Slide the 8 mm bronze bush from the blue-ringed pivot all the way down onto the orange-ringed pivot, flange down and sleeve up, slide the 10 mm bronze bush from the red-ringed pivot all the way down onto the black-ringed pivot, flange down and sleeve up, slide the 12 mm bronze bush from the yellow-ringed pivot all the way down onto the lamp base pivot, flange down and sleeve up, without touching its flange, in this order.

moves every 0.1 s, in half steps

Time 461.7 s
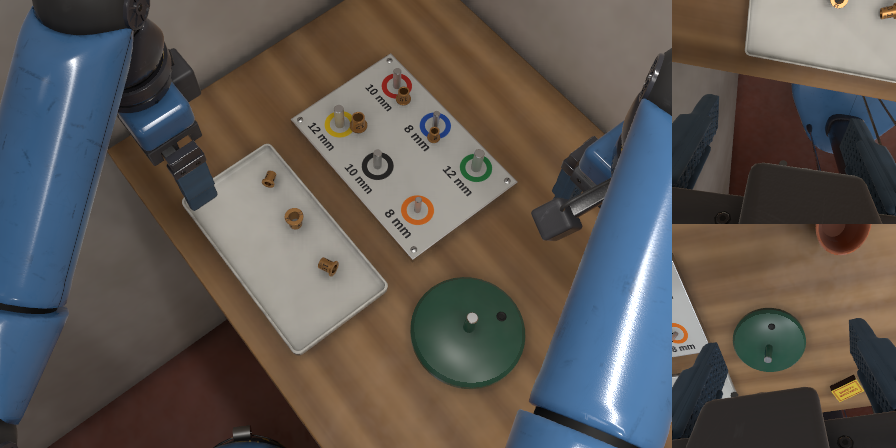C566 R554659314500600500559500419094e520609242 L455659339500600500559500419094e429626268

L500500500500500500460
R508500496 L519506508500498500460
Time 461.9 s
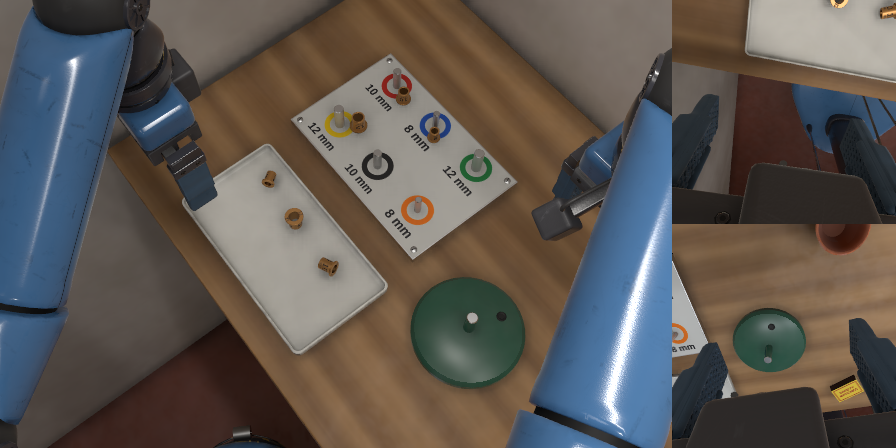C566 R554659314500600500559500419094e520609242 L455659339500600500559500419094e429626268

R521500487 L547518520500494500460
R530502481 L571528531500488500500
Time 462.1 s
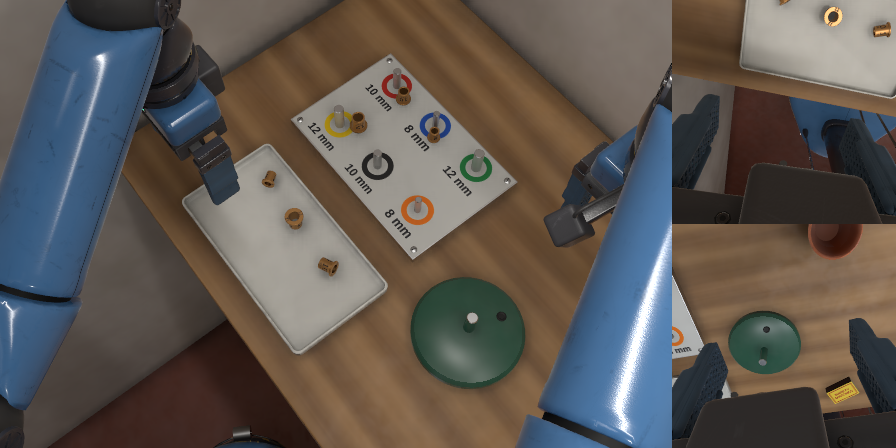C566 R556659312500600500559500419094e521609241 L462662342500600500562500421086e430626271

R532502481 L588534538500486500500
R531502482 L594536539501486498460
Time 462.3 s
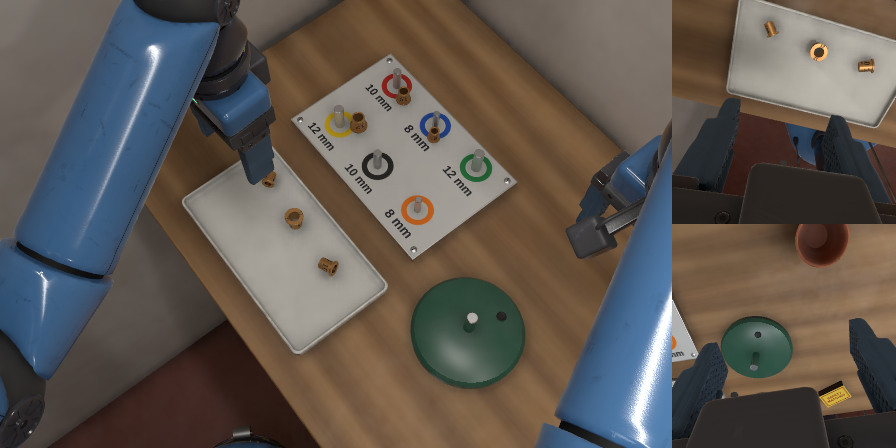C566 R560660310500600500559500419094e522609240 L472666346499600500566501425057e432627277

R531502482 L596536540501486498462
R531502482 L596536540501486498500
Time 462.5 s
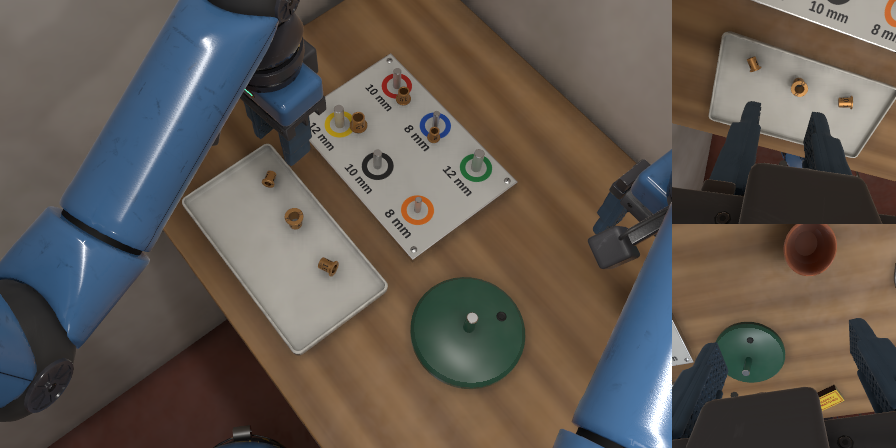C566 R563660308500600500559500419094e523609239 L483670351499600500570501429028e437627284

R530502481 L594534539501486498500
R531500480 L594534539499484497500
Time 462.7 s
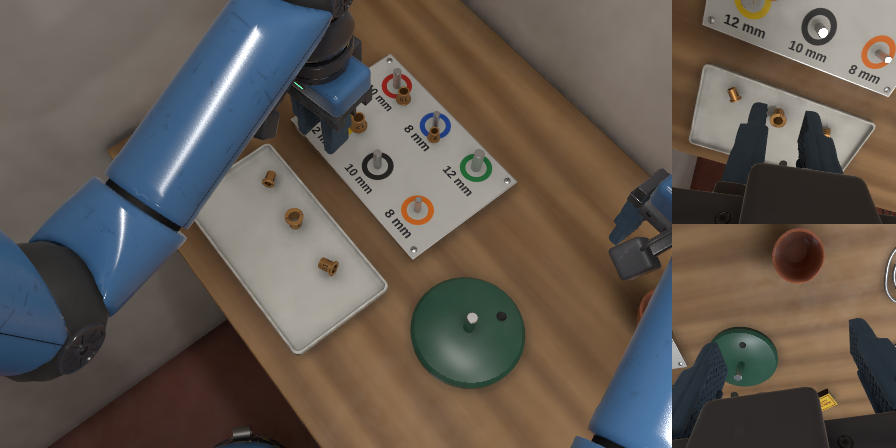C566 R567660306500600500559500419094e525609238 L493674355499600500574501433026e442626291

R532500481 L596536540499484497500
R531502482 L596536540501486498500
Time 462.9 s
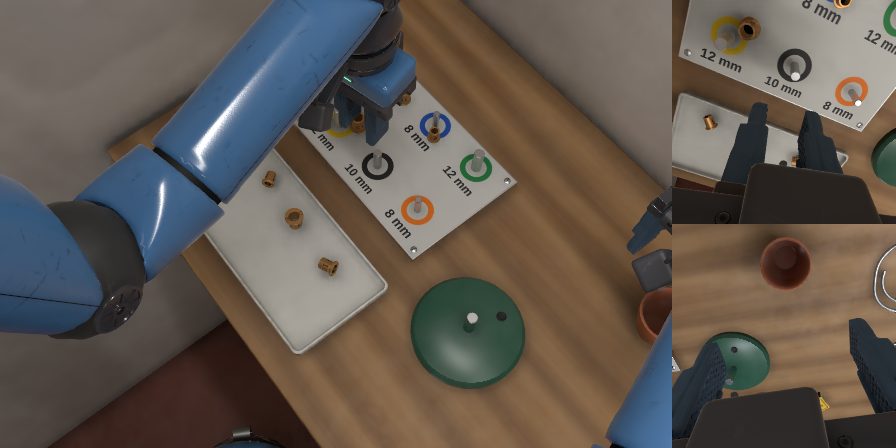C566 R570660304500600500559500419094e526609237 L504679359500600500578500437026e449624298

R531502482 L596536540501486498500
R531502480 L586532537501486498500
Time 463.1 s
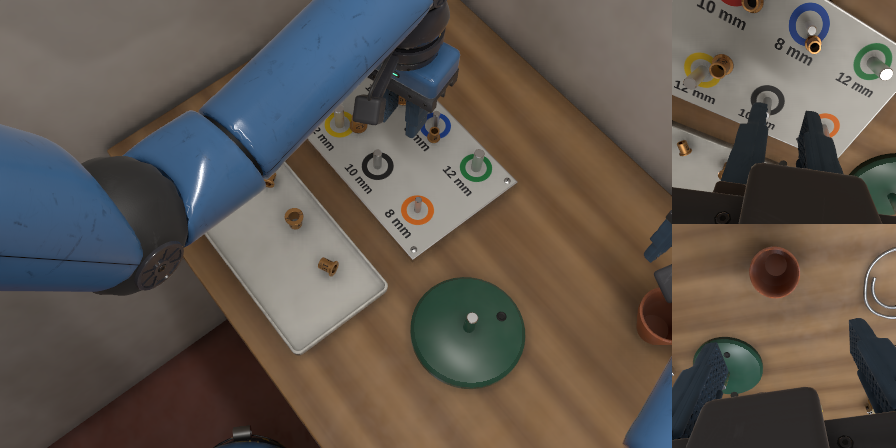C566 R574661302500600500559500419094e528609237 L514683363500600500581500441026e457620304

R530502481 L571526531501490498500
R522500486 L544516520
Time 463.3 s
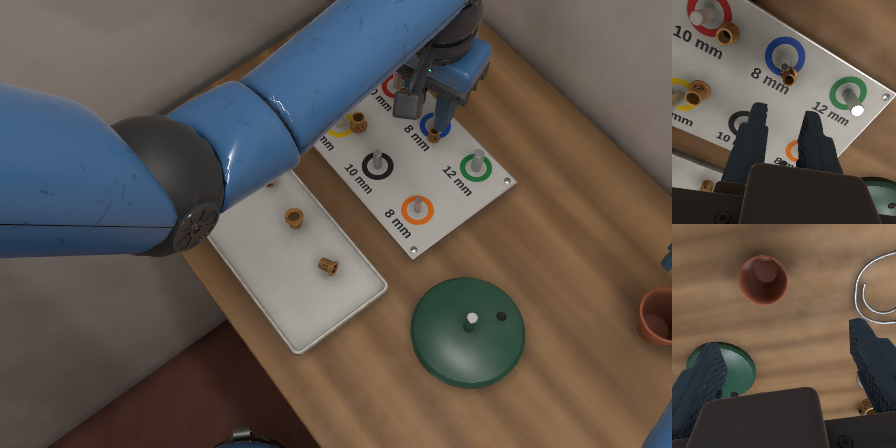C566 R577661300500600500559500419094e529609236 L521685366499600500583500444026e464616310

R509498494 L519504508501498498500
hold
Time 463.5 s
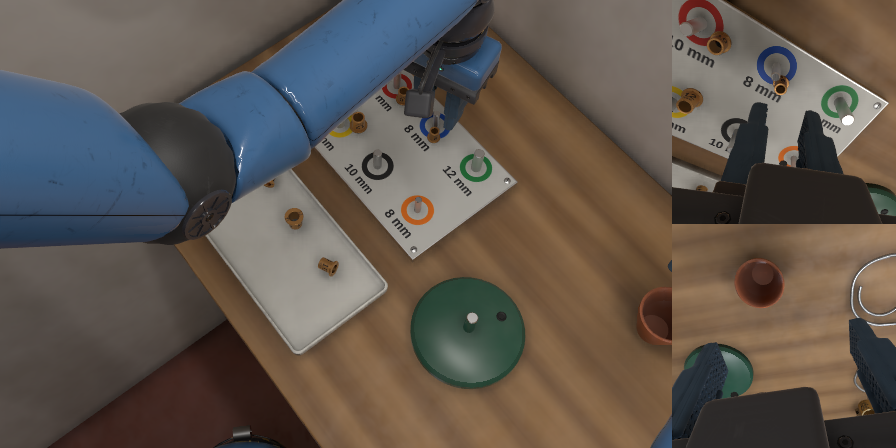C566 R578661299500600500559500419094e530609236 L522686367500600500583500444026e466615311

L499498502
hold
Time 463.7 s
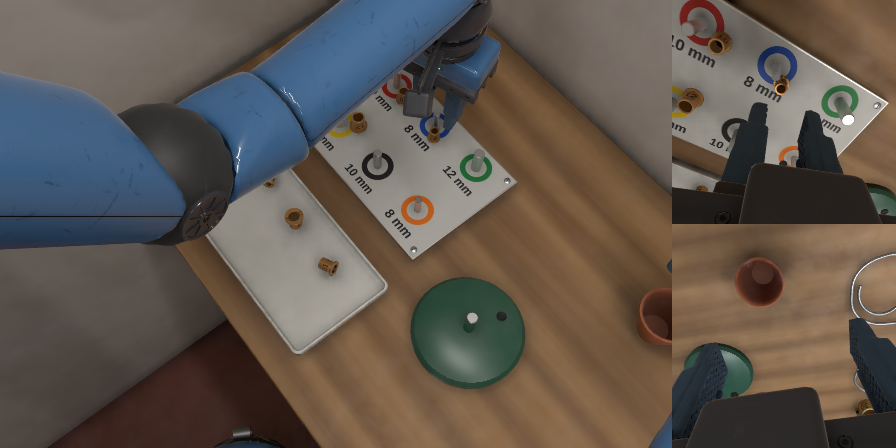C566 R577661299500600500559500419094e530609236 L522686367500600500583500444026e466615311

hold
L500500500
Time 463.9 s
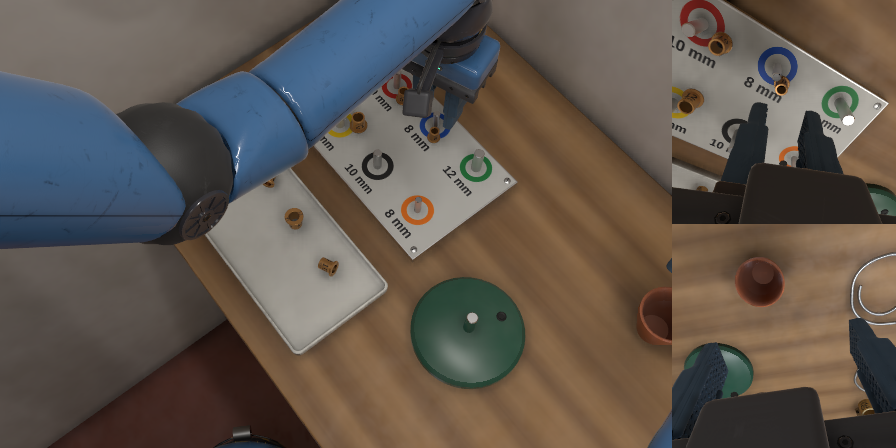C566 R578661299500600500559500419094e530609236 L522686367500600500583500444026e466615311

L498504499
L496520499
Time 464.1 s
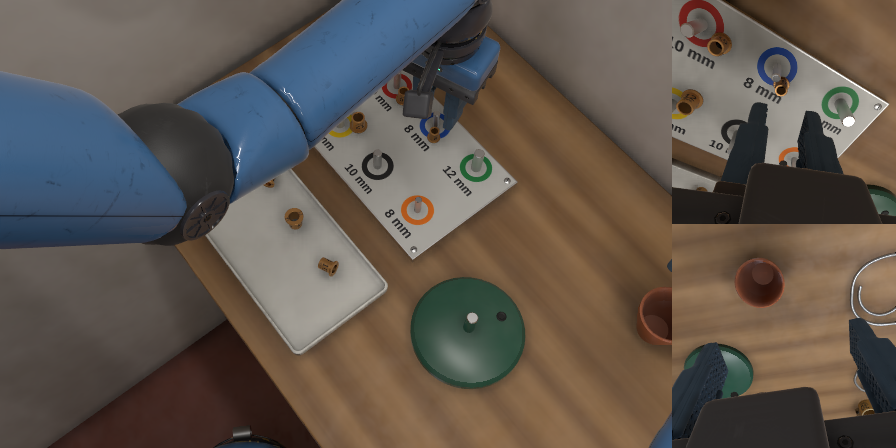C566 R578661299500600500559500419094e530609236 L522687367500600500583500444026e466615311

L494536501
L496542502
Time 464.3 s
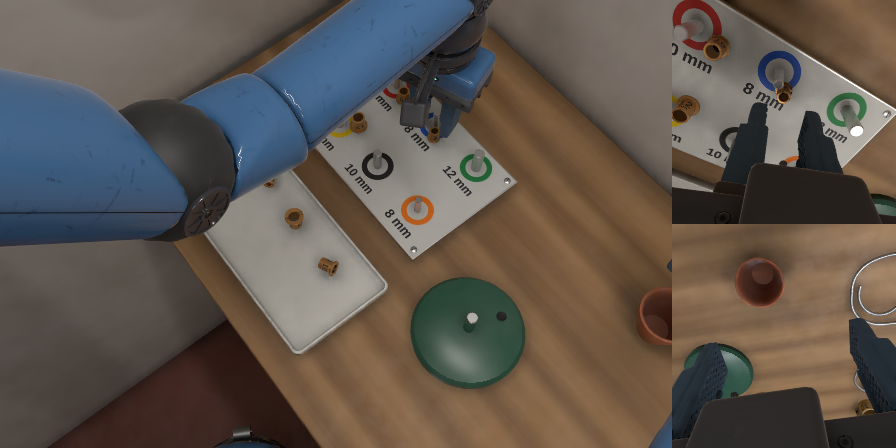C566 R578661299500600500559500419094e530609236 L521691367500600500583500444026e466614312

L499542502
L500538500
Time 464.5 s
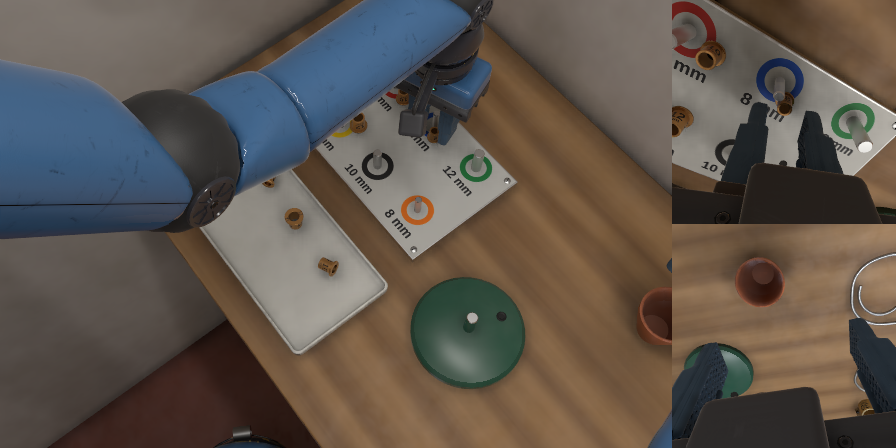C566 R578661299500600500559500419094e530609236 L521696367500600500583500444026e467613313

L498532499
L500522500
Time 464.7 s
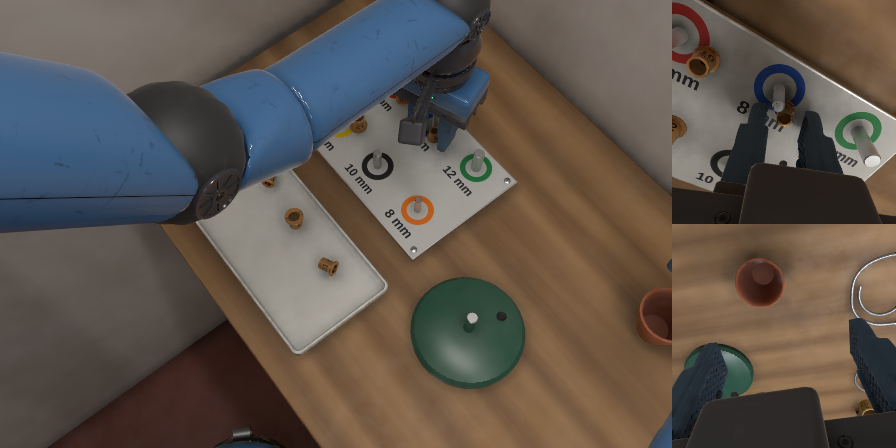C566 R578661299500600500559500419094e530609236 L521699367500600500583500444026e468612314

L500512500
L498504499
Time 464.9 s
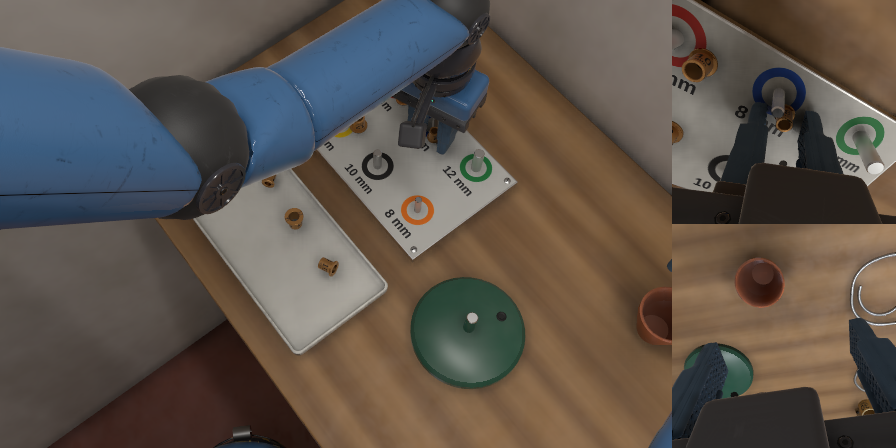C566 R578661299500600500559500419094e530609236 L521700367500600500583500444026e469612315

hold
hold
L500500500500500500474
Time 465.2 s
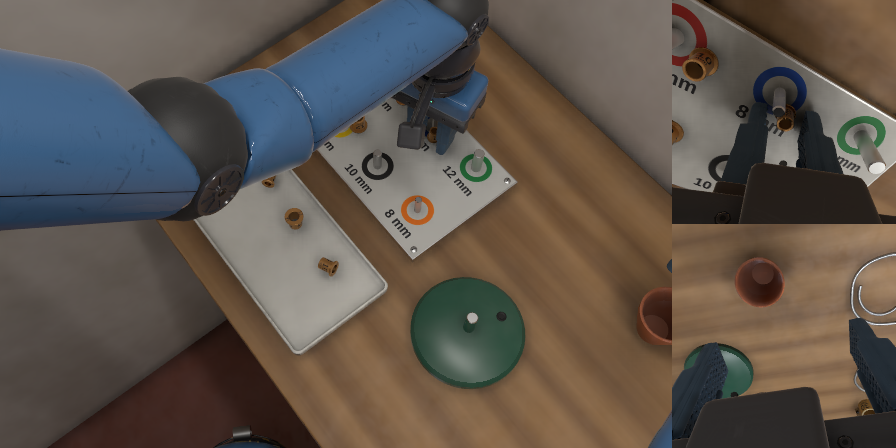C566 R578661299500600500559500419094e530609236 L521701367500600500583500444026e469612314

hold
hold
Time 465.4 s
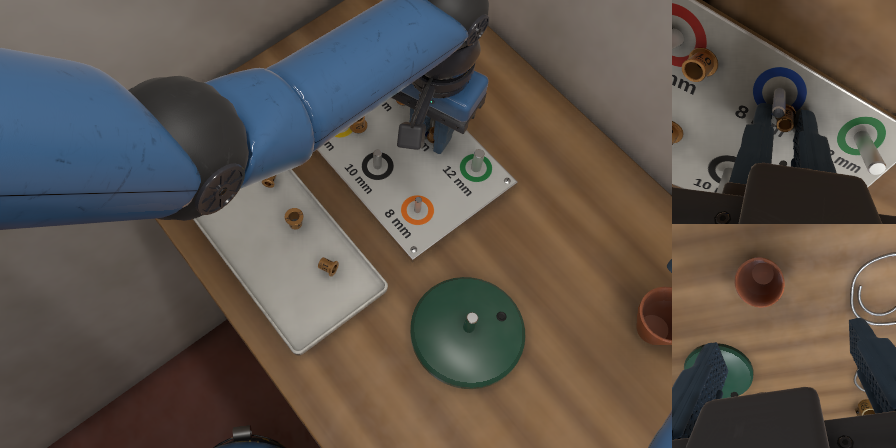C566 R578661299500600500559500419094e530609236 L521701367500600500583500444012e469612315

hold
hold
hold
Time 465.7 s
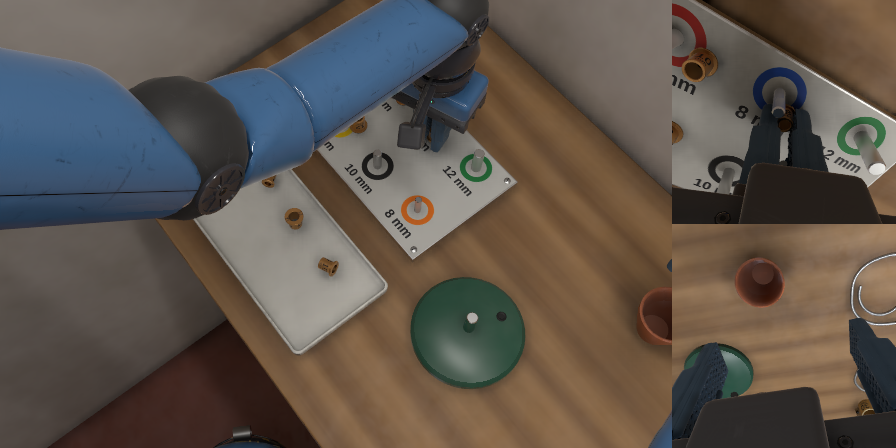C566 R578661299500600500559500419094e530609236 L521701367500600500583500444011e469612315

L500488500
L500474500
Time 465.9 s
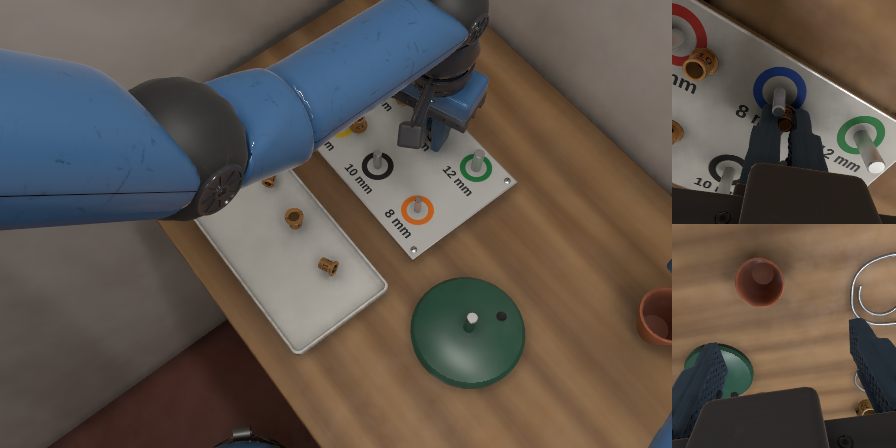C566 R578661299500600500559500419094e530609236 L521700367500600500583500444011e468612314

L499462497
L498456496
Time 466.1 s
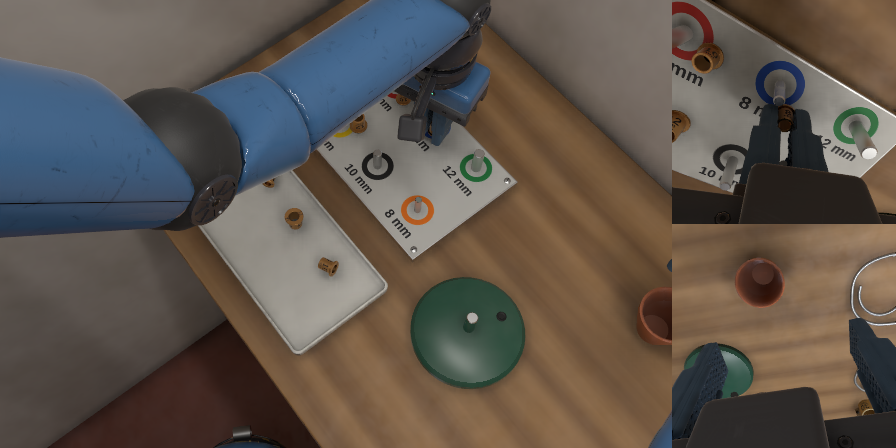C566 R578661299500600500559500419094e530609236 L521696367500600500583500444011e467614313

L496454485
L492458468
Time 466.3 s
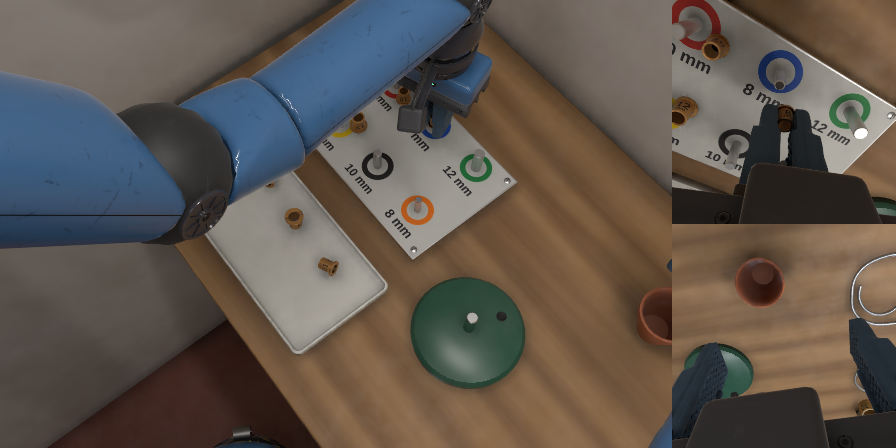C566 R578661299500600500559500419094e530609236 L521690366500600500583500444011e465615310

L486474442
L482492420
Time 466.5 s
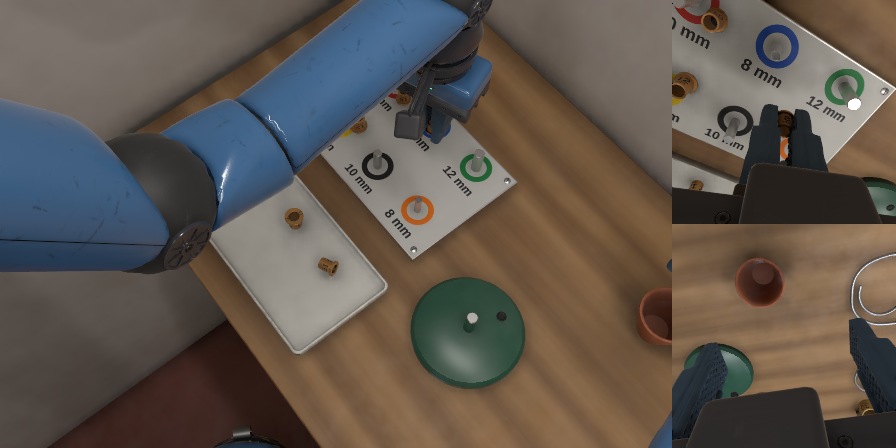C566 R578661299500600500559500419094e530609236 L520687360500600501583500444011e461618305

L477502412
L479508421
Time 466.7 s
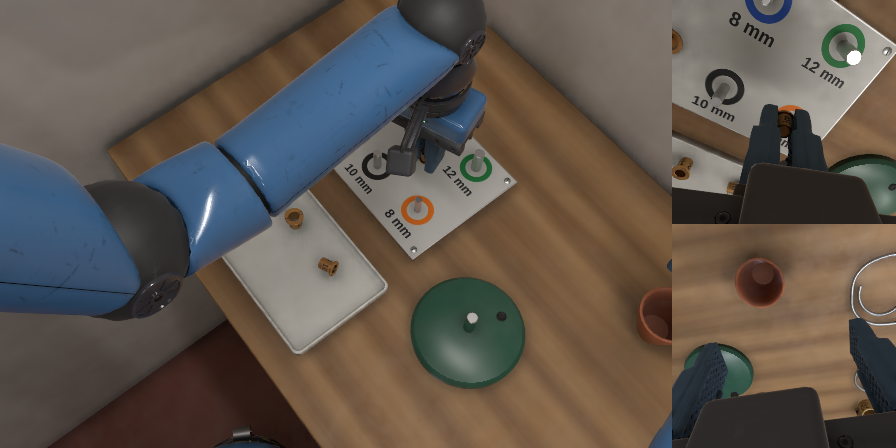C566 R578661299500600500559500419094e530609236 L517687350500600501583500444011e456622298

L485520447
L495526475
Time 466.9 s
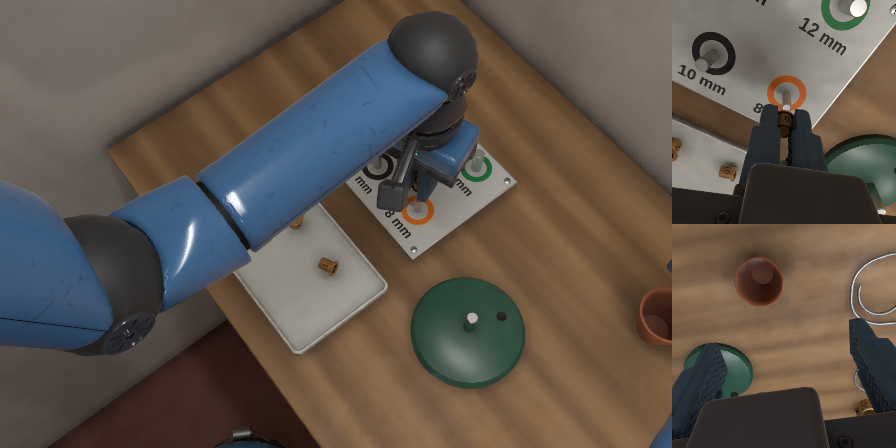C566 R577661299500600500559500419094e530609236 L515689344500600501583500444011e453624294

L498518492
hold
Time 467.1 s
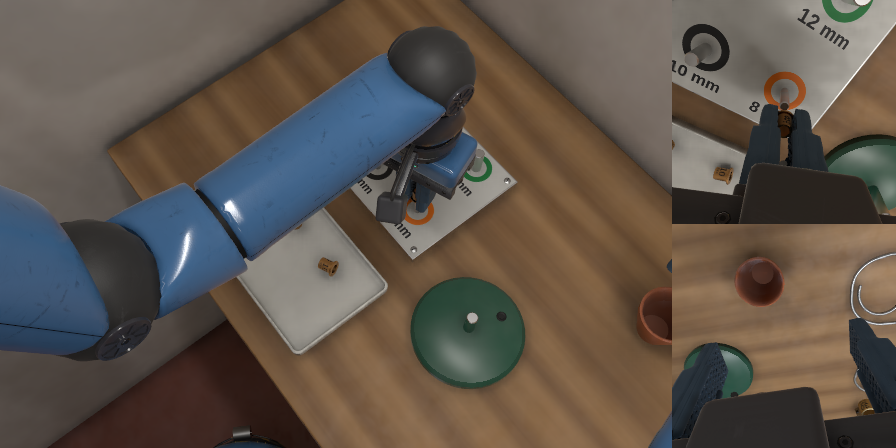C566 R578661299500600500559500419094e530609236 L515691343500600500583500444011e452624294

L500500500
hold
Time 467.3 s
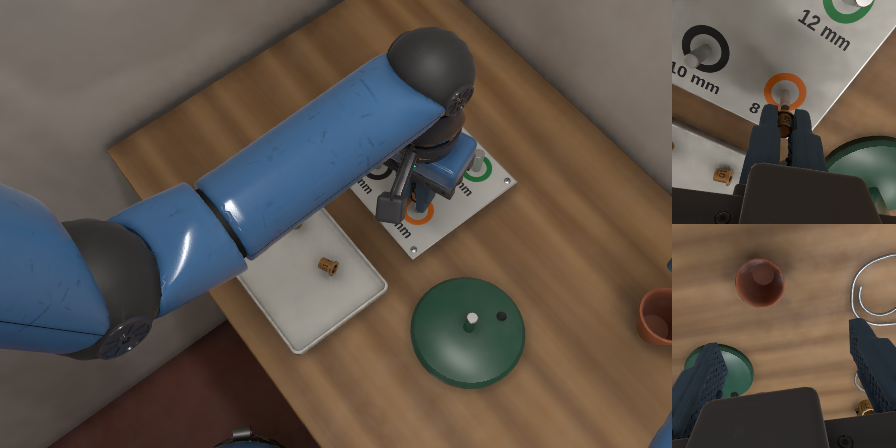C566 R578661300500600500559500419094e530609236 L515691343500600500583500444011e452624294

hold
hold
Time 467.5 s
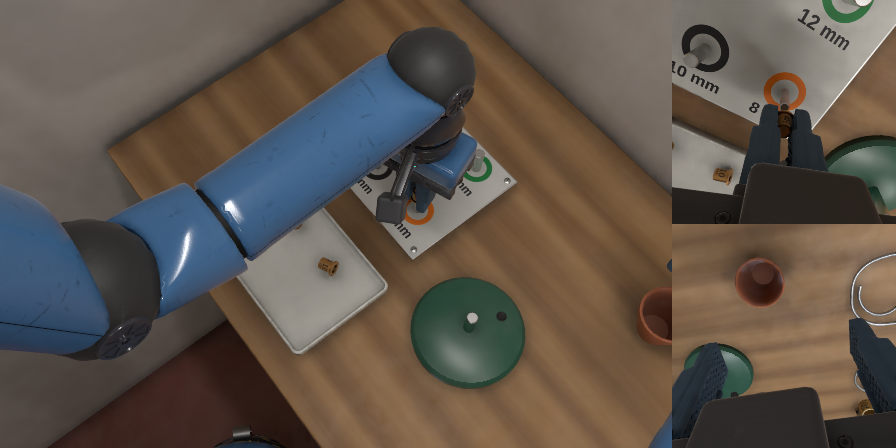C566 R578661299500600500559500419094e530609236 L515691343500600500583500444011e452624294

L501506503
L502510504
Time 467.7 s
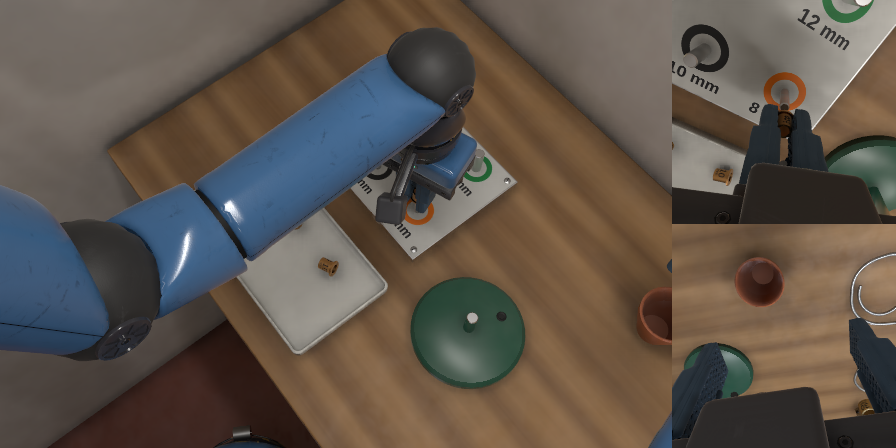C566 R578661299500600500559500419094e530609236 L515692343500600500583500444011e452624294

L502510504
L502506501
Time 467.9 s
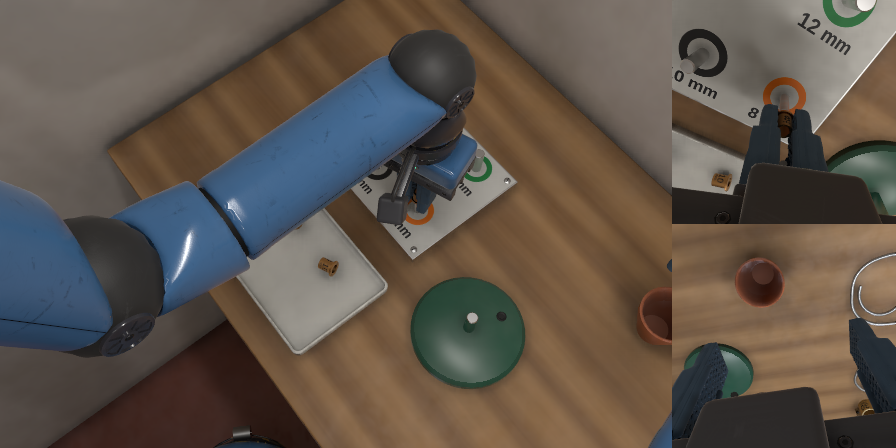C566 R578661299500600500559500419094e530609236 L515693344500600500583500444011e453623295

L500504500
L500504500
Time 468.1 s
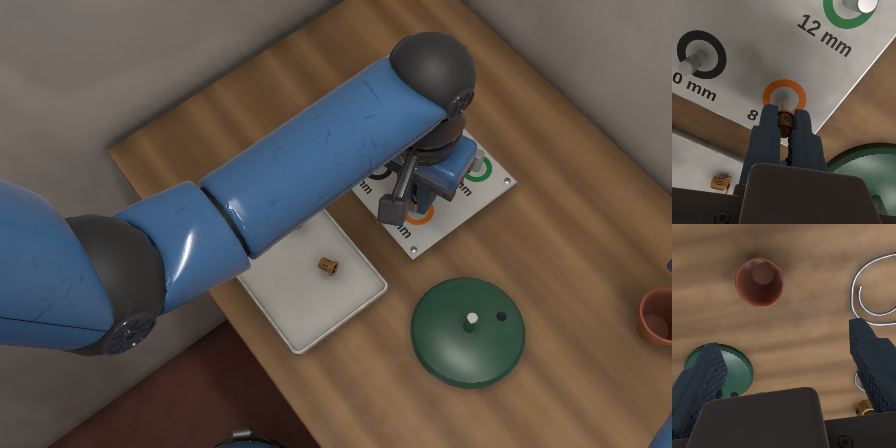C566 R578661299500600500559500419094e530609236 L515694344500600500583500444011e453623295

L500506500
L500508500
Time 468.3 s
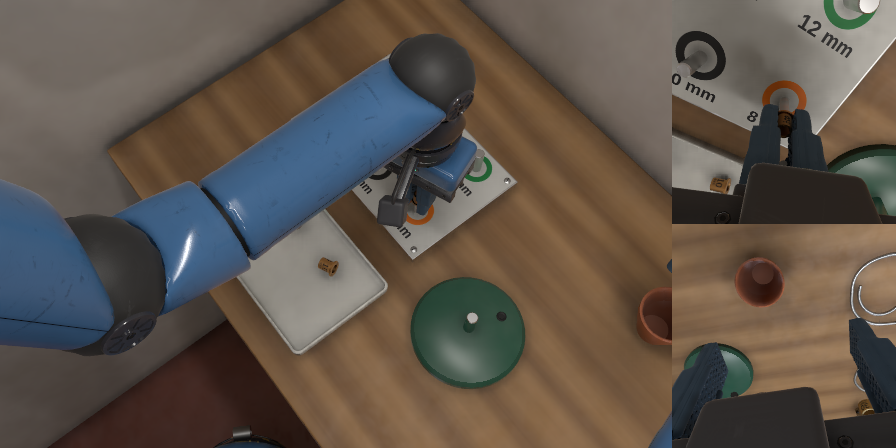C566 R578661299500600500559500419094e530609236 L515694344500600500583500444011e453623295

hold
hold
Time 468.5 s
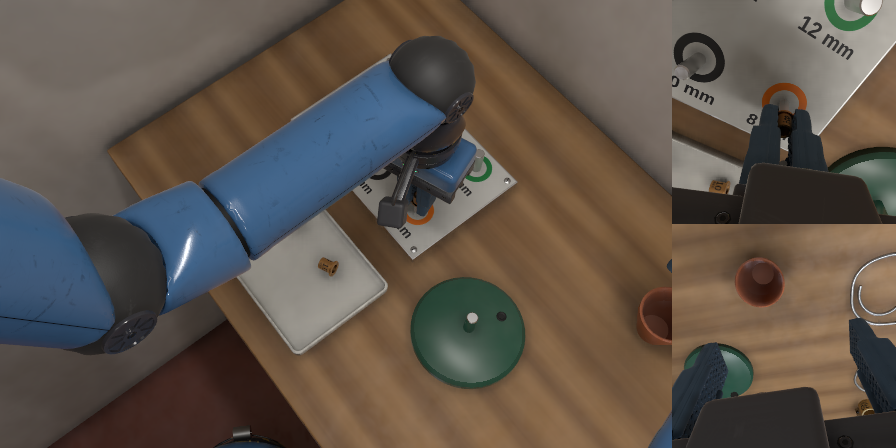C566 R578661299500600500559500419094e530609236 L515695344500600500583500444011e453623295

hold
L498508499
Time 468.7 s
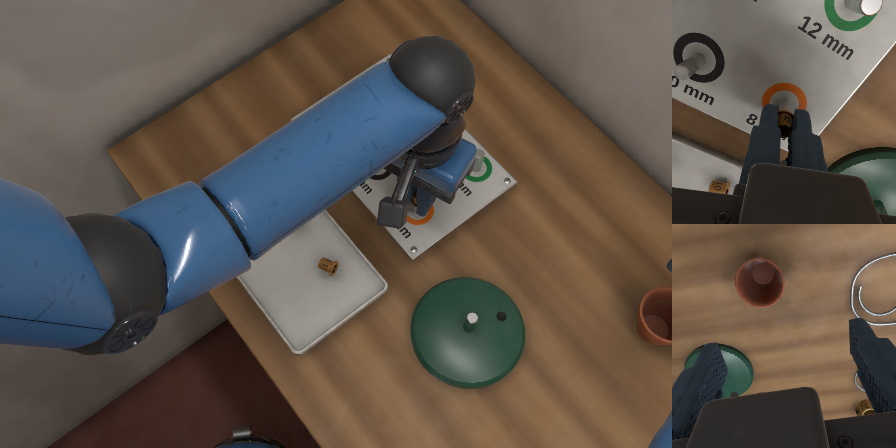C566 R578661299500600500559500419094e530609236 L515695344500600500583500444011e453623295

L498518499
L500524500
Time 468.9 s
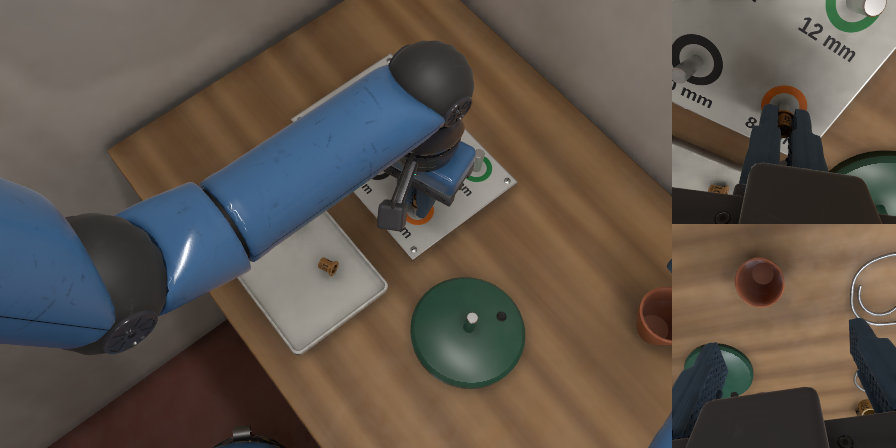C566 R578661299500600500559500419094e530609236 L515697344500600501583500444011e453623295

L498524499
L500518500
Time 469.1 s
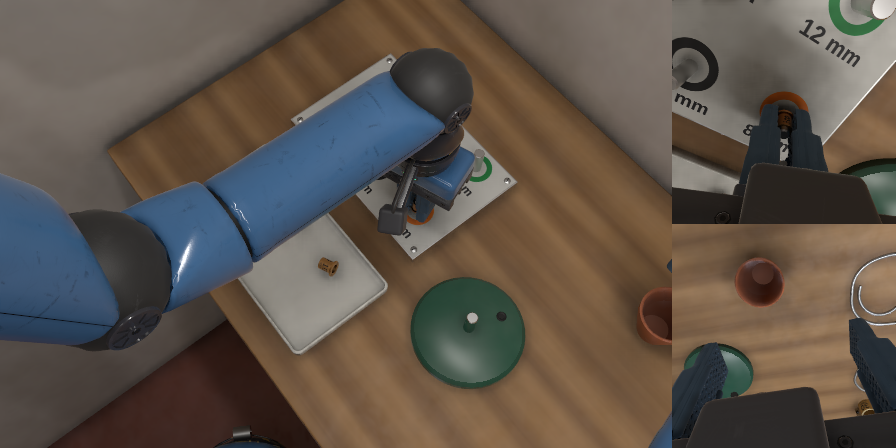C566 R578661299500600500559500419094e530609236 L515700344500600500583500444011e454623295

L501510498
L501504498
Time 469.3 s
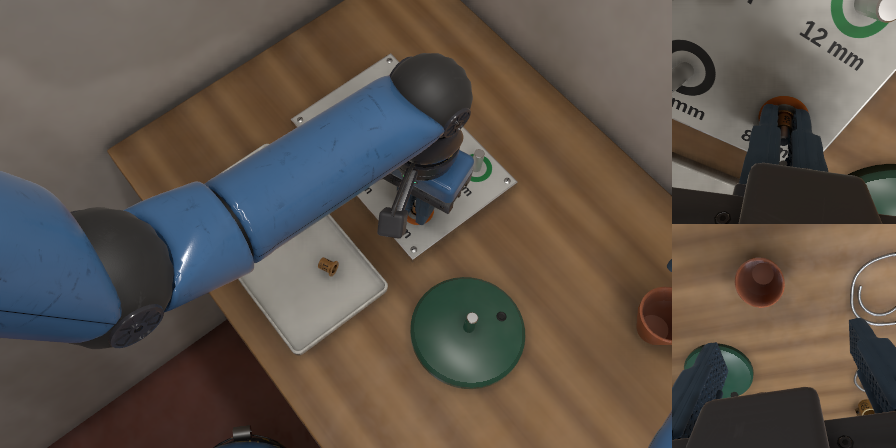C566 R578661299500600500559500419094e530609236 L516701344500600500583500444011e454623296

hold
hold
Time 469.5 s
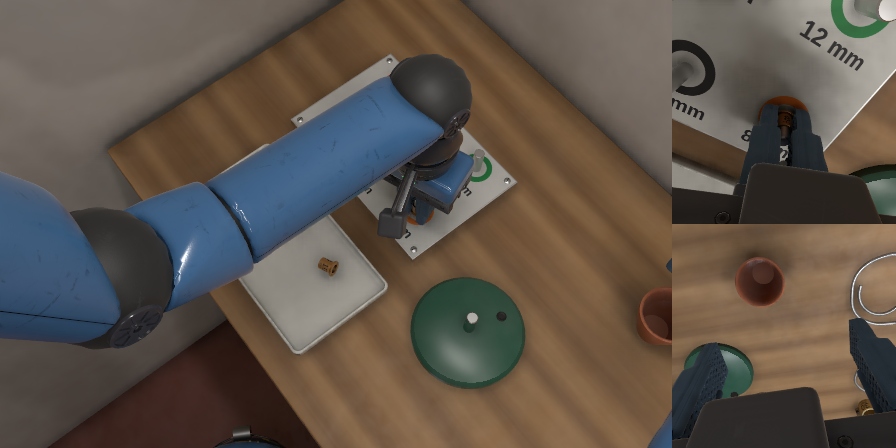C566 R577661299500600500559500419094e530609236 L516701344500600500583500444011e454623296

L498502499500500500517
hold
hold
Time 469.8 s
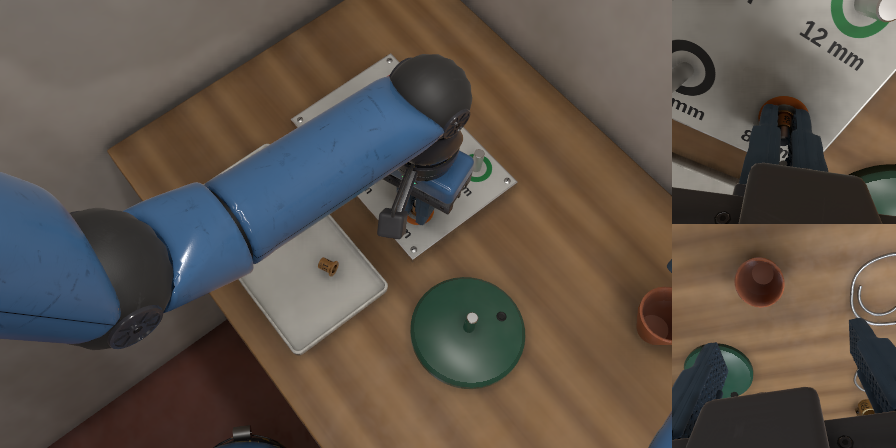C566 R578661299500600500559500419094e530609236 L516701344500600501583500444011e454623296

hold
hold
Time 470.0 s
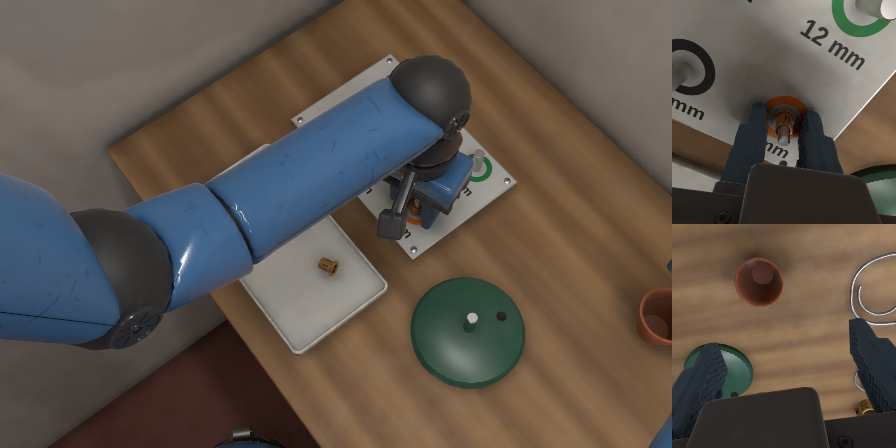C566 R578661299500600500559500419094e530609236 L515702344500600500583500444028e454623296

L500500500
hold
L500498500
hold
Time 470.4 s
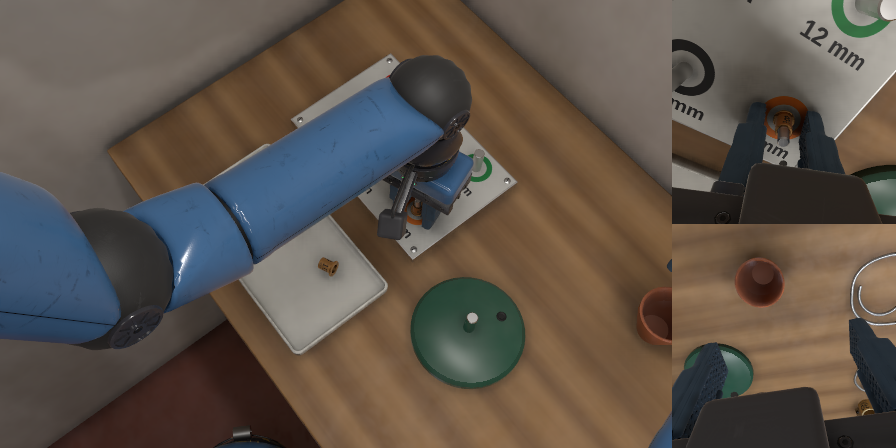C566 R578661299500600500559500419094e530609236 L515701344500600500583500444028e454623296

hold
hold
L500488500
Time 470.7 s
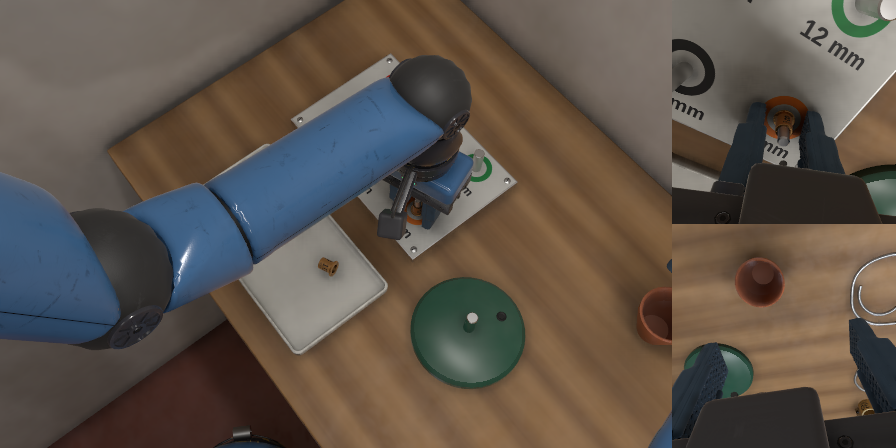C566 R578661299500600500559500419094e530609236 L515701344500600500583500444028e454623296

L500476500
L500468500
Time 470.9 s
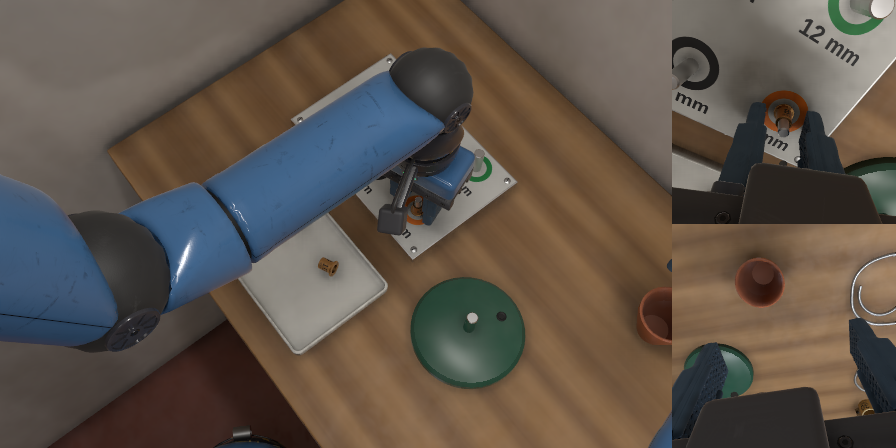C566 R578661299500600500559500419094e530609236 L515698344500600500583500444028e454623295

L499460502
L498452521500496500500
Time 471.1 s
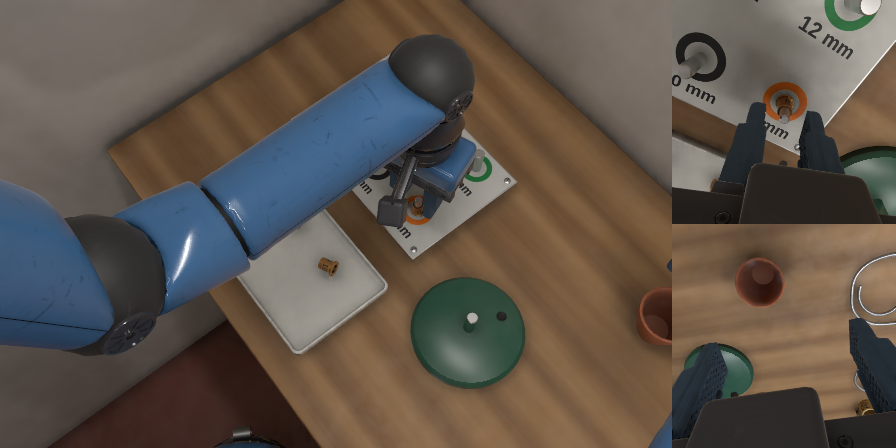C566 R578661299500600500559500419094e530609236 L515695344500600501583500444028e453623295

L497452544503492499500
L495472576505488496500
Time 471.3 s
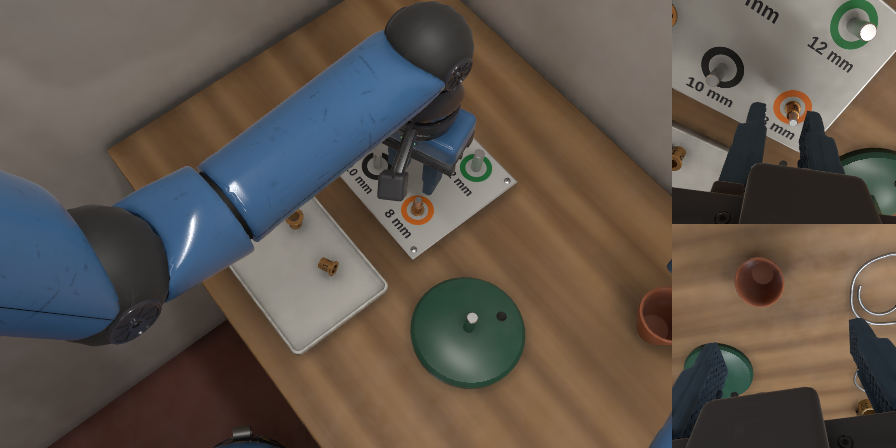C566 R578661299500600500559500419094e530609236 L515688350501600502585500448028e454623296

L491494600507486497500
L490502611507486497500
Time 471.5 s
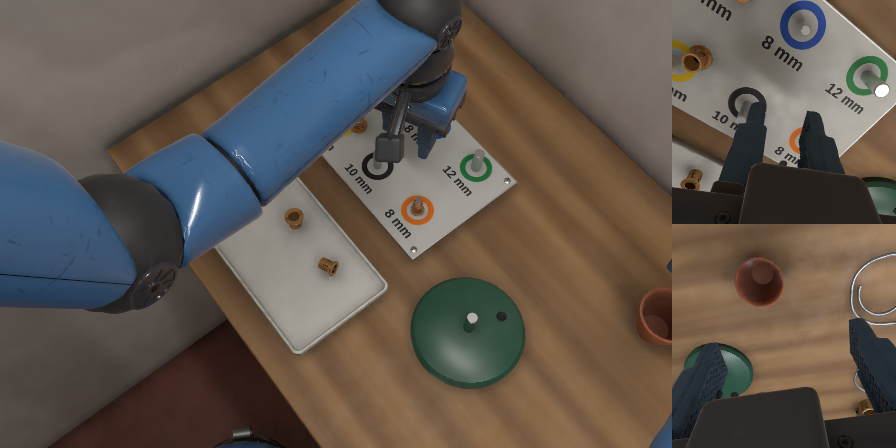C566 R578661299500600500559500419094e530609236 L514688362502600504588500453028e456621302

L489504609507486497500
L491502588507488497500
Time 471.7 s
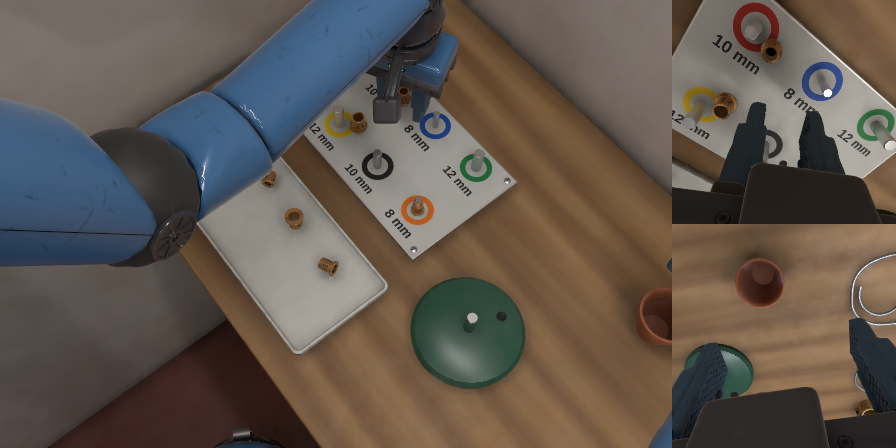C566 R578661299500600500559500419094e530609236 L513689374503600506591500457028e459618309

L494500563504492498500
L498500532
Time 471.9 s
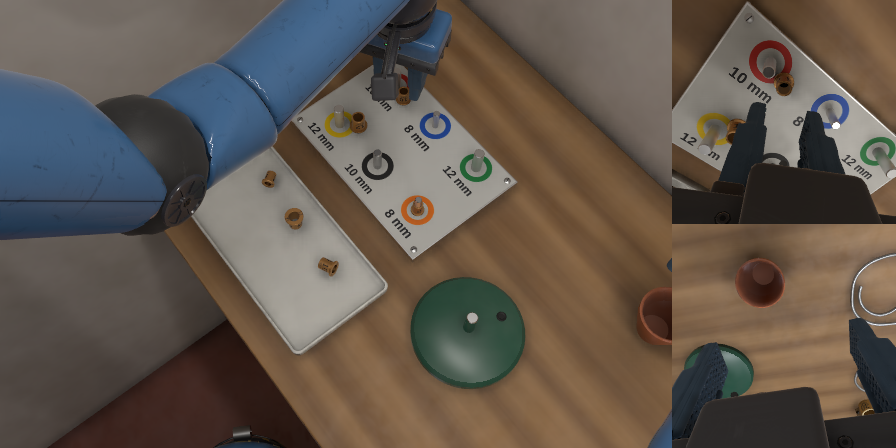C566 R578661299500600500559500419094e530609236 L512689380503600507592500460028e461616313

L499498509
hold
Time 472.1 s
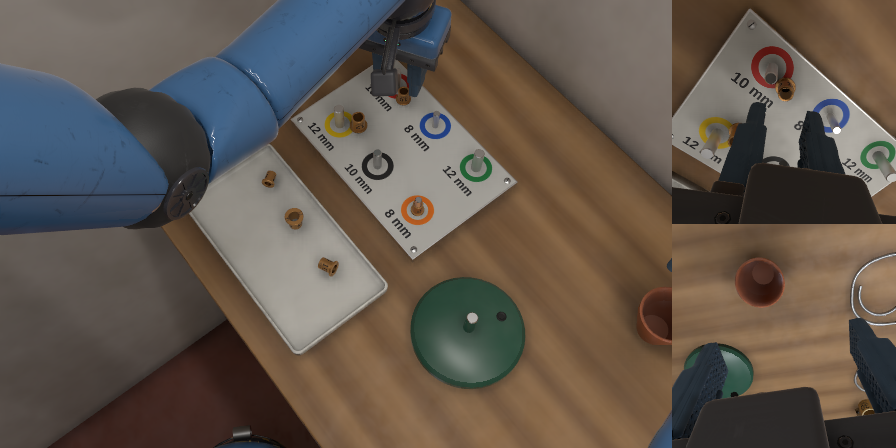C566 R578661299500600500559500419094e530609236 L512689380503600507591500460028e461615314

hold
L502518501
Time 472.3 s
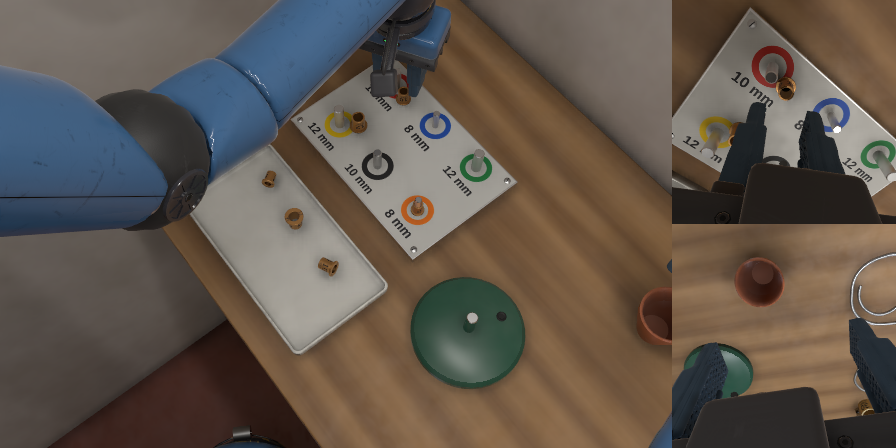C566 R578661299500600500559500419094e530609236 L512689380504600508591500460028e461615314

L503536502
L502542504
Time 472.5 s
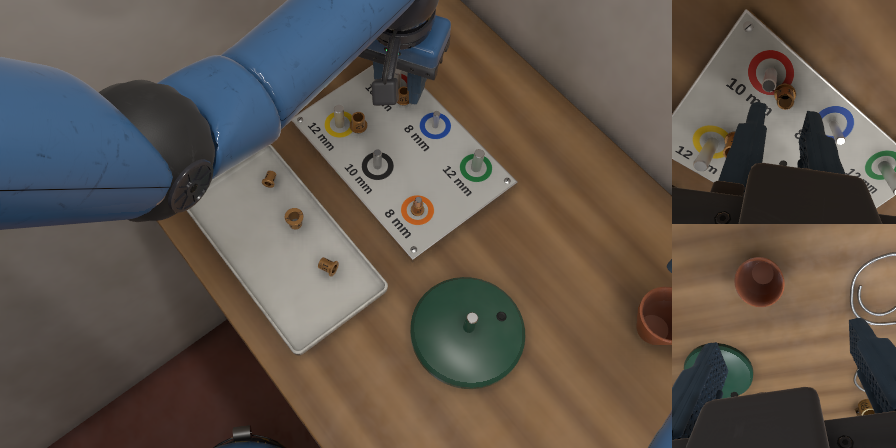C566 R578661299500600500559500419094e530609236 L513693380503600507591500460028e462614316

L502540504
L499530502
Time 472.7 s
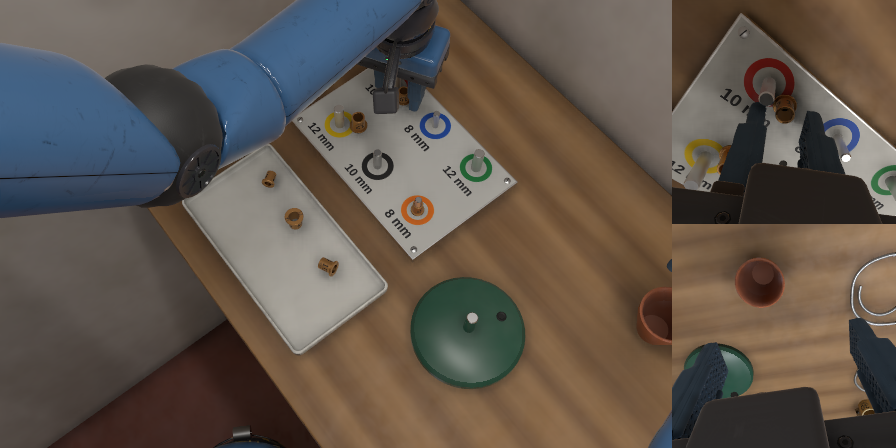C566 R578661299500600500559500419094e530609236 L513699381503600507591500460028e464613317

L500516500
L500508500
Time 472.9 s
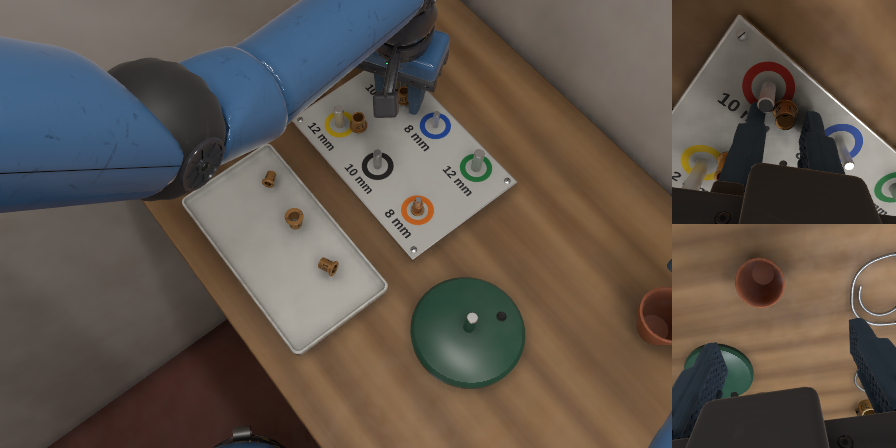C566 R578661299500600500559500419094e530609236 L513700381503600507591500460028e464612318

hold
hold
hold
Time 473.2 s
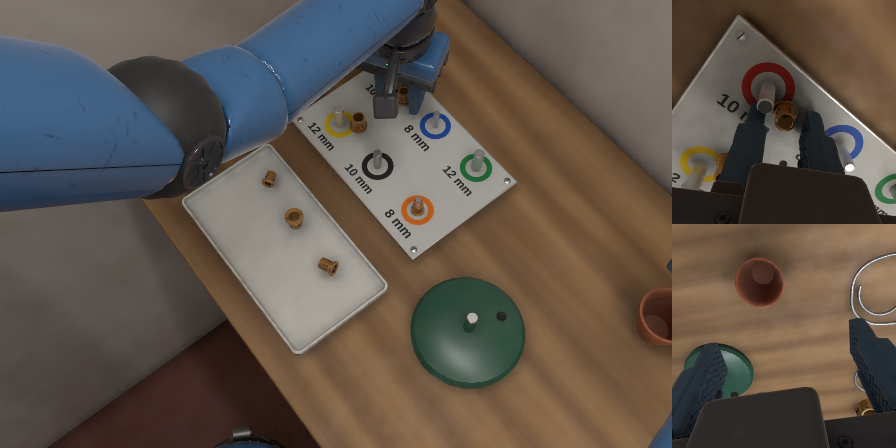C566 R578661299500600500559500419094e530609236 L513700381503600508591500460028e465612319

L498500499500500500472
hold
hold
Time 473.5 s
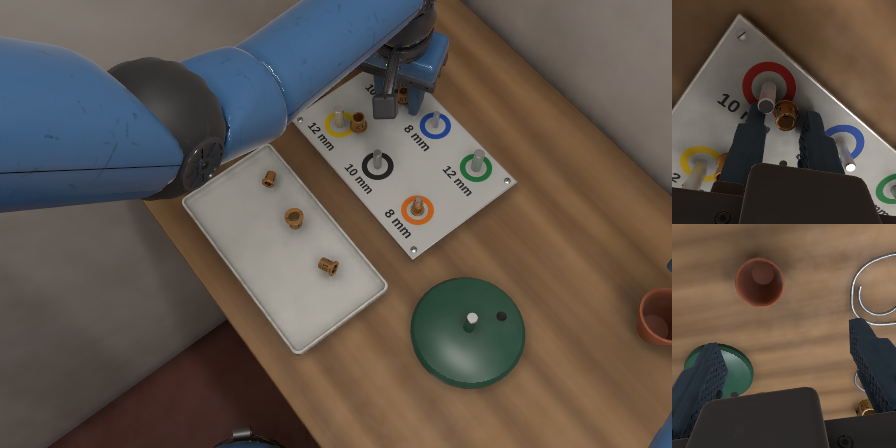C566 R578661299500600500559500419094e530609236 L513700381503600508591500460021e465612318

L500498500
hold
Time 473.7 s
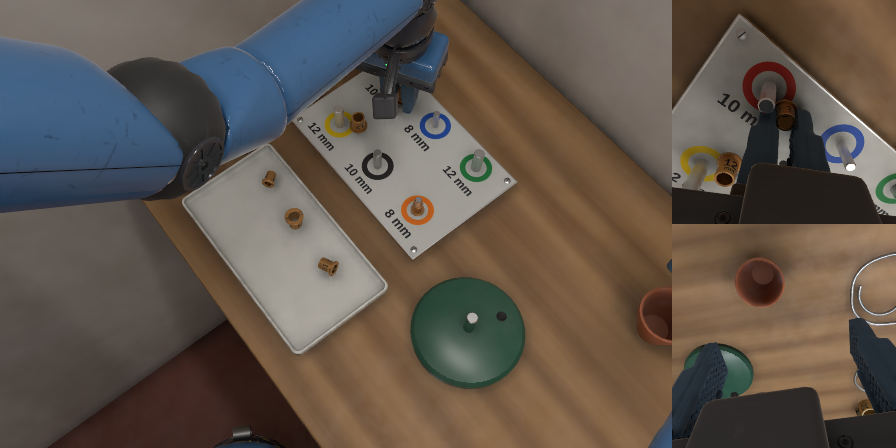C566 R578661299500600500559500419094e530609236 L513700381503600508591500460013e465612318

hold
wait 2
L500486500
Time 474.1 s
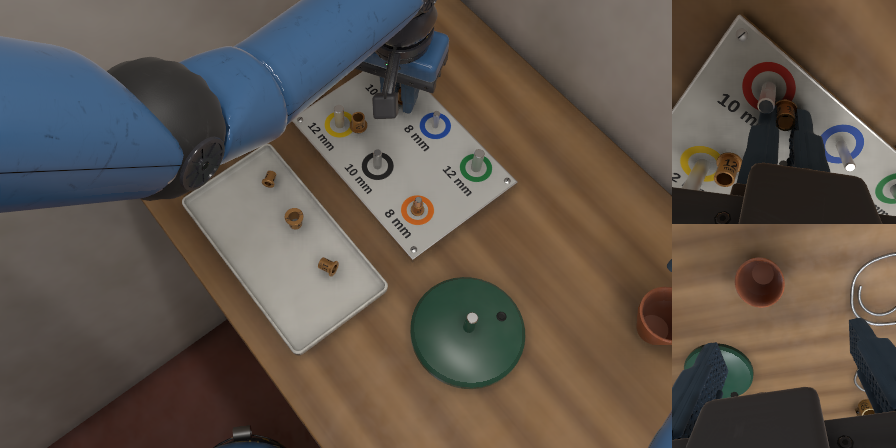C566 R578661299500600500559500419094e530609236 L513700381503600507591500460013e465612318

L500470500
L499460497
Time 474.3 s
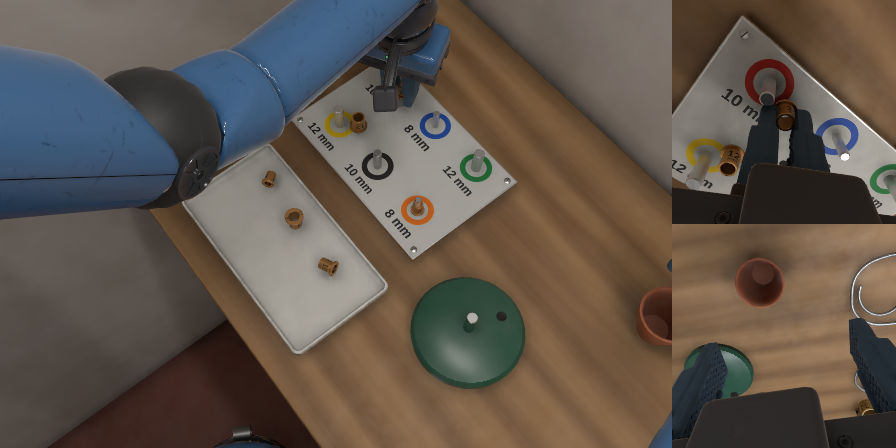C566 R578661299500600500559500419094e530609236 L513696381504600508591500460013e464613317

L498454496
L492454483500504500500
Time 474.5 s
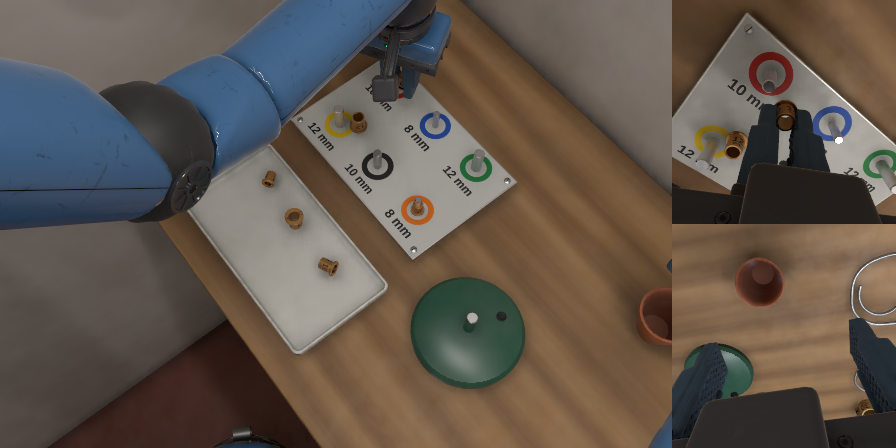C566 R578661299500600500559500419094e530609236 L513691380504600508591500459013e462614315

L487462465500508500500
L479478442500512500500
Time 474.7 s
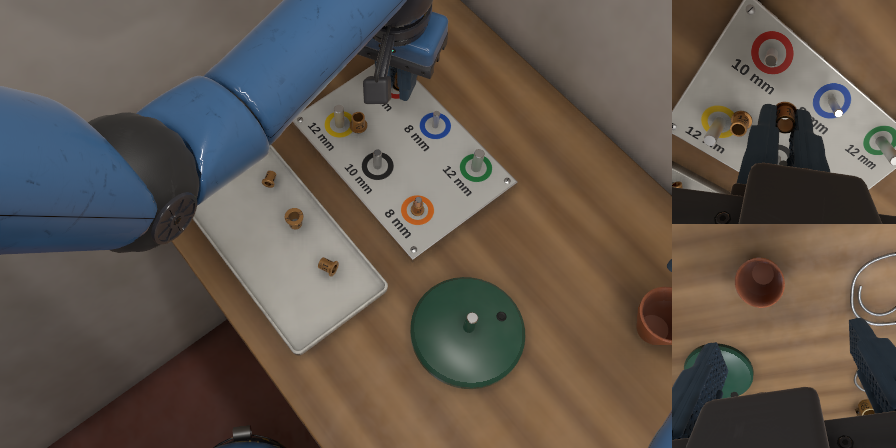C566 R578661299500600500559500419094e530609236 L511687376504600508590500456013e459617311

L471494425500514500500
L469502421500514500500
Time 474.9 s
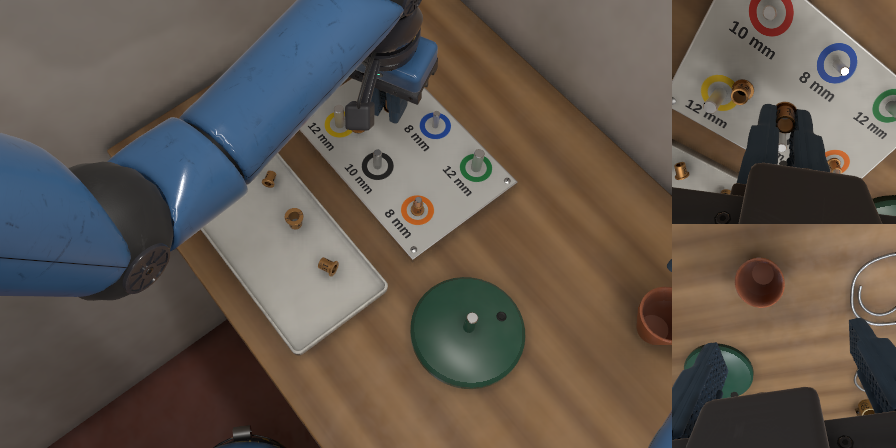C566 R578661299500600500559500419094e530609236 L507687367505600508587500451013e454621304

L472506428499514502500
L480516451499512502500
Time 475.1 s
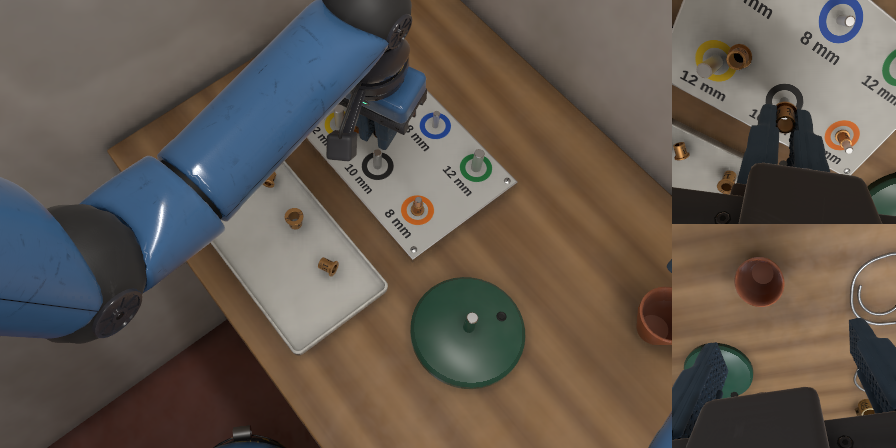C566 R578661299500600500559500419094e530609236 L504687360505600508584500446013e449624297

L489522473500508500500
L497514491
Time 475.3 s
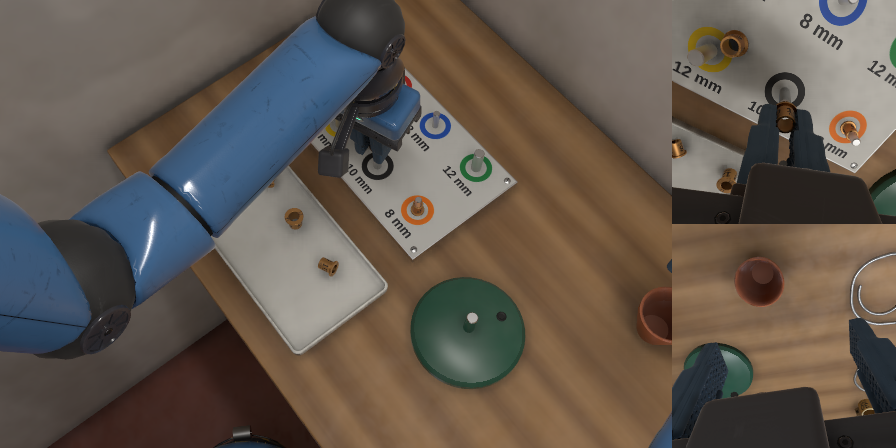C566 R578661299500600500559500419094e530609236 L504690358505600507583500444013e447624295

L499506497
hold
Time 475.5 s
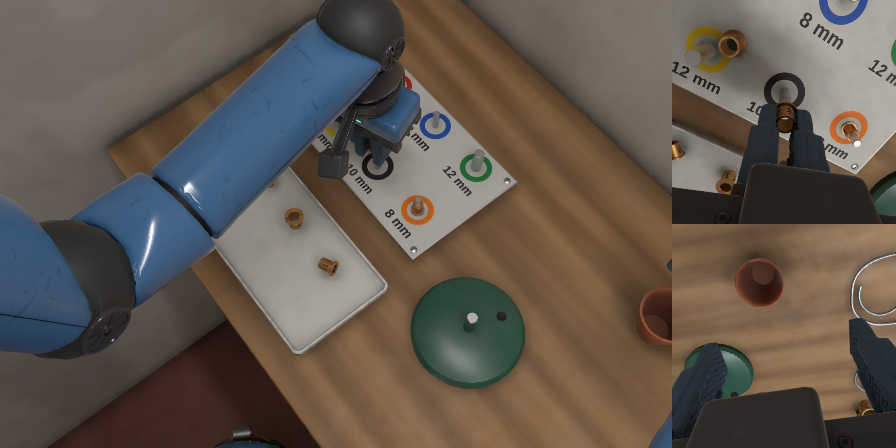C566 R578661299500600500559500419094e530609236 L504690358505600507583500444013e447625294

hold
hold
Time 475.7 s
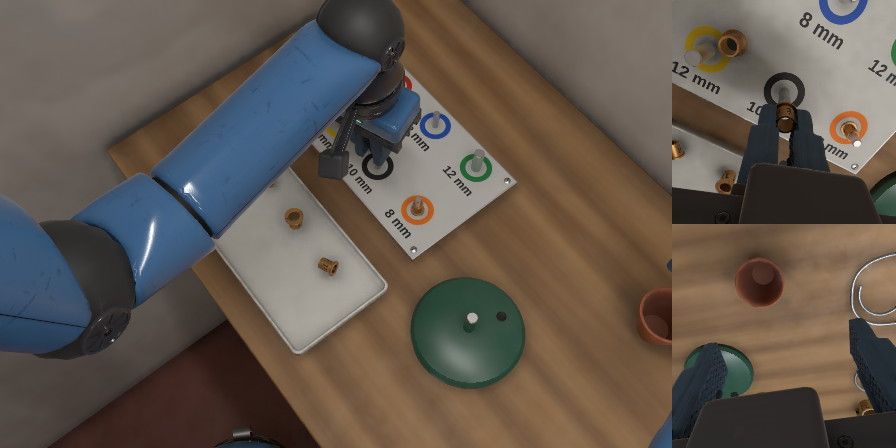C566 R578661299500600500559500419094e530609236 L504690358505600507583500444013e447625294

hold
L500506500
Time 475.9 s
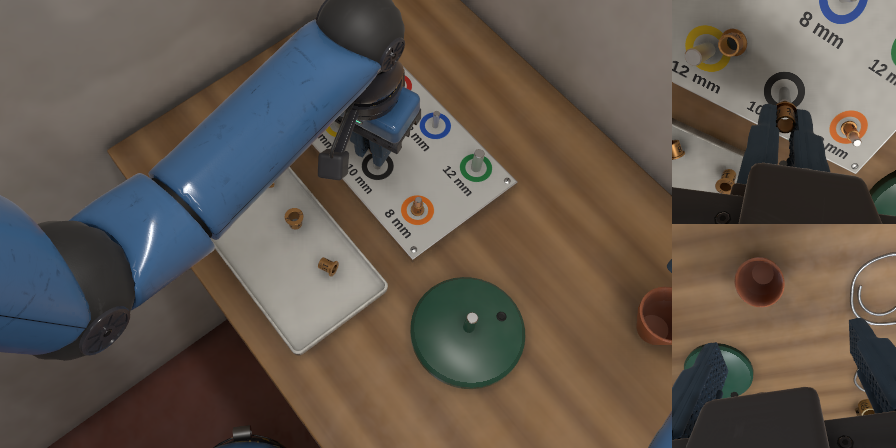C566 R578661299500600500559500419094e530609236 L504690358505600507583500444013e447625294

L500514500
L500512500
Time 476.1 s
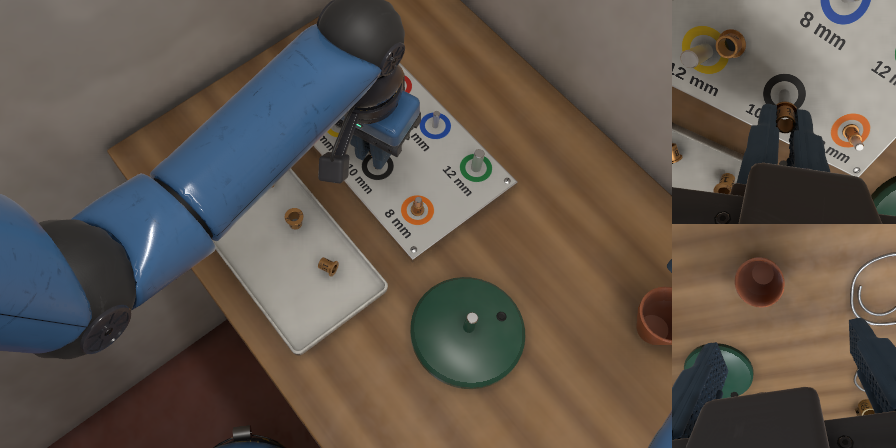C566 R578661299500600500559500419094e530609236 L504692358505600507583500444013e447624294

L500508500
L500506500
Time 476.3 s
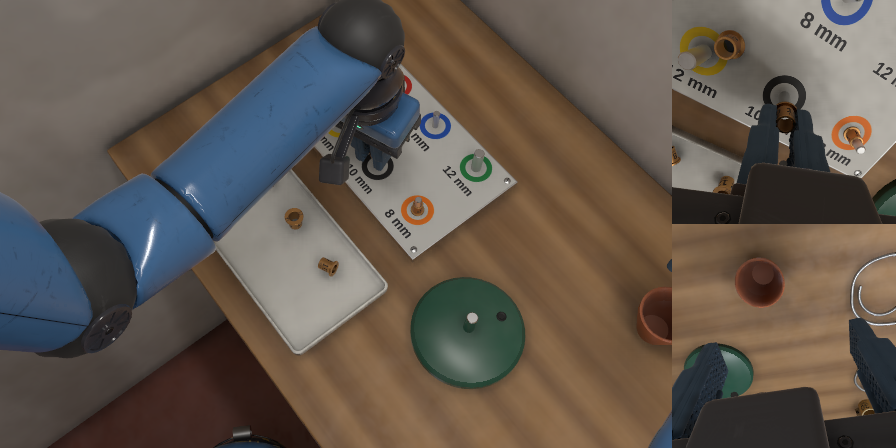C566 R578661299500600500559500419094e530609236 L504693358505600507583500444013e447624295

L500506500
L500504500
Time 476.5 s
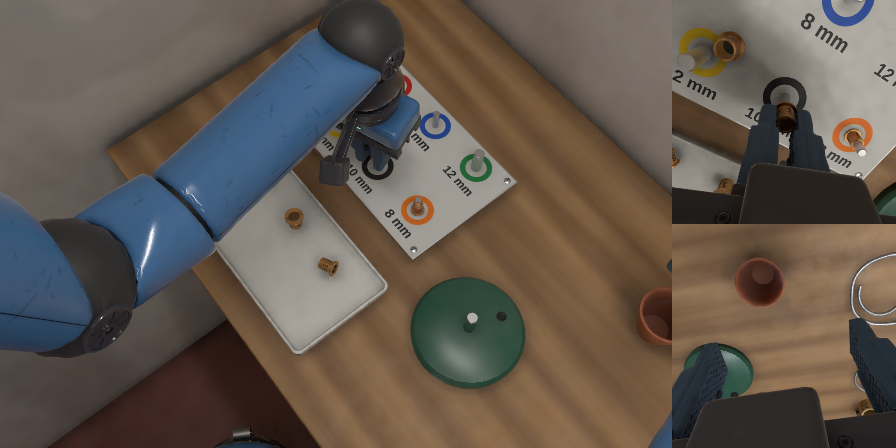C566 R578661299500600500559500419094e530609236 L504693358505600508583500444013e447624295

hold
hold
hold
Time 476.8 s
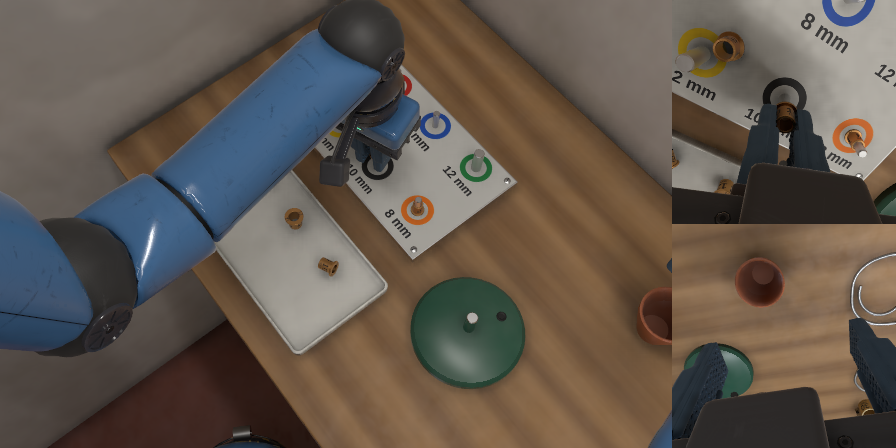C566 R578661299500600500559500419094e530609236 L504694358505600507583500444013e447624295

L498510499
L498522499
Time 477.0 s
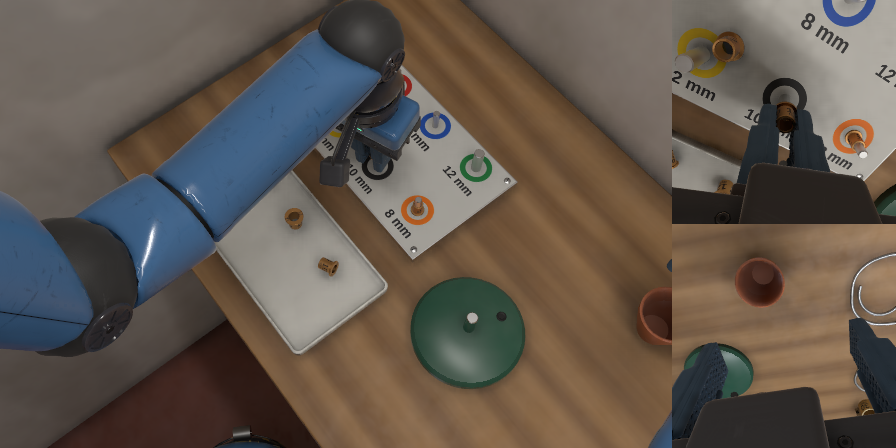C566 R578661299500600500559500419094e530609236 L504695358505600508583500444013e448624295

L500528500
L500526500
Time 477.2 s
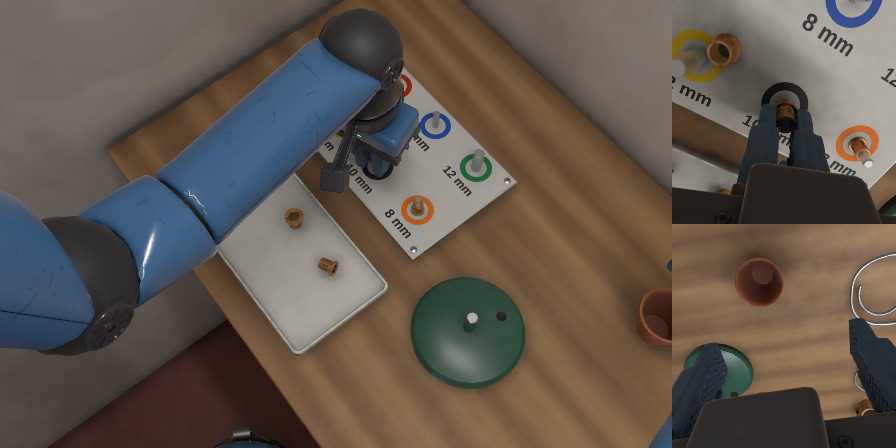C566 R578661299500600500559500419094e530609236 L504698358505600507583500444013e448624295

L500520500
L500512500
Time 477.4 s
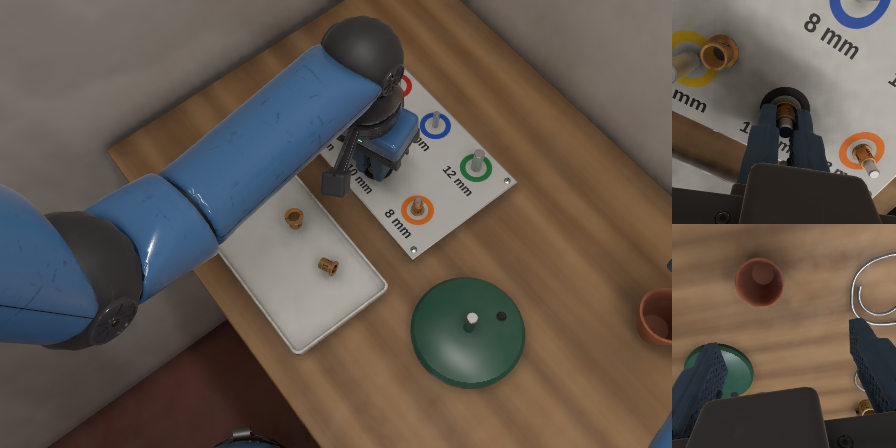C566 R578661299500600500559500419094e530609236 L504700358505600507583500444013e448624296

hold
hold
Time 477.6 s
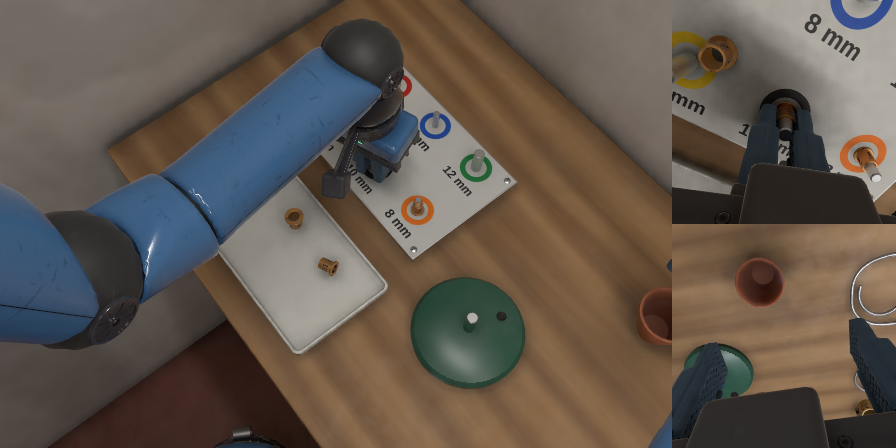C566 R578661299500600500559500419094e530609236 L504701358505600507583500444013e449624296

L498502499
hold
L498502499500500500517
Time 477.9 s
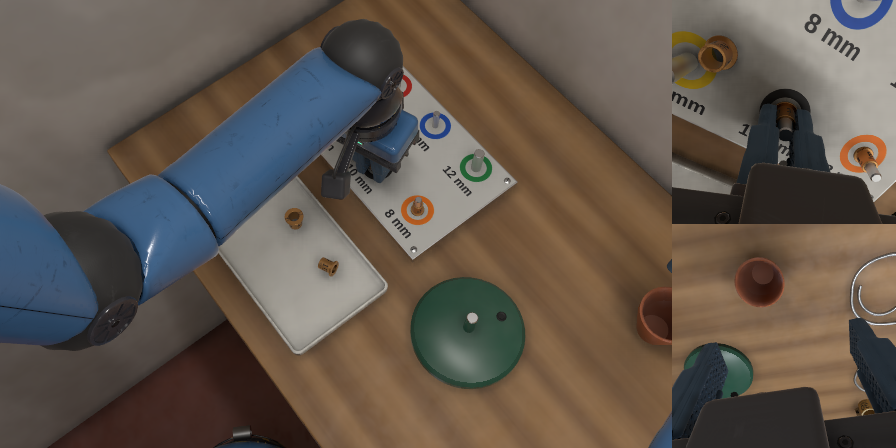C566 R578661299500600500559500419094e530609236 L504701358505600508583500444013e448624296

hold
hold
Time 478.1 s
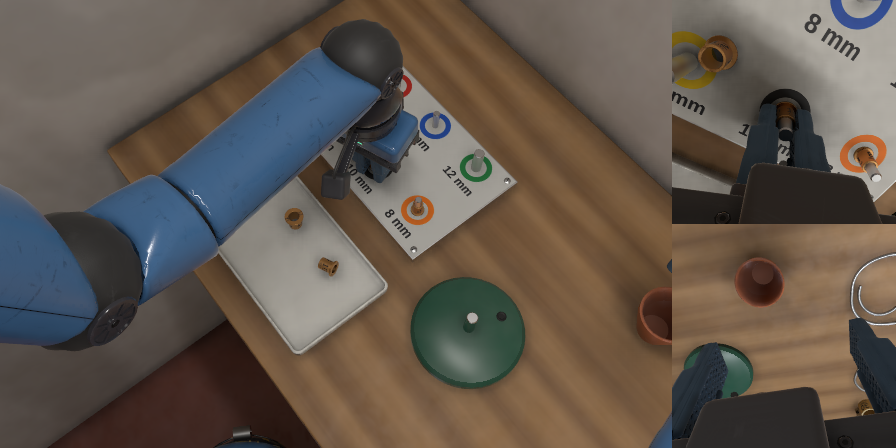C566 R578661299500600500559500419094e530609236 L504701358505600507583500444020e448624296

L500500500
hold
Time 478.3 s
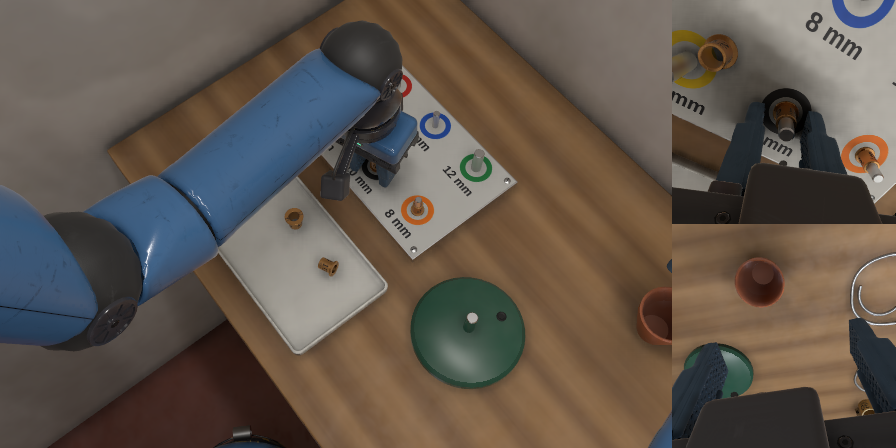C566 R578661299500600500559500419094e530609236 L504701358505600507583500444030e448624296

hold
hold
L500486500
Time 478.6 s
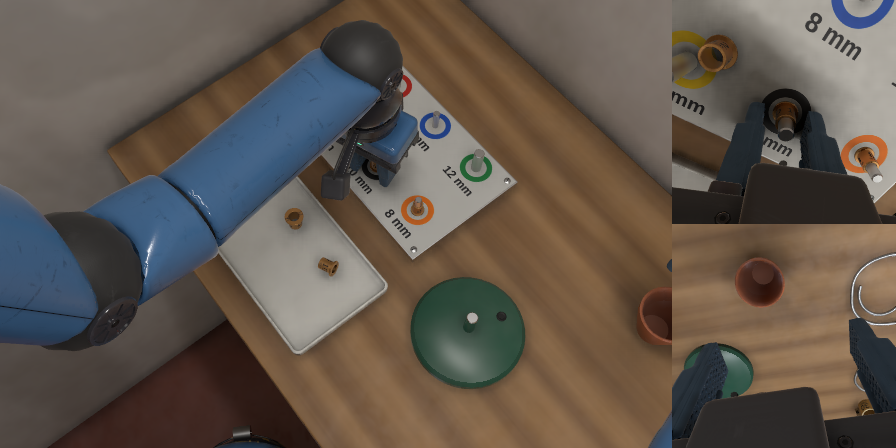C566 R578661299500600500559500419094e530609236 L504701358505600507583500444030e448624296

L500474500
L500464500
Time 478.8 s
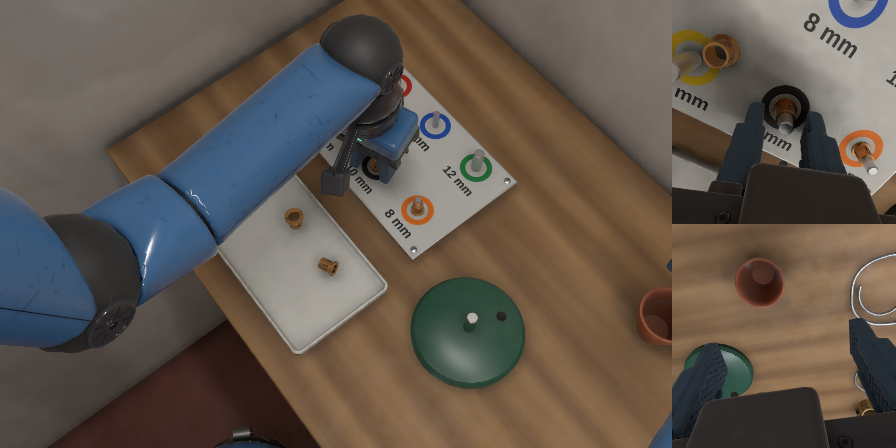C566 R578661299500600500559500419094e530609236 L504698358505600508583500444030e448624295

L500456500499502502500
L498456506499510502500
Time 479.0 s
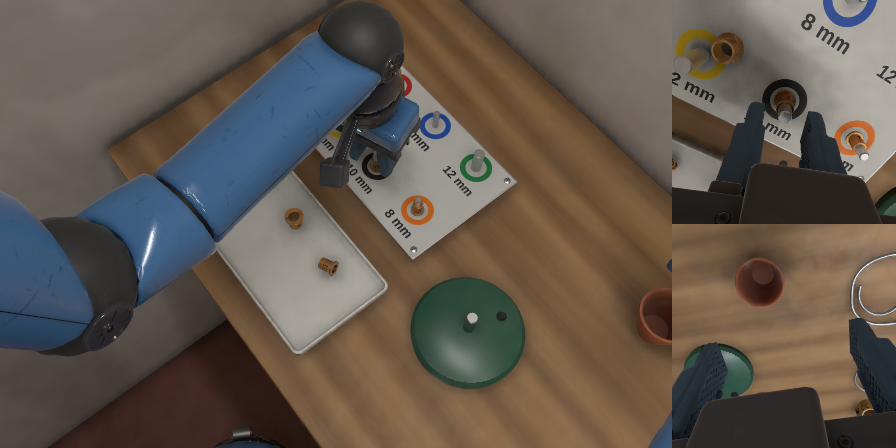C566 R578661299500600500559500419094e530609236 L504693358505600507583500444030e448624295

L497462515496520502500
L492478533495528504500
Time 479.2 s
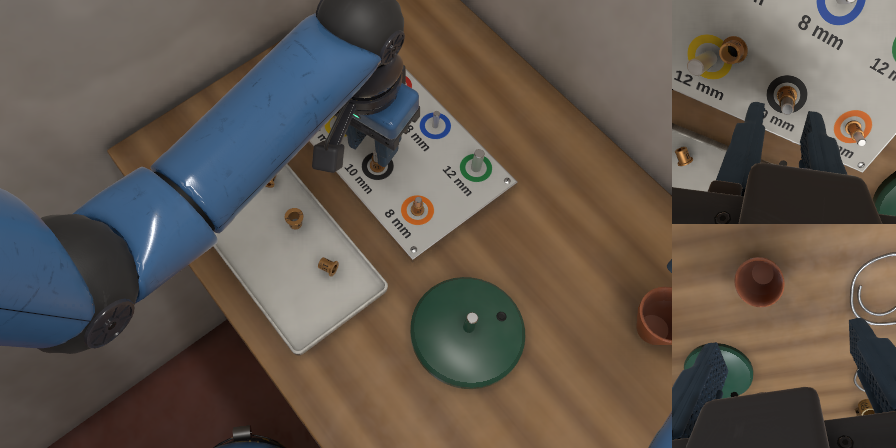C566 R578661299500600500559500419094e530609236 L503689359505600506578500438030e448624296

L490492551496534507500
L489500555496536507500
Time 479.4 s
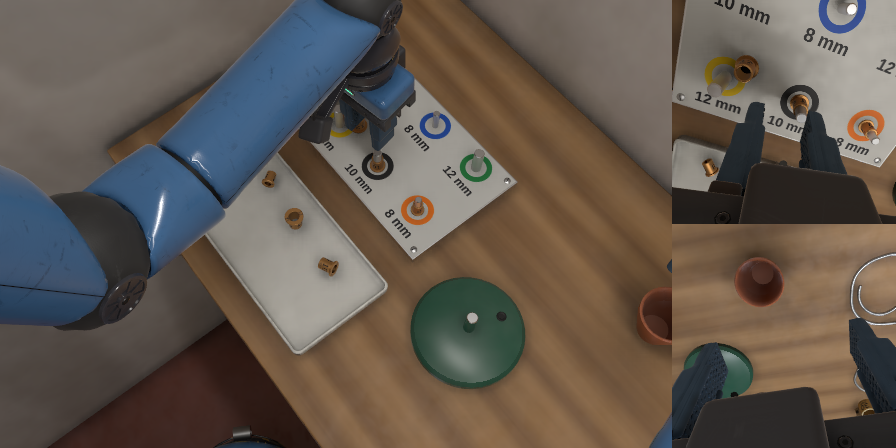C566 R578661299500600500559500419094e530609236 L502688365503600504570501428030e451623301

L490502551495534504500
L491502538495528504500
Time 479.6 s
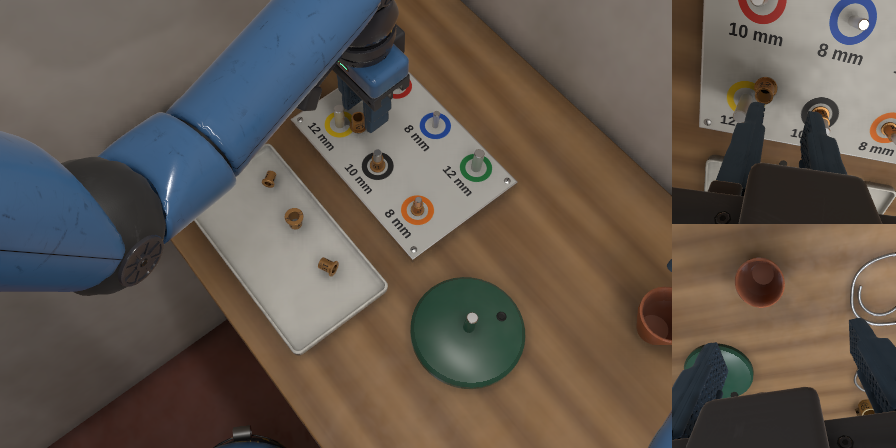C566 R578661299500600500559500419094e530609236 L502688369502600502562500422030e453621306

L494500523498520503500
L497498512
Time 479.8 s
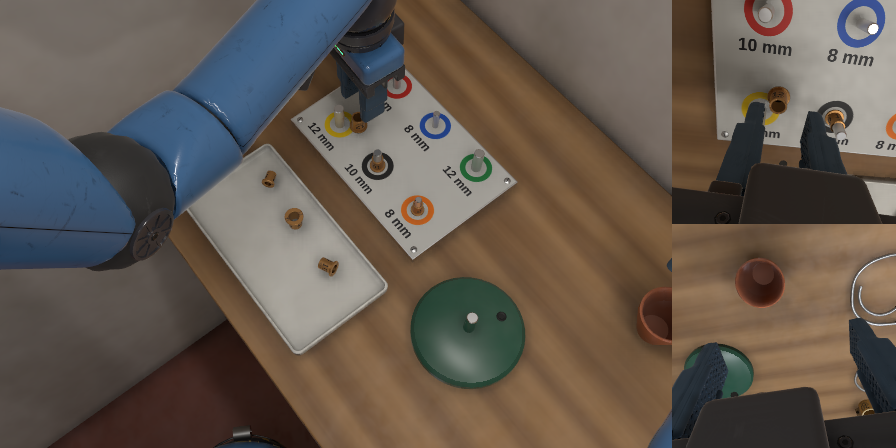C566 R578661300500600500559500419094e530609236 L501689374500600500553500415030e454619309

L498498503500502500500
hold
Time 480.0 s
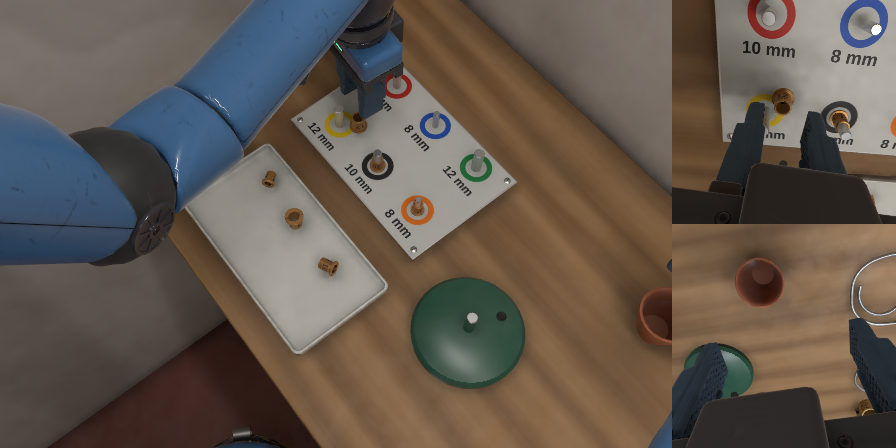C566 R578661299500600500559500419094e530609236 L500689374500600500552500414030e455619310

hold
L503520499
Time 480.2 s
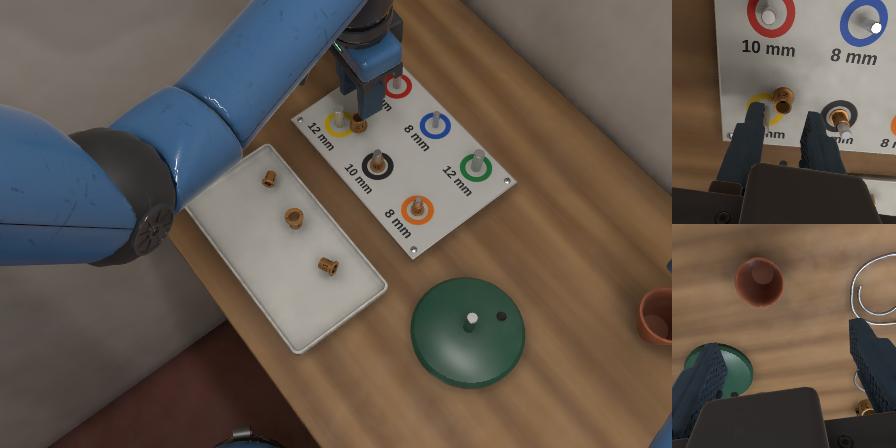C566 R578661299500600500559500419094e530609236 L500689374500600500552500414030e455619309

L503538499
L500544500
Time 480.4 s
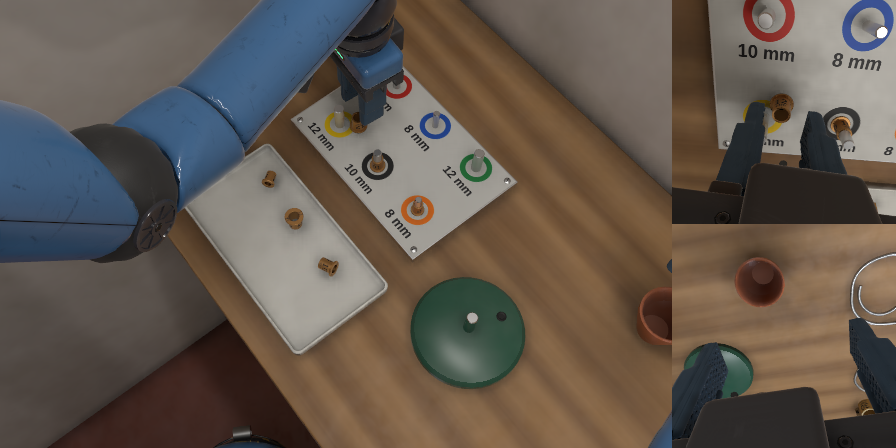C566 R578661299500600500559500419094e530609236 L501693374500600500552500415030e455619310

L500540500
L500528500
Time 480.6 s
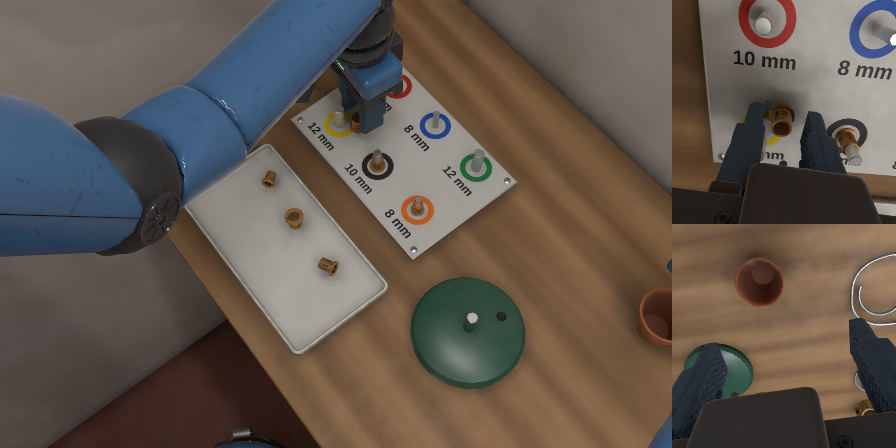C566 R578661299500600500559500419094e530609236 L501698374500600500552500415030e456618311

L500516500
L500508500
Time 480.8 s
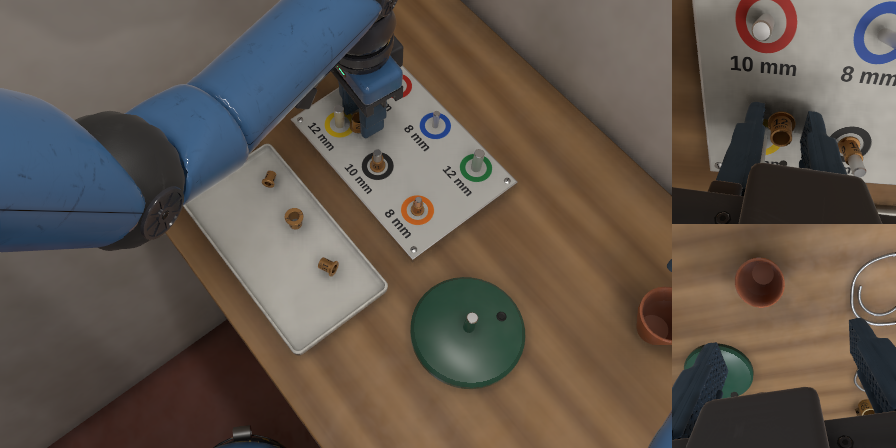C566 R578661299500600500559500419094e530609236 L501700374500600500552500415030e456618312

hold
hold
L498500499500500500470
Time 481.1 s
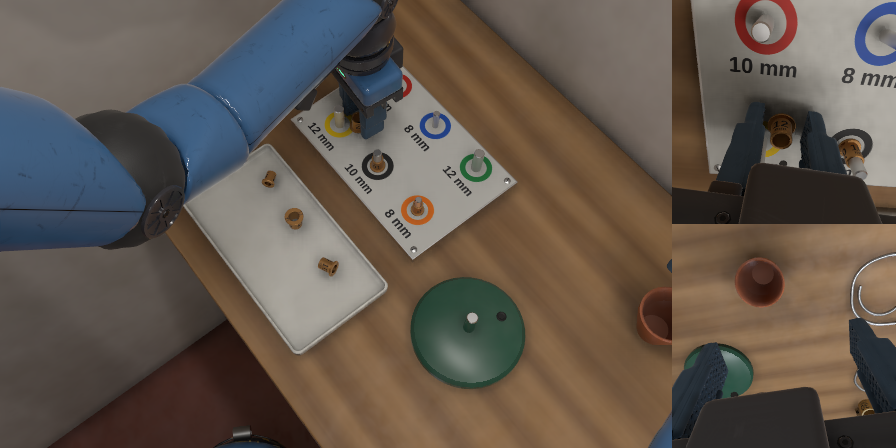C566 R578661299500600500559500419094e530609236 L501700374500600500552500415030e456618312

hold
hold
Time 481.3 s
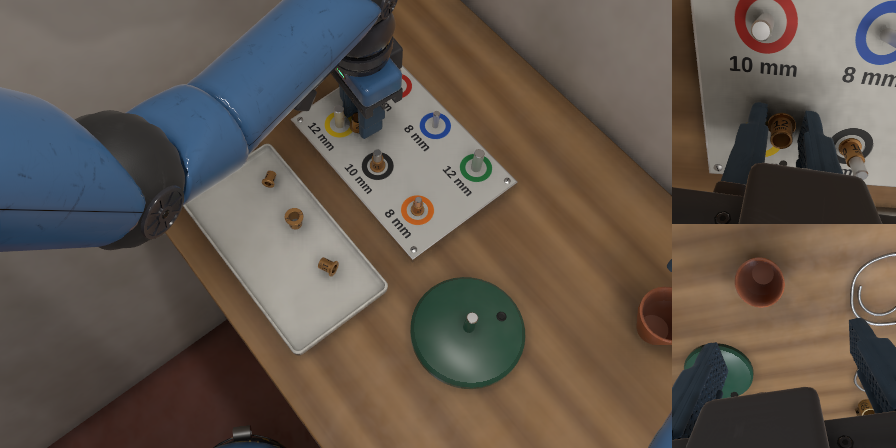C566 R578661299500600500559500419094e530609236 L501700374500600500552500415019e456618312

hold
hold
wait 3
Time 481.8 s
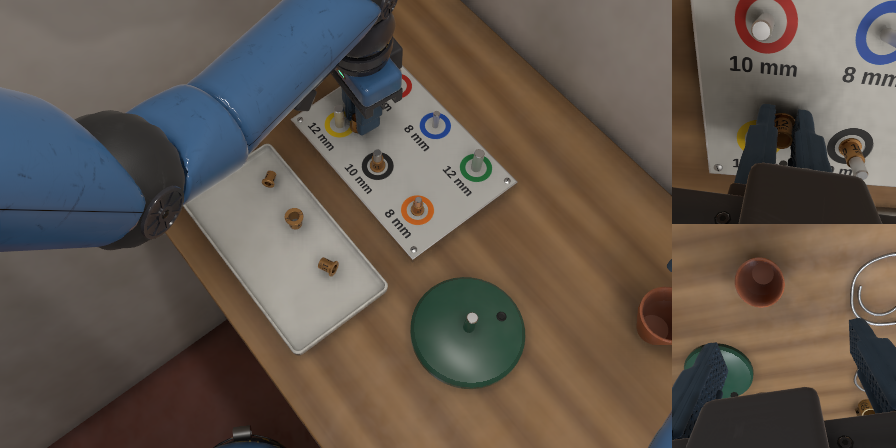C566 R578661299500600500559500419094e530609236 L501700374500600500552500415015e456618312

L501484498
L501468498
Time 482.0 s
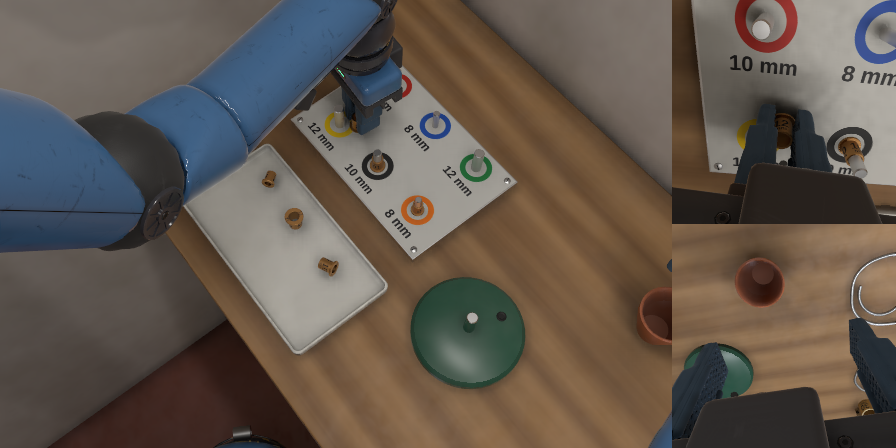C566 R578661299500600500559500419094e530609236 L501699374500600500552500415015e456618311

L500456500
L500448500
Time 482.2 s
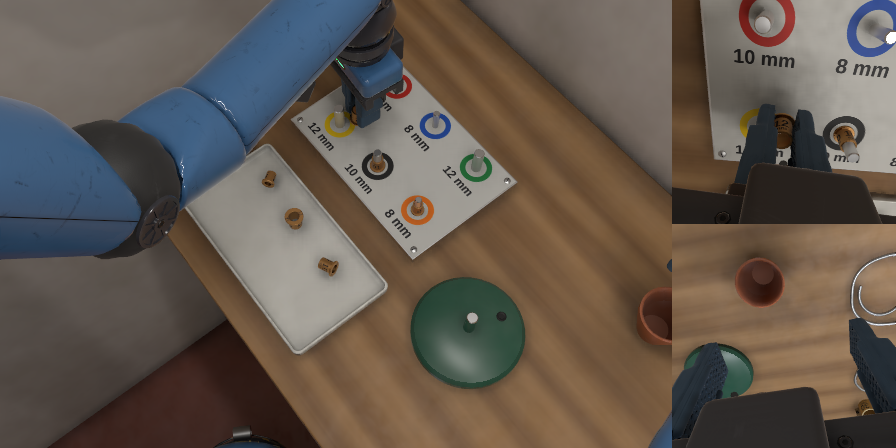C566 R578661299500600500559500419094e530609236 L501694374500600500552500415015e455619310

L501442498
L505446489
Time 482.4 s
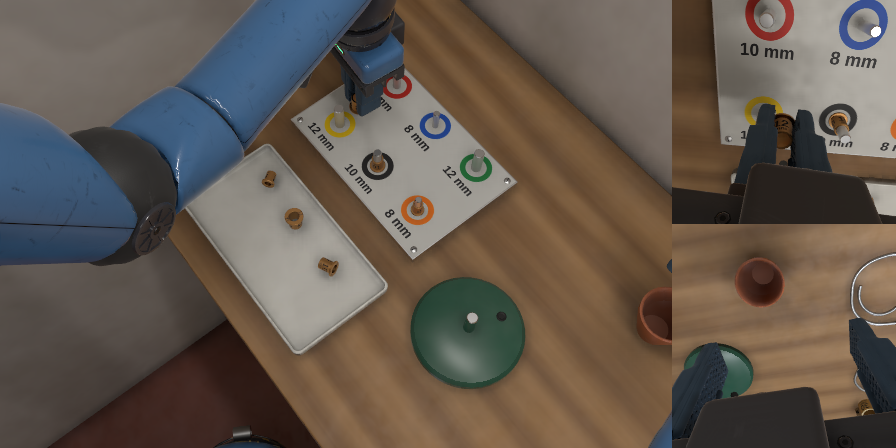C566 R578661299500600500559500419094e530609236 L501688374501600500552500415015e455619309

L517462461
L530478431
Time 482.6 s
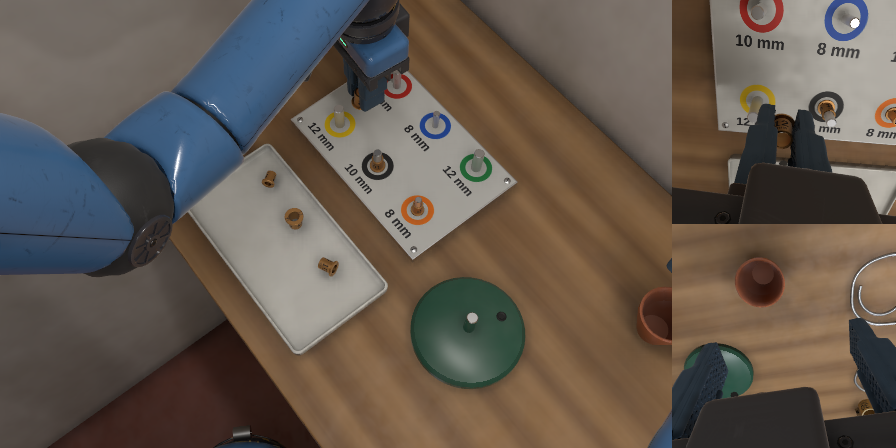C566 R578661299500600500559500419094e530609236 L502684372500600500552500415015e454620307

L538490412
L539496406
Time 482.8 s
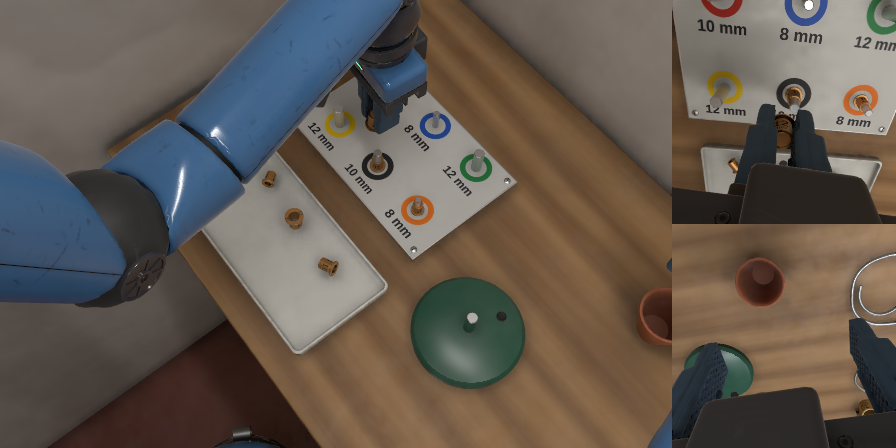C566 R578661299500600500559500419094e530609236 L507682361500600500552500415015e453622301

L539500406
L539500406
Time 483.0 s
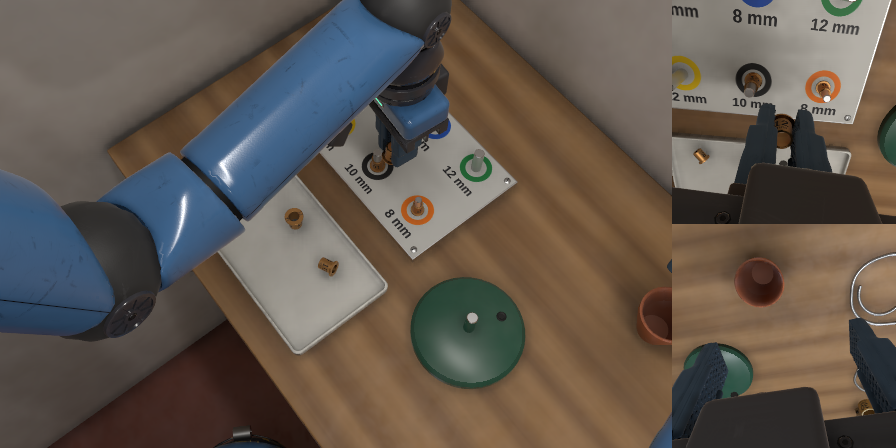C566 R578661299500600500559500419094e530609236 L511682350500600500552500415015e452623296

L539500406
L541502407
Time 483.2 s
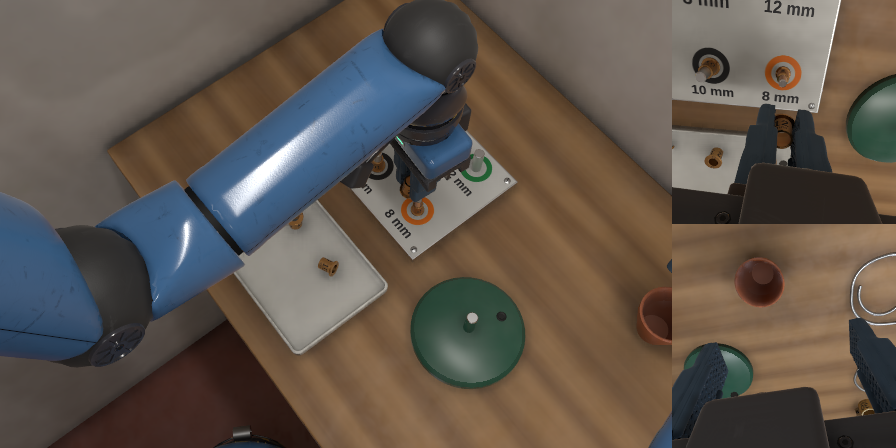C566 R578661299500600500559500419094e530609236 L515682340500600500552500415015e451624292

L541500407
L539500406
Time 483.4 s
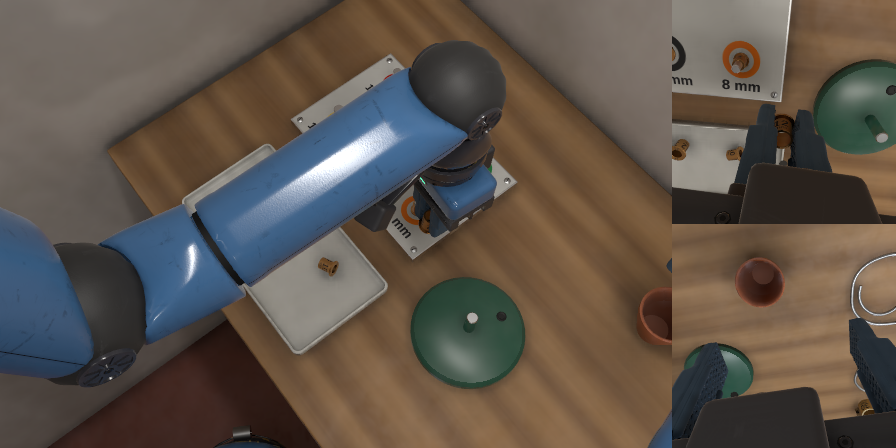C566 R578661299500600500559500419094e530609236 L520682329500600500552500415015e450625289

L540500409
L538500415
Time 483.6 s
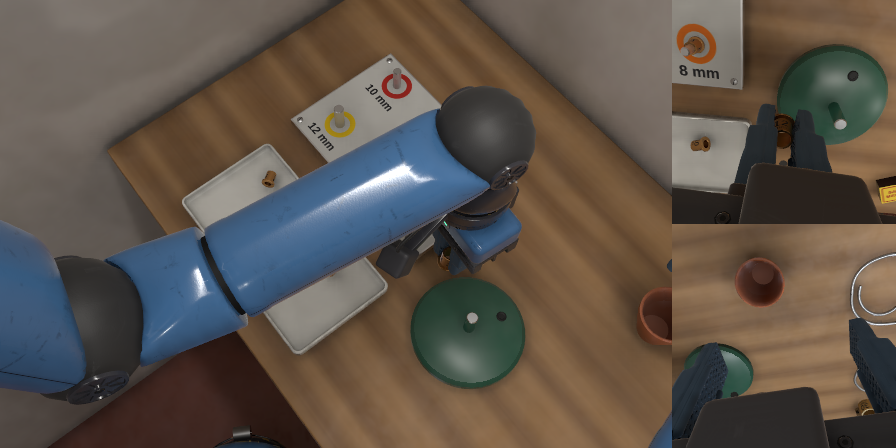C566 R578661299500600500559500419094e530609236 L524682319500600500552500415015e451625287

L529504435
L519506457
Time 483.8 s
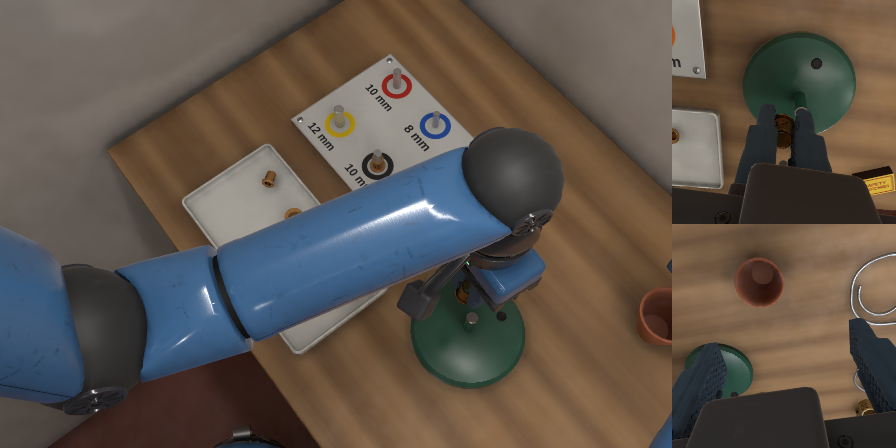C566 R578661299500600500559500419094e530609236 L527682311500600500552500415015e452625285

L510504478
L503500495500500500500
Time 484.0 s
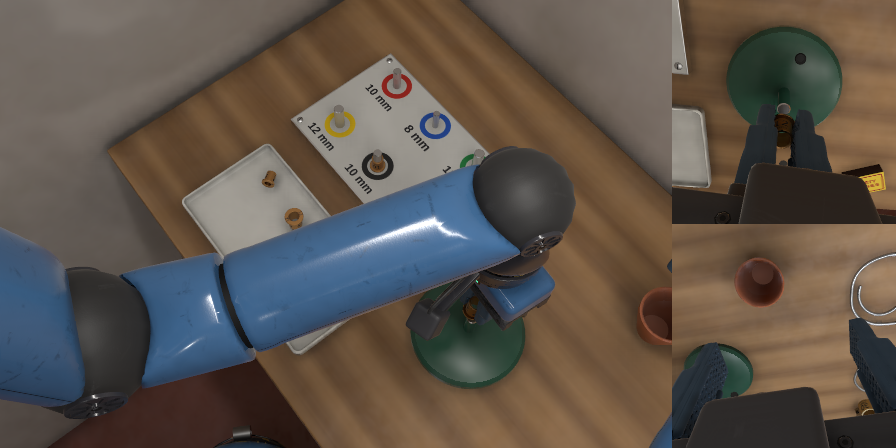C566 R578661299500600500559500419094e530609236 L529683308500600500552500415015e452625285

hold
hold
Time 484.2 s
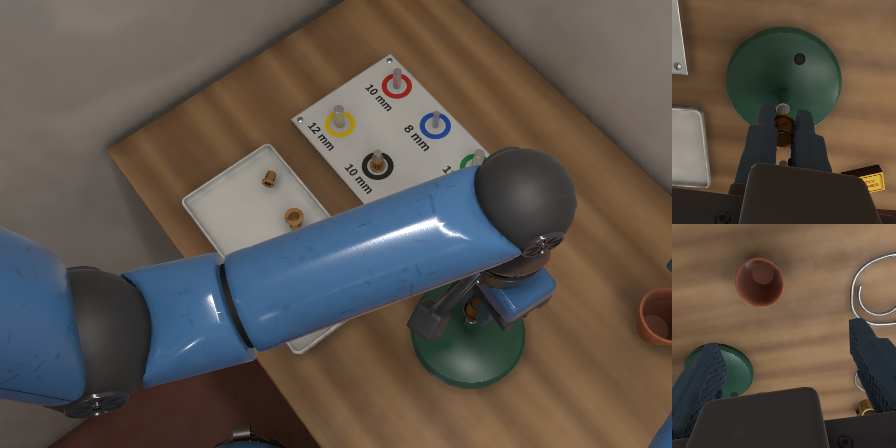C566 R578661299500600500559500419094e530609236 L529683309500600500552500415015e452625285

L500510500506500492500
L501522498510500485500
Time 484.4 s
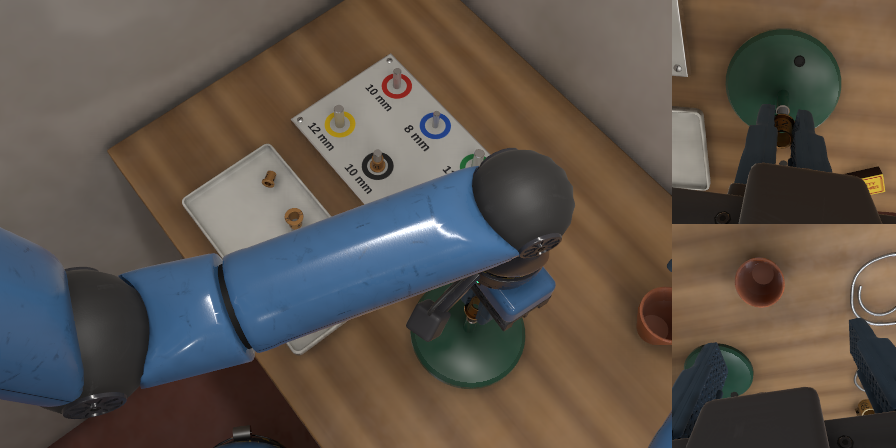C566 R578661299500600500559500419094e530609236 L529684309502600502552500415015e451625284

L498524499508500488500
L498520499
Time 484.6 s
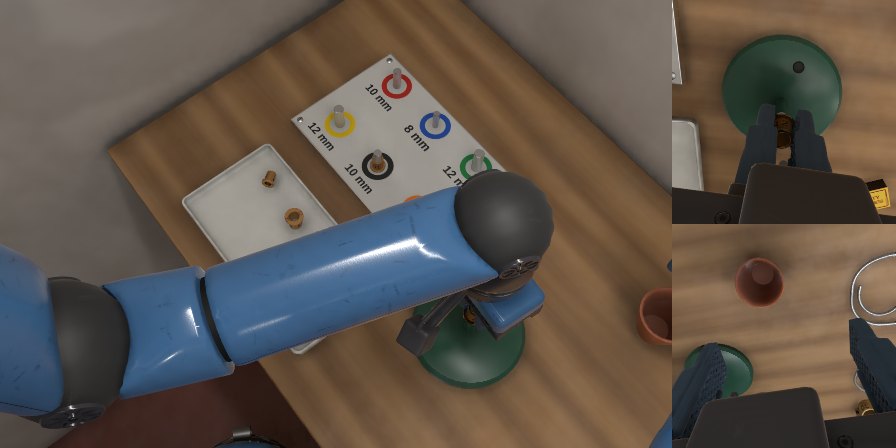C566 R578661299500600500559500419094e530609236 L529687308507600505552500415015e448626283

L500514500
L500508500
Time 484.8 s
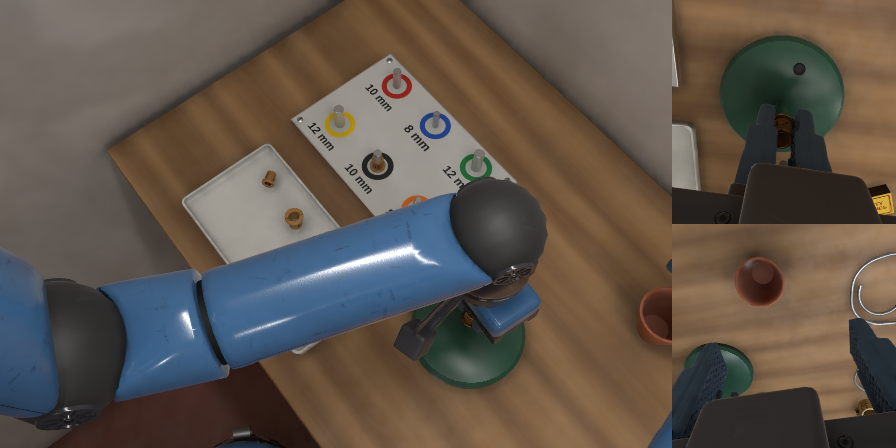C566 R577661299500600500559500419094e530609236 L529688308507600505552500415015e448626283

L500506500
L500508500
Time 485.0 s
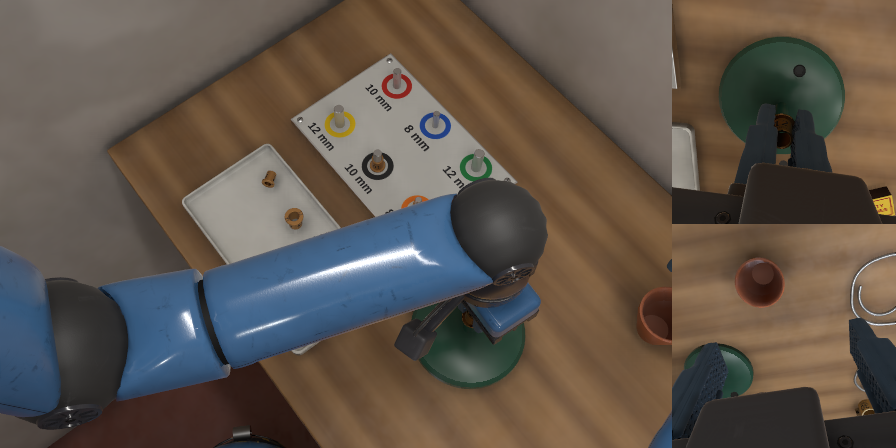C566 R578661299500600500559500419094e530609236 L529689308507600505552500415015e448626283

hold
hold
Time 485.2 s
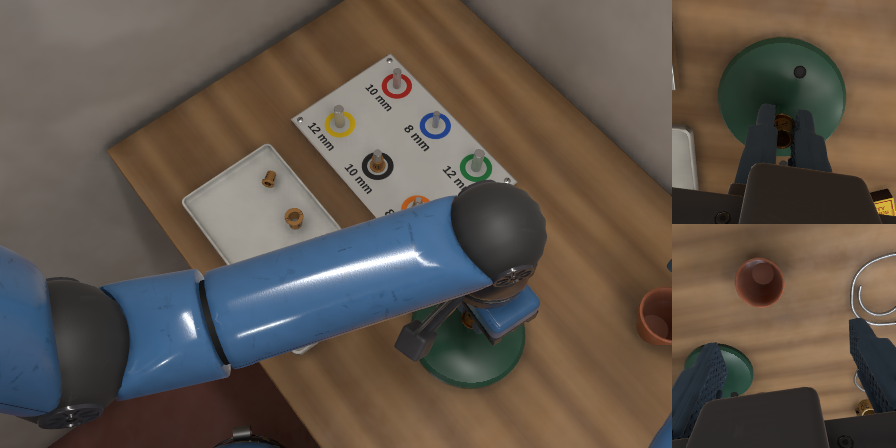C566 R578661299500600500559500419094e530609236 L529690308507600505552500415015e448626283

hold
L500512500
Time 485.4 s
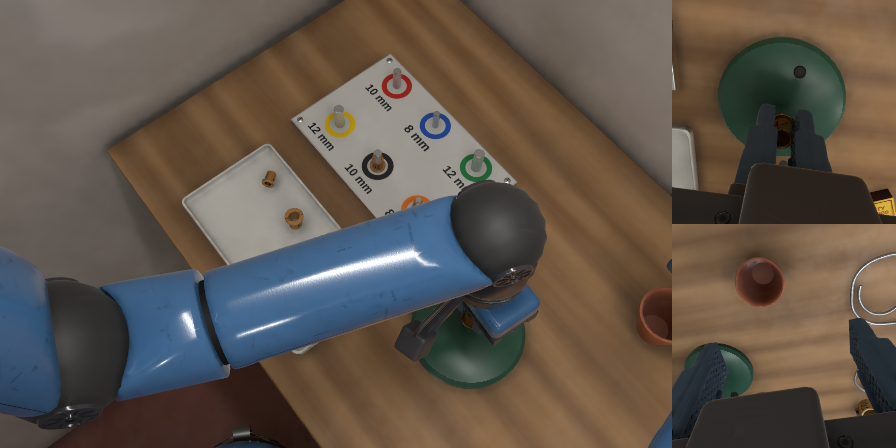C566 R578661299500600500559500419094e530609236 L529690308507600505552500415015e448626283

L498524499
L498530499
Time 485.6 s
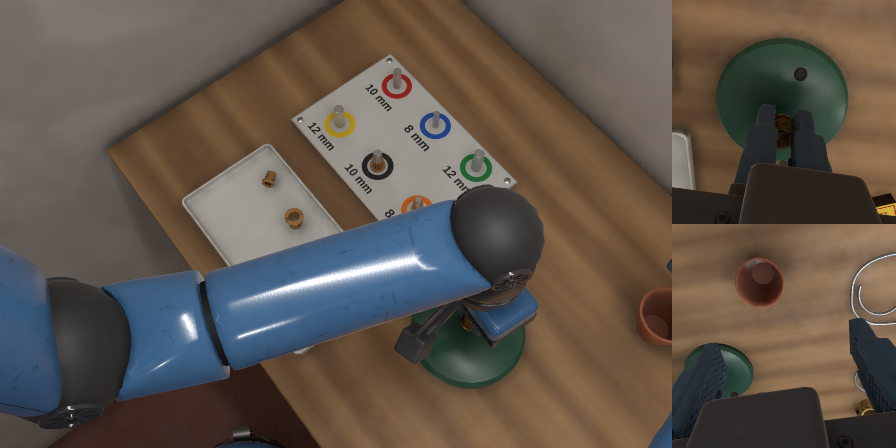C566 R578661299500600500559500419094e530609236 L529692308507600505552500415015e448626283

L500528500
L500522500
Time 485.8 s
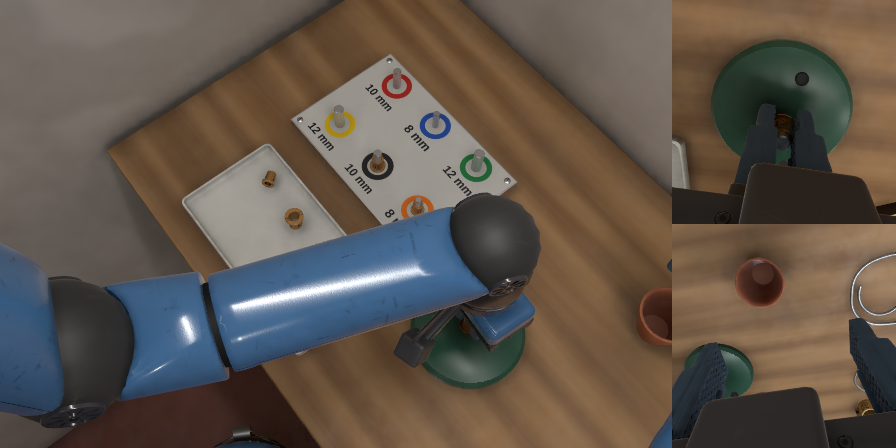C566 R578661299500600500559500419094e530609236 L529695308507600505552500415015e448625284

L500514500
L500506500
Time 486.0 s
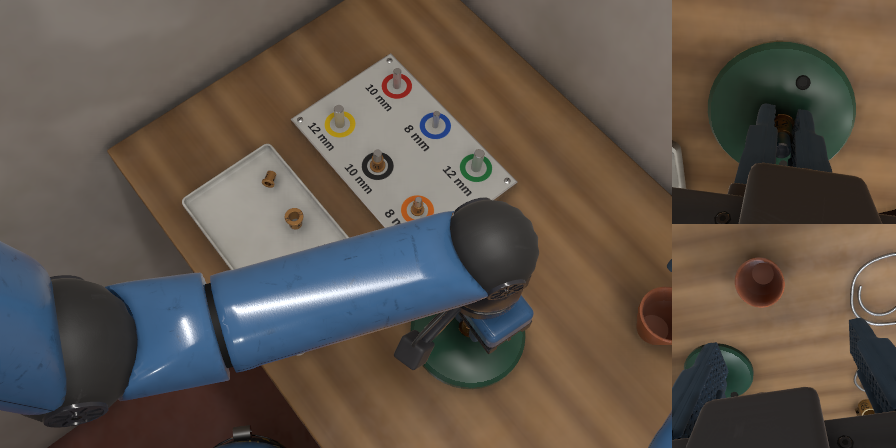C566 R578661299500600500559500419094e530609236 L529698308507600505552500415015e449625284

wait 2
L498502499500500500525
hold
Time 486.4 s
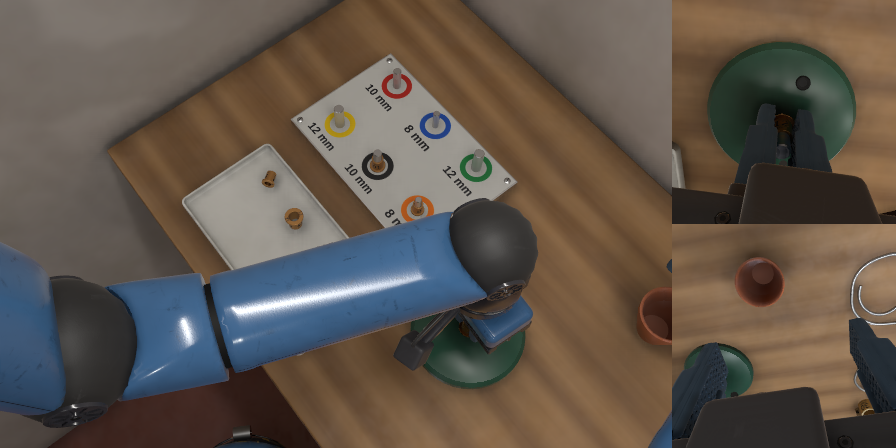C566 R578661299500600500559500419094e530609236 L529698308508600505552500415015e449625284

hold
hold
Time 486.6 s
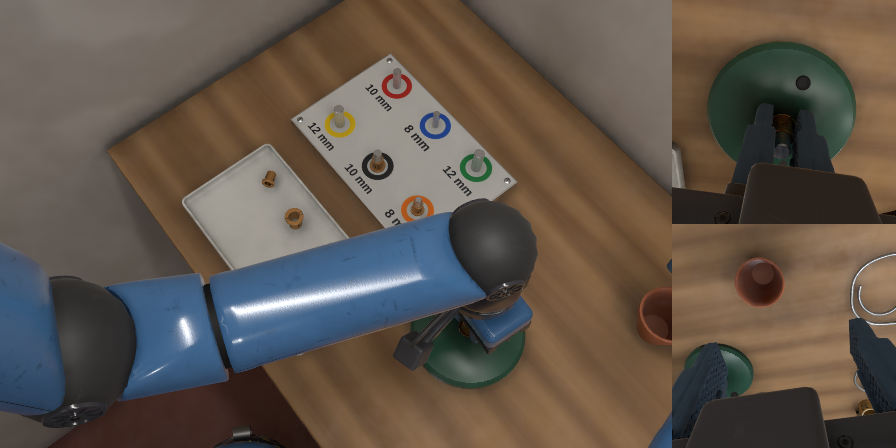C566 R578661299500600500559500419094e530609236 L529698308507600505552500415025e449625284

L500500500
hold
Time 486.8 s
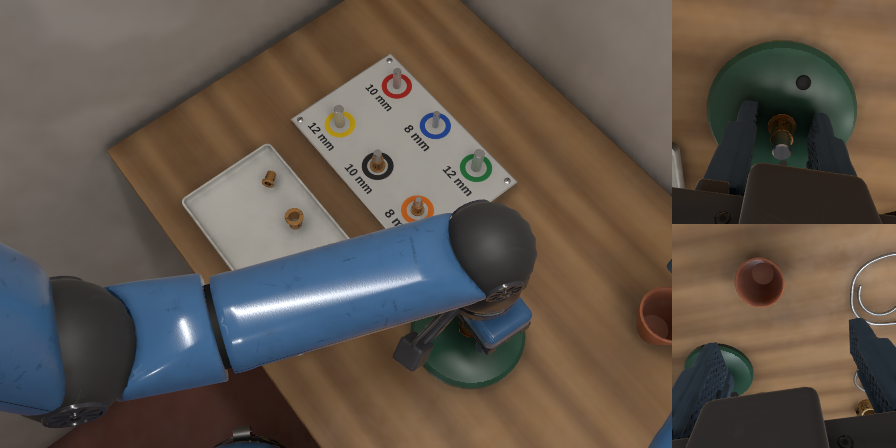C566 R578661299500600500559500419094e530609236 L529698308507600505552500415040e449625284

L500492500
L500478500
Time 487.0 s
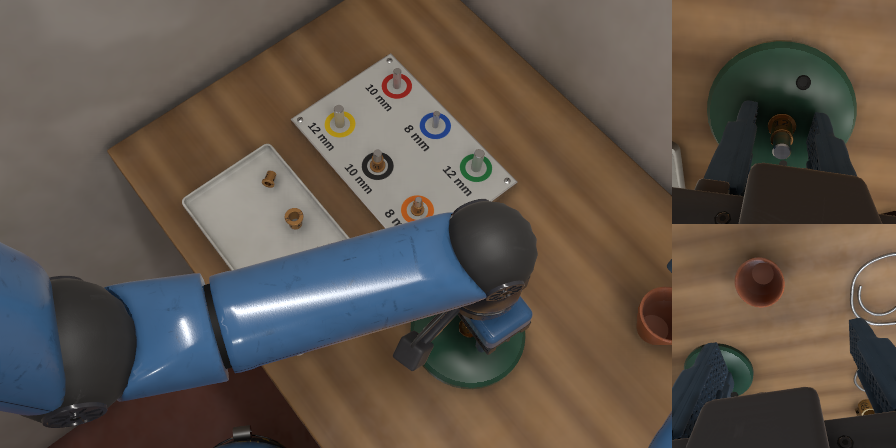C566 R578661299500600500559500419094e530609236 L529697308507600505552500415040e448625284

L500466500
L500456500
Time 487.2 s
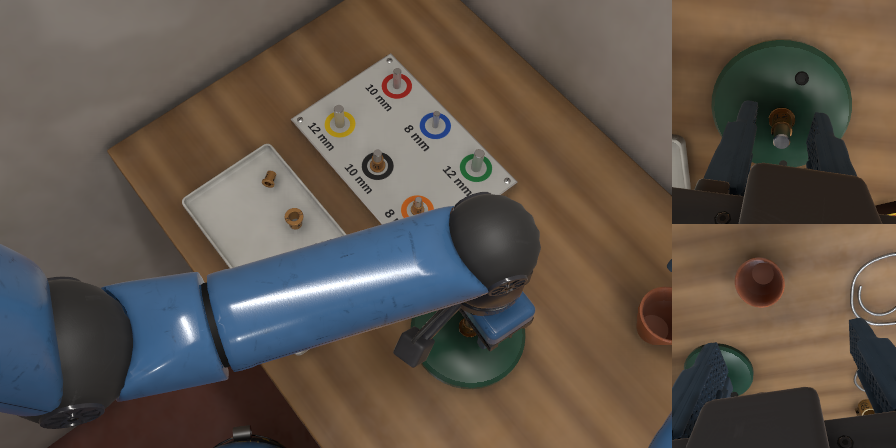C566 R578661299500600500559500419094e530609236 L529694308508600505552500415040e448626283

L498444499
L498436499498500503500
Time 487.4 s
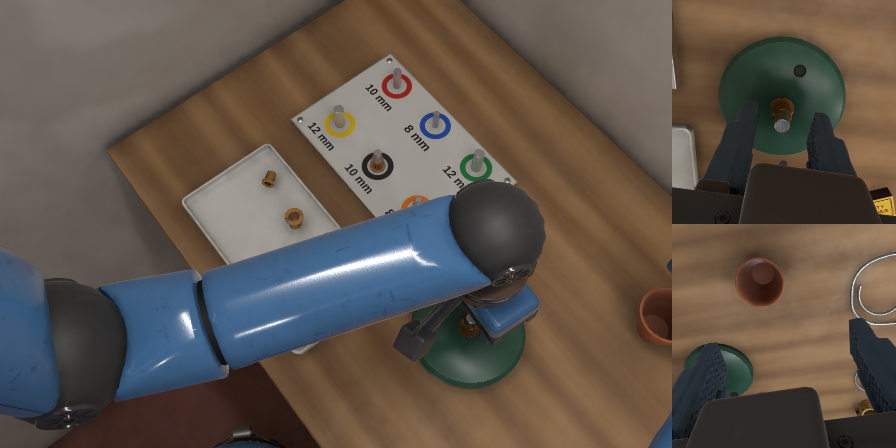C566 R578661299500600500559500419094e530609236 L529687308508600505552500415040e447626283

L498430499496500507500
L498424499494500508500
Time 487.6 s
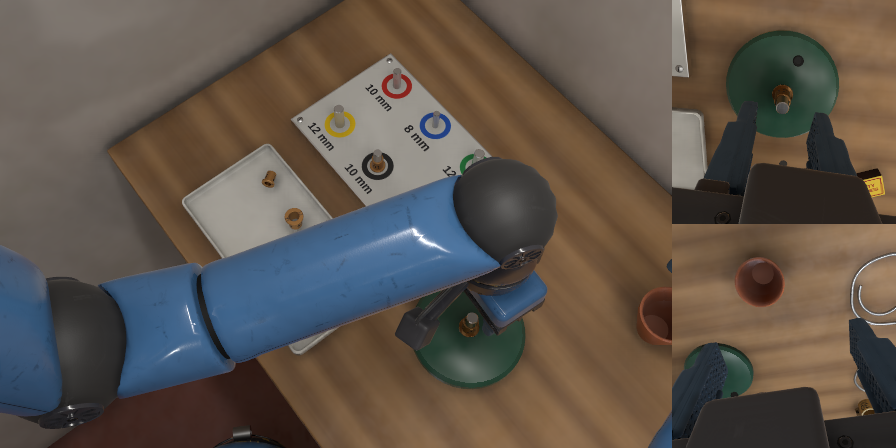C566 R578661299500600500559500419094e530609236 L528680308506600503552500415040e448625284

L498432499494500508500
L500446500496500507500
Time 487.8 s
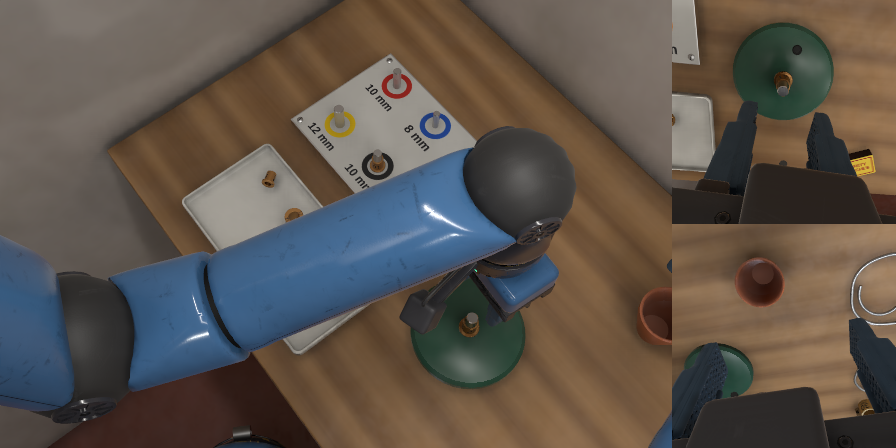C566 R578661299500600500559500419094e530609236 L528672308503600501552500415040e451625284

L498466499497500505500
L498486499
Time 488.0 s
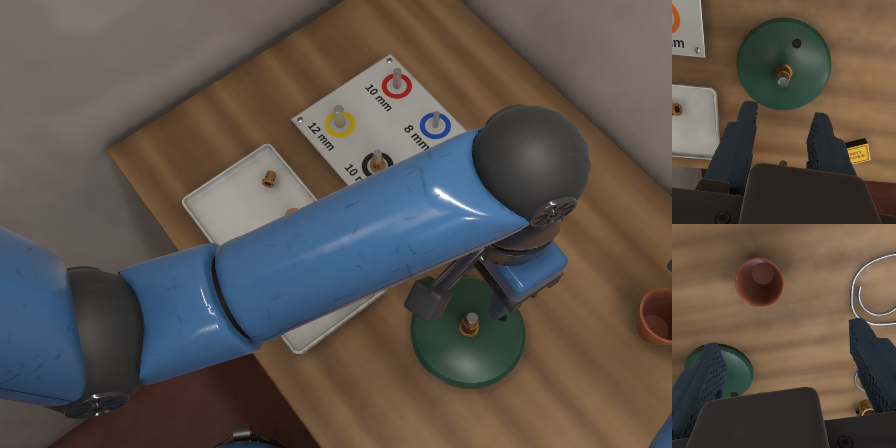C566 R578661299500600500559500419094e530609236 L528668308501600500552500415040e452625285

L500496500
hold
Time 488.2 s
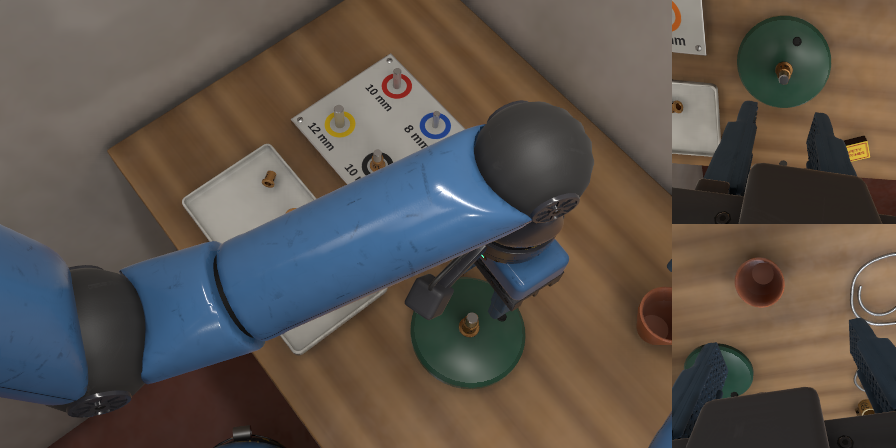C566 R578661299500600500559500419094e530609236 L528667308500600500552500415040e453625285

hold
hold
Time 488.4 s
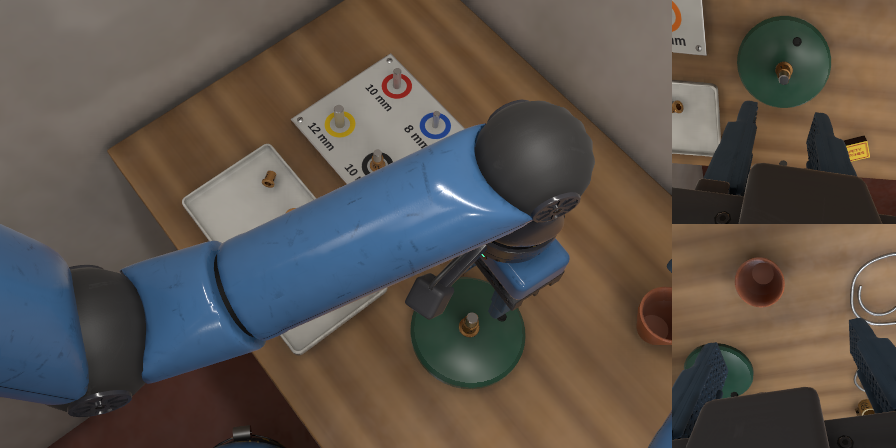C566 R578661299500600500559500419094e530609236 L528667308500600500552500415040e453625285

hold
hold
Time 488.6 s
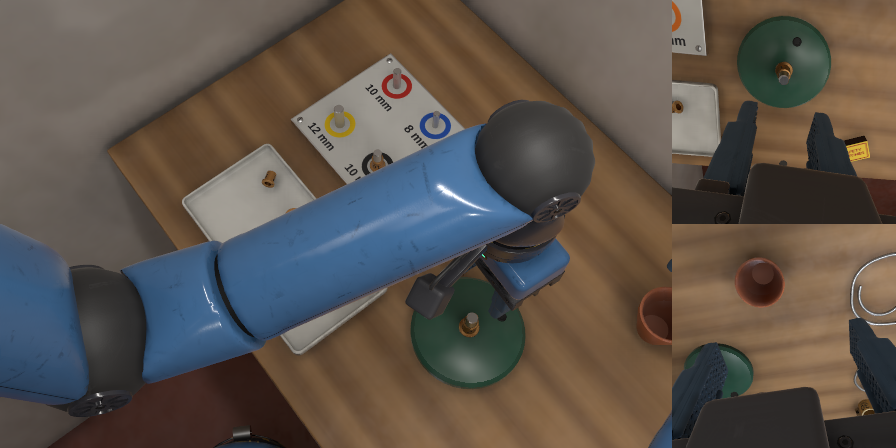C566 R578661299500600500559500419094e530609236 L528667308500600500552500415040e453625285

hold
hold
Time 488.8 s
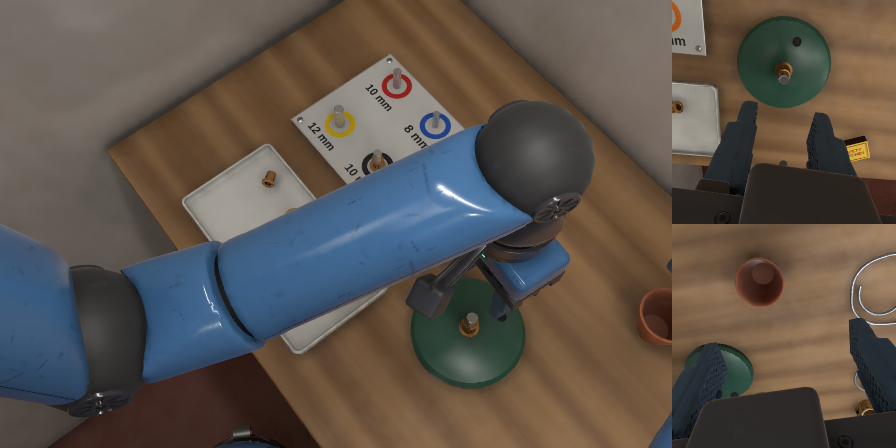C566 R578661299500600500559500419094e530609236 L528667308500600500552500415040e453625285

done
